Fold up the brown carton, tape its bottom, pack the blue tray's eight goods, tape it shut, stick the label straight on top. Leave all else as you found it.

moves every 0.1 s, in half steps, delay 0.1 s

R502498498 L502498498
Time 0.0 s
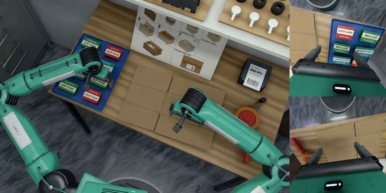C570 R536815340500600500408500540110e608779286 L444834390500600500408500538110e358793356

B498504497
B492516491
B485530482
B480540476
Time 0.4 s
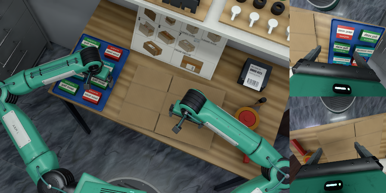C570 R534816338499600499409499541110e606779284 L443834390500600500409500540110e356793357

B477545473
B478543474
B482536478
B488524486
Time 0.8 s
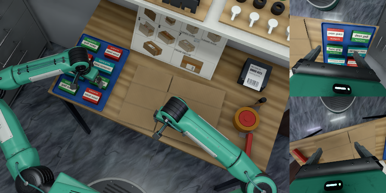C570 R519815331500600500412500548110e588779272 L432834390501600500412501547110e346793364

R508502498 B495510494
hold
hold
hold
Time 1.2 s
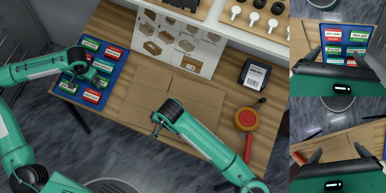C570 R517816330500600500413500550110e583780268 L432834391500600500413500549110e343793367

hold
hold
hold
hold
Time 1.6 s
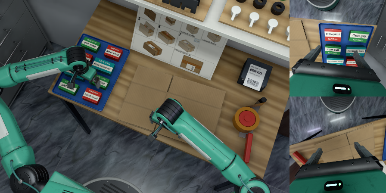C570 R516815330500600500413500550110e582779268 L431834391501600500413501549110e342793366

E497502
E484512
E466526
E457533
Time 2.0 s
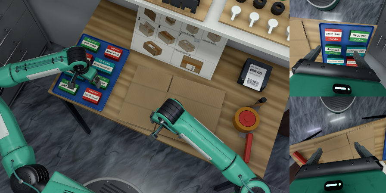C570 R517815330500600500413500550110e582779268 L431834391500600500413500549110e342793366

E466526
hold
hold
hold
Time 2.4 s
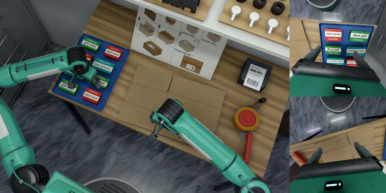C570 R517815330500600500413500550110e582779268 L431834391500600500413500549110e342793366

hold
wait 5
Re501496502 Le501494502
Re503494501 Le501490502
Re503492501 Le501488502
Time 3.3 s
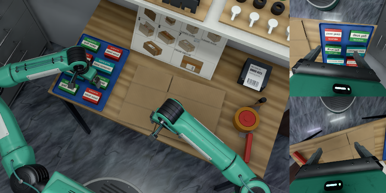C570 R517815330500600499413500550110e583779268 L431834391500600500413500549110e342792366

Re504492503 L501500497e501486502
R501500497e504490503 L501500497e501482502
Re503488501 Le501482502
Re503488501 Le501480502
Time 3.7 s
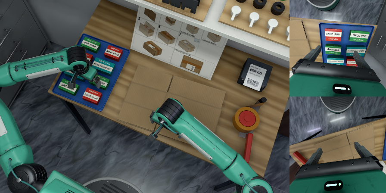C570 R517815330500600499413500550110e583776268 L431834391500600500413500549110e342789366

Re504486503 Le501478502
Re504484503 Le501476502
Re504484503 Le501476502
Re504482503 Le501474502
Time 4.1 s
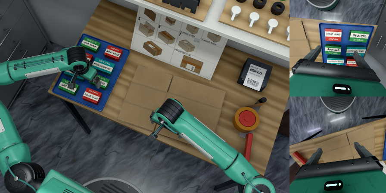C570 R517816330500600499413500550110e584773268 L431834391500600500413500549110e341784366

Re504480503 Le501470502
Re503480501 Le504470503
Re503482501 Le504476503
Re501484502 Le502474504
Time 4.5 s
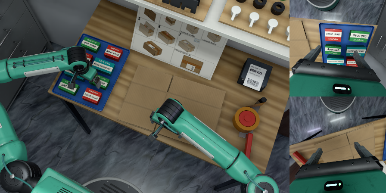C570 R516816330500600499413500550110e585768269 L431834391500600500413500549110e341777367

Re501484502 Le504476503
Re501486502 Le504480503
Re501486502 Le504480503
Re501486502 L500496496e504480503
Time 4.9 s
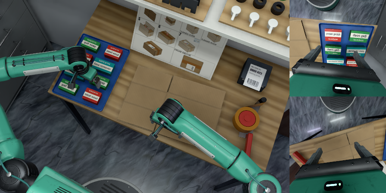C570 R516816330500600499413500550110e585764269 L431834391500600500413500549110e341772367

Re501486502 Le505478502
R501498497e501484502 Le506474504
Re499482503 Le508472503
Re499480503 Le506472504
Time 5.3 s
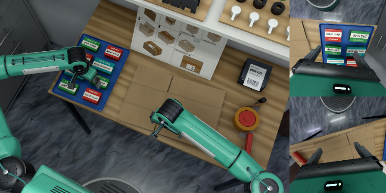C570 R517816330500600499413500550110e586760269 L431834390500600500413500549110e341767367

Re499482503 Le506476504
R499498498e499486503 Le506478504
Re499488503 Le507480501
L501496497
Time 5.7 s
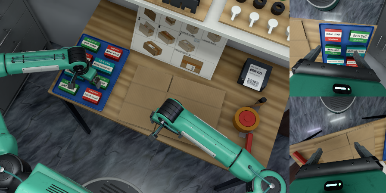C570 R516816330500600499413500550110e586756269 L431834391500600500413500549110e342761367

Re498492501 Le504488503
R501498497e498494501 Le504490503
Re498492501
Re498498501 Le504496503
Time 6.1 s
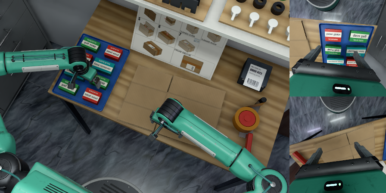C570 R517816330500600499413500550110e586754269 L431834391500600500413500549110e343758368

Re500500500 Le503508501
hold
hold
hold
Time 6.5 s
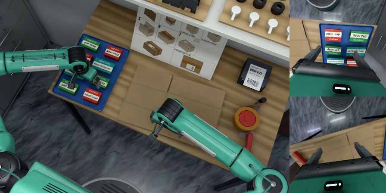C570 R517815330500600500413500550110e586754269 L431834391500600500413500549110e343758367

hold
R490510483495514513497
R476526469492532528492
R467536458487546542500 L501496497
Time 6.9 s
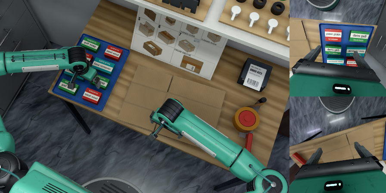C570 R515817329496600498416498553107e586755268 L431834391500600500413500549110e343758368

R459536456484554550496
R457530461480560552500
R458520467478562551495
R462510476475562550500e514548436
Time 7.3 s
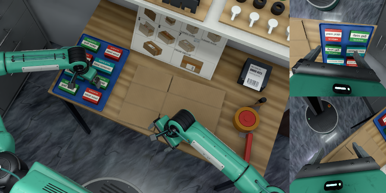C570 R507824321461592495447482583098e591769255 L431834391500600500413500549110e343758367

R465504483474562548495e511538439
R472498492472562544500
R478494500472562544495
R486494507472562544500
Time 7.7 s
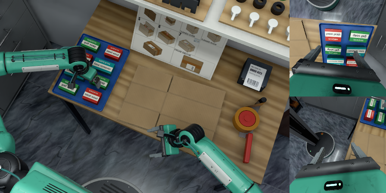C570 R499826318431572505498491600088e594778241 L431834391500600500413500549110e343759367

R494492512470562543495
R503492516469562542500
R510494522469562542494
R519498526469562542500e501508460
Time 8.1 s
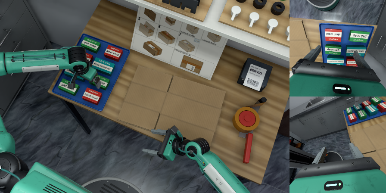C570 R498824321419551528543520588078e594784229 L431834391500600500413500549110e343759367

R526500527469562542495
R535506527470564539500
R543512526469564537494 L501500497499502498495
R546514522471560536500 L515504499500516496500
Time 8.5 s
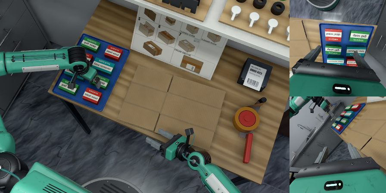C570 R504825327426536556566555551067e595784221 L431834391500600500413500549110e343758368

R545516520474554534493 L532512502500530491492
R551522518474556533500e513438536 L550520503500544487500
R558532514470562534492 L567528501500560482492e540512519
R563542507467566533500 L577532499500568478500
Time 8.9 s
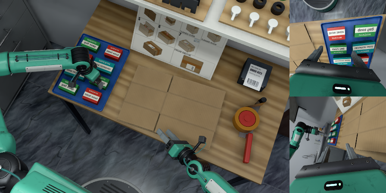C570 R515829332446533577560580508054e597773224 L438837391506600499425505566097e346761369

R563546501469568533494 L580532495503570474491
R559550494470570530500 L578534491504568471500
R551554486469570528500 L577532490507568468495
R539554479467570525500e493516541 L574532489510566466500
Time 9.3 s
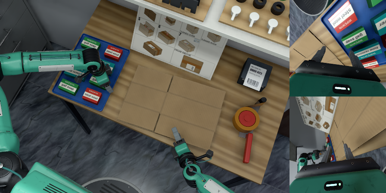C570 R529840332481544588530588463040e597771227 L455844391523597493471514595080e356766373

R525552473467570523500e487520557 L574534487514564464500
R505542473469564519500 L565530487514556464500
R483528479473552513500 L549522487512544470500
R477514484481534507500 L528512493508526480500
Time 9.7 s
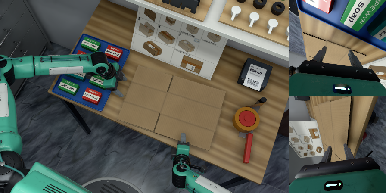C570 R535851327514564576488577437040e595776237 L471852389541590486521506598075e362775373

R484502494492514502500 L511504495505510491500
hold
hold
hold
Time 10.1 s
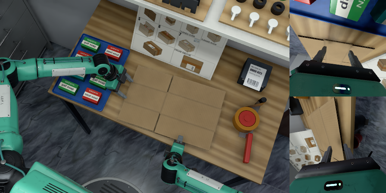C570 R532853325524571567477571433040e593779244 L475854388547587484533500594075e363778373

hold
hold
R497496499 L496498497
hold
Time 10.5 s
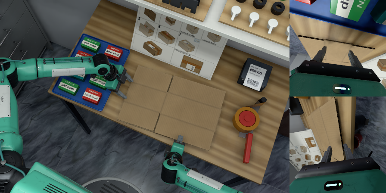C570 R532853325523571567477571433040e592779244 L475854388547587484533500595075e363778372

hold
R499500498 L501500497
R503510501 L501512493e510502502
R504520503 L501526488e512508501
R503524505 L503532488e511514499
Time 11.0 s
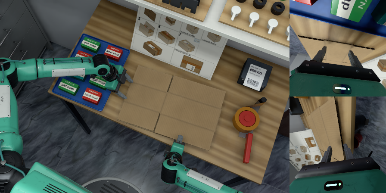C570 R532854326523570567477571433040e592779244 L475855387547587484533500595075e364778373

R502520504 L502532490
R501516502 L500524496
R499512503 L498520496
hold
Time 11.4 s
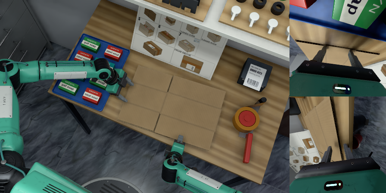C570 R533859327523570567477571434040e591782245 L476860386548586484533499595075e365781372

L498520496
hold
R501508502
R502508504
R503504510 L498518496
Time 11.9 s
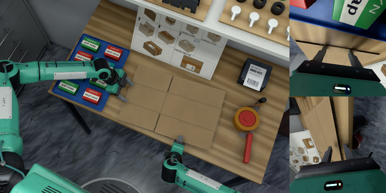C570 R533859326524570567477571434039e591782245 L476860386548586484533499595075e365781372

R505500515 L498516496
R507500523 L498514496
R508498525 L498512496
R507494519504498500500
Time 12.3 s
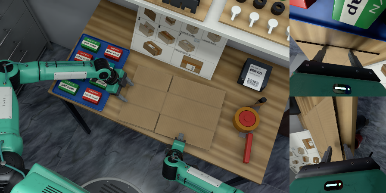C570 R534859329523571567477571433040e591781246 L476860386548586484533499595075e365781372

R503490512510500497500e501498502
R500482504519500493500
R495474503526500490500
R492474502531500490500
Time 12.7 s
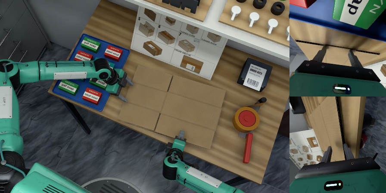C570 R535856332525563573480578440041e591782246 L476860386548586484532499595075e365781372

R488474503532500489500 L497512495498502501500
R483476506534500488500
R477480511532500489500e481536511
R472488516525500492500e478532524
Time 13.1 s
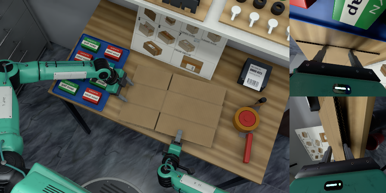C570 R532851333530541586487591461040e589789244 L476860386548586484532500595075e365781372

R469494519518500496500e479526530
R468496522512500497500
R469496524510500497500
R474498519507500497500
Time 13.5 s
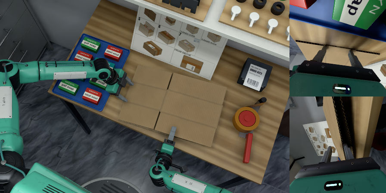C570 R525850337531529590490596473040e584795250 L476860386548586484532499595075e365781372

R480498514505500497500
R490498507
hold
hold
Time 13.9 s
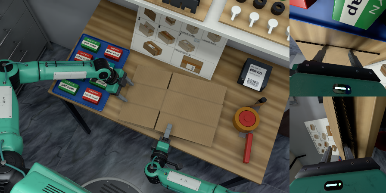C570 R522849340532526591492597476040e581799253 L476860386548586484532500595075e365781372

R499500498500500500460
hold
hold
hold
hold
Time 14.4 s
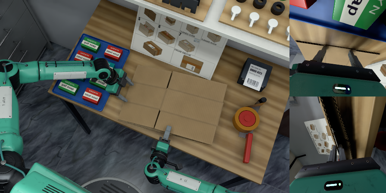C570 R522850340532526591492597476003e581799253 L476860386548586484532499595075e365781372

hold
hold
hold
R495480503
R489460505 L497512495
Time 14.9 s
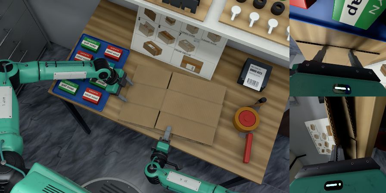C570 R522850340532525591492597476003e581799253 L476860386548586484532499595075e365781372

R481444507e502480519 L496512495
R474434510e500478527 L494512496
R467434514e495482531 L490512498
R462436514e489486537 L487512500
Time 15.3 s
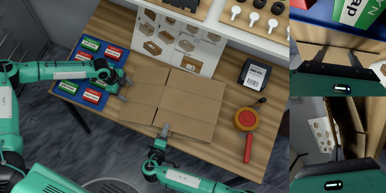C570 R519841341532525591493597476003e581796257 L475860386548586484532499595075e364781372

R456438515e482490542 L484512499
R451440517e478490546 L484514499
R447444519e472494549 L488514499
R443450521e466498554 L492514497
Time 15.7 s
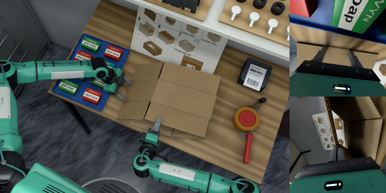C570 R509826344532526591493597475003e578793266 L473859387549586484533499595075e362781371

R439458521e460502555 L494514496
R437464521e453506554
R435470522e450508553 L499514494
R434476520e445508553 L499512494
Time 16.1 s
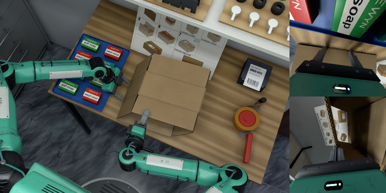C570 R496816349532525591493597476003e568794278 L471860387549586484532499595075e361780371

R432484520e443510547
R431490518e443510543 L500496496
R440496513e451508532
R454498511e464506522
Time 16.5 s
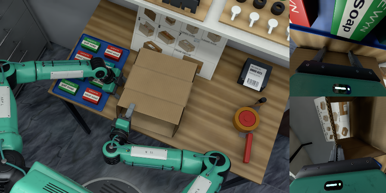C570 R482813354533525591492597476003e555796290 L471861387548586483533500595075e362781371

R476500505e483502510
R493500499
L501498497
hold
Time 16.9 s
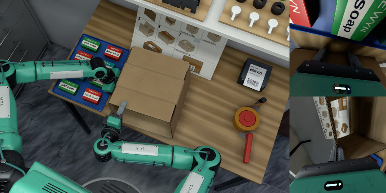C570 R475813356533525591492597476003e549797293 L471861387548586483533500595075e362781371

hold
hold
L501498497
L503498496
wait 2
R524498491
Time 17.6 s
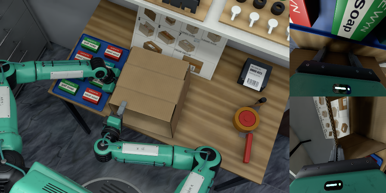C570 R475813356532525591492597476003e549797293 L471861387547586483532500595075e362781371

R549496483 L500496496
R574494478501498502500e571480455 L495484498
R587490474e582472445 L486470502
R586476476496500502500e583464442 L472460507
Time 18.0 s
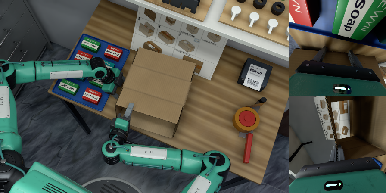C570 R485812354532524592492597477003e559795287 L471860387548586483533500595075e361780371

R581462483493500503500e573456445 L461452512
R571448490487500504500e568444452 L451448514501498502500
R565436497482500504500e557434462 L452450510500494504500
R555428504475500508500 L466440499499484512500
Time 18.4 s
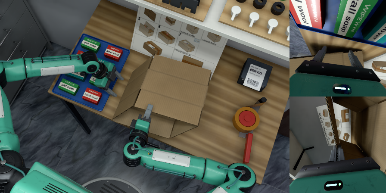C570 R501806350530529591490596472003e575785275 L464852389547587484532500595075e353775370

R545426511469500510500 L482432486499476516500
R540430519465500510500 L492426479498470519500
R535436523461498512500 L495424476497468521500e507456510
R531448527460498513500 L495424476499468521500
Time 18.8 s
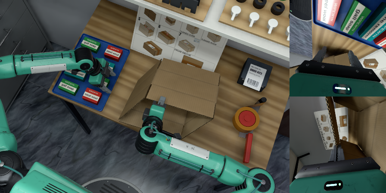C570 R514790353526554580483584449003e583769271 L457836388540591490515504599075e348767369

R526462532458500514500 L496424478499470521495
R522478536458500514500 L494422483497468521500
R521490539460500513500 L495420489497468521492
R519504540460500513500 L495420494498468523500
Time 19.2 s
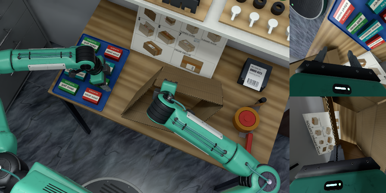C570 R520781361518580557476560424003e582758275 L456820384527596497490506599070e350758371

R517516541460500513500e484496523 L496420495498468523492e538452515
R517528541460500513500 L495420498497466521500e535450512
R515536541459500511500 L495420498497468521495
R513544540460500510500 L496430497498474519500
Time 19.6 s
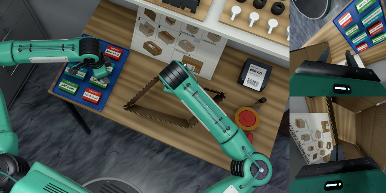C570 R524785371508595529471530409003e575756284 L455802384511599500464504593055e356747374

R510548535465500510500 L501446497500480513500
R508540521477500507500 L517468494500488509500
R504528509487500504522 L538482491
R503514501 L557484486
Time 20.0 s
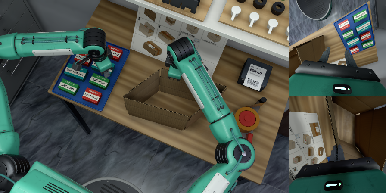C570 R526795379501600503470503405003e564758294 L456791384500600500450500586050e363741375

R503502496501500502528 L570482484e570484513
R503486496 L574482484
R503472496500502500506 L574484482
R502452495500504500500 L571490481
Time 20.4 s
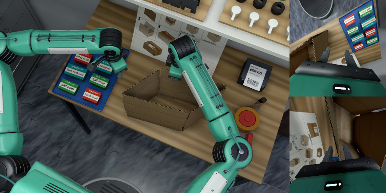C570 R526796379500600500470500405034e563758295 L470787381500600500450500586050e377738378

R506442488500510500500 L570494480
R525458468500536500500e527462478 L571496477e543504502
R545482445500562500500e551470453 L570500475e572494497
R556496433500574500500e557494444 L564500476
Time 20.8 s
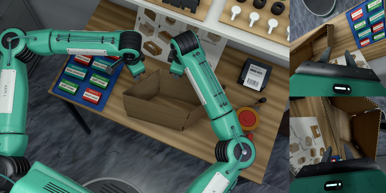C570 R527787378500600500463500407040e566752293 L484786378500600499450500586050e393737379

R559502429499578503500e555510440 L550500480
R558502432499578503500 L523500489
R555502434498578501500 L503500496
R549500436498578501500
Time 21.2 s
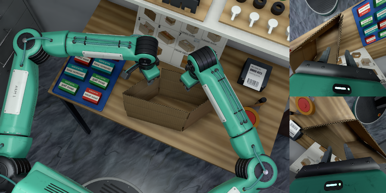C570 R542786362499600501415500448040e579752279 L496787374499600500450500586050e403736378

R546500443498578501503
R530500461498580501500
R514502482498580501500e507500488
R502500495498578501500e500498500
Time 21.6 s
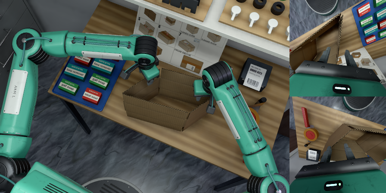C570 R551787350500600500400500505043e587754268 L496786374500600500450500586050e403736378

R497500499500578500505
R496500500500578500500
R496500497498576501500
R499498498500566500500e499496503
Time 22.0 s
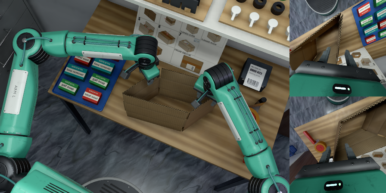C570 R552787350500600500421500561048e587755267 L496787374500600500450500586050e403736378

R499500498500550500500e500488500
R499498498500528500500
R497498499500508500503
R496500497
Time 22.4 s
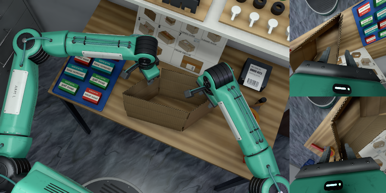C570 R552787350500600500449500586048e587753267 L496786374500600500450500586050e403736378

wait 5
R498498496 L497498499
hold
hold
hold
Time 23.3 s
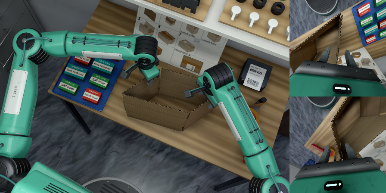C570 R552788350500600500449500586051e587753267 L496787374500600500450500586050e403736378

R498510496500498500492 L497510499500498500494
R498522496500496500481 L497522499500496500482
R501534497500496500500e501514497 L497534499500494500500
R501540497502494499493e501514497 L497542499502492499493
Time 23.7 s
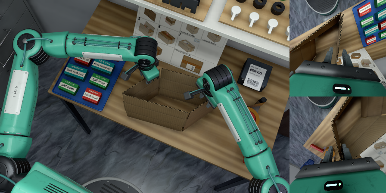C570 R552791350500600500448500585032e587755266 L496790374500600500448500585032e403737378

R500538496502494499500 L498538501502494499500
R499528494500496500475 L499528498500496500475
R500514496 L499514498
hold
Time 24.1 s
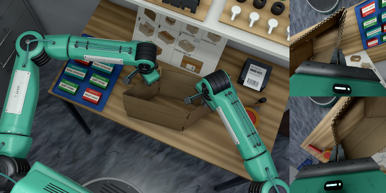C570 R552798349500600500444500583003e588758264 L496797375500600500444500583003e403741379

hold
R497502499500496500500 L497502499500498500500
R499502498500484500500 L496502500500486500500
R501500497500470500500 L494502501500472500500
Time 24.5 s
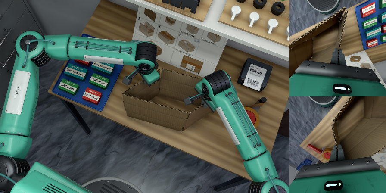C570 R553798349500600500442500582003e588758264 L496797375500600500442500582003e403741378

R504500498500456500500 L492500502500456500500
R504500498499446498500 L490500503500446500500
R504498498499442498500 L488498503500444500500
R504498498502442499500 L488498503500442500500e491496500
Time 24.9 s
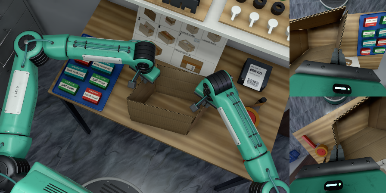C570 R554798349500600500419500558003e588758264 L495797375500600500418500558003e402741379

R504498500502442499500e501494502 L489498501500442500500e496494500
R504498500501442497500 L489498501500442500500e496496500
R504498500501442497500 L488498499500442500500e496496500
R505498502502442499500 L489498496500444500500e496498500
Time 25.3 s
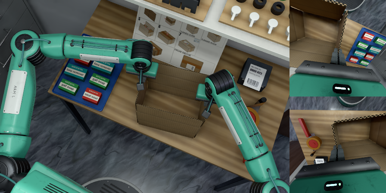C570 R555798349500600500402500518003e589757264 L492797376500600500402500517003e399740379

R505498502502442499500 L489498496500444500500e496498500
R505498502502442499500 L489498496500442500500e496496500
R504498505502442499500 L489498496502442499500
R504498505502444499500 L491498495502444499500
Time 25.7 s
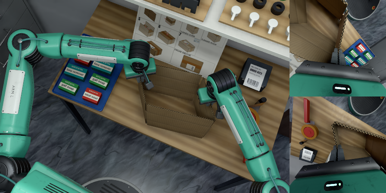C570 R557798350500600499403500475003e589757264 L490797375500600500403500474003e397739379

R502498504502452499500 L491500495500452500500
R501498502502464499500 L493500495500466500500
R500498500502492499500 L496498497502494499500
R496498497501520502500 L503498501502520499500
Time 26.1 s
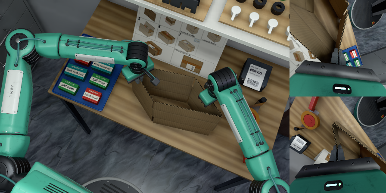C570 R557798351500600500415500448003e588757265 L489797375500600499415500447003e396739379

R493500495501538502500e500498500 L505500502500538500500
R493500495501546502500 L505500502500548500500
R491500495501550502500 L504500500500552500500e511500499
R491500495501552502500 L504500500500552500500
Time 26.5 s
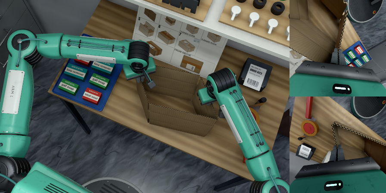C570 R557798351500600500403500475003e588756264 L490797376500600500403500474003e397740379

R490500498501552502500 L506500499500552500500
R490502498501550502500 L506502499500550500500
R493502499501542502500 L504502500500544500500
R495502498501532502537 L504502498500534500537
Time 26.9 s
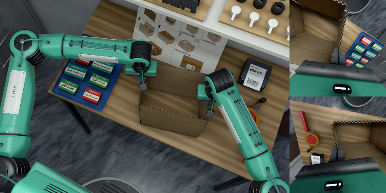C570 R555798350500600500401500513003e588757265 L492797376500600500401500513003e399740379

R497502499501518502500 L502502499500518500500
hold
L498498496
hold
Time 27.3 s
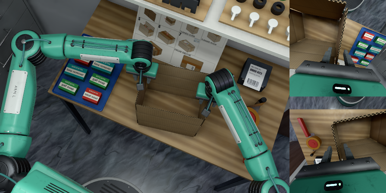C570 R555799350499600500403499524040e588758265 L492798376500600500403500524040e399741379

hold
hold
hold
R487496502501500502500 L509498496
R478494504503500505500 L522496490
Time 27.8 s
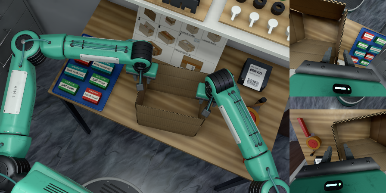C570 R555799350499600500403499524040e588758265 L492798376500600500403500524040e399741379

R471492505503498512500 L529494486501500497500
R467490505505498520500 L533494486501500497503e535494494
R467490505508500531500e503518492 L534498488
R471492505510500540500 L532502489500500500511
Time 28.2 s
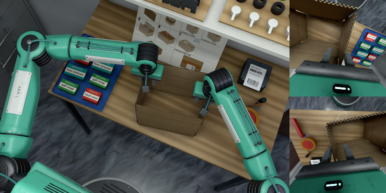C570 R549798352490600503403490523040e588759265 L498797374500600500403500524043e405740378

R471494505510498544500 L534504488
R469500506511498546500 L538508486502500499514
R471504505512500548500 L539510488
R471508505511500546500 L537512489499500498513
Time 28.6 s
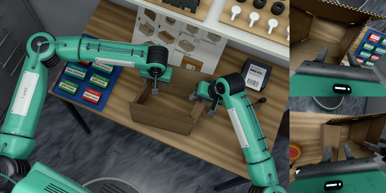C570 R544797353460591509411459522041e589766260 L506798372499600501403499524070e413740376

R473512504511498546500 L537512489
R476518505511498546495 L535516490500500496511
R479520503512500548500e491558482 L532516489
R483524502512500543489 L531518490498500496508
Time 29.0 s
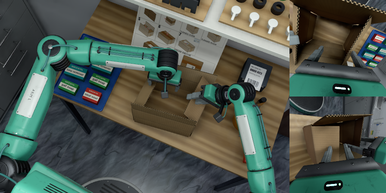C570 R540799354432572516430431517036e589778255 L514801370499600501403499524097e421742375

R487534502509500533500 L529516491
R487540502504500522489 L526518490499498498504
R489544501501500511500 L524522491501498497500
R491546500 L522528491
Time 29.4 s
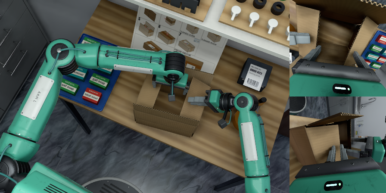C570 R539804354418553521449415512015e587788251 L519804369499600500403499524110e427745373

R491550500 L525536492e522518491
R491548500 L529540491
R502514499500498500500 L516530497
R511484495504496498500 L504514498
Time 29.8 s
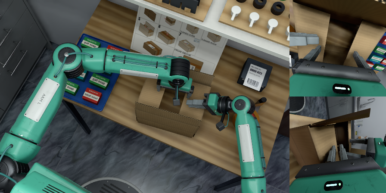C570 R538812354416550521452413512014e585792251 L525812367499600501403499524110e432748371

R527466487521488492500 L495508498
R545458478539478488508 L492508497
R557456475554470487500
R560456473562464486505e509488487 L496506500
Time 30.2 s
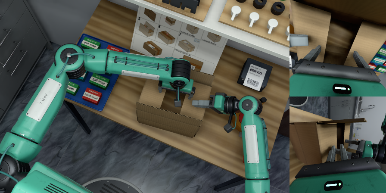C570 R545807352416550521448415494022e587791249 L526814367500600501403500524110e433749371

R552458470566464484500e509490487
R539458466566464484505e507494483
R519464457566462484500e506502475
R503464450566462484505e505508469
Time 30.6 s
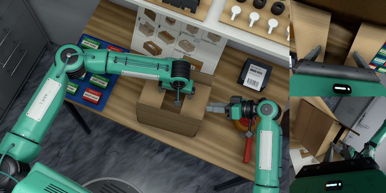C570 R557798346415549522449437442032e589789243 L526814367501600500403500524110e432749371

R495466447564462485500e505508464
R493466448562464486503
R494472456554470487500
R494478465542476491500
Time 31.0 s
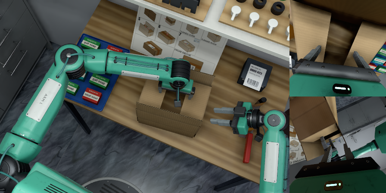C570 R557790334415548521466480408040e591790235 L526814367501600501403500524110e432749371

R495486480522486496500
hold
hold
R496500502500500500500
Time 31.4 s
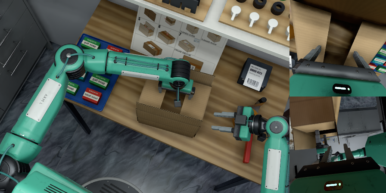C570 R557787330414547521476500403040e591791231 L526814367501600501403500524110e432749371

hold
R496500500
R485504501500502500500
R470512503498504501500
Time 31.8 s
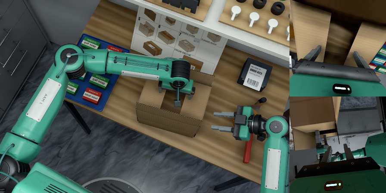C570 R556788330414547521476500403040e591791231 L526814367501600500403500524110e432749371

R459518507497506499500
R452522510498506501491
R448524512498504501500
R450524511500502500494e492514511
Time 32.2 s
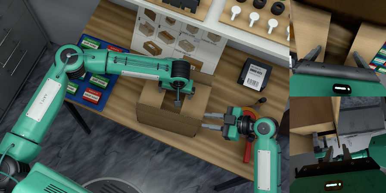C570 R547793332415547524472499404031e590794230 L526814367501600501403501524110e432749371

R458520509e494510510
R466516508500500500475
R480508505
hold
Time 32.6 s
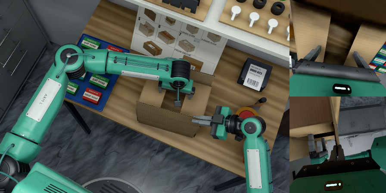C570 R540797334415547524472499404003e588797232 L525814367501600501403500523110e432749371

hold
R495500503498500501500
R496502506490500503500
R497502512482500504500
R500504518472500507500
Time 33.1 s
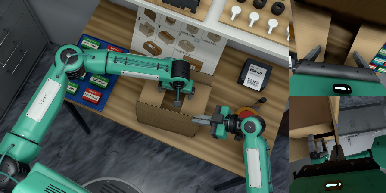C570 R540797334415547523472496404003e588797233 L525814367501600501403500523110e432749371

R500506522465498510500
R501508524463498511500
R500510522463500511500
R500512522460500510500
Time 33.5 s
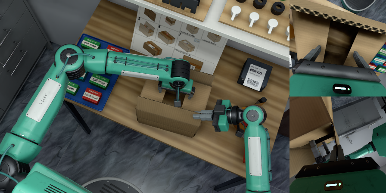C570 R541797339411545511473470409003e587796242 L525814367501600501403500523110e432749371

R499514521461498512500
R499514521463498511500
R498516519463500511500e485492547 L495500498
R497518517460500510500 L496484497
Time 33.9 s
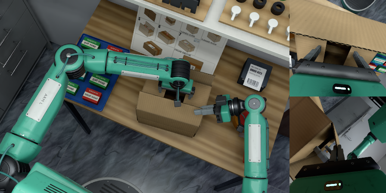C570 R542800343408538499477443421003e584795252 L525814367501600501403500523110e432749371

R497520517463500511500 L496460497
R497518512469498508500 L499438498
R495514509477500507500 L501426502499506498500
R495510504487500504500 L503430501504526494500e495466498
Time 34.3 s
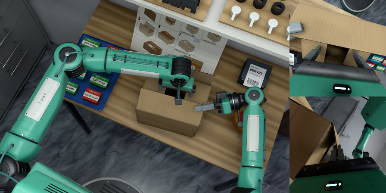C570 R543803347405529490483422440003e580794261 L526806367501600500403500523110e432746371

L505438502507550488500e486472502
L505446502509564482500e481482507
L505450502510572480500e474490510
L507454501513574481500e476498509
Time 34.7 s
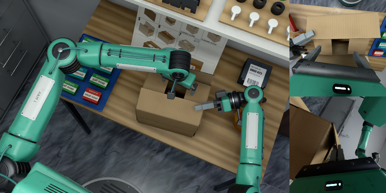C570 R543804347404527488484418445003e579794262 L527792367510599503416506554110e429739371

L511460504513574481500e478504509
L517476507510574480500e482516509
L524492513510574480500e490528507
L527504516511576481500e495536504
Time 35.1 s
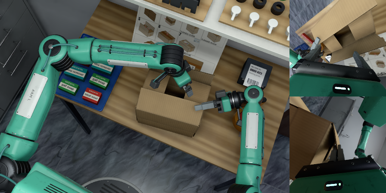C570 R543804347404527488484418445003e579794262 L530784368527596502460509591110e423739374

L526506516511574481500e505536502
L522512514511566481500
L518520509509554482500
L508538503505532491500
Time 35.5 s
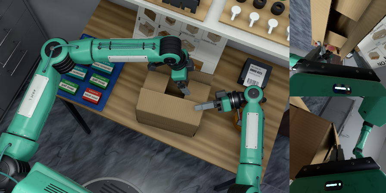C570 R543804347404527488484418445003e579794262 L537786372539592492515503599110e423747374

L499548494
L491538482
L488522470501500497496
L485510465e493502503
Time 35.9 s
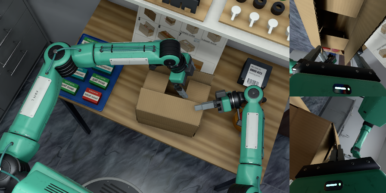C570 R543804347404527488484418445003e579794262 L538795371540591488529500596110e422754375

L485512459498500501476
L487520460
L491526462498502501485
L494528469
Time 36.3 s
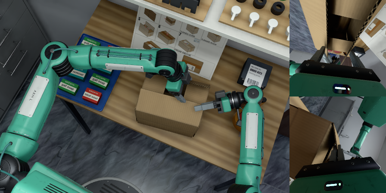C570 R543804347404527487484418446003e579794262 L535798364541590489528499596084e420754376

R496500502504502498517 L496528478
L497524484
L498518492498500501500
R500498500
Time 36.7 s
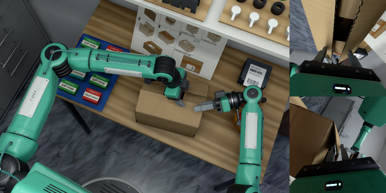C570 R543804347405527487484418445020e579794263 L534801360541590489529499596072e419756376

R504498500 L499512498
R524494504496500502500
R546490507492500502505
R566488508490502498500
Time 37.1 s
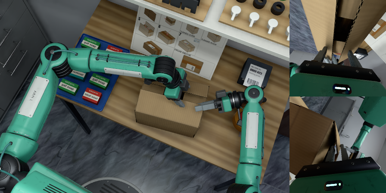C570 R545804348404527487484418446020e579793264 L534802360542590489529499596071e419757376

R579490507490508494512 L499512498498500501491
R581494497488516479500e518454500 L498518496
R575500486487524464508e535454467 L500524496499500503487
R572504474488530452500e545460441 L500532496
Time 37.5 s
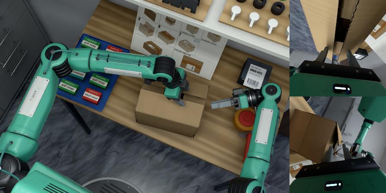C570 R562802349406532491475415454032e581786266 L534803360542590488529499596062e419757376

R570510466489534445508e546466425 L500536496500500500495
R572514465490536443500e542462422 L498542496
R571522468490536443504 L499540498
R569542469489536445500 L498534501
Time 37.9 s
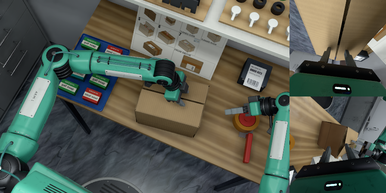C570 R578805343426566508434430472048e591777249 L534808360542590488529499596047e419760376

R568564470489534450503 L498528501
R563584470490530452500 L498522501
R561600471491530453503 L497526499
R561608471491530453500e504508467
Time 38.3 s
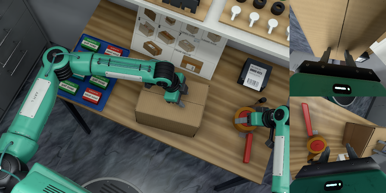C570 R593818336461590517408461497055e596775236 L534811360542590488529499596046e419762375

R559604471492528455500
R550588476493524461500
R538566482493518472500
R520534490497510484500
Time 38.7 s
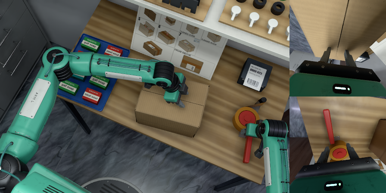C570 R606841329496599515402493519058e596777229 L534811360542590488529499596046e419762375

R505510496499504494503
hold
hold
hold
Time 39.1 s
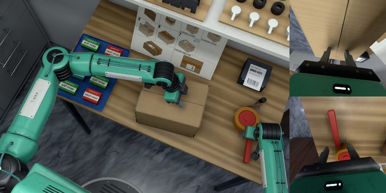C570 R609845328504599514403500524061e596778229 L534811360542590488529499596046e419762375

hold
hold
R499500503
R500500504
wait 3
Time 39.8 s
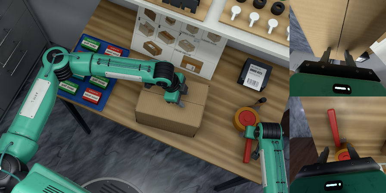C570 R609845328504599514403500524061e596778229 L534811360542590488529499596046e419762375

R498516501500500500496
R498534501500500500490
R497550499
R499558498500500500496
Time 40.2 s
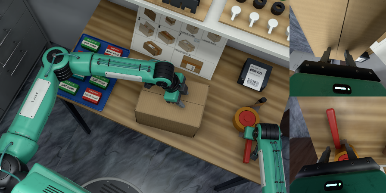C570 R609850328503599514403500524051e595780230 L534811360542590488529499596046e419762375

R499552498
R499540498
R498528501
R498520501
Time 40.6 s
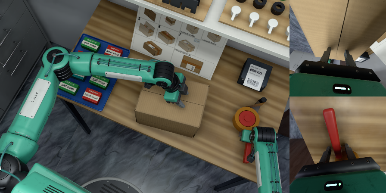C570 R609860328503599514403500524047e594784231 L534811360542590488529499596046e419762375

R498510501
R500502500500502500497
R500500500500500500497
R498498501500500500460
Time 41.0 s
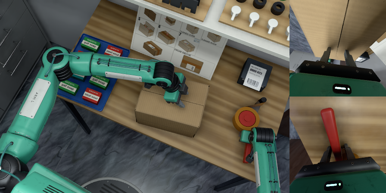C570 R609863328503599514403500524044e593786231 L534811360542590488529499596046e419762375

R498498501500500500460
R498498501500500500477
hold
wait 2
R498488501e503490505
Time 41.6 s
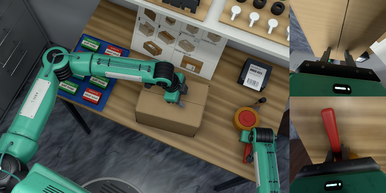C570 R609863328504599514403500524022e593786231 L534811360542590488529499596046e419762375

R500474500499498498500
R504462498500492491500
R506456495502482481500
R512454492503470470500
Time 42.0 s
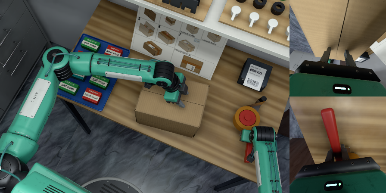C570 R609860327505599513403502523022e594783231 L534811360542590488529499596046e419762375

R516456488503462461500
R520454490503458456500
R520450495502458454500
R518448500501458455500
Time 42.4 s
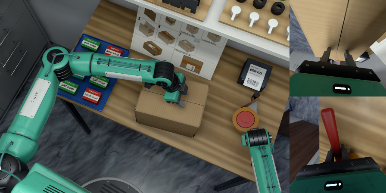C570 R613850325529594518405530495022e596778224 L534811360542590488529499596047e419762375

R518444505501458455500
R517440507503458456500
R511440510503458456500
R507438514503458456500
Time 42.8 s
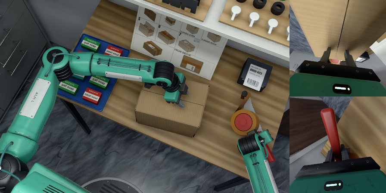C570 R617838326551580532427560466022e597773218 L534811360542590488529499596047e419762375

R505436520502458457500e503480479
R500436522502458457500e503480479
R496434524503458456500e501484479
R488434526503458456500
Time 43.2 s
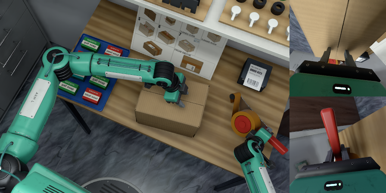C570 R619825329561560551466578448022e598769213 L534811360542590488529499596047e419762375

R484434527501458455500
R478434528501458455500
R472434529502458457500
R464438531502456457500
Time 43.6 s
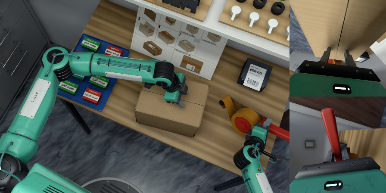C570 R616810335559539571512582444022e598766208 L534811360542590488529499596047e419762375

R459440531502456457500
R453440527502458457500
R447442528503458456500
R441448526502458457500
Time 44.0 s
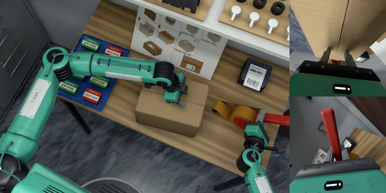C570 R607797342542522588555571456022e598764205 L534811360542590488529499596047e419762375

R440454522501462462500
R444466518501474475500
R451480514501486488500
R461490512500494496500
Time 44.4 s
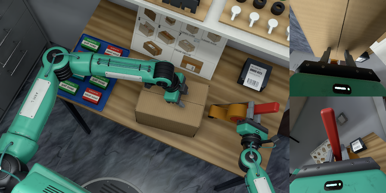C570 R595788347521512597582552475022e598763204 L534811360542590488529499596047e419762375

R471496509e502496519
R477498507e502496514
R485496505e502496513
R488498503e501502506
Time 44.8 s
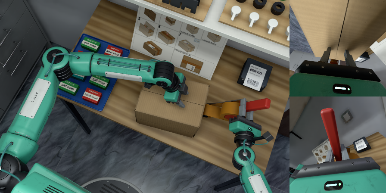C570 R589787349520512597584549477022e599762207 L534811360542590488529499596047e419762375

hold
hold
hold
R492488502
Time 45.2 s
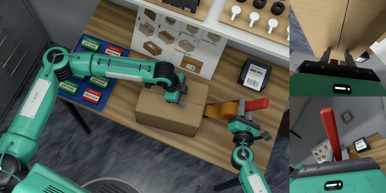C570 R588787349520512597585548477022e599762207 L534811360542590488529499596047e419762375

R490478503
R490468503
R490462503503500505500
R490460503
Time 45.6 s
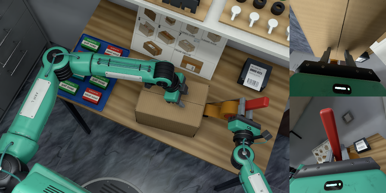C570 R588784349520512597585547477022e599760207 L534811360542590488529499596047e419762375

R491460504502498504500
R488462503500498500500
R487462504498500496500
R485462505498500492500
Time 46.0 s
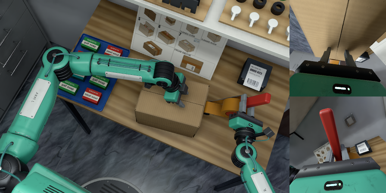C570 R587777349520512597586546477022e599756207 L534811360542590488529499596047e419762375

R485464505499500489500
R482470504498500486500
R475476508496500487500
R469478508496500487500
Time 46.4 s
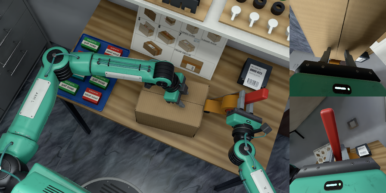C570 R583769350521513597590537476022e599753209 L534811360542590488529499596047e419762375

R469478508498500486500
R471484509498500487500
R469490510497500488500
R469492508497500488500
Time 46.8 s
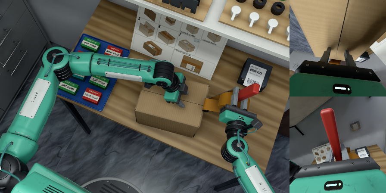C570 R577765352522513597593527475022e599750214 L534811360542590488529499596047e419762375

R470492508497500488500
R470494508497500488500e501484524
R470496508497500488500
R473500509497500490500
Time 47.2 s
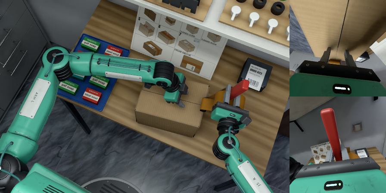C570 R571764354524514596595518474022e599747219 L534811360542590488529499596047e419762375

R478504506497500490500
R482504504498500492500
R485504505499500494500
R491506504
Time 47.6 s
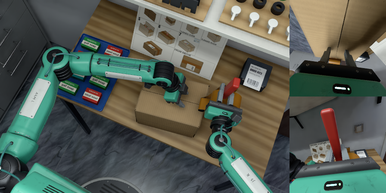C570 R566764355525513596596511474022e599746223 L534811360542590488529499596047e419762375

R496506502498500496500
hold
hold
R496506502 L492516502
R493506503 L485504505499500503497
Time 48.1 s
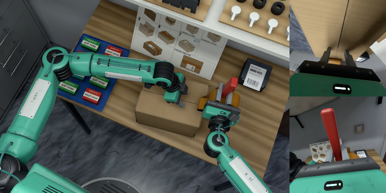C570 R565764355525513596596510474022e599746224 L534811360542590488529499596047e419762375

R490506503 L472494516496506495500
R487506502 L461486525490512485492
R487506502 L453484536483520473500
L451490541476528463491
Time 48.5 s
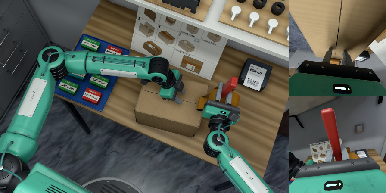C570 R565764356525514596596510474022e599746225 L530810363546587483533501594036e411765377

L452496548474530459500e426576493
R497506499 L452496548473530458492e443572487
R485506501498500496500 L450496548473530458500
R468506507497500495500 L448496549473530458491
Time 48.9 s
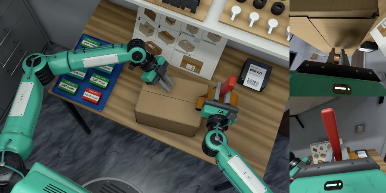C570 R564764356525513596596510474022e599746225 L519808373562565456554505584019e395779376

R451506513497500493500 L447496546474528459500
R441504515497500490500 L453498540476526465500
R436504515497500490500 L470508525485518478500
R436504515497500490500e487490566 L488516508493508490500
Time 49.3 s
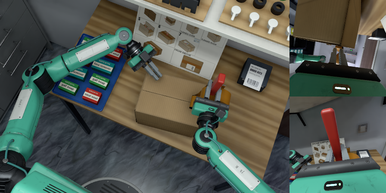C570 R555764358526514596596506473022e598745234 L508808383565535433572501570009e393792372

R434506516497500488500e482488573 L497518499
R430506516497500488500e476488578 L498514496
R426506518496500491500 L499514498
R426508522496500491500
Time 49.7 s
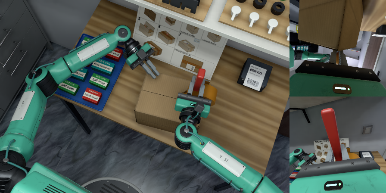C570 R541763362527513595596498473022e594742249 L507810384564529429574499567009e394795370

R425508525496498491500
R426508522496498491500
R425508520497500490500 L499514498
R425508519497500490500
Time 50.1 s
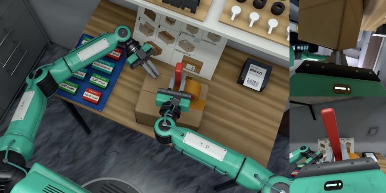C570 R525762366527514595596491474022e587740265 L507810385565529429574499567009e395795370

R427510519497500488500e450486571
R432510520496500487500e444488569
R434512519493500486500e446492564
R435514518493500486500e445494560
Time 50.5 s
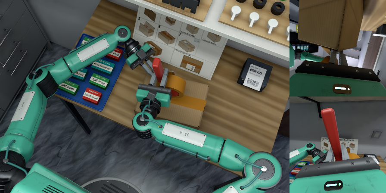C570 R509762371529513595595481474022e576736281 L507810385565529429574499567009e395795370

R434514516496500487500e443494556
R434514516497500488500
R437514517495500489500
R442514517495500489500
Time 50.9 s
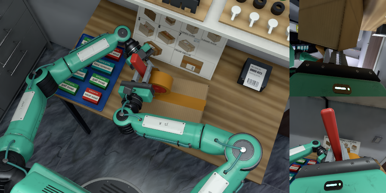C570 R495763374531512594591468475022e563733293 L507810385565529429574499567009e395795370

R449514514497500490500
R454514511497498490500
R458512509496500491500
R459512511497500493500
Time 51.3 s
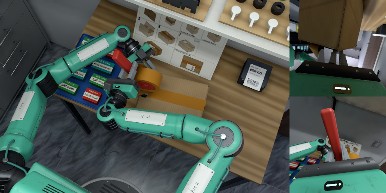C570 R484764378532512594587456476022e551731301 L507810385565528429574499567009e395795370

R460512510497500493500
R462512509498500492500
R462512509498500492500
R465510510497500490500
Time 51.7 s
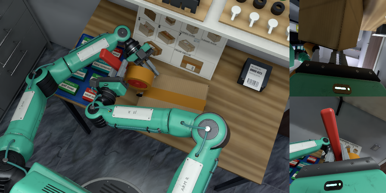C570 R475766380533512594582448477022e541730306 L506810385565528429574499567009e395795370

R466506508496500487500
R467506505497500484500
R470512503496500482500
R475520503494498483500
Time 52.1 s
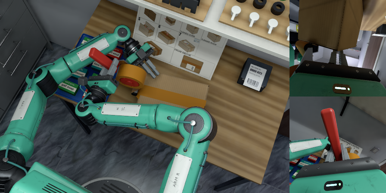C570 R467769382534511593577440478022e532730310 L507810385565528429574499567009e395795370

R478522504494498483500
R479522503497500484500
R486522502496500482500
R494522501496500482500
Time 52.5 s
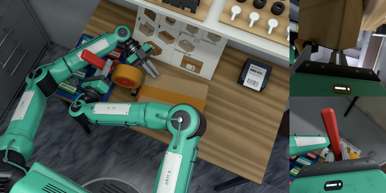C570 R462774384535510593570431481022e524731313 L507810385565528429574499567009e395795370

R499518498497500484500
R503514496496500487500
R503506496
hold
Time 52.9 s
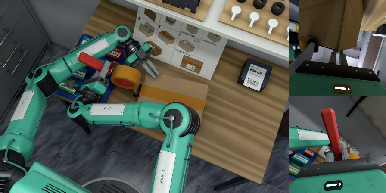C570 R460778384536509593562424483022e521731314 L506810385565528429574499567009e395795370

hold
R505498497
hold
R505502497498500492500
R504508498
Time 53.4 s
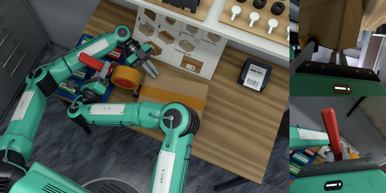C570 R460779384536509593562424483022e521732314 L506810385565528429574499567009e395795370

R504516498498500492500
R505524497498500492500
R505528497
R505528497496502491500
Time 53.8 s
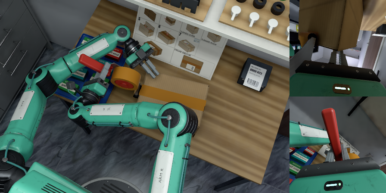C570 R460781384536509593561423484022e519734314 L506810385565528429574499567009e395795370

R505522497
R507516497498500492500
R506510495
hold
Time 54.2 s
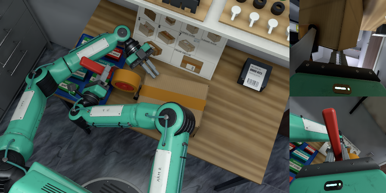C570 R460788384536509593560421484022e518737315 L506810385565528429574499567009e395795370

hold
R505498497
R507496497
R513490496500500500500
R523484493502500508500
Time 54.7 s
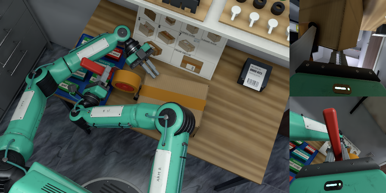C570 R460788384536509593560421484023e518737315 L506810385565528429574499567009e395795370

R531476490505502515500
R534472488504502518500
R531474490503500516500
R523480493503500512500
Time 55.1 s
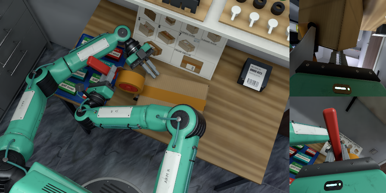C570 R466783383535511593571432481023e526736313 L507810385565528429574499567009e395795370

R513488496502500504500
hold
R504496498500500496500
hold
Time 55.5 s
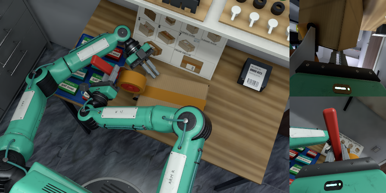C570 R468782382535511593575437480023e530736312 L507810385565528429574499567009e395795370

R503496496
R495488498500500500500
R491474500502500504500
R499456498503500512500
R517442494505500520500
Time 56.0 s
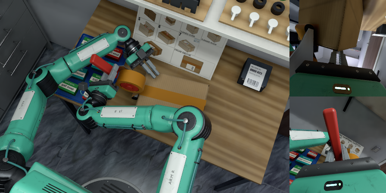C570 R467779382535511593576438479023e530735312 L507810385565528429574499567009e395795370

R537430489507498523500
R550426485508498525500
R564434480509500527500
R577448476509500527500
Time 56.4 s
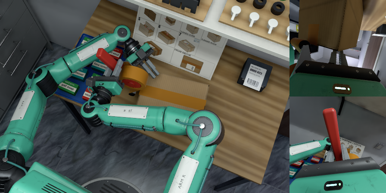C570 R473765381532513594586454477023e541731307 L507810385565528429574499567009e395795370

R600468472510500526500
R620484469509500527500
R631494464508500525500e617524402
R633494463508502525500e611522389
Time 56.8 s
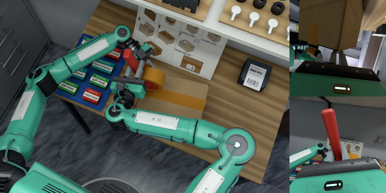C570 R494758375529514595594476475022e564733292 L506810385565528429574499567009e395795370

R628494463509502527500e600526381
R627494463507500528500
R628496465506500526500
R629500464508502525500
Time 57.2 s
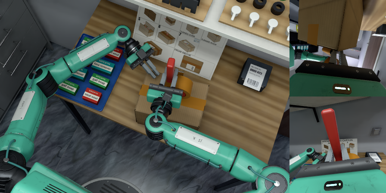C570 R523758367526514596597498474022e586739266 L507810385565528429574499567009e395795370

R627508464508502525500
R625516464507500523500e535534370
R626520466507500523500e525530372
R626522466507500523500e514528382
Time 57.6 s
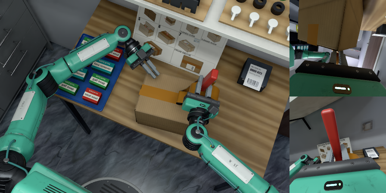C570 R551760359524514596595519474022e598747236 L507810385565529429574499567009e395795370

R623522465506500522500e506524393
R622524463507502523500e498516408
R615528467506506526500e494516427
R605536469505514529500 L496512500
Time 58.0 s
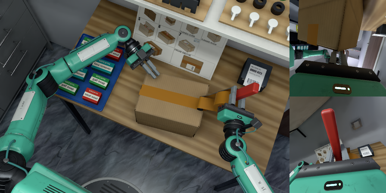C570 R576765352521513597590535475022e599752212 L507810385565529429574499567009e395795370

R587554474504528536500 L492504502
R570568475503538543500 L487494502504498503504
R559576474500544547500 L481482498504496503500
R551578471499544545500 L473474495501490502518e460488504
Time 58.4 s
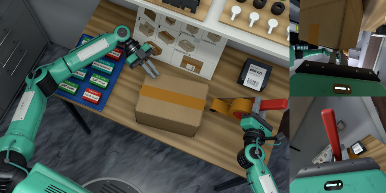C570 R598776346532516593574558465022e598758204 L506810385565529429574499567011e393795370

R543578468501544544500 L463480491501480502500
R537582467502546546500 L455492486500470500519
R531584467500544547500 L450500484500464500500
R526582467500544547500 L448502485500462500518
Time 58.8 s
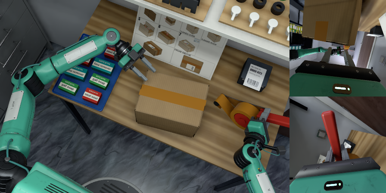C570 R611796339556532576529578445022e598763207 L499806383574531440563500578050e378795369

R520582468501544548500e500516529 L448504485499464498500
R513580472503544547500e500514533 L450506484499466498512
R508578474502544546500 L459514484499470498500
R503578474500542547500 L468524484499478498500
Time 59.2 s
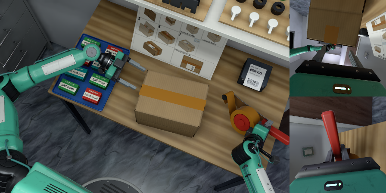C570 R617815332564553556482581444022e598767212 L489807380588531463539500592080e355795363

R498574477500542547500 L480536485498486496500e471508481
R492568479503544547500 L490544485498492496500
R488566484503544547500 L498550486498498496500
R487562486502542546500 L500554487500500496500
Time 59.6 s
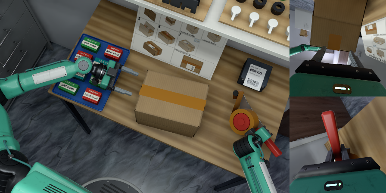C570 R617832327557574535439567458022e598771217 L484815377592529474527500596080e346796358

R482558491504542545500 L501554484499500494500
R480552496505544547500e495516527 L501554484
R478546500503542547500 L500546487498500496500
R479542503504542545500 L500534491
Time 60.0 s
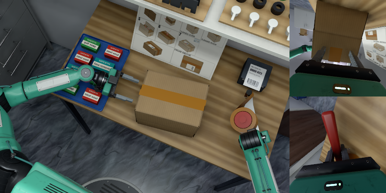C570 R614846325538590520410541485022e597776223 L485827374593525474527500596080e347805353

R479540508503542543500 L497518495
R481534511504538540500 L498504496
R485532510504528531500
R489530505504518518500
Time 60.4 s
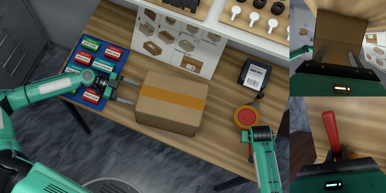C570 R610856327511599512402509516022e595781230 L485832373593524474527500596080e348808351

R494524501503508507500
R498518501504502503528
R497508499
hold
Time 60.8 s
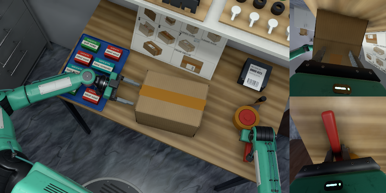C570 R609862328504599513403500525037e593785232 L485832373593524474527500596080e348808351

R499500498
hold
hold
hold
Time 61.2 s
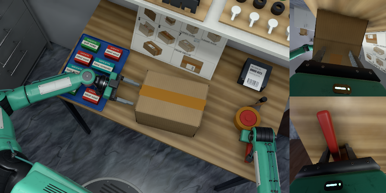C570 R609863328504599514403500524050e593785231 L485832373593524474527500596080e348808351

hold
hold
R498498496
R499496494
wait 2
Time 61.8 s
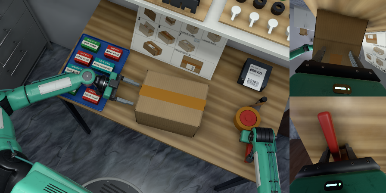C570 R609863327504599514403500524050e593785231 L485832373593524474527500596080e348808351

hold
R497476499500500500504
R497452499501498502511
R493436503505494502500
R484428508512486506506e510474489
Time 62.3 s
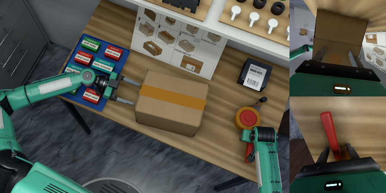C570 R609858328503599514403500524061e594783230 L485832373593524474527500596080e348808351

R468430517522472514500
R455440526532460520506
R446446530540454523500
R440448533543450524506
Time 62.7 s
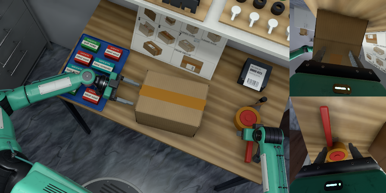C570 R604845331493596525401491508073e596779224 L485832373593524474527500596080e348809351

R440450531543448526500
R435452531543448526500
R431464531545448525500
R426476531545448525500
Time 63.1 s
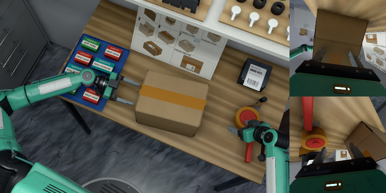C570 R589833339457578547412476460079e595784222 L485832373593524474527500596080e348808351

R423488533543448526500e473554555
R421496534543448526500e466556572
R422500531545448525500e459556582
R426502527543450524500
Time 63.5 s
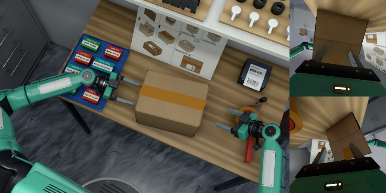C570 R573830346426550545440481422079e589795232 L485832373593524474527500596080e348808351

R447510514536456520500
R470520503527466516500
R490514498515482508500
R496502497
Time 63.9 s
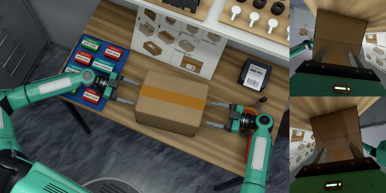C570 R562833350407526527471498404079e580804249 L485832374593524474527500596080e348808351

hold
R498498496500500500500
hold
R497498499 L502498499
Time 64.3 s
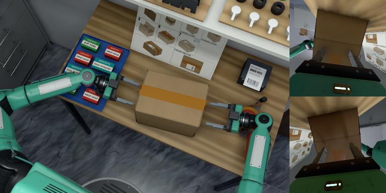C570 R561833350406524526474500404079e579804251 L485832373593524474527500596080e348808351

R490498503 L507496497
R483498506 L513496496
R477498507 L518496496e518502509
R475498508 L520498495e520500510
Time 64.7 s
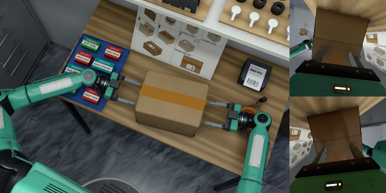C570 R560833351406524525474500404079e578805251 L487832373593524474527500596080e350809352

R480498505 L517496494e517502507
R486496502 L513498494e515504504
R488498499 L509500496e512504503
R487498500 L511500495e512504503
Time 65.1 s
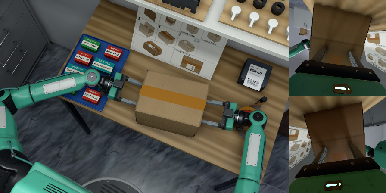C570 R556833353407524526473500404079e578806251 L490832373593524474527500596080e352809353

R485498501 Le511504504
L508498494
R485490501498496501500 L508490494497498499500
R485478501492498502500 L508480494492498502500
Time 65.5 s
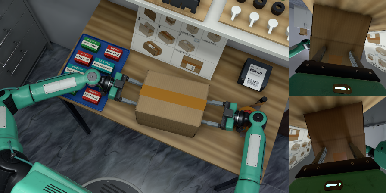C570 R556833353407524527473500404079e578806251 L490832373593524474527500596080e352809353

R484466499479498508500 L509468496478500506500
R484460499466498512500 L509458496464500508500
R485460501453498518500e503476530 L509458496452498510500e517480521
R485464501446500522500 L509464496443498512500e518482520
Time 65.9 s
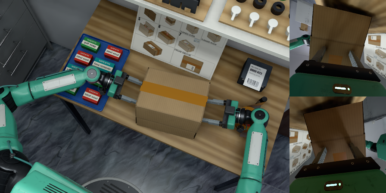C570 R556827353406524523473483405079e579803252 L490826373592523470527516595080e353806356

R485474501442500523500 L509474496439498512500e520492515
R484484499441502524500 L509484496437496512500
R484494499441504524500 L509494496438494510500e520520495
R484500499443506525500 L511500495438492510500e519534484
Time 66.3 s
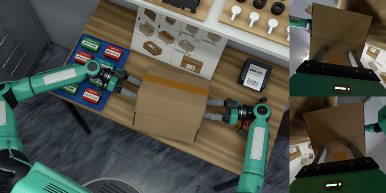C570 R556822353403516517477441422079e580800256 L490821373591516462522559578080e354803358

R484504499443508525500 L510504493439492512500e519546475
R485508501443510525500 L510508493439490512500e517550472
R485510501442512523500e483528497 L510510493440488513500e515546471
R485510501444512522500e478540491 L511510495441488515500e512536474
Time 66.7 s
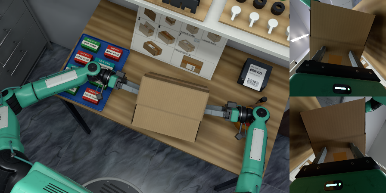C570 R556823353402506519486411457079e579801256 L491822373593505463513589544080e356811353

R485510501443514521500e486532485 L510510493441488515500e508532476
R485510501442514519500e490528480 L508510494442486517500e503520483
R487508500442514519500e495520480 L508508494441486520500e501512488
R487508502442514517500e497516479 L508508494441488520500
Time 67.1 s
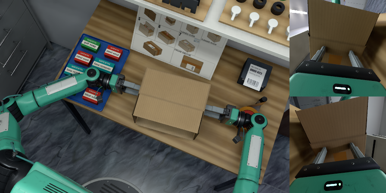C570 R555826352404501529499400499079e577808251 L491825374596500471500600501080e355817347

R487506502441514515500e501512479 L508508494442488521500
R487506502440512513500e507502481 L507506497442488523500e494482516
R487506502440512513500 L506506495443490525500e498478519
R487508502439512512500 L508506494443492525500e500464531
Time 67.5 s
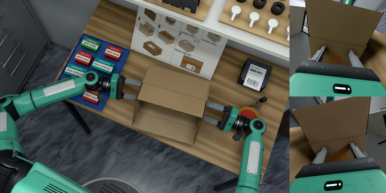C570 R555828352407505537512411543079e578809244 L491827374598504480487590458080e352815348

R487510502439508512500 L508510494444494527500
R486516502439506512500 L506516495444494527500e508462534
R486520502439506512500 L506520495444496527500e516472528
R485522501439504512500 L508522494441498526500
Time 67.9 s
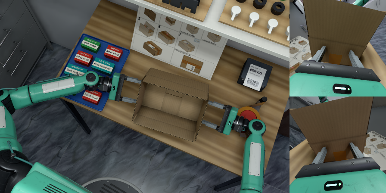C570 R556830352409514540522436573079e581805242 L491829375597513482477565427080e351807354

R486528502440502513500 L508530494441500526500
R486538502443502514500 L507536492444500522500e532500516
R486540502452500512500 L509540491455502517500e531516505
R486538502467500509500 L509538491468502513500
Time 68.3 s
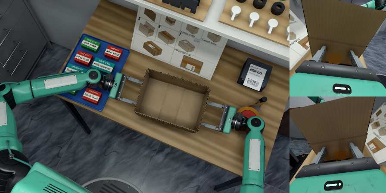C570 R556837352409522534529478593079e582802247 L491835375594522476471523407080e353803358

R486528502482500504500 L509526491483502506500
R486516502 L508514489492502502500
R485508501498500501500 L510506489
L510500489500502500500
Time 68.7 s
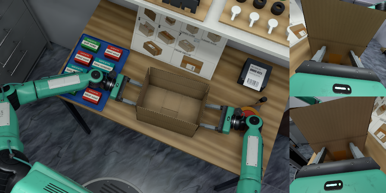C570 R556844352407524529530500595079e580803251 L491843375593524471470500405080e356806357

hold
hold
R496502497 L501492493
R508498494501500497500 L490488498503502501500e498502496
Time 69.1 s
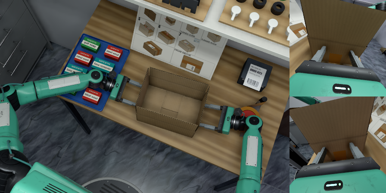C570 R555844352407523529530500595079e579803251 L490843375593524471470500405080e356806357

R521488488508498489500 L477486507512506506500e488490499
R529476482520494482500 L464484517521508512500e483466515
R526466481534486470500 L461478525539514521500
R521462483547480460492e525466483 L463478529554522529500
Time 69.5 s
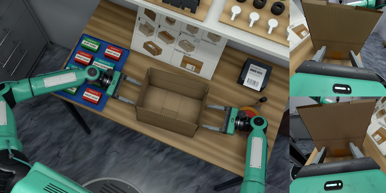C570 R560841350409529528525487596079e582801249 L485841378589534470466509407080e353802358

R515462486556474460500e521466488 L463482533560530527500
R512470488558470463490 L465486533560538522500
R507474492559466465500 L465490533558544519500
R505474496560464467490 L466490532557548517500
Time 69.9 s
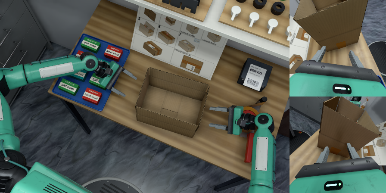C570 R564834347414544526496444583061e586795245 L477837385573562472440539430080e352786366

R501476497558464468500 L466492532556550515500
R501478497556464469492 L466492532555552513500
R503480496557462470500e504490505 L466492532551554513500
R503482496557460470493 L466492532547556515500
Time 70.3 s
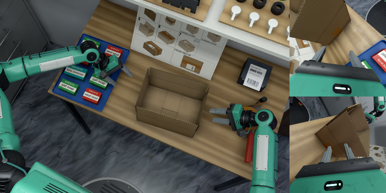C570 R564829347419553524461420546043e587793244 L470836393555581478417551478080e354779369

R501484497557458470500 L465498533543560515500e520476515
R501484497555456471492 L463502533536564516500e522478514
R501486497555454471500 L461502534532566516500e524480513
R499486498554454474492 L463504533532566516500
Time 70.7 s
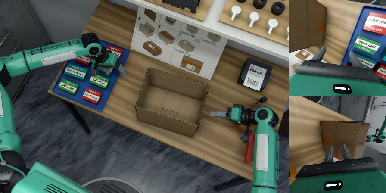C570 R565826347424561522437423493028e588792243 L462836400536592483415539534080e357774372

R498488496552454475500 L464504535532568516500
R498488496554452474492 L464504535530568517500
R500490496554452474500 L465506534525568515500
R497490495553450477495e500496504 L468512531522572514500
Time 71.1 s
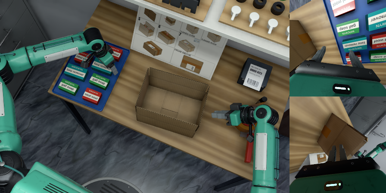C570 R565824347428566522436450442012e588792243 L454837409518598492441517579080e360771373

R497490495551450478500 L473516526516574510500
R500490496549452477495 L475520523512574507497e516496506
R498490496541458480500 L474524524511574508500
R498492496532466484500 L476522525509572509500
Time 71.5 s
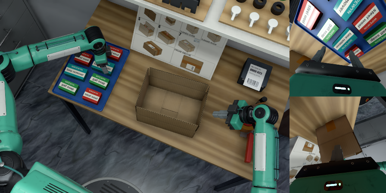C570 R565822346432570521459487410000e588791243 L448841415507600496492504600080e363770374

R498496496519482493500 L480520518508562507500
L485514514507548505500
R499498498500500500500 L490506507504528503500
hold
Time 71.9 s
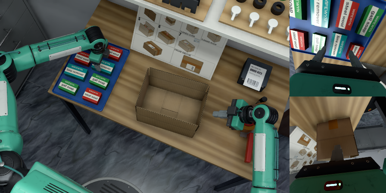C570 R565821346432570522470500405000e588792242 L444845419501600500532500595077e364770375

hold
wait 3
L501498497
hold
hold
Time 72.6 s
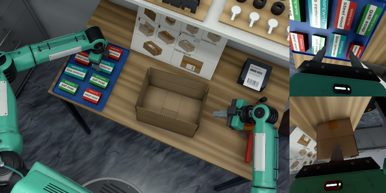C570 R565821346432571521470500405000e588792243 L444845419501600500536500593077e364770375

hold
L500514496500500500497
L499530494500502500495
L499542494
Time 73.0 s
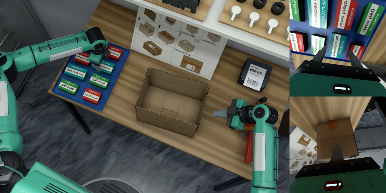C570 R565821346432571521470500405000e588792243 L445848419500600500536500593072e364771375

L499548494e516516501
L498542496
L499528498
L499514498
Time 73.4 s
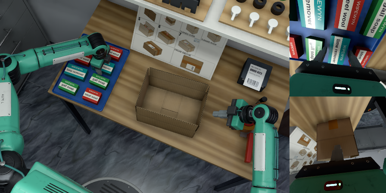C570 R565821346432571521470500405000e588792243 L445857418500600500536500593072e366774374

hold
L499498498
L499498498501500502472
hold
hold
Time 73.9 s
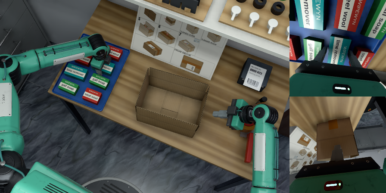C570 R565821346432571521470500405000e588792243 L445859418500600500536500593071e367775374

hold
hold
hold
L499472498
L500444496
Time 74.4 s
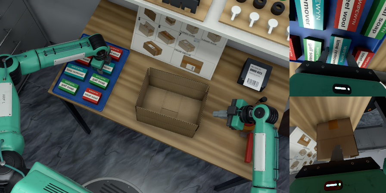C570 R565821346432571521470500405000e588792243 L444858418499600500536500593056e367775374

L508416489502500499500
L518400478504500498500
L532388465505498497500e499456507
L545386454507498497500e509452509
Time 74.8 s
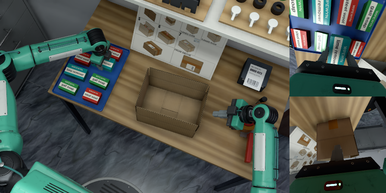C570 R565821346432571521470500405000e588792242 L448840415501600503536497593056e364769375

L558394445507498497500
L569406440507498497500
L580418435508498498500
L586426430506498499500
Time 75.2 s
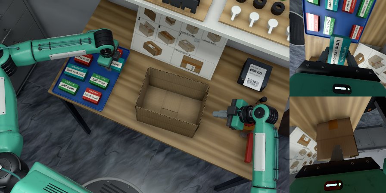C570 R565821346432571521470500405000e588792243 L461818403503600509534491593056e367760377

L590432428505498497500e582472514
L593438431507498497500e585468510
L599458433507498497500
L607480435507498497500
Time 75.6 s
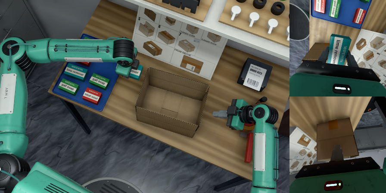C570 R565821346432571521470500405000e589792243 L482804388504599514532485593056e384754380

L613496439507498497500
L613508444507498497500e617500486
L596534454507500497500
L574564469505500497500
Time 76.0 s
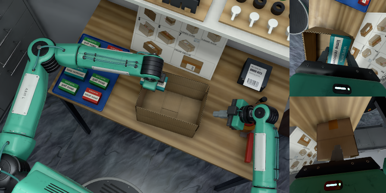C570 R565821346432571521470500405000e588792243 L507805376506598519531480593056e409753378

L552596484
L538616495501500497500
L525618501e532562483
L514610506e525554483
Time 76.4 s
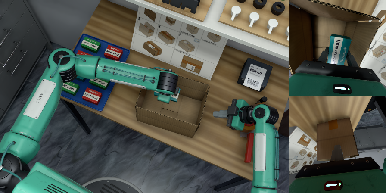C570 R565821346432571521470500405000e588792243 L519827372506598521530478593056e422763374

L504600509e513554485
L498592510e511550486
L497576508
L496556506
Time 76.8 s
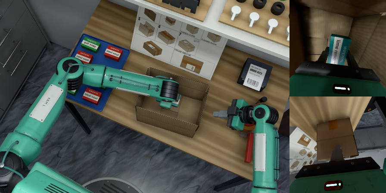C570 R565821346432571521470500405000e588792242 L521848374507598521530478593056e426774371

L495538504502500499500
L496524500502500499510
L495510498500500500509
L496502500
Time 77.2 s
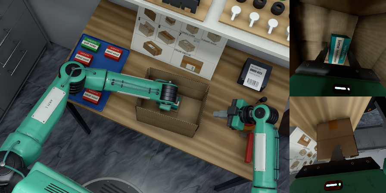C570 R565821346432571521470500405000e588792242 L521856375507597522530477593066e427779369

hold
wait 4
L496498500
hold
L496498500
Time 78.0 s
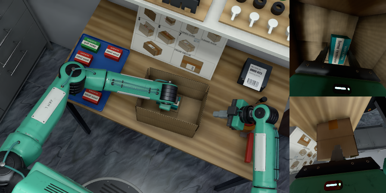C570 R565821346432571521470500405000e588792243 L521856375507597521530478593065e427780369

hold
hold
L496474495
L495446489
L494414487
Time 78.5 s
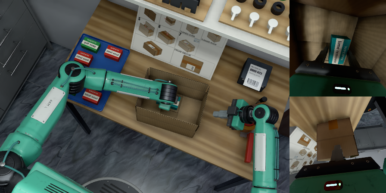C570 R565821346432570521470500405000e588792243 L521854375507597521530478593065e426779370

L490390489e490444516
L478376491e483434519
L461378492498500501500e466438521
L443384492e450444522
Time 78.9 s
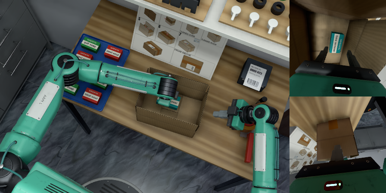C570 R565821346432570521470500405000e588792243 L518832373507597522530477593065e423767373

L427392495496500502500e437446521
L405420501493502503500e417462520
L389450509491502504500e400482517
L376480515489502505500e386492513
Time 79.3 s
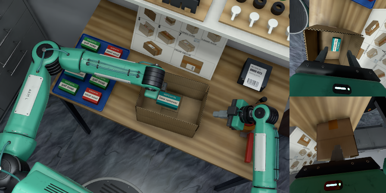C570 R565821346432570521470500405000e588791243 L503810372507598519531480593065e408756378

L369502519487504506503
L372524520489504505500
L379548516488502503503
L384566512488502503500
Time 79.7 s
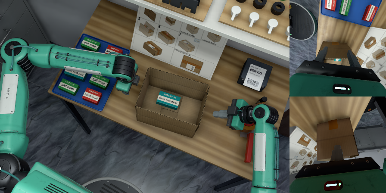C570 R565821346432571521470500405000e588792243 L476810376504599512534488593068e381756379

L388576512491502504503
L392580512491502504500e411524472
L396578510491502504500
L409576508493502503500
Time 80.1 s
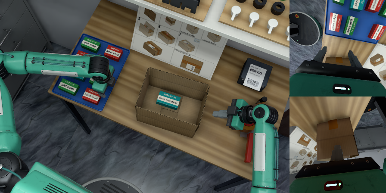C570 R565821346432571521470500405000e588792243 L452826379502600504536496593074e358763374

L423574506
L444562505498500501500
L465544501
L484522499
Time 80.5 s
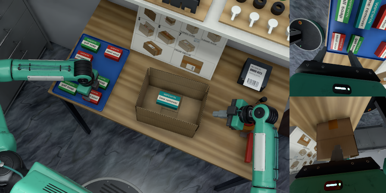C570 R565821346432571521470500405000e588792243 L435842381500600500537500593074e345767367

L496506497
hold
L499498498
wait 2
L501498497
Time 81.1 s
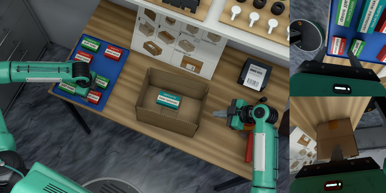C570 R565821346432571521470500405000e588792243 L433845381500600500537500593074e343768367

hold
hold
hold
L502514499
L502532499500502500497
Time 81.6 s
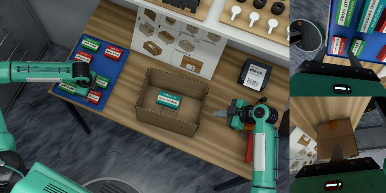C570 R565821346432571521470500405000e588792243 L433845381500600500537500593074e343768367

L502546499
L501550497e516514506
L499542498e513512505
L499528498
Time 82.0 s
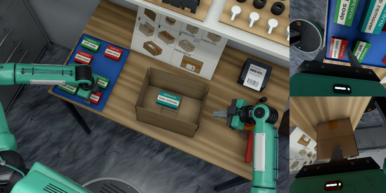C570 R565821346432571521470500405000e588792243 L434855381500600500538500593071e346771367

L499514498
L499504498
hold
L499498498500500500473
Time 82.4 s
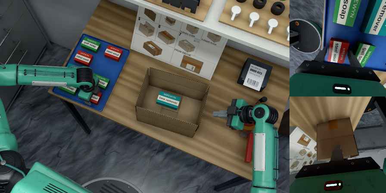C570 R565821346432571521470500405000e588792243 L434859381500600500538500593071e347773367

hold
hold
hold
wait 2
L499474498
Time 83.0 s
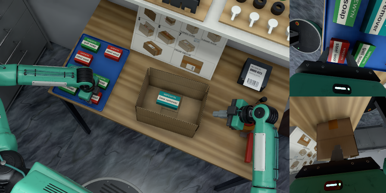C570 R565821346432571521470500405000e588792243 L434859381500600500538500593054e347773367

L501446497
L510418497502500499500
L523400498504500498500
L541390498506498499500e524466517
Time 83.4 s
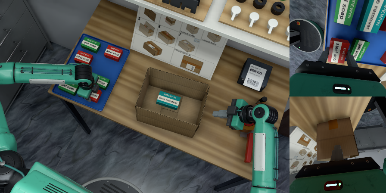C570 R565821346432571521470500405000e588792243 L435848381500600501537499593054e345769367

L558388496508496498500e543462526
L575394495510498497500e564466531
L587406491508498498500e578474533
L599416488507498497500e593474533
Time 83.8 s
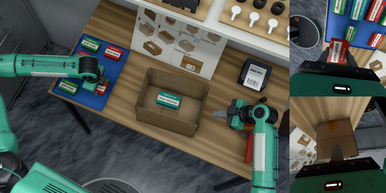C570 R565821346432571521470500405000e588792243 L447825380502600507536493593054e353762372

L604424485507498497500e603470530
L608430486509498496500
L613440486507498497500
L619460485507498497500
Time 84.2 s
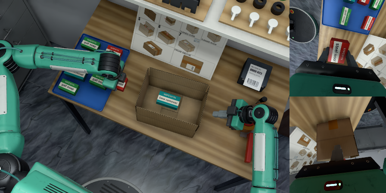C570 R565822346432571521470500405000e588792243 L470808378504599512534487593054e375755379

L625484482509498496500
L626498481509498496500e630494493
L625508482507498497500e625494484
L619526480507498497500
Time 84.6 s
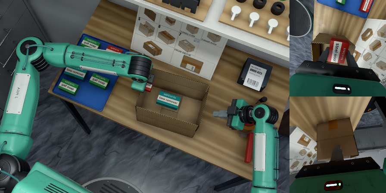C570 R565821346432571521470500405000e588792243 L497803375505598517532482593054e403753379

L609548477
L601568476503500496500
L597578476
L592584474
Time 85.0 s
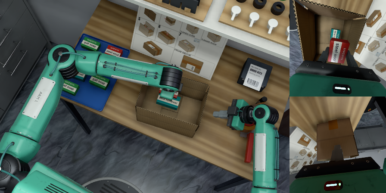C570 R565821346432571521470500405000e588792243 L523812370506598520531479593054e427757373

L586584476e589544446
L564588485504500498500e570544451
L539590497e545548460
L514592506e522554472
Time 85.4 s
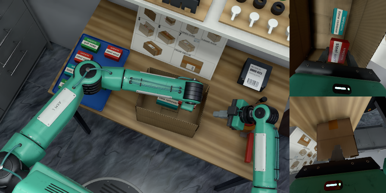C570 R566821346432570521470500405000e588792243 L542831365506598521531478593054e446766362

L501588511e509552478
L498576510e510540480
L498558505
L496536502
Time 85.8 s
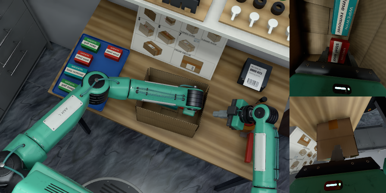C570 R565821346432571521470500405000e588792243 L545850367506597522531478593054e450776357

L495524498499500498510
L496510500499500498509
hold
hold
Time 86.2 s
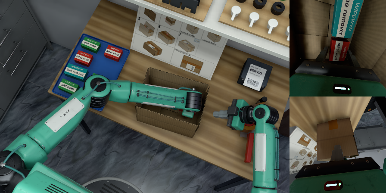C570 R565821346432571521470500405000e588792243 L545856367507597521530477593063e450780356

hold
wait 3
L496498500
hold
L495498498
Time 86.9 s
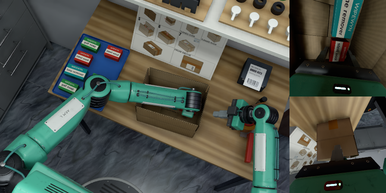C570 R565821346432571521470500405000e588792243 L545856367507597521530478593063e450780356

hold
hold
L496474495
L494448492
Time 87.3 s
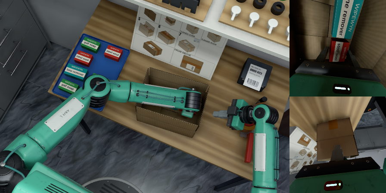C570 R565821346432571521470500405000e588792243 L544856367507597521531478593063e450780356

L493416490
L489394490
L470388497e477440531
L447398505
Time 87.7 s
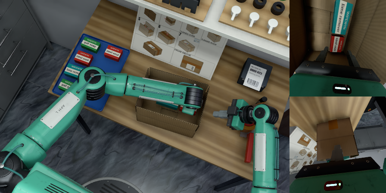C570 R565821346432570521470500405000e588792243 L543837365508597521531477592063e447772360

L419414517498500501500
L396426523
L386430526496500502500e403464547
L383434525e399466540
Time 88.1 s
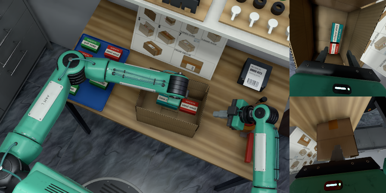C570 R565821346432570521470500405000e588792243 L524818369508598521531478593063e431761371

L385444529496502502500e396472532
L383460534494502505500e392480525
L380476542491502504500
L377494548489502505500
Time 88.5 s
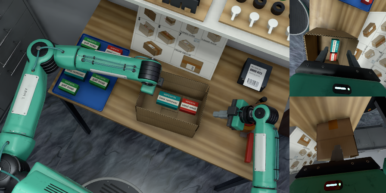C570 R565821346432570521470500405000e588792242 L500807376506598518532481593063e407755378

L375510549489500505500
L379522547489500505504e389512496
L383534547491502504500e393512489
L387546546493502503507e404518484
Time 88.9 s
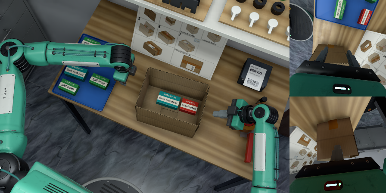C570 R565821346432571521470500405000e588791243 L473810387504599510534489594067e381756379

L388552543495500503500e410522479
L388550545495500503500e410516474
L388550545495500503500e420518472
L388550545495502503505e425516469
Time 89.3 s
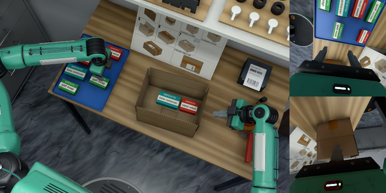C570 R565821346432571521470500405000e588792243 L448822397502600505534495594070e359760374

L390550544495502503500e432510469
L394552542495500503500e441510470
L408556535496500502500e457512476
L426560527e472512483
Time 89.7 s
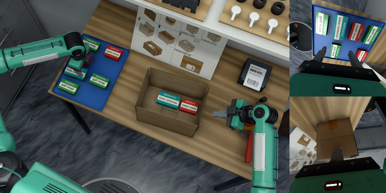C570 R565821346432571521470500405000e588792243 L425834407500600501535499594075e343762367

L449552518500500500500
L467542509
L486522502
hold
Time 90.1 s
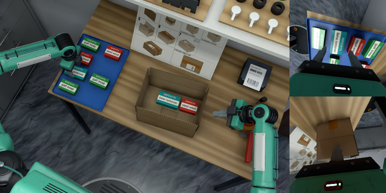C570 R565821346432571521470500405000e588792243 L414845411500600500535500594075e338765364

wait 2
L499498498
hold
L501498497
L503498496
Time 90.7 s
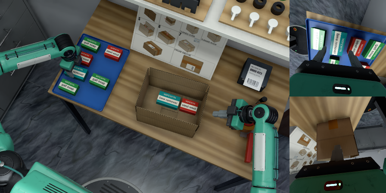C570 R565821346432571521470500405000e588792243 L414845411500600500535500594075e337765364

hold
hold
hold
L495514498
L489530501500498500497
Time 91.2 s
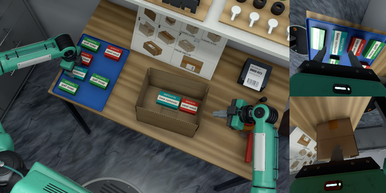C570 R565821346432571521470500405000e588792243 L415845410500600500535500594075e338765364

L489544501
L491550500
L495542498500500500500
L498530496
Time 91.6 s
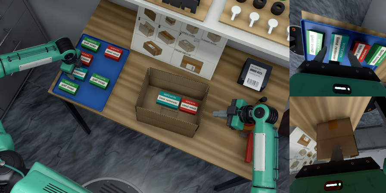C570 R565821346432571521470500405000e588792243 L413854411500600500535500594072e338768364

L499516498
hold
hold
L499496498500500500472
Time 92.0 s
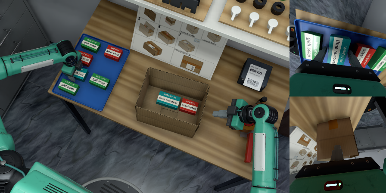C570 R565821346432571521470500405000e588792243 L413859411500600500535500594072e339770364

hold
L501498497
hold
hold
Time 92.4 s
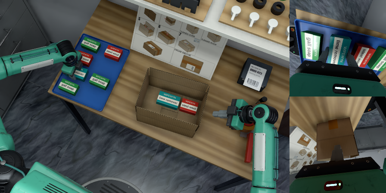C570 R565821346432571521470500405000e588792243 L413859411500600500535500594056e339770364

hold
L498474496
L501448497
L514422491
L530408483496500502500e510470511
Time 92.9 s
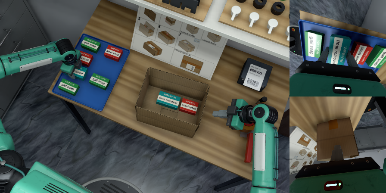C570 R565821346432571521470500405000e588792243 L413854411500600500535500594056e338768363

L550402474495500503500e528468522
L568402467493498503500
L581406461493498503500
L587414458493500503500
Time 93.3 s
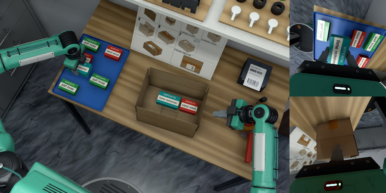C570 R565821346432571521470500405000e588792243 L423833406499600497534504594056e341762366

L594428455494500501500
L601440451494500501500
L605448450495500503500e594482535
L607450451495498503500
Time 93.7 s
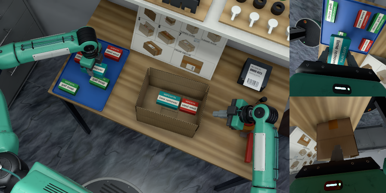C570 R565821346432571521470500405000e588792243 L444817397497600492533509594056e356759373

L610450452495498503500
L609452450496500500500
L608458448496500500500e608484512
L607466446494498501500e612484506
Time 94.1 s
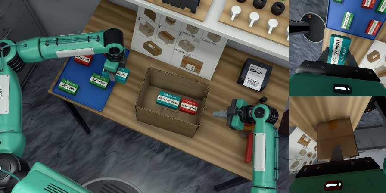C570 R565821346432571521470500405000e588792243 L468807386495599488533513594056e378756379

L608480444495498503500e617492499
L609494441495500503500e616506491
L607504442494500501500e615508485
L599516443494498501500
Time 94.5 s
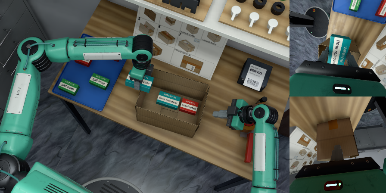C570 R565821346432571521470500405000e588792243 L493803374493598483532518593056e403754379

L577546452
L556576464497500499500
L536602474
L526612481e537558480
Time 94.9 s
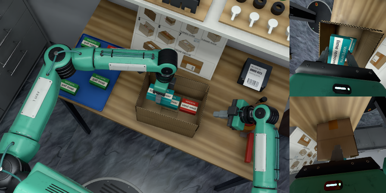C570 R566821346432570521470500405000e589792243 L512813364492597479531522593056e422760375

L514610482e524556482
L504602485e515554484
L496596487e511550486
L493584490e505544487
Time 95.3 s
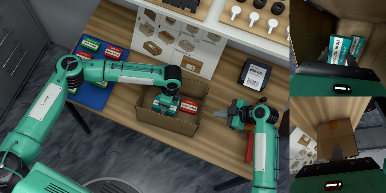C570 R565821346432571521470500405000e588792243 L516837360492597479531523592056e427772371

L492568493e507538488
L496550495e506530488
L496534497e505520491
L496522497500500500510
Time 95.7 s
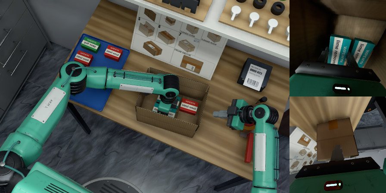C570 R565821346432571521470500405000e588792242 L516853358493597479531522592056e428780368

L496510497500500500509
hold
hold
hold
hold
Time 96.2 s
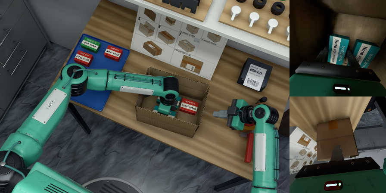C570 R565821346432571521470500405000e588792243 L515856358493597479531522592065e429781368

hold
hold
L496496500
hold
L496498500
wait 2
L499476503
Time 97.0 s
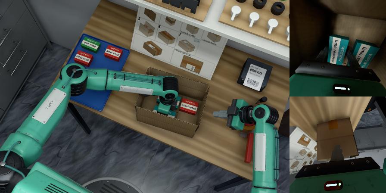C570 R565821346432571521470500405000e588792243 L515856358493597479531522593065e428781368

L500448509
L501414511
L498392510e498444514
L488378517e491438518
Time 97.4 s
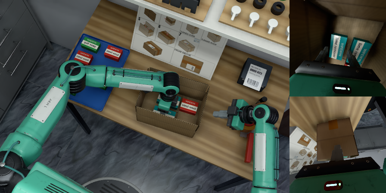C570 R565821346432570521470500405000e588792243 L516846360493597479531522593065e427776370

L472378525500500500500e476438520
L457384534502502499500e464440522
L443394543e450444522
L425420547504502498500
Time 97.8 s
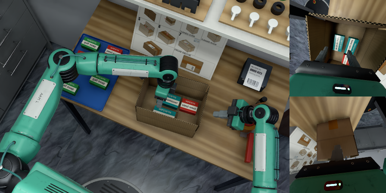C570 R565821346432570521470500405000e588792243 L511819365493598480531521593065e421762375

L408450549507504497500
L391478550509504496500
L382496550510504497500e385494511
L384522549510506497500e391504504
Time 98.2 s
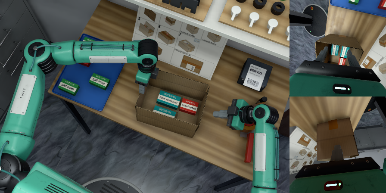C570 R565821346432570521470500405000e588792243 L492807376496599485534515593065e401756379

L391546546510506497503e396514497
L399566544508504498500
L405574543507504497503
L406580541509504496500
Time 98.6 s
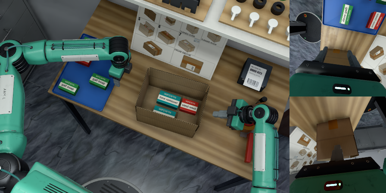C570 R565821346432571521470500405000e588792243 L470814386497600492537508592068e377758379

L406580541510504497500
L419578535506504499500e439522480
L434574529504502498500e456518483
L453560523
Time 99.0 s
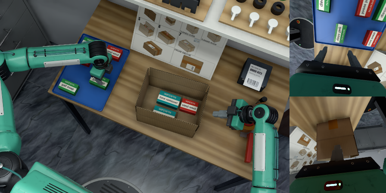C570 R565821346432571521470500405000e588792243 L448835396499600499541502591070e359765374

L468544513
L487524504
L496506500
hold
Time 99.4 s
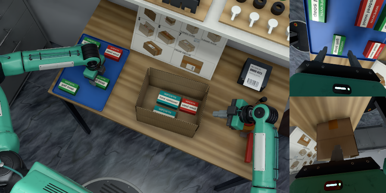C570 R565821346432571521470500405000e588792243 L441845399500600499541501591070e354768372

hold
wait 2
L501498497
L503498496
hold
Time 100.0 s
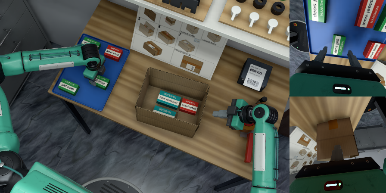C570 R565821346432571521470500405000e588792243 L441845399500600499541501591070e354768372

hold
hold
L497514499502500499497
L497532499
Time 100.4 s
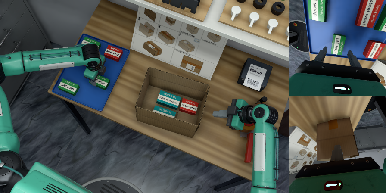C570 R565821346432571521470500405000e588792243 L441845399500600500541500591069e355768372

L499546498
L499550498
L499542498
L499530498
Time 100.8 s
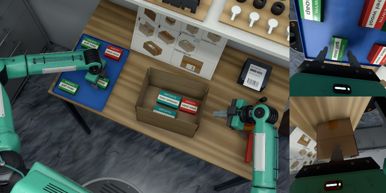C570 R565821346432571521470500405000e588792243 L441856399500600500541500591067e356772372

L497516499
hold
hold
L501496497500500500471
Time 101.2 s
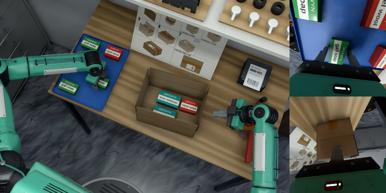C570 R565821346432571521470500405000e588792243 L441859399500600500541500591067e357774371

hold
L499498498
hold
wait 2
L499474498
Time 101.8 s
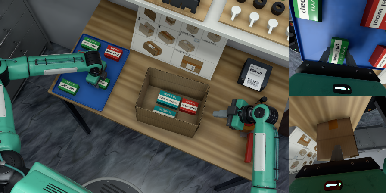C570 R565821346432571521470500405000e588792243 L441859399500600500541500591050e357774371

L501446497e495474504
L508418494500498500500e499464507
L518398487496498502500e509466509
L534386479493498503500e525462515
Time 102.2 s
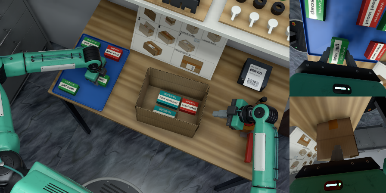C570 R565821346432571521470500405000e588792243 L442846399500600500540500592050e355769372

L548386470491496504500e543464519
L563392465491496504500e557468521
L576402459493496503500e576468524
L587412456493496503500e584470522
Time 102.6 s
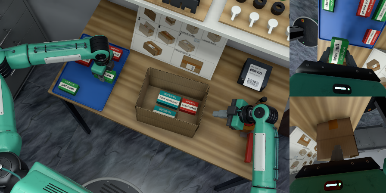C570 R565821346432571521470500405000e588792243 L454822393497600494538507592050e362761375

L595422452492496502500e598472519
L598430451492496502500e600476514
L599440448493498503500e606478509
L605462445493498503500e616486502
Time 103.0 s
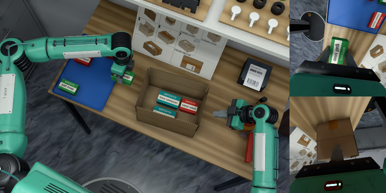C570 R565821346432571521470500405000e588792243 L475806382496599488535513593050e382755379

L612484442492496502500e617496495
L613500439494496501500
L611508440494498501500
L605528447496498500500
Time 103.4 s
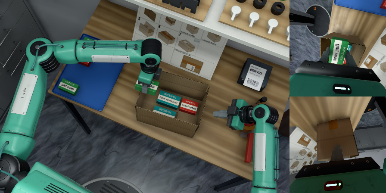C570 R565821346432571521470500405000e588792243 L500803370493598482532519593050e407753378

L599550452498498501500
L595568457e604532459
L592576460e599538452
L587582465499498498500e594544446
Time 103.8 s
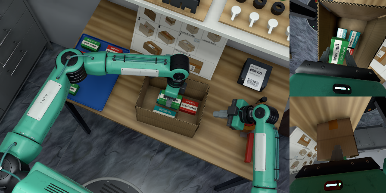C570 R565821346432571521470500405000e588792242 L523815360492598479531522592050e431759371

L579584466e585546441
L555586471e564546449
L530590479e538550459
L507590488e524550471
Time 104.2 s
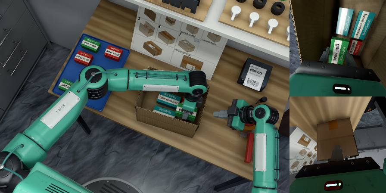C570 R566821346432570521470500405000e588792243 L539834352492597478530523593050e449768360

L494586492e512546479
L492572493
L494556496
L495536498
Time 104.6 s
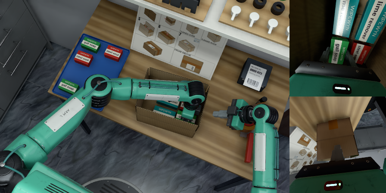C570 R565821346432571521470500405000e588792243 L539852351493597479530523593050e452778355

L496522500502500499510
L497510499500500500509
hold
hold
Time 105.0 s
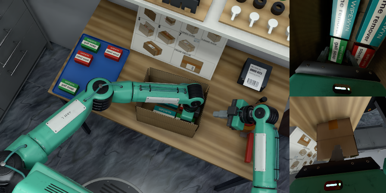C570 R565821346432571521470500405000e588792243 L539856351493597479530523593059e452781353

L496498500
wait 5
L495496498
L493496499
hold
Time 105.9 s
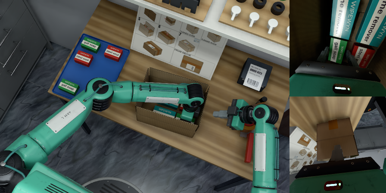C570 R565821346432571521470500405000e588792243 L539856351492597479530523593059e452781354

L497498499
hold
L497494499
L497476504
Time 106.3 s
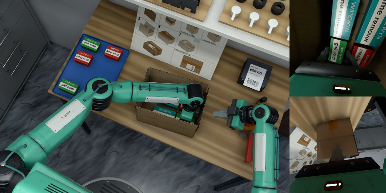C570 R565821346432571521470500405000e588792243 L539856351492597479530523593059e452781354

L499450507
L500416509
L494390512e494442520
L475388517e474440533
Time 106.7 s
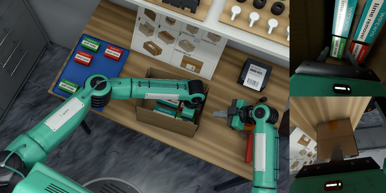C570 R565821346432570521470500405000e588792243 L539846352493597479530522593059e451776356

L450398524502502499500e450448544
L419414535e424456554
L398424542e407464556
L391430546500500500500e400468550
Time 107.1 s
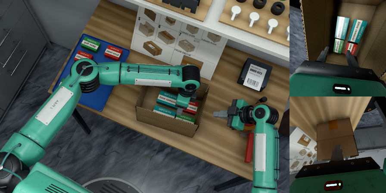C570 R565821346432570521470500405000e588792243 L529823358493598480531521593059e439764367

L391434546e398466542
L387446541502502499500
L380462538506504499500
L372480535508504498500
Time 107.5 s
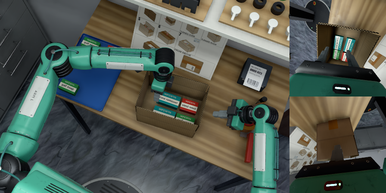C570 R565821346432571521470500405000e588792242 L506810367494598482532519593059e415756377

L369496532508504498500e371494513
L368512530508506498500e371498504
Re499496507 L372524528507506497503e375508494
L373538528505504497500
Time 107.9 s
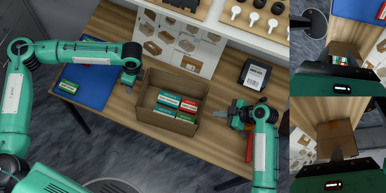C570 R565821346432571521470500405000e589792243 L478808375496599489536512593059e387754380

L378546528506502499503
L378552528506502499500
L380550527505502497500
L380550527504502498500e392508456
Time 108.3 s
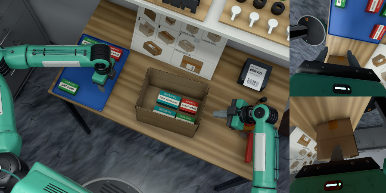C570 R565821346432571521470500405000e589791242 L451818381498600494538506592065e360759375

L380548527506504499505e401502452
L380548527506502499500e408504447
L383550525506502499500e419504446
L400556524504502498500e435502453
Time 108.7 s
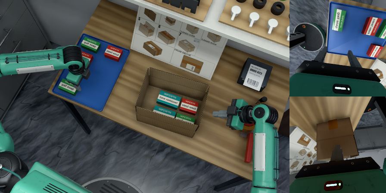C570 R565821346432571521470500405000e589791243 L424829387499600498540502592070e336760363

L420560518502502499500
L446554513
L469544508
L484524503
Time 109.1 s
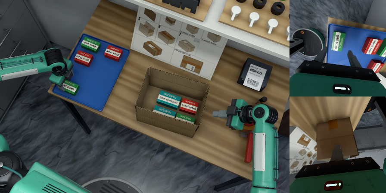C570 R565821346432571521470500405000e589791243 L406842392500600500541500591070e325761355

hold
hold
hold
hold
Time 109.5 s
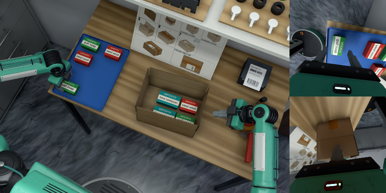C570 R565821346432571521470500405000e589791243 L404845393500600500541500591070e324762354

hold
L503498496
L505498497
hold
hold
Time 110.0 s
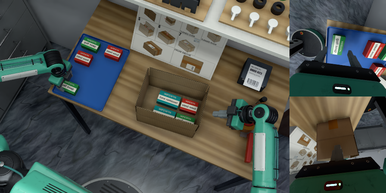C570 R565821346432571521470500405000e589791243 L405845393500600500541500591070e325762354

hold
L498514496502500499497
L498532496
L498544496
L498548496500498500500
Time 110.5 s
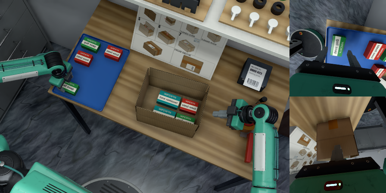C570 R565821346432571521470500405000e589791243 L405849392500600501541499591067e325763355

L499542498
L499530498
L499516498
hold
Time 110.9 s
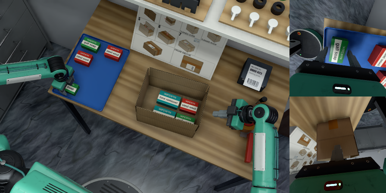C570 R565821346432571521470500405000e589791243 L405858392500600500540500592067e327766356

hold
L501498497500500500472
hold
hold
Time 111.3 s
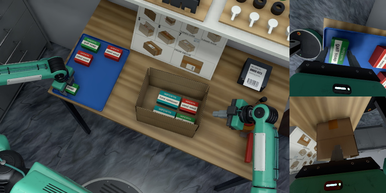C570 R565821346432571521470500405000e589791243 L405859392500600500540500592054e327766356

hold
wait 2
L499472498
L501446497
L515422495502500499500
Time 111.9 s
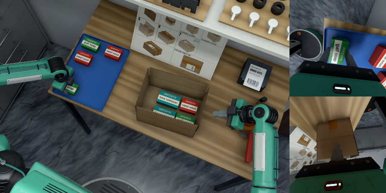C570 R565821346432571521470500405000e589791243 L405857392500600500540500592050e327766356

L533406491504500498500e506474508
L558400487506498499500
L579402484506496499500
L592408483505496497500
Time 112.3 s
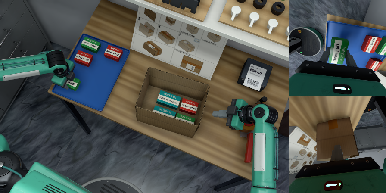C570 R565821346432571521470500405000e589791243 L410841391501600503540497592050e327761357

L597414480507498497500
L604428477505498497500
L611442473505498497500e595486554
L618448472505498497500
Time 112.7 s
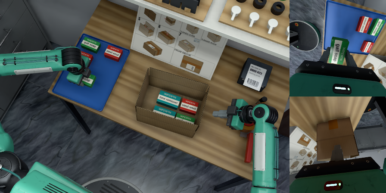C570 R565821346432571521470500405000e589791243 L433820387503600508537492592050e341759366

L619448471505498497500
L619450471505498497500
L618452472505498497500e624480531
L618458474505496497500e625478524
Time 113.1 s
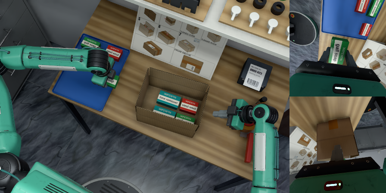C570 R565821346432571521470500405000e589791243 L460809381504599512536488593050e365755376

L621468475505496497500e627486514
L625482478507498497500e627492506
L626496480509498496500e627500497
L624506480507498497500e629502487
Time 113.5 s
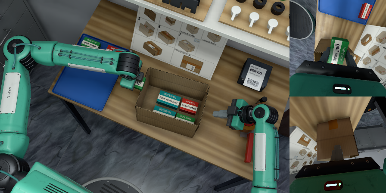C570 R565821346432571521470500405000e589791242 L487802376505599516533483593050e392751380

L621516480507498497500e624508480
L613536477e611520473
L603558475503498496500e606536467
L597574476e599544461
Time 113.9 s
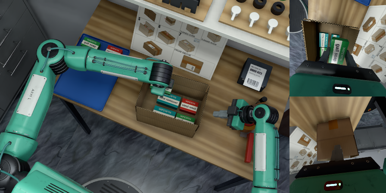C570 R565821346432571521470500405000e589791242 L512805373506598520531479593050e419753376

L593580475503500496500e592546456
L587582478e589548450
L576584483e581548448
L551586495
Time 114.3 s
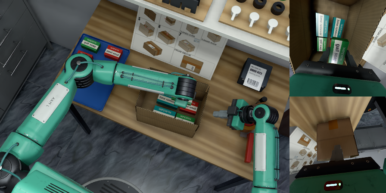C570 R565821346432571521470500405000e589791242 L536824367506598521530478593050e440762366

L523582507
L503570512
L496554511
L495538504
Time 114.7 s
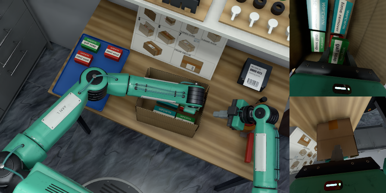C570 R565821346432571521470500405000e589791242 L545842367507597521530478593050e449772359

L497524499502500499510
L496510500502500499509
L496500500500500500500
hold
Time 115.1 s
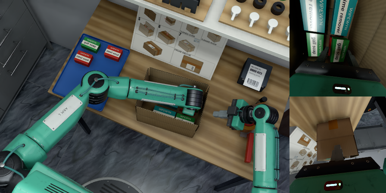C570 R565821346432570521470500405000e589791242 L545848367507597522530477592059e449776358

hold
hold
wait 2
L494498501
L492498502
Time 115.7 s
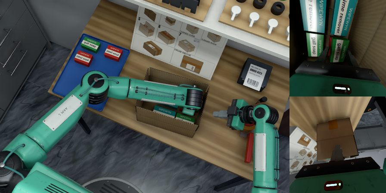C570 R565821346432571521470500405000e589791242 L545848368507597522530477592059e449776358

hold
hold
hold
L497474493
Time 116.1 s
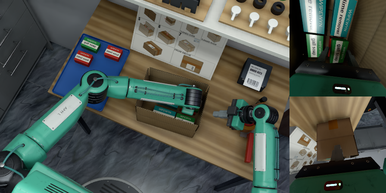C570 R565821346432571521470500405000e589791242 L544848368507597522530477592059e448776358

L492448488e498470510
L486418489e491452518
L472398493
L440402509498500501500
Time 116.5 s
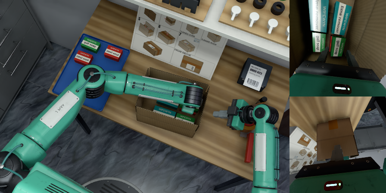C570 R565821346432570521470500405000e589791242 L542835366507597522530477592059e447769361

L407420523
L388428534e403462553
L384430536496500502500e394462547
L386436539e394466538
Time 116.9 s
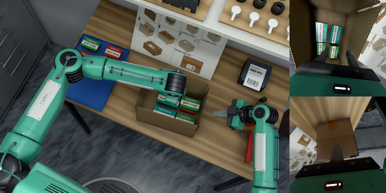C570 R565822346432571521470500405000e589792243 L523817371508597522530477592059e429759372

L388444545495500503500
L394464562493500503500
L399484580491502504500
L402500592489502505500e413500509
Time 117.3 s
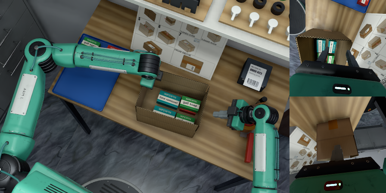C570 R565821346432570521470500405000e589791242 L499807383506598518531481593059e406754379

L406510594489502505504
L415528592491502504500
L426550591491500504508
L432566590493500503500
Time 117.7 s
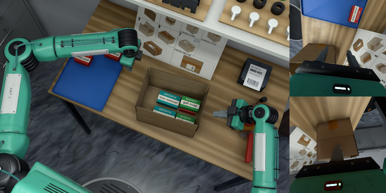C570 R565821346432571521470500405000e589791242 L480812404503599510533490594068e388755380

L437570590492502502505e483528497
L437572590492502502500
L438572588495500503500
L442574572496500502500
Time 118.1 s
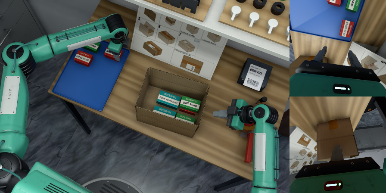C570 R565821346432571521470500405000e589792242 L466828424501600502534497594073e383762379

L452572557496500502500
L465560537
L476544520503500501503
L486524509
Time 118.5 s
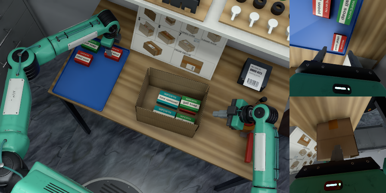C570 R565821346432571521470500405000e589792242 L456843436500600500534500594073e384770378

hold
hold
hold
hold
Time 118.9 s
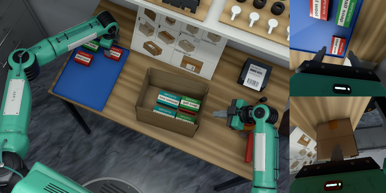C570 R565821346432571521470500405000e589792242 L455845437500600501534499594076e384771378

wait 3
L500498496
hold
hold
L499498498
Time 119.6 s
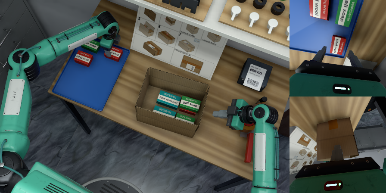C570 R565821346432571521470500405000e589792242 L456845436500600501534499594076e384771378

hold
L499500498500500500497
L499514498499502498500e513504498
L500530496499504498500
L498544496500504500500
L499550498500504500500
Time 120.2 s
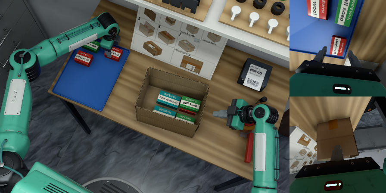C570 R565821346432571521470500405000e589791242 L456848436501600500536500593073e385772378

L501544497
L499530498500500500497
L496516497500500500497
hold
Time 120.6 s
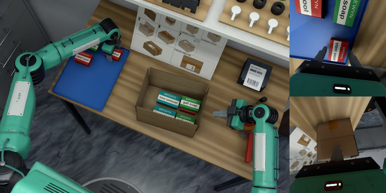C570 R565821346432571521470500405000e589791242 L456858436500600500537500593070e388777377

hold
L499496498500500500473
hold
hold
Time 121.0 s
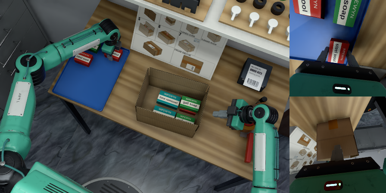C570 R565821346432571521470500405000e589791242 L456859436500600500538500593055e388778377

hold
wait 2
L499474498
L500446496
L502420486e489460510
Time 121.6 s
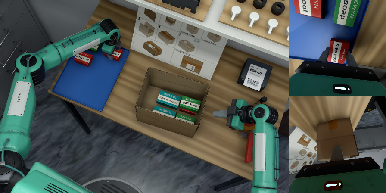C570 R565821346432571521470500405000e589791242 L456857436500600500538500593054e388777377

L508404470496498502500
L517392452493498503500
L527392436491498504500
L535398425490498503500e504460505
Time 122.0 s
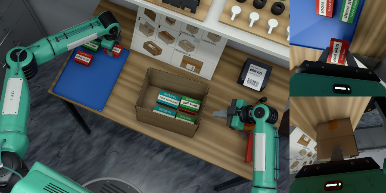C570 R565821346432571521470500405000e589791242 L458837430499600498537502593054e383767378

L542406417490498503500e513460505
L551418411491498504500e529470504
L559428405493498503500e538472504
L563432401492498502500
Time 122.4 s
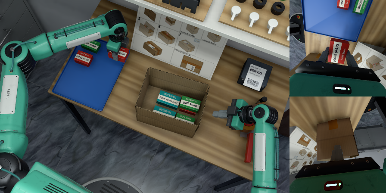C570 R565821346432571521470500405000e589791242 L468817413497600492535508593054e384759379

L564436403490498503500
L571448404490498503500
L578468403493498503500
L585486404495498503500e585498492
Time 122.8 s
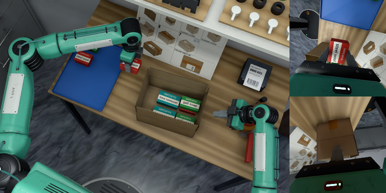C570 R565821346432571521470500405000e589792242 L483804393496599486533515593054e394754380

L590498406494498501500e590498488
L591508407494498501500
L591518416494498501500
L590538432
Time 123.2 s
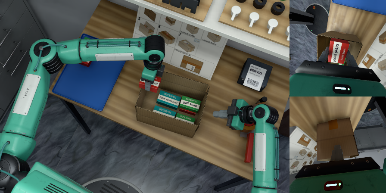C570 R565821346432571521470500405000e589791242 L503803372494598482532519593054e413754377

L590560448497500499500e598530464
L590574457
L587580460
L582580463
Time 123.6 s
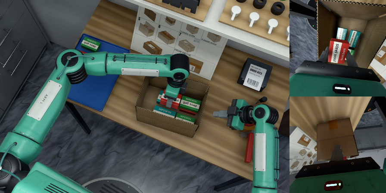C570 R565821346432571521470500405000e589791242 L523815360493597479531522592054e434761370

L570582466500498500500
L540584472e553542454
L513582481501500497500e525540473
L497568490
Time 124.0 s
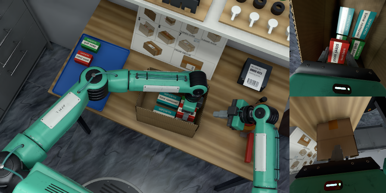C570 R566821346432570521470500405000e589791242 L539834352492597478530523592054e450770358

L493554495
L495536498
L496522497500500500510
L499510498500500500509
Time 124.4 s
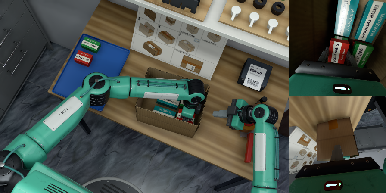C570 R565821346432571521470500405000e589791243 L539847351493597478530523592054e450777356

hold
hold
hold
L496498500
hold
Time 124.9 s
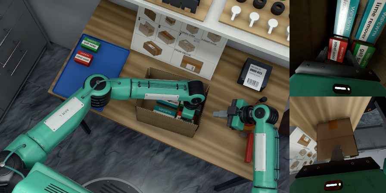C570 R565821346432571521470500405000e589791242 L539848350493597478530523592063e451778355

hold
hold
hold
L496498500
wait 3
L497476504
L497450508
L495420513e500456513
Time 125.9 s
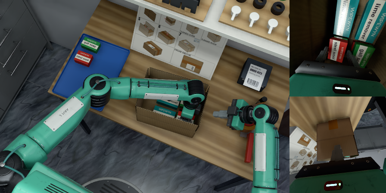C570 R565821346432570521470500405000e589791242 L539847351493597478530523592063e451777356

L488402517
L457404530502500499500
L423420544
L403430553e415464554
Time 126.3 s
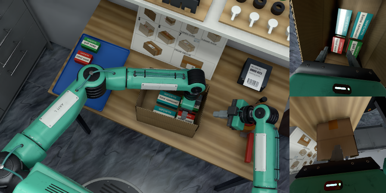C570 R566821346432570521470500405000e589791243 L535828355494598479531522593063e445767362

L400434555500502500500
L400438555503502501500
R498498496 L400442555
L398458560504502498500e407478529
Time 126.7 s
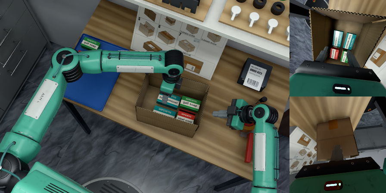C570 R565821346432571521470500405000e589791242 L514813368494598481531520593063e424759374

L395476568505502497500e400482524
L392492572508502498500e404488517
L393500574510504497500
L395512573510504497500
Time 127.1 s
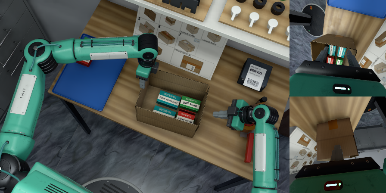C570 R565821346432571521470500405000e589791242 L492807382496599485533515593063e402755379

L395528568508502498504
L398540565505502497500e418514495
L400546564505502497505e418514491
L399548562506502499500e428518488
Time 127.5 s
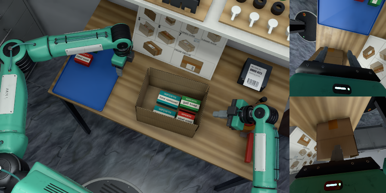C570 R565821346432571521470500405000e589791242 L470813398498600491535509593067e380757379

L399548562506502499500e430520485
L402546563505502497500e437514484
L399550562505502497505e440516482
L401548561506500499500e447516481
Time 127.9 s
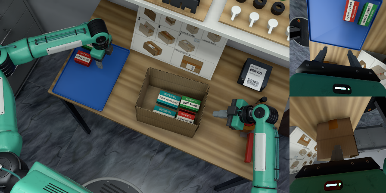C570 R565821346432571521470500405000e589791242 L447824412499600495537505593069e363761376

L404550559506500499500e456512483
L418554551
L435556540504500498500
L455552526
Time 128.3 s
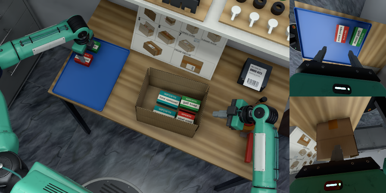C570 R565821346432571521470500405000e589791242 L427836425500600499537501593074e352764372

L472542516
L487522506
hold
hold
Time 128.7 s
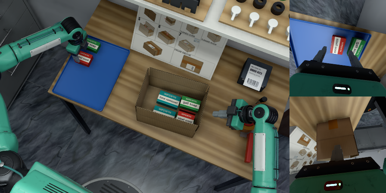C570 R565821346432571521470500405000e589791242 L420845430501600500537500593074e351767370

hold
L499498498
hold
L503498496
L503498496
hold
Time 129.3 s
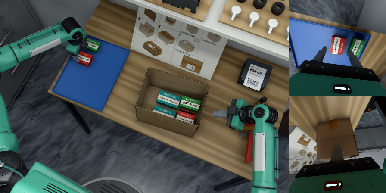C570 R565821346432571521470500405000e589791242 L420845429500600500537500593074e351767370

hold
L499514498
L498532496500502500497
L498544496
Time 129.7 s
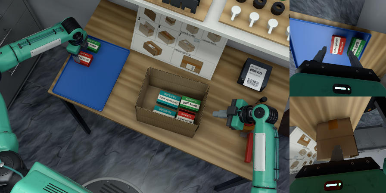C570 R565821346432571521470500405000e589791242 L420846429500600500537500593074e351768370

L499548498
L501542497
L501530497
L499514498
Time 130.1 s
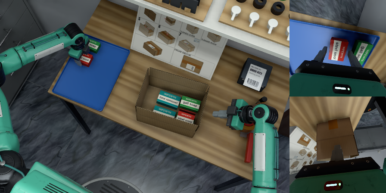C570 R565821346432571521470500405000e589791242 L420857429500600500538500592071e353772370

L498502496
hold
L499498498500500500472
hold
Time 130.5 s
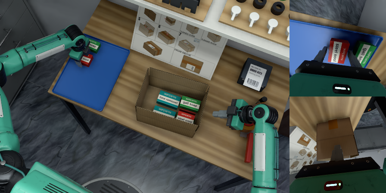C570 R565821346432571521470500405000e589791242 L420859429500600500538500592071e354773370

hold
hold
hold
hold
L499472498
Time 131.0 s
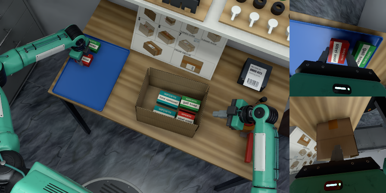C570 R565821346432571521470500405000e589791242 L420859429500600500538500592054e354773370

L500446496e498476505
L512422488503498501500e493464503
L526408476e498466505
L547402464504498498500e500468504
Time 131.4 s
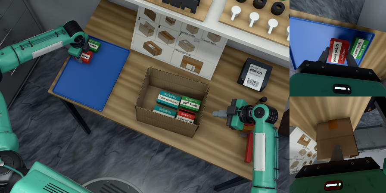C570 R565821346432571521470500405000e589791242 L422846428500600501537499593054e351768370

L563404452505498497500e508470507
L573408445507498497500e519472511
L579414442505498497500
L586428439505498497500
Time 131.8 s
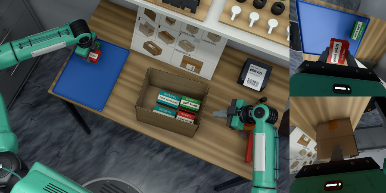C570 R565821346432571521470500405000e589791242 L436826418502600506536494593054e352761372

L596442436505500497500
L599448434504500498500e574484524
L601450434504498498500e577480523
L600452432505498497500e583482520
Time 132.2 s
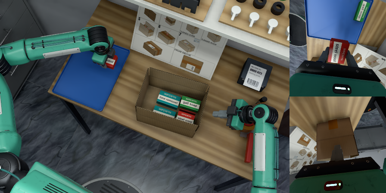C570 R565821346432571521470500405000e589791242 L457813404503599510535490593054e363757376

L600452432505498497500e590482517
L601458434505498497500
L604468435505498497500
L607482437505498497500
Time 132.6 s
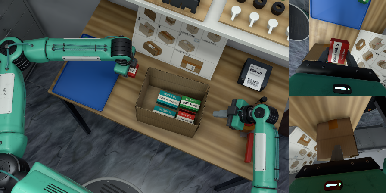C570 R565821346432571521470500405000e589791242 L480804389505599514533485593054e382753379

L611494440507498497500e617496495
L607508442507500497500e612498488
L600520445507500497500e606506485
L578554460505498497500
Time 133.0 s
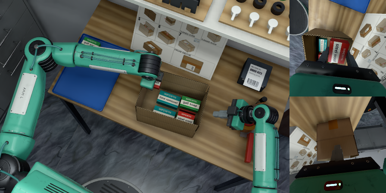C570 R565821346432571521470500405000e589791242 L505804377506598519532480593054e406752379

L557586479
L539608494501500497500
L531616500
L520608506e525556483
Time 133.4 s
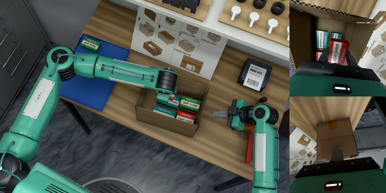C570 R565821346432571521470500405000e589791242 L518824373506598521531478593054e421761375

L510594511e515546486
L501574511502500499500e510538489
L496554506
L495536503
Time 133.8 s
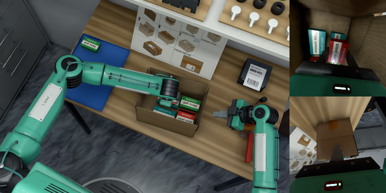C570 R565821346432571521470500405000e589791242 L521843374507598521531478593054e426771372

L496522502500500500510
L497510499500500500509
L497502499
hold
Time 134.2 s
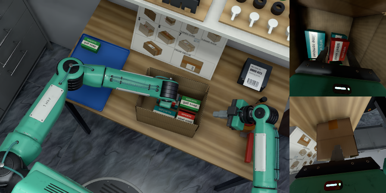C570 R565821346432571521470500405000e589791242 L521848375506597521531478592063e426774371

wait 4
L495498498
hold
L496498500
hold
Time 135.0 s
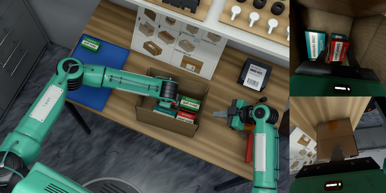C570 R565821346432571521470500405000e589791242 L521848375507597521531478592063e426775371

hold
L496476495
L493450490
L490418489
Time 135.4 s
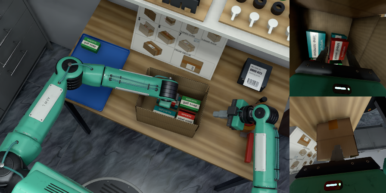C570 R565821346432570521470500405000e589791242 L520844374507597521531478592063e426774371

L482394491e487444515
L462384500498500501500e467438520
L445388511e450442522
L433400526496502502500
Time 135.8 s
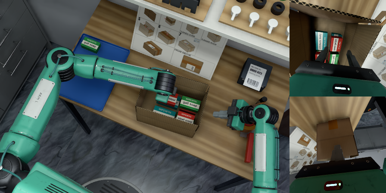C570 R565821346432570521470500405000e589791242 L515822374507598521531478592063e421763375

L425418538495502503500
L418450560492504502500
L414480579491504504500
L410498590489504505500e421498507
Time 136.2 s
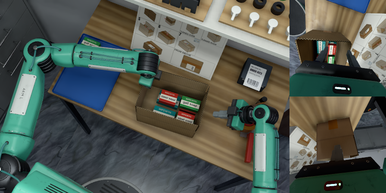C570 R565821346432570521470500405000e589791242 L499807384506598517534482593063e404754379

L407506589491504504500
L407518584493504503500
L408532580493502503503
L408540580495502503500
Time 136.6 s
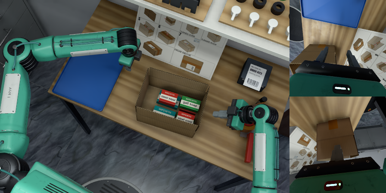C570 R565821346432571521470500405000e589791242 L479810404503600509537490592063e387755380

L408544577496502502500e448518494
L408546576496502502500e454516493
L408544576496502502500e461516492
L408546576495502503500e472516493
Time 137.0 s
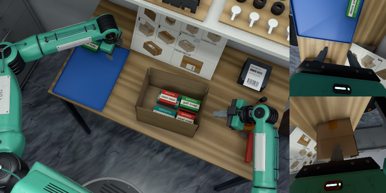C570 R565821346432571521470500405000e589791242 L458821421502600505538494592066e374759378

L408544576495502503504
L409544575496502502500
L413546573496502502500
L426552562
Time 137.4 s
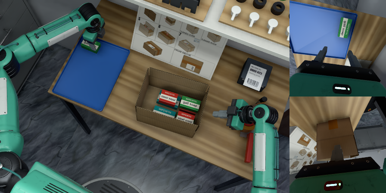C570 R565821346432571521470500405000e589791242 L438831438501600501540499592070e368763377

L439556549
L457552532501502502500e518520500
L475542517
L490522507
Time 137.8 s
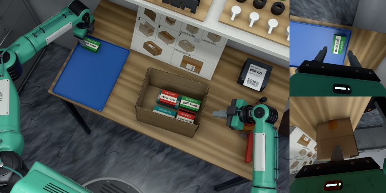C570 R565821346432571521470500405000e589791242 L426843448500600499541501591070e369768376

hold
hold
hold
hold
hold
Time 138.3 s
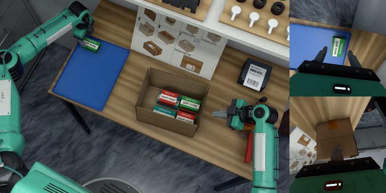C570 R565821346432571521470500405000e589791242 L425845449500600500541500591070e370770376

L501498497
L503498496
hold
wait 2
L504514494499498498497
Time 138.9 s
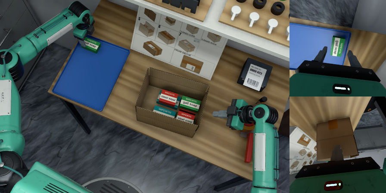C570 R565821346432571521470500405000e589791242 L426845449500600500541500591070e370770376

L507530492
L507544492
L505548493
L502542495
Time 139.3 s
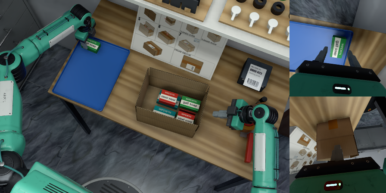C570 R565821346432571521470500405000e589791242 L427851448500600499540500591067e372773376

L500532496
L501516497
hold
hold
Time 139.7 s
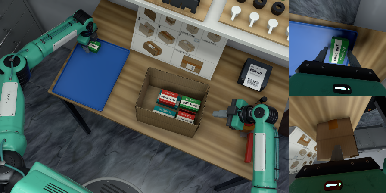C570 R565821346432571521470500405000e589791242 L428859448500600499540500591067e374777375

L498496496500500500471
hold
hold
L499498498
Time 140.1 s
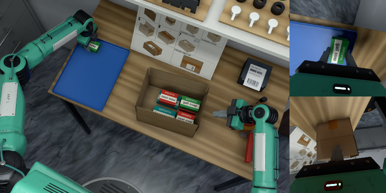C570 R565821346432571521470500405000e589791242 L428859447500600499541500591050e374777375

hold
hold
L499472498
L500444496e495470507
L509418482
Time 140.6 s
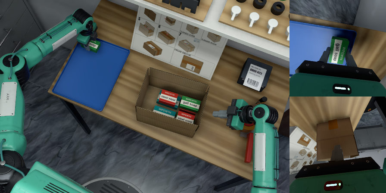C570 R565821346432571521470500405000e589791242 L428855448500600500540500591050e373776376

L524404466498500501500
L541400447495498503500
L556400431493496503500
L565406422493496503500e512462507
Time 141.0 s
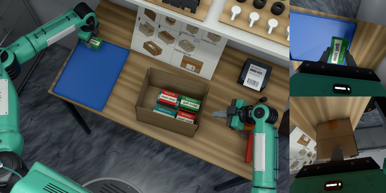C570 R565821346432571521470500405000e589791242 L434835439499600498539502592050e368767376

L570414420490496503500e524464508
L579428415492498502500
L588440411493498503500
L593446411495498503500
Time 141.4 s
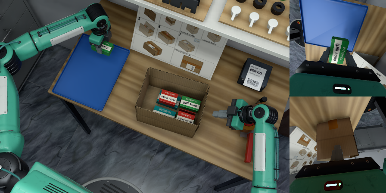C570 R565821346432571521470500405000e589791242 L448820424498600493537507593050e371759378

L593448411494498501500e562480510
L593448411494498501500
L593450411495498503500
L592456409495498503500
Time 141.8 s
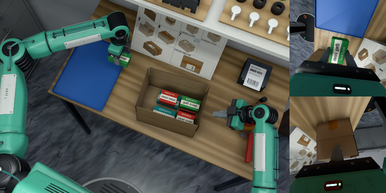C570 R565821346432571521470500405000e589792242 L471808403496599488535512593050e383755380

L591468407494498501500e586490499
L592482405494496501500e589492495
L591496403494496501500
L589506404492498502500
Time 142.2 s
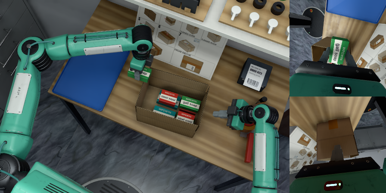C570 R565821346432571521470500405000e589791242 L490802385495599485533516593050e400753379

L585512410494498501500
L570546429496498502500e576528479
L551580449496498502500e561542479
L535606467e546558480
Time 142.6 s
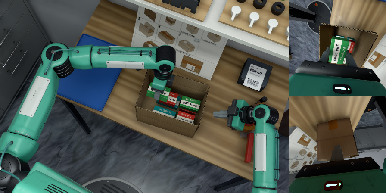C570 R565821346432570521470500405000e589791242 L510810365493598480531522593050e419757376

L526618476e537562480
L515612480499500498500e523558482
L502598481e511552486
L496576487
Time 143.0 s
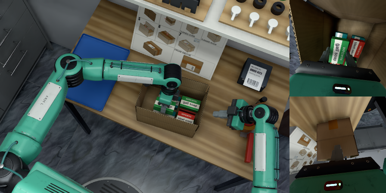C570 R565822346432571521470500405000e589791242 L516835360493597478531523592050e427769372

L494554492
L494536496
L496524500500498500510
L497512499500498500509
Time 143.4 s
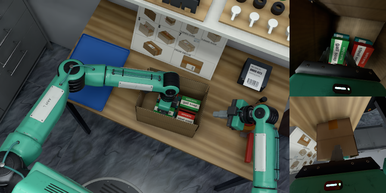C570 R565821346432571521470500405000e589791242 L516846358493597478531523592051e427776370

hold
hold
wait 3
L496498500
L494498501
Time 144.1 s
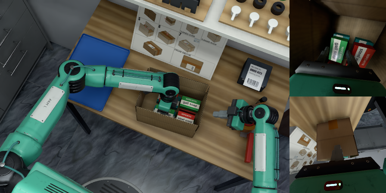C570 R565821346432571521470500405000e589791242 L516848358493597478530523593059e427777369

hold
hold
hold
L497478504
L500456509
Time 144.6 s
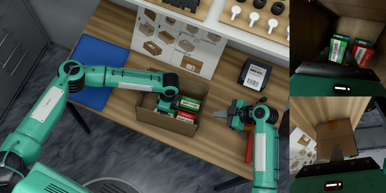C570 R565821346432571521470500405000e589791242 L515848358493597478530523593059e427777370

L501434511
L502422513502502499500e503458507
L509420522507502497500e510450506
L516424534515500495497
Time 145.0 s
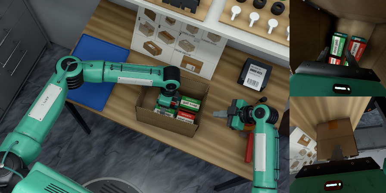C570 R565821346432571521470500405000e589791242 L516835361493598479530522593059e427771371

L524430546523500493500
L528436553525500492500
L523452549519500493500
L516468543513500494500
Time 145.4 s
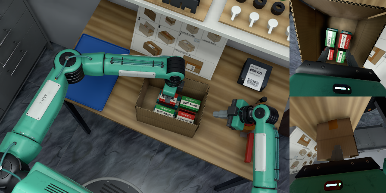C570 R565821346432571521470500405000e589791242 L521819370498600494531507595056e429760372

L512484539507500497500
L509494533
L507498528
L502498519
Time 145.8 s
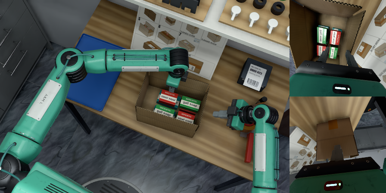C570 R565821346432571521470500405000e589791242 L525815379500600499531501595055e432758371

L492496488502498499500e498496501
L481494460502492499500e486494507
L467488465502470499500e477496511
L461482483500446500500e468492513
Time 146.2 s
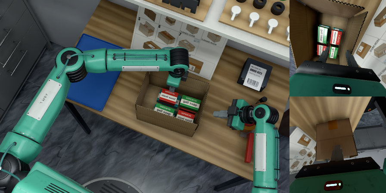C570 R565821346432570521470500405000e589791242 L524815377500600500529500596056e430757372

L461476497500432500500
L461478501498428501497
L456480506498426501500
L451486508500426500495
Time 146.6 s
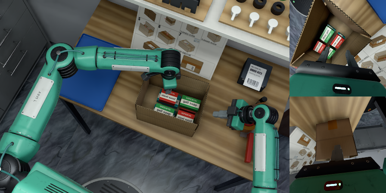C570 R565821346432571521470500405000e589792242 L516811376500600500482500598053e422755375

L448490507500426500500e457498512
L444494507500426500495e452494512
L441496506500426500500e450498511
L442496508498428501497e449504509
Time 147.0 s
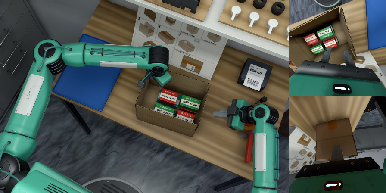C570 R565821346432570521470500405000e589791242 L505809378500600501432500573043e412753378

L451496508498440501500e459500507
L462498505500454500500
L479496501500474500500
hold
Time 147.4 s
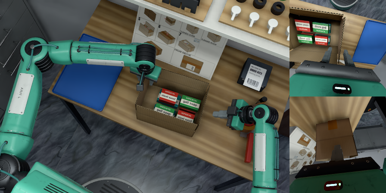C570 R565821346432571521470500405000e589791242 L496809379500600500408500538040e402753379

hold
L499500498500500500500
hold
R496498500 L497500499
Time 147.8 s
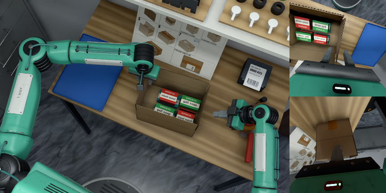C570 R565821346432571521470500405000e589791242 L494808379500600500405500531040e401753379

R490498503 L498510501
R483498506 L499524503
R476498509502502499500 L501536506500502500500
R472498511502504499500 L501542506
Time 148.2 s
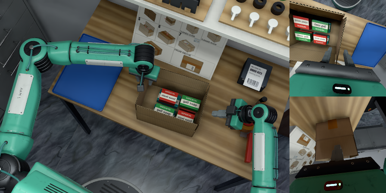C570 R564821347432570521470500405000e588792243 L495811380500600500405500531040e401755379

R472498511 L506536504
R471496509 L513524500
R473496509 L517512494
R475496508 L516502492
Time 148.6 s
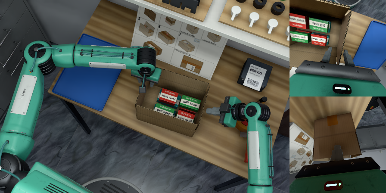C570 R558821349433571523468501405000e587793244 L497819381500600500405500532040e403759379

R478496506 L513498494
R482496504 L508498494
R487498502
R493498499
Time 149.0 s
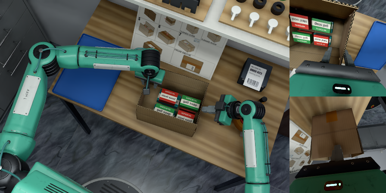C570 R554821351433571523468501405000e587794246 L500820380500600500405500532041e407760378

hold
hold
R486500502 L510498493
R476500505 L522500490500502500513
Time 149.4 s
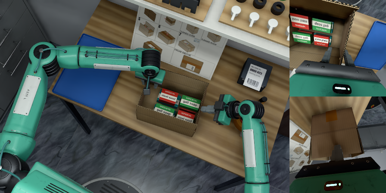C570 R553821351433571523468501405000e587794246 L500820380500600500405500532041e407760378

R470504508 L532504487
R467508509 L539508484501500497524e542502491
R465512510 L542512482
R465516510 L541516483499500498516
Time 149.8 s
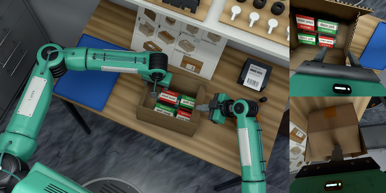C570 R548822353433571523468501405000e585795248 L507821377500600501405499532072e413760377

R465522510 L541516483
R465526510 L541520483499500498514
R469532510 L541520483
R471536509 L537524484499500498506
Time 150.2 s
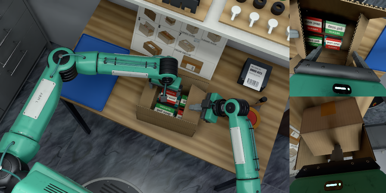C570 R542826355433571523468501405000e583798250 L515824375499600500405499532104e423762374

R475540508500502500500e487514511 L533526486
R480542505 L527532487
R486536502500500500500 L522536490
R491528500 L518538491
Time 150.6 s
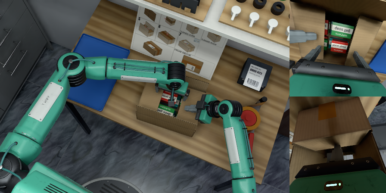C570 R538835356433571523467501405000e581801251 L523831372499600500405499532110e430765371

R501508497 L511528495
R513486494500500500510 L503516496
R529466486502500504509 L499508498
R542458477502500508513 L498506496
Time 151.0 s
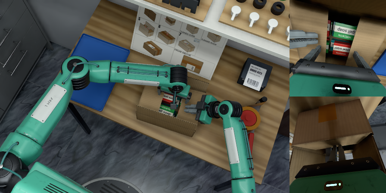C570 R539835356433570523468501405010e581802251 L525836371499600500405499532110e433769369

R557452470503500512500 L498506496
R562448463504500513514
R551446453505500515500e520484459
R532446447506500517508e519488451
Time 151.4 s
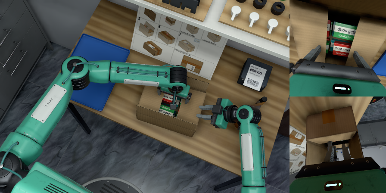C570 R552825349427563525467500405028e585799244 L525837371499600500405499532110e433769369

R511446435507500519500e516494441
R494446427507500519504
R489452436506498517500
R490464452504498513500
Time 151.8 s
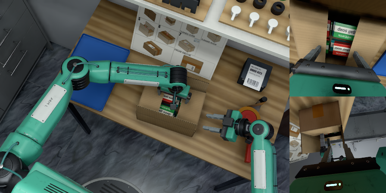C570 R554813335419552529467501406040e589797229 L525837371500600500405499532110e433769369

R491480473
hold
hold
hold
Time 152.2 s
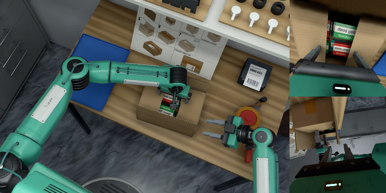C570 R553810330417547529468500405040e590796222 L525837371500600500405499532110e433769369

hold
hold
R485504505498500501500
R473512513495500503500
R462520518493500503500
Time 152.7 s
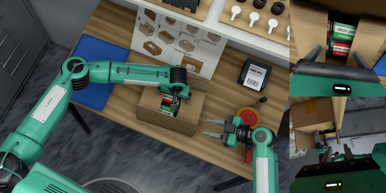C570 R552810330417547528468500405040e589797223 L525837371500600500405499532110e433769369

R455522522493500503491
R451524519
R450524515498500501489e491514522
R457520512
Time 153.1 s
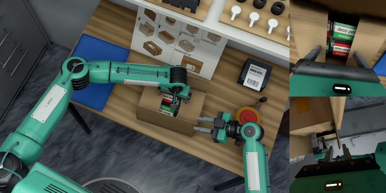C570 R543816335415547526468494405031e587801228 L525837371500600500405500532110e433769369

R469516508500500500475
R482508504
hold
hold
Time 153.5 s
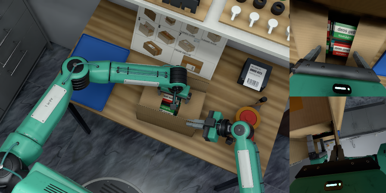C570 R537819337415546526468494405003e586802230 L525837371500600500405499532110e433769369

R495500503497500499500
R495502509490500503500
R498504514478500506500
R499506521469500510500
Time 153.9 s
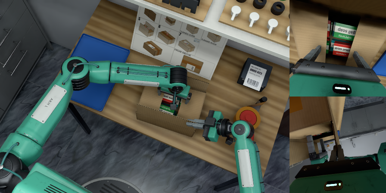C570 R537819337415546524468490406003e585802232 L525837371500600500405499532110e433769369

R501508524461500512500
R501510526458498514500
R501512526458498514500
R501516524458500514500
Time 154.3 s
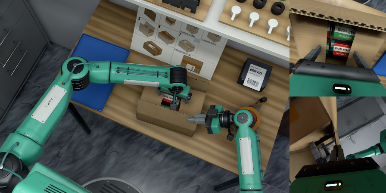C570 R539820342410543511470461413003e583802243 L525837371500600500405500532110e433769369

R500518522458500514500 L497500499e504496498
R499520521458498514500 L496482497e503486501
R498520519460498513500 L496460495
R496518515467498509500 L496442495
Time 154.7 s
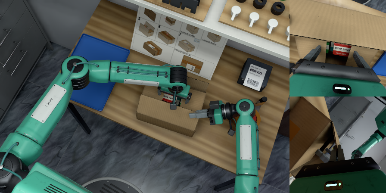C570 R541823346406534499477432431003e579801255 L525835371500600500405500532110e433767369

R494516512475500508500 L494428496501506497500
R494510505487500504500 L496428497503524492500
L500438500505546487500
R492502502500500500500 L504444500507562483500e477472511
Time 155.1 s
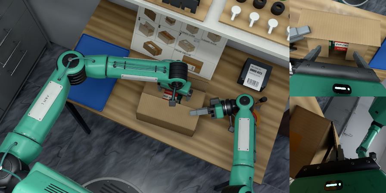C570 R541826349404527492482418445003e575801262 L525821370503600501408502540110e430761371

L507448501510570480500
L508452503510572480500
L511458504510572480500
L519474507510574480500
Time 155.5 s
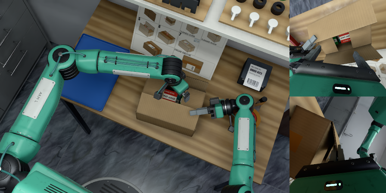C570 R541826349404527492482418446003e575801263 L527810371518598503440508580110e424757374

L524492513509574478500e490516503
L527504516509574478500e496520500
L527508516510572480500
L524514513509564482500
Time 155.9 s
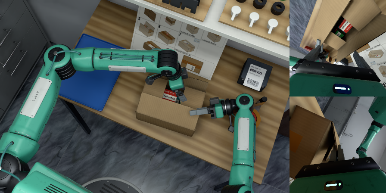C570 R541826349404527492482418446003e575801263 L533807373534594496494507600110e421759375

R493502499 L518522509507550483500
L505536502504528489500
L497548495501510497500
L491536482
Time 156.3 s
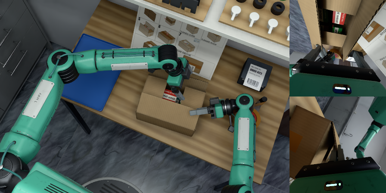C570 R541826349404527492482418446003e575801263 L537813375540591486531500595110e422766374

L485520469500500500495
L483510464e490504503
L483512459500498500475e490502503
L484520461
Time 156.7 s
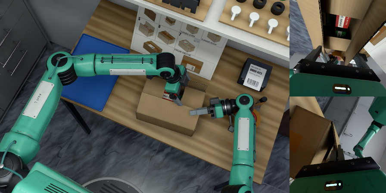C570 R541826349404527492482418446003e575801263 L535818370540591487532500595106e420769374

L486526462498502501486
L491528471498502501500
R496500502502502499517 L492530479
L495526485
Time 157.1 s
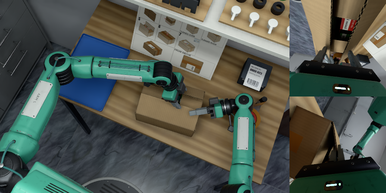C570 R541826349404526491482417446003e575801263 L533822365541590487532499595073e417771374

hold
hold
R504498498
R523494502498500501500
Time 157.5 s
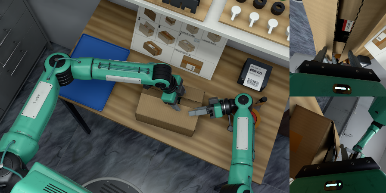C570 R541826349404527492482418446020e575801263 L533824363541590487532499595072e417772374

R549490505494500501505e497474530
R570490506490504498500e499462536
R581490503488508493508 L498512496498500501491
R582494491487516477500 L498518496
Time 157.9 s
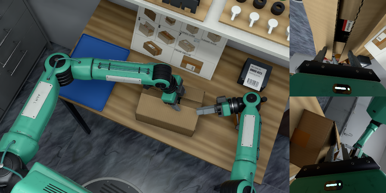C570 R551825350404526492481416450025e575796267 L533824363541590487532499595072e417772374

R580502482488524461508 L498526496501500502481
R578506469486532449500 L500530496501500502500
R578510464486536443508e558458412 L500536496500500500495
R579516462487538440500e552454415 L498542496
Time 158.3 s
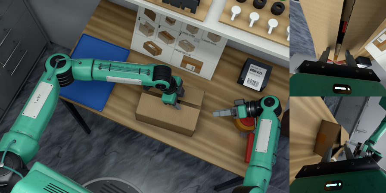C570 R569826347414550504452420464041e584789258 L533827363541590487532500595052e417774374

R580522464487538440505 L498538496
R582532463487536440500 L499534498
R583542460487536440504 L497528499
R582552458487538440500 L497524499
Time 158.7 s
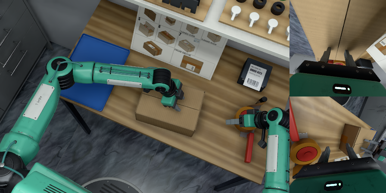C570 R587831339449584517414450491054e593780239 L533833363541590487532499595047e417777373

R583556460487536442500 L497526499
R570550466489530450500
R554538474491524462500e503492492
R529520486495514480500
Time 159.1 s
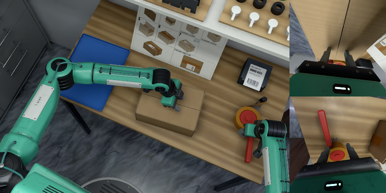C570 R605843330493598516402490518058e596777230 L533833363541590487532499595047e417778373

R509504496498504492503
R500500500
hold
hold
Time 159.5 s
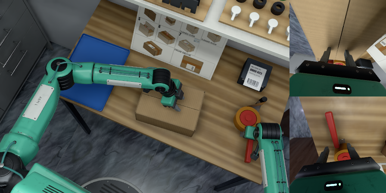C570 R609845328504599514403500524061e596776229 L533833363541590486532500595047e417778373

hold
hold
hold
R499500503
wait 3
R500516500500500500496
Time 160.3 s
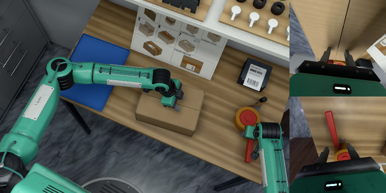C570 R609846328504599514403500524061e596776230 L533833363541590486532500595047e417778373

R503534501500498500490
R504548500
R505556502500498500496
R504552500
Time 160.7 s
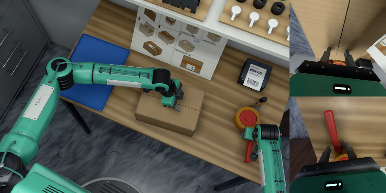C570 R609854328503599514403500523047e595779231 L533833363541590486532500595047e417778373

R503540501
R500528500500500500500
R498520501
R500510500
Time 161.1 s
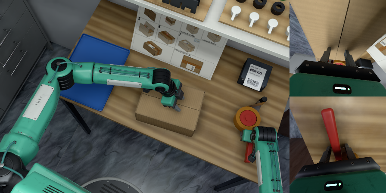C570 R610862328503599514403500523047e594783232 L533833363541590486532500595047e417778373

R500502500500500500497
hold
R498500501500500500460
R498500501500500500460
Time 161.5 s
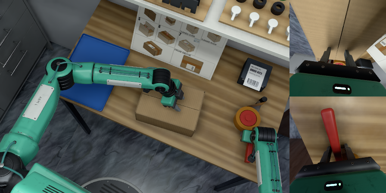C570 R610863328503599514403500523034e594784233 L533833363541590486532500595047e417778373

R498500501500500500477
hold
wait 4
R498488501
R498476501500498500500
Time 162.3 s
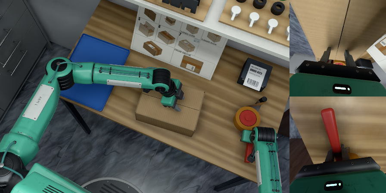C570 R610863328503599514403500523022e594784233 L533833363541590486532500595047e417778373

R504466498500492491500
R508464494502484481500
R511464490503472470500e511474481
R513468489503462461500
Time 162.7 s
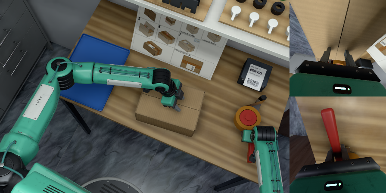C570 R611858327509599513402507516022e595781231 L533833363541590486532500595047e417778373

R516468492502458457500
R517468494501458455500
R515464499503458456500
R512462503503458456500
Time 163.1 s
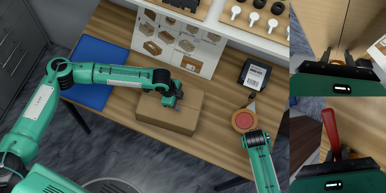C570 R615851325535592520408538486022e597776225 L533833363541590486532500595047e417778373

R511458508502458457500
R510458511501460455500
R505456515501460455500
R502454517502458457500
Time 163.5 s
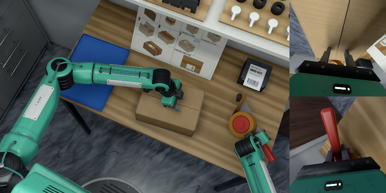C570 R618843326555576535435565460022e597774219 L533833363541590486532500595047e417778373

R497452521502458457500
R493452523502458457500e502488486
R488452526502458457500e502488486
R480452527502458457500e500494487
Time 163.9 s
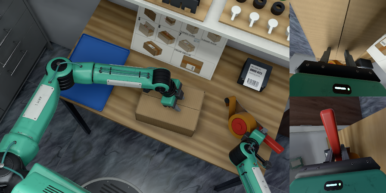C570 R618833331563556554476580445021e598771215 L533833363541590486532500595047e417778373

R475452527502458457500e500494487
R471454527502458457500
R465456528502458457500
R457458530502458457500
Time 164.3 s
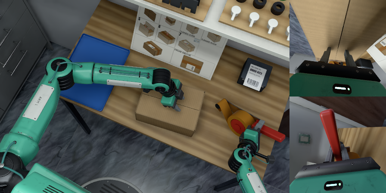C570 R613823337557535574522580445022e598770212 L533833363541590486532500595047e417778373

R451458528502458457500
R446460526502458457500
R441464526502460457500
R441470524501464462500
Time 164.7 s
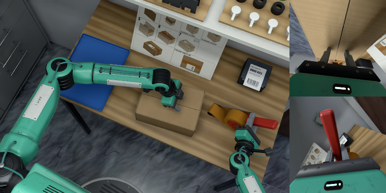C570 R603814343539519590563566459022e598769210 L533833363541590486532500595047e417778373

R445478520501474475500
R452486516500486487500e502494519
R461492512e502494519
R471494509
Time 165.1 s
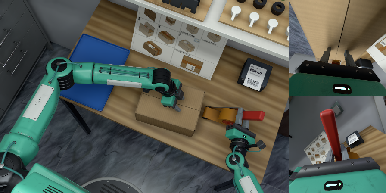C570 R591810347524512596582550473022e598769211 L533833363541590486532500595047e417778373

R478498506
R485498505
R487498506
hold
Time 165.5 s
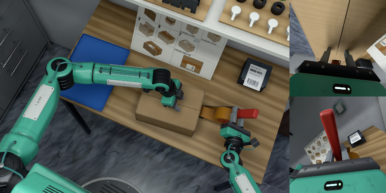C570 R587809349524512596583548473022e598769213 L533833363541590486532500595047e417778373

hold
R492498502 L499526498
R492496502
R492490502
R492480502
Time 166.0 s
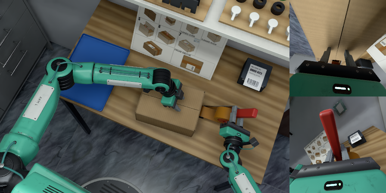C570 R587809349525512596584548473022e598769214 L533833363541590487532500595047e417777373

R493470503
R493462503
R490460503503500505500
R490462503502500504500
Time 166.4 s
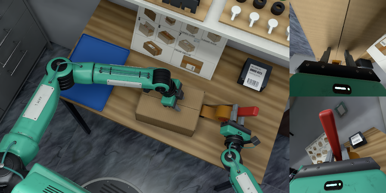C570 R587805349524512596584548473022e598766213 L533833363541590487532500595047e417777373

R489462505500498500500
R487462506498498496500
R487462504497500493500
R485464505497500490500
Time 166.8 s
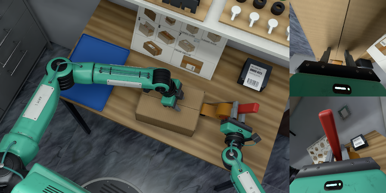C570 R585796350524513596586544473022e599763213 L533833363541590486532500595047e417778373

R481470507498500487500
R476476509498500486500
R471478509496500487500
R469478510496500487500
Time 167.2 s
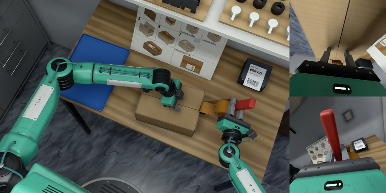C570 R581790351525513596589535472022e599759215 L533833363541590486532500595047e417778373

R471484509497500488500
R471488509497500488500e500484531
R469492510497500488500e499488534
R470494512497500488500
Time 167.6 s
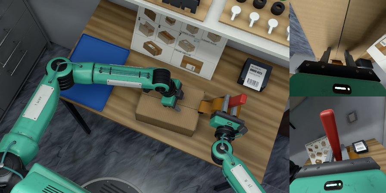C570 R574787353527514595592525470022e600756220 L533833363541590486532500595047e417778373

R471496509497500488500
R473496509497500488500
R475500508497500490500
R479504508497500490500
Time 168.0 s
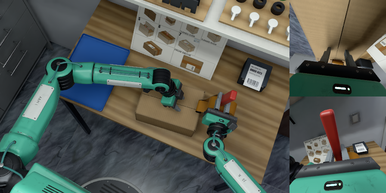C570 R568786355528514595594516470022e599755226 L533833363541590486532500595047e417777373

R483504506498500492500
R487508504497500493500
hold
R498510501
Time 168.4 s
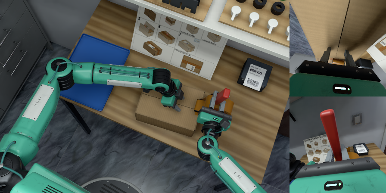C570 R565786356529513595595511469022e599755230 L533833363541590487532500595047e417777373

R498510501
hold
L497524499
R496510502 L492516502
R495508503 L487504504499502503497
R490508503 L474494515496506495500
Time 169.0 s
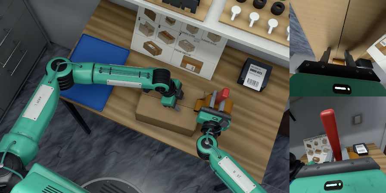C570 R564786356529513595595511469022e599755231 L533833363541590486532500595047e417777373

R487506502 L462486527490512485489
L455484540481520474500
L453490545474526464491
R496506497 L455496548472530460500
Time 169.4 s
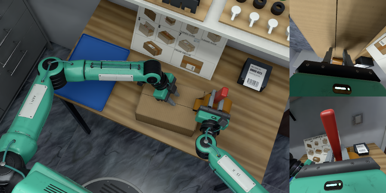C570 R563786357529513595595510469022e599755232 L526831368549584475541503591035e406782374

R496506497 L455494550471530458492
R483506502498500496500 L453494549471530458500
R468506507497498495500 L450494548473530458492
R451504514497498493500e491496551 L450496548475530461500e531528485
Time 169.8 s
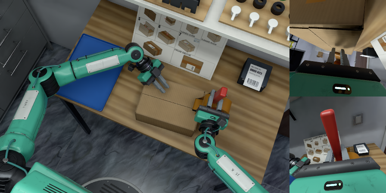C570 R562786357530513595595510469022e598755233 L516830379562558447562506578018e397795370

R442504517496500491500 L455500544476526465500e548514490
R438504519496500491500 L472506529484516477500
R438504519496500491500 L488516508493508490500
R434504516496500491500 L496516497
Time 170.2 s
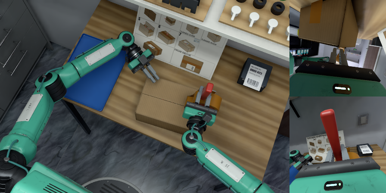C570 R551785361530513595595504469022e596754244 L507831389562532428576500565010e403800367

R429504519495500489500 L498514496
R425506520495500489500
R425506523494500492500e461500581 L497512499
R425506525494500492500e459494580
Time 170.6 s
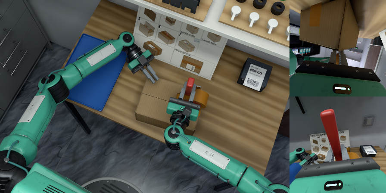C570 R536785365531513594595497469022e591755260 L506832389562530427577499564010e405800366

R425506525496498491500
R427506524496498491500
R427506524496500491500
R429508523495500489500
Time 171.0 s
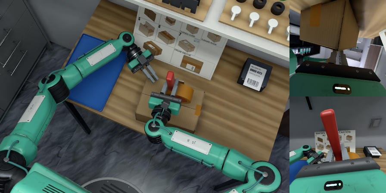C570 R520784370532514594595489470022e581754276 L506832389562529427577499564010e405800366

R432508520496500487500
R434510520496500487500
R434510520494498487500e441494557
R434512520494498487500
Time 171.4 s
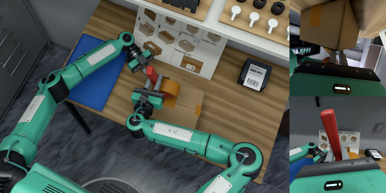C570 R506784375534513593593478469022e570754290 L506832389562529427577499564010e405800366

R436512520494500487500
R440512518494500487500
R442512517494500487500
R450512515495500489500
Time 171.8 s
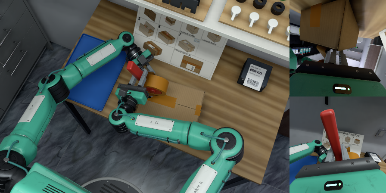C570 R492785380535512593589465471022e557751300 L506832389562529427577499564010e405801366

R455510513496498491500
R459510511496498491500
R459510511496500491500
R459512511496500491500
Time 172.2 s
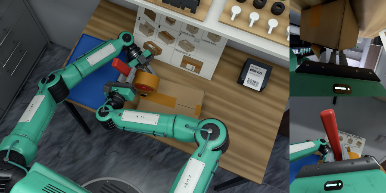C570 R482786383536512592585455473022e546751307 L506832389562529427577499564010e405801367

R461512512496500491500
R465506510498500486500
R464504508497500484500
R464504508496500487500
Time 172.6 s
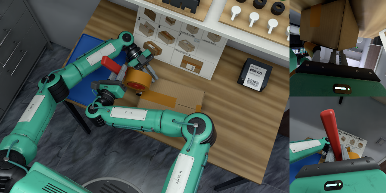C570 R474789386537512592582449474022e536751311 L506832389562529427577499564010e405801367

R467506509496500487500
R470512508495498485500
R476520505494498483500
R478522504494500483500
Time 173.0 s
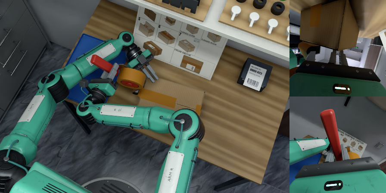C570 R465791388538511592575438476022e527751314 L506832389562529427577499564010e405801367

R479522503495500485500
R486522502496500482500
R496522500495500480500
R499518498495500485500
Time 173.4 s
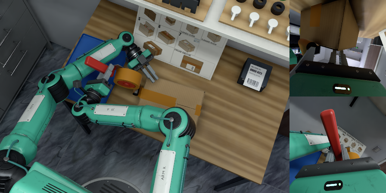C570 R461797390540510591567429479022e520753316 L506832389562529427577499564010e405801367

R501514497497500488500
R501506497498500492500
hold
hold
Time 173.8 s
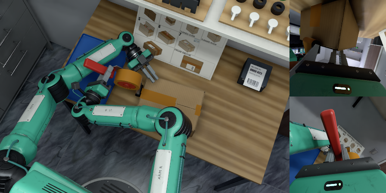C570 R460800390540509591561424480022e518754317 L506832389562529427577499564010e405801367

hold
R503502496497500495500
R503506496497500493500
R504516498498500492500e502522499
R505524497e505538497
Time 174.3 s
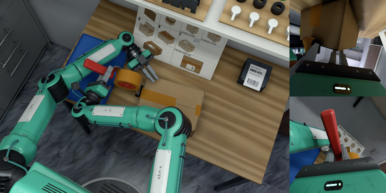C570 R460801390540509591561423481022e518754317 L506832389562529427577499564010e405801367

R505528497498502492500e501538497
R505526497e496540497
R505524496e505534496
R505516497e505526496
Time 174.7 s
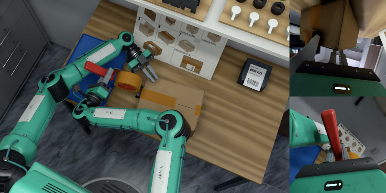C570 R460807390540509591560422481022e518763316 L506832389562529427577499564010e405800366

R505508497498500492500e501516497
Re502502499
hold
hold
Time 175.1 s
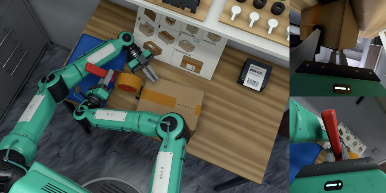C570 R460810390540509591560422481022e519767315 L506832389562529427577499564010e405800366

R515490495500502500500
R522482491502502508500
R531476490504500513500
R534474488506500517500
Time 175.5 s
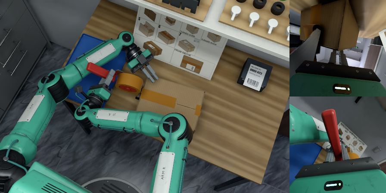C570 R462808389540510591563425480022e522767315 L506832389562529427577499564010e405801367

R531474490507500514500
R524480491505500511500
R515488495
hold
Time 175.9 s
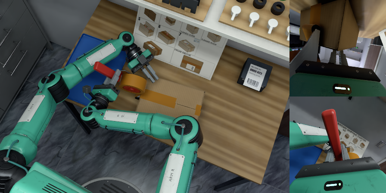C570 R468804388538511592574437477022e530767313 L506832389562529427577499564010e405801367

hold
R496486500502500499500
R492472502502500504500
R501454497504500513500
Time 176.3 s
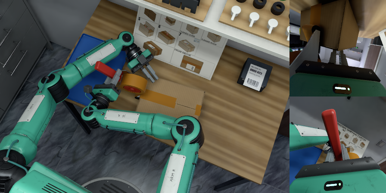C570 R468802388539511592575438476022e530766313 L506832389562529427577499564010e405801367

R520440490508500521500
R540430485509500522500
R551428482509500524500
R565436478510500526500
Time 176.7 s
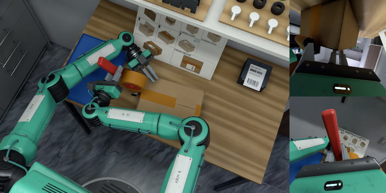C570 R471791386537513592583450474022e537763310 L506832389562529427577499564010e405801367

R578450473510500526500
R602470467510500526500
R620488460510500526500
R629494458509500527500
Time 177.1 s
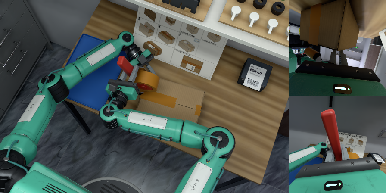C570 R488781381534514593591471471022e557762300 L506832389562529427577499564010e405801367

R629494458508500525500e605508392
R629494458509502524500e598506382
R626496457510502526500e585506377
R624498458509500527500e574506369
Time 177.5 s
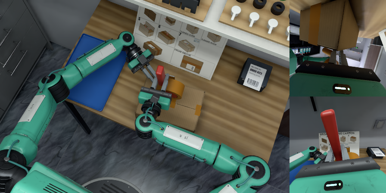C570 R517780372531514594595493470022e580764276 L506832389562529427577499564010e405800366

R627500459508500525500e563506363
R627510459509500522500e549506366
R624520458509500522500e538506366
R624522458509502522500e526502374
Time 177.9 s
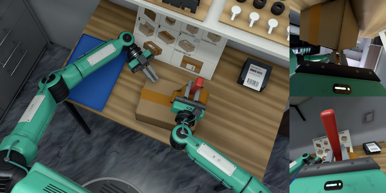C570 R545781363528514595594515470022e595766246 L506832389562529427577499564010e405800366

R622520459507502523500e515500384
R622522459507500523500e506500393
R619522461508500521500
R602518467506500517500
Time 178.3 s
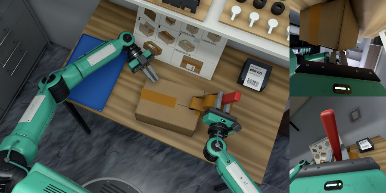C570 R572786354525513596589535472022e599766219 L507832389562529427577499564010e405800366

R576512474504500513500
R540504485502502508500
R509498496
hold
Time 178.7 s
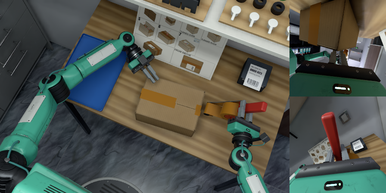C570 R590790348524513596585545473022e598766207 L507832389562529427577499564010e405800366

hold
hold
R497498499501500502500
R500506500
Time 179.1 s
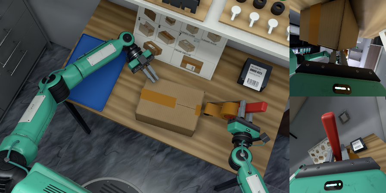C570 R590790348524513596585545472022e598766207 L507832389562529427577499564010e405800366

R504520500497498504500
R508536498496496506500
R512548497495496507500
R509554496495496507500
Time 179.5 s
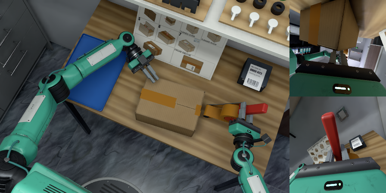C570 R591796348522516596584548473022e598767206 L507832389562529427577499564010e405800366

R504552498
R494544501499498503500
R482530504499500503500
R477512507
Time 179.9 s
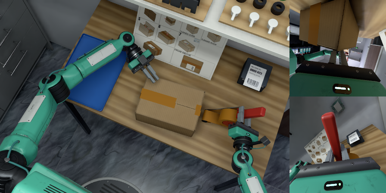C570 R592807348520518596583550474022e597772206 L507832389562529427577499564010e405800366

R475502508501500502500
R478498506
R484496503
R486494502
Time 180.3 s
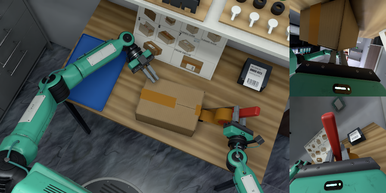C570 R588809349520519596583549473022e597774209 L507832389562529427577499564010e405800366

hold
R490496503
hold
hold
R492488502
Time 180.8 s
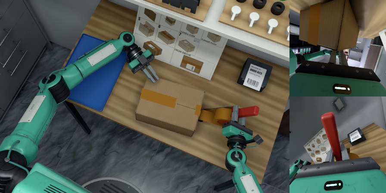C570 R588809349520519596583548473022e597774209 L507832389562529427577499564010e405800366

R489478501
R489468501
R490460503502500504500
R490458503
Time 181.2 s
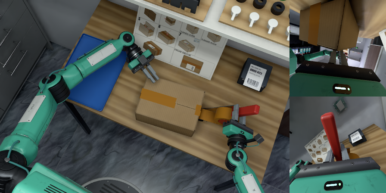C570 R587804349520519596584548473022e597772209 L507832389562529427577499564010e405800366

R488458503501500502500
R486460502499498498500
R484460503497498495500
R484460503498500492500
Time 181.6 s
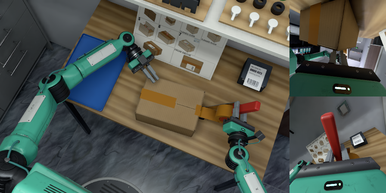C570 R586797350521519596585544473022e598768209 L507832389562529427577499564010e405800366

R485464505497500490500
R478470506497500488500e503480521
R473474509496500487500e503484525
R469476510498500486500e503488525
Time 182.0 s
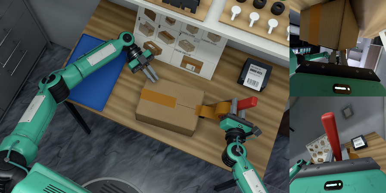C570 R582790351522520595589536471022e599763211 L507832389562529427577499564010e405800366

R469478508498500486500
R469482508496500487500
R467488509497500488500
R468490511497500488500
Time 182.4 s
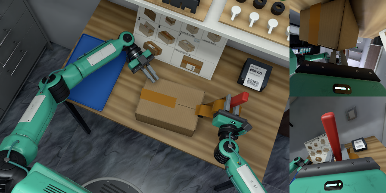C570 R576786353524521595592526471022e599761216 L507832389562529427577499564010e405800366

R469492508497500488500
R469494508497500488500
R470496508497500490500
R473498509497500490500
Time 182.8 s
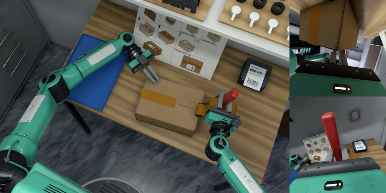C570 R569786355527521594594517470022e599760222 L507832389562529427577499564010e405800366

R478502506497500490500
R480502505498500492500
R486506502497500493500
R490506503
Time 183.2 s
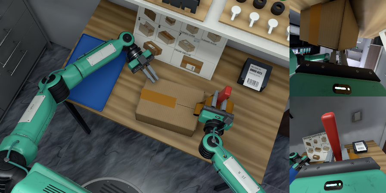C570 R565785356528521594595511469022e599760227 L506832389562529427577499564010e405800366

hold
R498508501
hold
R497508499
R487508502498500496500
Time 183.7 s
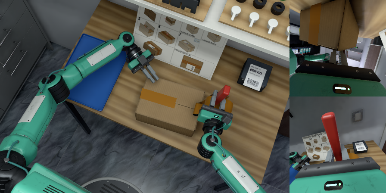C570 R565785356528521594595510469022e599760228 L506832389562529427577499564010e405800366

R477506507497500495500
R465506510497500495500
R460506513497500493500
R456506515497500493500
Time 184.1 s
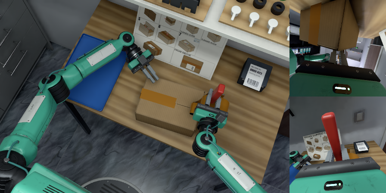C570 R559785358528521594595508469022e598760232 L506832389562529427577499564010e405800366

R456506515497500493500
R457506512497500493500e489500547
R457506512497498493500e489498545
R463506511497498495500e490500538
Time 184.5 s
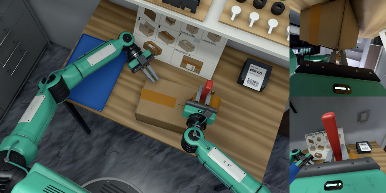C570 R550785361529521593595503469022e597761241 L506832389562529427577499564010e405800366

R471506509498500496500
R484506503
hold
hold
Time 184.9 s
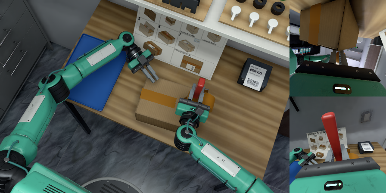C570 R546784362530521593595502469022e595760247 L506832389562529427577499564010e405801366

R482506504498500496500
R465506510497500495500
R448506516497500493500
R439506521497500490500
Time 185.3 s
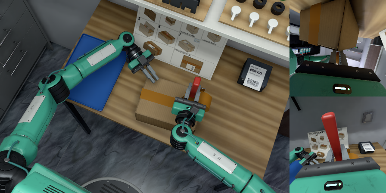C570 R541784364530521593595499469022e594760251 L506832389562529427577499564010e405801366

R434506520497500490500
R434506520497500493500
R433506521497500493500
R431506522496500491500e457500572
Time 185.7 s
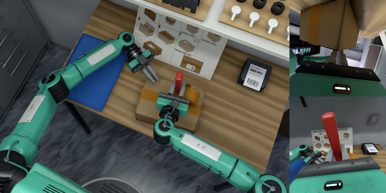C570 R527784368532521593595493469022e587761265 L506832389562529427577499564010e405801366

R430506520496500491500e455498568
R432506520496500491500e452500565
R434508519497500488500e452502561
R436508520496500487500e447498561
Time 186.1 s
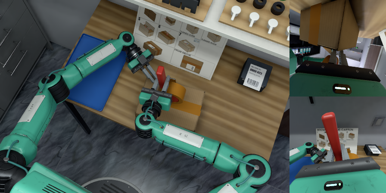C570 R512784373533521592594485470022e578760280 L506832389562529427577499564010e405800366

R436510520495500485500
R436510520495500485500
R434510520494498487500
R436510520495498489500
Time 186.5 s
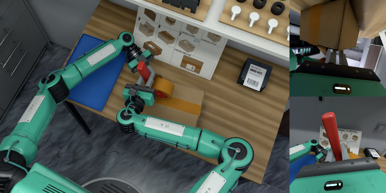C570 R499784377536520591591471470022e566759293 L506832389562529427577499564010e405801367

R442510517497500488500
R447510514497500488500
R453510514495500489500
R458512514495500489500
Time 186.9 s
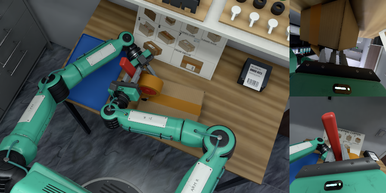C570 R486785381538519591587460472022e553757303 L506832389562529427577499564010e405801367

R459510511497500488500
R459510511497500490500
R460510510496500491500
R463510511496500491500
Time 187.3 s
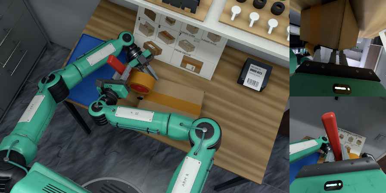C570 R477787384540518590583451473022e543756308 L506832389562529427577499564010e405801367

R465506510497500488500
R466506508495500485500
R466506508495500485500
R468508507496498487500
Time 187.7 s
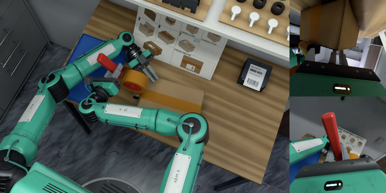C570 R469789387542518589578443475022e533757312 L506832389562529427577499564010e405801367

R472514507495498485500
R476518505497500484500
R478520504497500484500
R479522503495500485500
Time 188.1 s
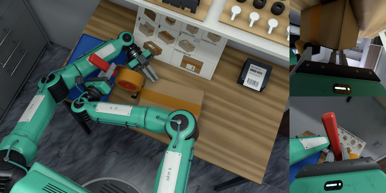C570 R463793389543516589572435477022e525757315 L506832389562529427577499564010e405801367

R487522502494500483500
R496520500494500483500
R499518498495500485500
R501514497496500487500
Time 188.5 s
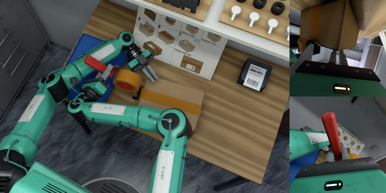C570 R460798390545514588564426480022e519758316 L506832389562529427577499564010e405801367

R501506497497500490500
hold
hold
hold
R505502496
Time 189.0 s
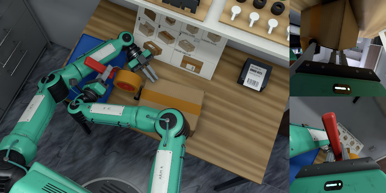C570 R460800390545514588561423480022e517758317 L506832389562529427577499564010e405801367

R505508496497500493500
R504516498
R504524498498500492500
R505528497498500492500
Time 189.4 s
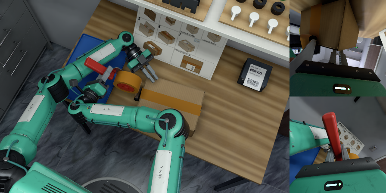C570 R460803390545514588561423481022e517759317 L506832389562529427577499564010e405801367

R505528497
R505524497498500492500
R505518496
hold
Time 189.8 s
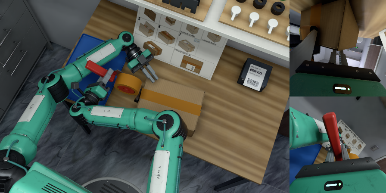C570 R460809390545513588560422481022e516763316 L506832389562529427577499564010e405801367

hold
hold
R513492496500500500500
R522484491501500506500
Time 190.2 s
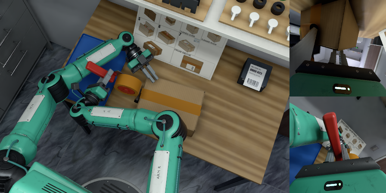C570 R460809390545513588560423481022e516764316 L506832389562529427577499564010e405801367

R531476490504500513500
R534472488506502517500
R531474490505500515500
R522480491504500509500
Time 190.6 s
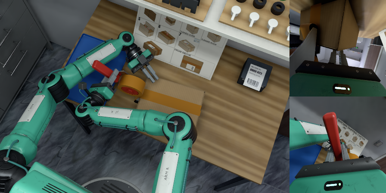C570 R466805388543516589571433478022e524763315 L506832389562529427577499564010e405801367

R513486494502502504500
hold
R504496498500500496500
hold
hold
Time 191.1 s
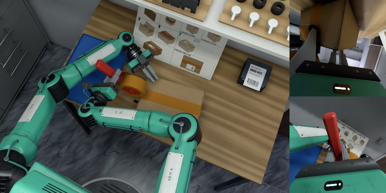C570 R468803388542517589574437477022e528762314 L506832389562529427577499564010e405801367

R496488500500500500500
R489474501502500504500
R499456498505500511500
R516442492507500519500
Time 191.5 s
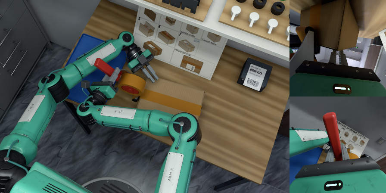C570 R466799388542517589576440476022e528762314 L506832389562529427577499564010e405801367

R536432487507500523500
R549428483508500525500
R563434479509500524500
R575446475509500524500
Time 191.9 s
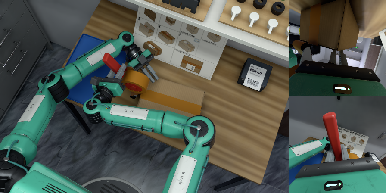C570 R473787386539520590585455473022e539758310 L506832389562529427577499564010e405801367

R595468467509500524500
R617486462510500526500
R629494458510500526500
R630494457509500527500e609508394
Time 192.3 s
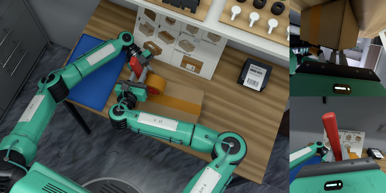C570 R497780378534521592593478471022e561758297 L506832389562529427577499564010e405801367

R626494457508500525500
R624494458509502524500
R625496460509502524500
R627500459508500525500
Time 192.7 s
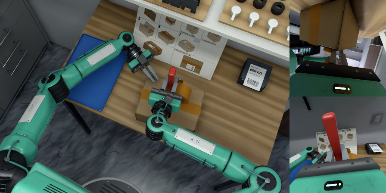C570 R525779369530521593595500470022e584761272 L506832389562529427577499564010e405801367

R627508459508500525500
R622516459509500522500e540510366
R622520459508500521500e527504372
R622522459506500522500e517502379
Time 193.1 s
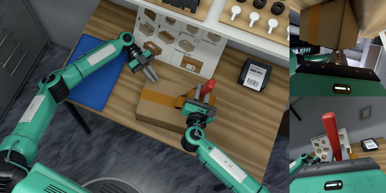C570 R553782360525521595593521471022e596764241 L507832389562529427577499564010e405801367

R622522459507500523500e507504390
R621522462507502523500e502504402
R617526462507506523500e498500421
R609530463507510528500e495506438 L496510497
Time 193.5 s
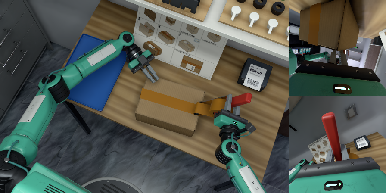C570 R580787351522520595587540471022e599764215 L507832389562529427577499564010e405800366

R592542469504524536500e495514467 L493502499
R574552473502538541500 L489490501503498505500
R560558473501544544500 L485478501501496506500
R552560470501544544500 L481470498500490509500
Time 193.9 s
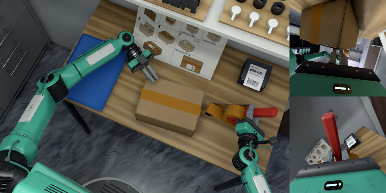C570 R600798345535525590565562457022e598767206 L506831389562531428576501565010e403800367

R549562468501544544500 L481476493497480517500
R543566466502544546500 L480486492496472524500
R535566467502544546500 L482494491495466527500
R529566468502544546500 L483494493493464528500e435480507
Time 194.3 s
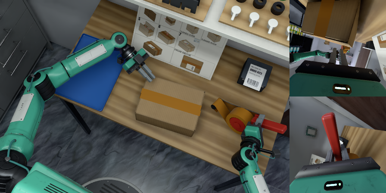C570 R612813338553539575524579443022e597771206 L502827388568539438563512577010e391799368

R523564469502544546500 L480494492494464529500
R517564470503542547500 L480496492494464529500
R510562471503542547500 L480496490494464529500
R505558473502542546500e499512525 L480496490494464529503
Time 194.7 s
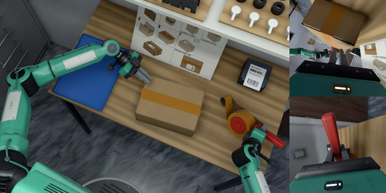C570 R617829331558558557476579444022e597776209 L499827387573552456535527590010e376794370

R498558477500542547500 L480494492494464529500
R497554479502544546500 L478496491494464529496
R490550483503544547500 L478496491494464529500
R487546486503542547500 L477496489494464529500
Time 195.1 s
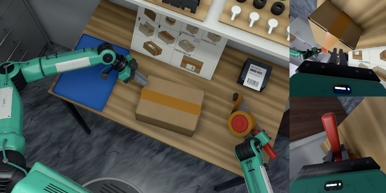C570 R617842326552577538435564460022e596779214 L495826385569567473502535593008e368785372

R485540492504542545500 L477494489495464531500
R482536495504542545500 L475494490493462532500e504454513
R479532499505542547500 L475494490492462530500e511458513
R479526503505542547500 L474496488494464529503
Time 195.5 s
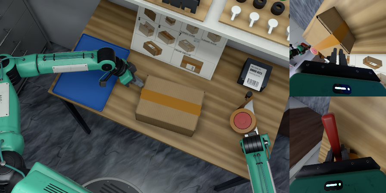C570 R614852325533591525408537487022e595783219 L490825383558581488467536587008e366775374

R480522510504542545500 L476494487494464529503
R483520510504538540500 L474494488494464529497
R486522509505528529500e494512520 L473494486493464532500
R491524504504518518500 L473494486493464532500
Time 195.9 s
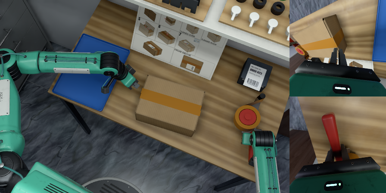C570 R611858327509598520402506517022e593788225 L485824381540592498437529572007e369768376

R494520501 L473492486494464529500
R496518500502502504528 L473492484494464529500
R496508500503500501500 L473490484495464531500
L473492486494464529503
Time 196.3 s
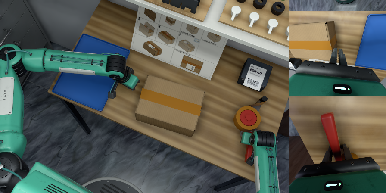C570 R610863328504598520403500523034e592790227 L480823378521598501417517553007e376763378

L478494486494470525503e536482505
L481494489496478520500
L488494494499488512500
hold
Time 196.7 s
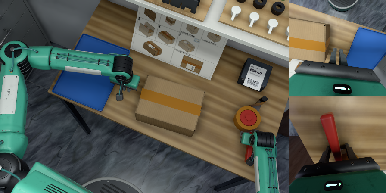C570 R610863328504598521403500523050e592790226 L476822375501600500405501531009e382759379

hold
L497498499499500498503
L499498498500500500503
L497500499500500500495
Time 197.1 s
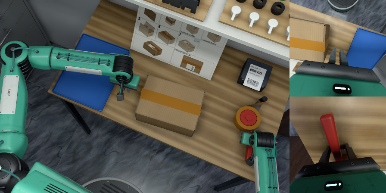C570 R610863328505598521403500523050e592790226 L475822375500600500405500531012e383759379

hold
R498496496 L499502498
hold
hold
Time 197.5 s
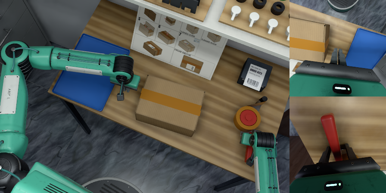C570 R610863327505598521403500523050e592790226 L476822375500600500405500531004e383760379

hold
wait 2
R497474499
R498448501
R498430505504506503500
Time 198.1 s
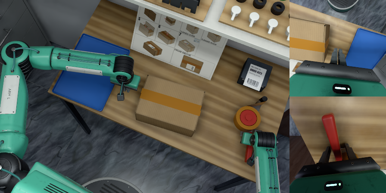C570 R610860327505598521403500523050e592789226 L476822375500600500405500531004e383760379

R495424513508514507497
R495430531515528513500
R497438548525544519497 L497498499
R495446560531552523500
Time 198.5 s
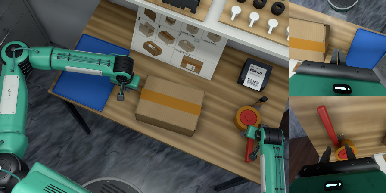C570 R610845333502596529408490538045e594785225 L476822375500600500405500531004e383760379

R497448563533556526497
R498448565533558526500e496508515
R498450565534558526500
R498466565534558526500
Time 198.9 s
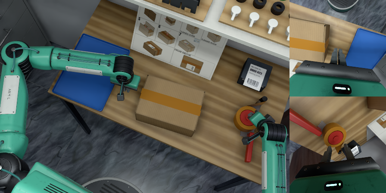C570 R610834347502586551436462567042e593787227 L476822375500600500405500531004e383760379

R501486566534560526500
R501514571534560526500
R502534572534558526500
R502546572534558526500
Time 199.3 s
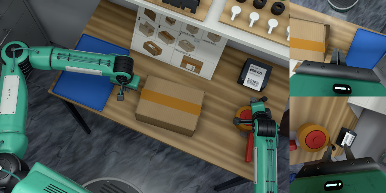C570 R610832361512574567474438574042e590794232 L476822375500600500405500531004e383760379

R503548570532558525500
R501542557528550522500
R500532542523538516500
R499516521512522507500
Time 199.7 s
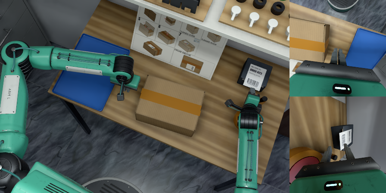C570 R611843377530559575519420556042e579809243 L476822375500600500405500531004e383760379

R500504504
hold
hold
R504500509499500498497
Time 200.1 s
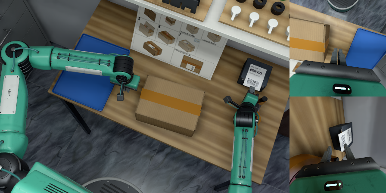C570 R612844379534557575524418552042e575813246 L476822375500600500405500531004e383760379

R510502522499500498492e496486533
R512500530e496482542
R513498532500500500496
R510496526
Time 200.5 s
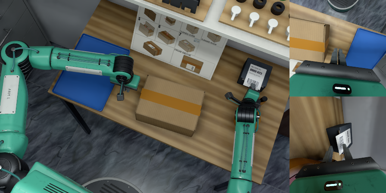C570 R614845384534558574524418553030e574811251 L476822375500600500405500531004e383760379

R507496519
R504496509
hold
hold
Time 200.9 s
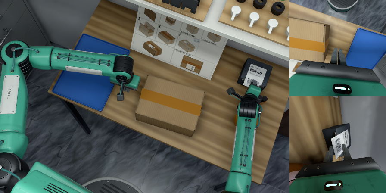C570 R616845388534558574524418552030e573809257 L476822375500600500405500531004e383760379

R498498496500500500470
hold
hold
hold
hold
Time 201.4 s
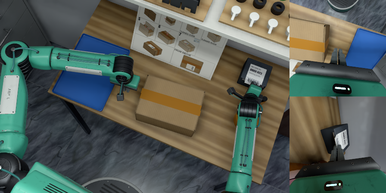C570 R616843389534556575523417551000e573808257 L475822375500600500405500531004e383760379

hold
hold
R493508490
R491498486
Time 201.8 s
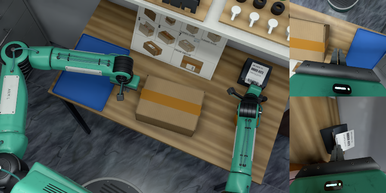C570 R616843389535555576523417551000e573809257 L475822375500600500405500531004e383760379

R489478481496498502500
R487454477496496502500
R490432478498492501500
R486424480500488500500e529468482
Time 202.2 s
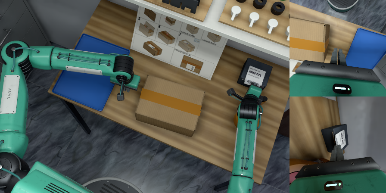C570 R615838385533557575523418553000e575808253 L476822375500600500405500531004e383760379

R473430482500482500500e531466476
R458440482500474500500
R436450482500462500500
R420458481500452500500
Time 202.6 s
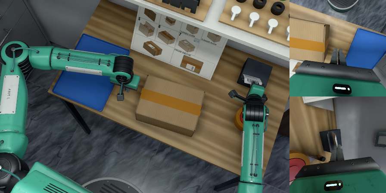C570 R609824382523557579515418555000e582802247 L476822375500600500405500531004e383760379

R411464481500448500500
R407466482500448500500
R406466481500446500500
R406466481500446500500
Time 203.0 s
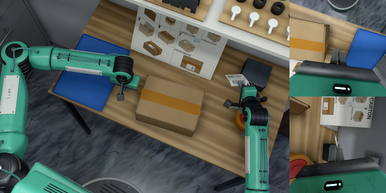C570 R591816377493558581494418557000e586798241 L476822375500600500405500531004e383760379

R407466478500446500500
R406470476500448500500
R404480471501450502500
R402490467501452502500
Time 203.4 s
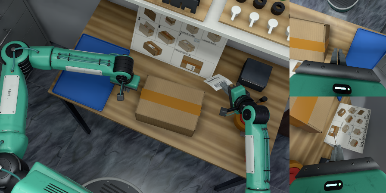C570 R571809373462558572472418551000e586797242 L476822375500600500405500531004e383760379

R401498465500456500500
R401502461500458500500
R401504461500458500500
R401504461500458500500e489508523
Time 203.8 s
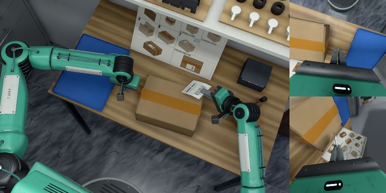C570 R550809365440558555457418539000e584799244 L476822375500600500405500531004e383760379

R403506460498460501500
R408506460498462501500
R419504466500466500500
R439502474500474500500
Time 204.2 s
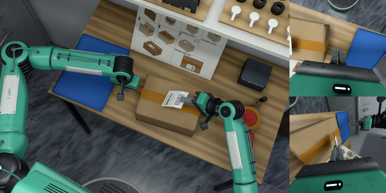C570 R529810357426557535448418524000e582801248 L476822375500600500405500531004e383760379

R465500483500484500500
hold
hold
hold
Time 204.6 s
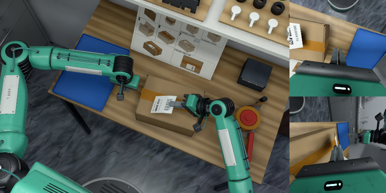C570 R521811353422558525445418518000e580802251 L476822375500600500405500531004e383760379

hold
hold
R499506498
R499516498
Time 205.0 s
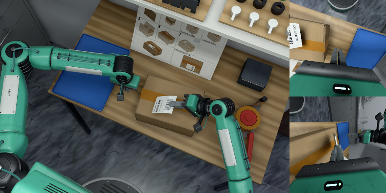C570 R521811353422558525445418518000e580802251 L476822375500600500405500531004e383760379

R502524499
R504528498
R507530497
R511528495
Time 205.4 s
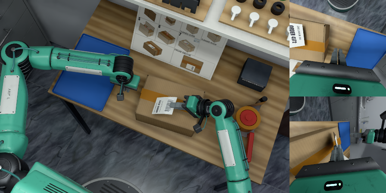C570 R521816353422557525445418517000e579804250 L476822375500600500405500531004e383760379

R513526494
R513528494
R513528494
R513528494
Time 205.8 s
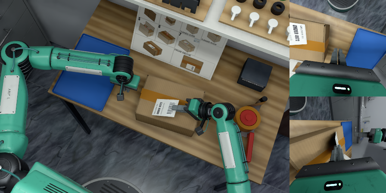C570 R524822353422557525445418517000e578807248 L476822375500600500405500531004e383760379

R510528493
R508530494
R505524497
R504518498500500500512
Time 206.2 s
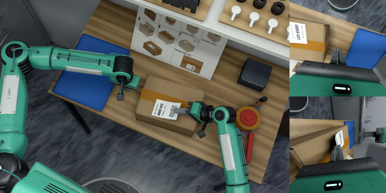C570 R527829352422557525445418517000e578809246 L476822375500600500405500531004e383760379

hold
R499502498
hold
hold
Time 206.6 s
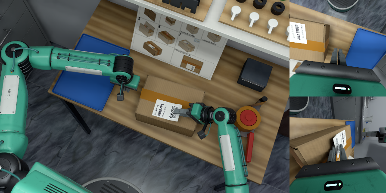C570 R527832351422557525445418517012e577810246 L476822375500600500405500531004e383760379

hold
R509496496
R521494492
R532490487
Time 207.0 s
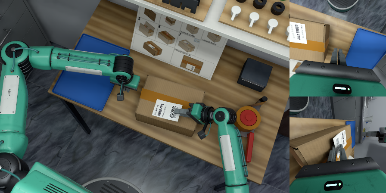C570 R528831351422557525445418517012e577809245 L476822375500600500405500531004e383760379

R539484484e514482489 L503498496
R549474481 L519498489
R557464479 L541498478
R561456479 L562500468
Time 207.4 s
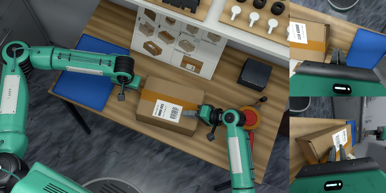C570 R535829349422557525445418518012e581806242 L476822375500600500405500530004e385760379

R564452476500500500503 L576500464
R561454471 L581500461e586502494
R557454466500500500510 L581498461502500499500e591496490
R551456458 L578498460
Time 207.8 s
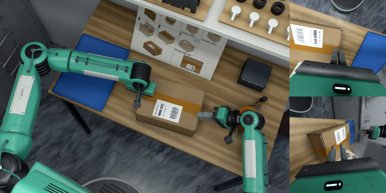C570 R551819343422557525446418518015e585800238 L493823367500600499405500530004e401761379

R546458447500500500509 L578498460
R544458443 L578500463
R542462444500500500506 L570504466
R535466452 L548522475
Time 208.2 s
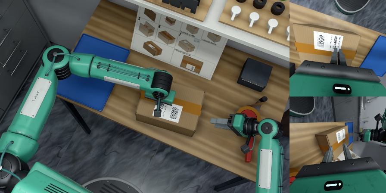C570 R563809333422557525446418518034e590795229 L512823359500600500405500531004e420762375

R526472466e511478477 L524538486
R511484481 L505540497
L497536499e505516496
L496526500
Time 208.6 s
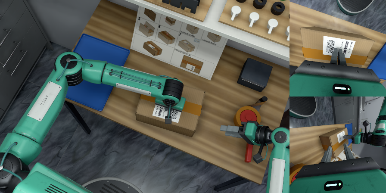C570 R569804325422557525446418518040e592791222 L519830355500600500405500531004e428766372

L497514499
L499506498
L497500499
R497498499
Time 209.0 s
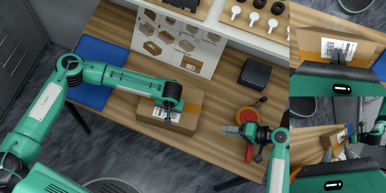C570 R569804325422557525446418518040e592791222 L519834355500600500405500531004e428767371

hold
hold
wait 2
L497496499
hold
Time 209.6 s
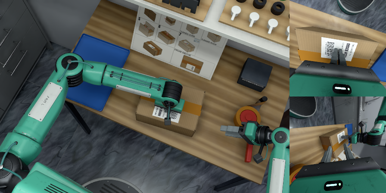C570 R569804325422557525446418518040e592791222 L519834355500600500405500531004e428767371

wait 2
L497500499
L497502499
L497502499
L497502499
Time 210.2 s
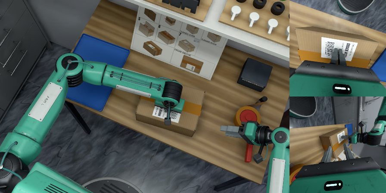C570 R569804325422557525446418518040e592791222 L519834355500600500405500531004e428768371

hold
hold
L496504500
hold
L496508500
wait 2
L497510499498500496500
L497512499499500494500
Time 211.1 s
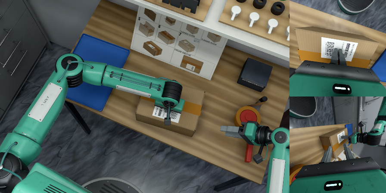C570 R569804325422557525446418518040e592791222 L519834355500600500405500531004e428768371

L496512500501500502500
L496512500503500512500
hold
L497510499502500504500
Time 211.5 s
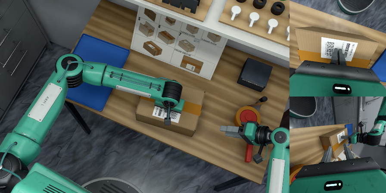C570 R569804325422557525446418518040e592791222 L519834356500600500405500531004e429768371

L497500499499500498500
L497490499499500494540
L497488499499500494540
L496490497499500498540
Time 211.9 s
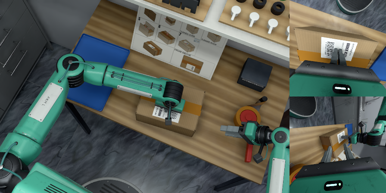C570 R569804325422557525446418518040e592791222 L519834356499600501405499531006e428768371

L495496498500500500521
hold
L497498499
L497498499
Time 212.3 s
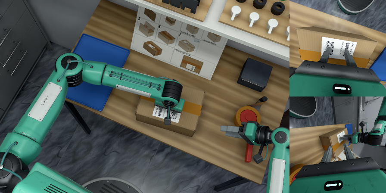C570 R569804325422557525446418518040e592791222 L519833355500600500405500531049e428767372

L497502499502500504500
L497508499503500505500
L497512499502500504500
L497514499
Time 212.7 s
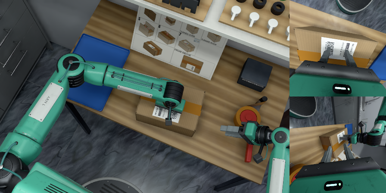C570 R569804325422557525446418518040e592791222 L519834356497600501405497531048e429767371

L497514499
hold
L497514499497500495500
L495514498495500489500e481508507
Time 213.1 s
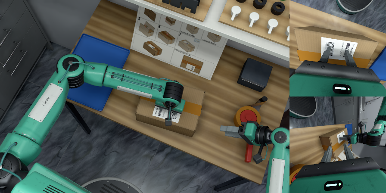C570 R569804325422557525446418518040e592791222 L519834356499600501405499531048e429768371

L495512498e488506503
L495512498
L495502498501500502500
L495492498503500505540
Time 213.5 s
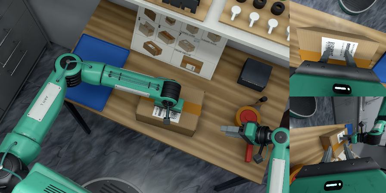C570 R569804325422557525446418518040e592791222 L519834356502600500405502531048e427768372

L495488498
L497490499
hold
hold
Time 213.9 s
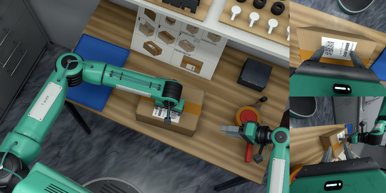C570 R569804325422557525446418518040e592791222 L519833356500600500405500531088e428767372

L497502499498500496500
L497508499497500493500
L497512499
L496514497
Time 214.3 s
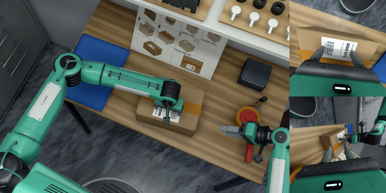C570 R569804325422557525446418518040e592791222 L519834356503600499405503530088e426768372

L496514497
L496514497500500500500
L496514497503500505500
L496514497503500510500
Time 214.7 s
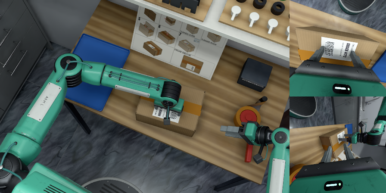C570 R569804325422557525446418518040e592791222 L519834356501600500405501531088e427768372

L496512497501500506500
L497512499
L497498499
L496482497501500502500
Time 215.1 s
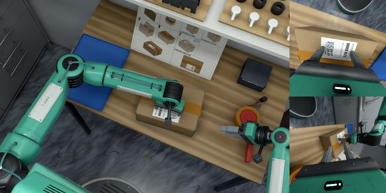C570 R569804325422557525446418518040e592791222 L519834356498600501405498531088e429768371

L496460497500500500500
L488444499500500496500e491468509
L469446506
L448456512499500498500
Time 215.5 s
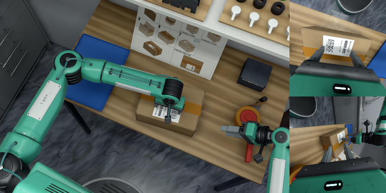C570 R569804325422557525446418518040e592791222 L519827356499600501405499531088e427764372

L426464518
L410472521
L404474522
L404472522e412482516
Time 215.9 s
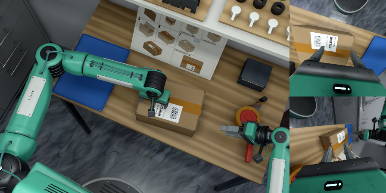C570 R569804325422557525446418518040e592791222 L501818360500600501405500531088e412760377

L406472521e414482510
L406474521e410486506
L406476521e410486501
L408476520
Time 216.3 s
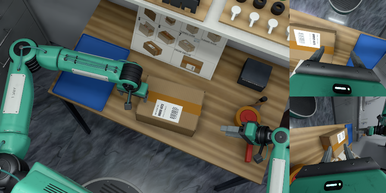C570 R569804325422557525446418518040e592790222 L481812365501600501405500531088e391756380

L420478518
L438482514
L465490506
hold
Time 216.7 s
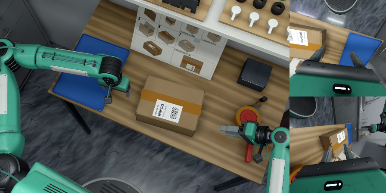C570 R569804325422557525446418518040e592791222 L465809368501600501405500531088e374754378

hold
hold
hold
hold
hold
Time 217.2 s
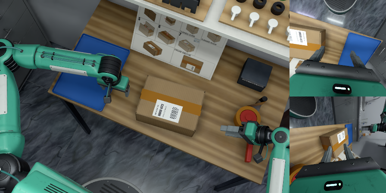C570 R569804325422557525446418518040e592791222 L465808368500600500405500531088e373754378

hold
hold
hold
hold
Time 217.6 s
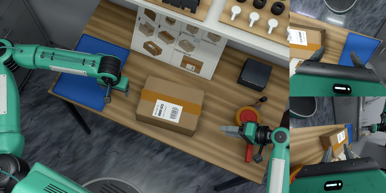C570 R569804325422557525446418518040e592791222 L465808368500600500405500531088e373754378

hold
hold
hold
hold
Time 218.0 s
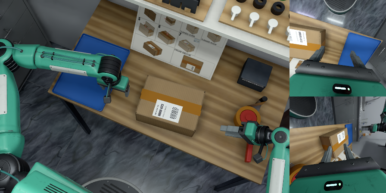C570 R569804325422557525446418518040e592791222 L465808368500600500405500531088e373754378

done
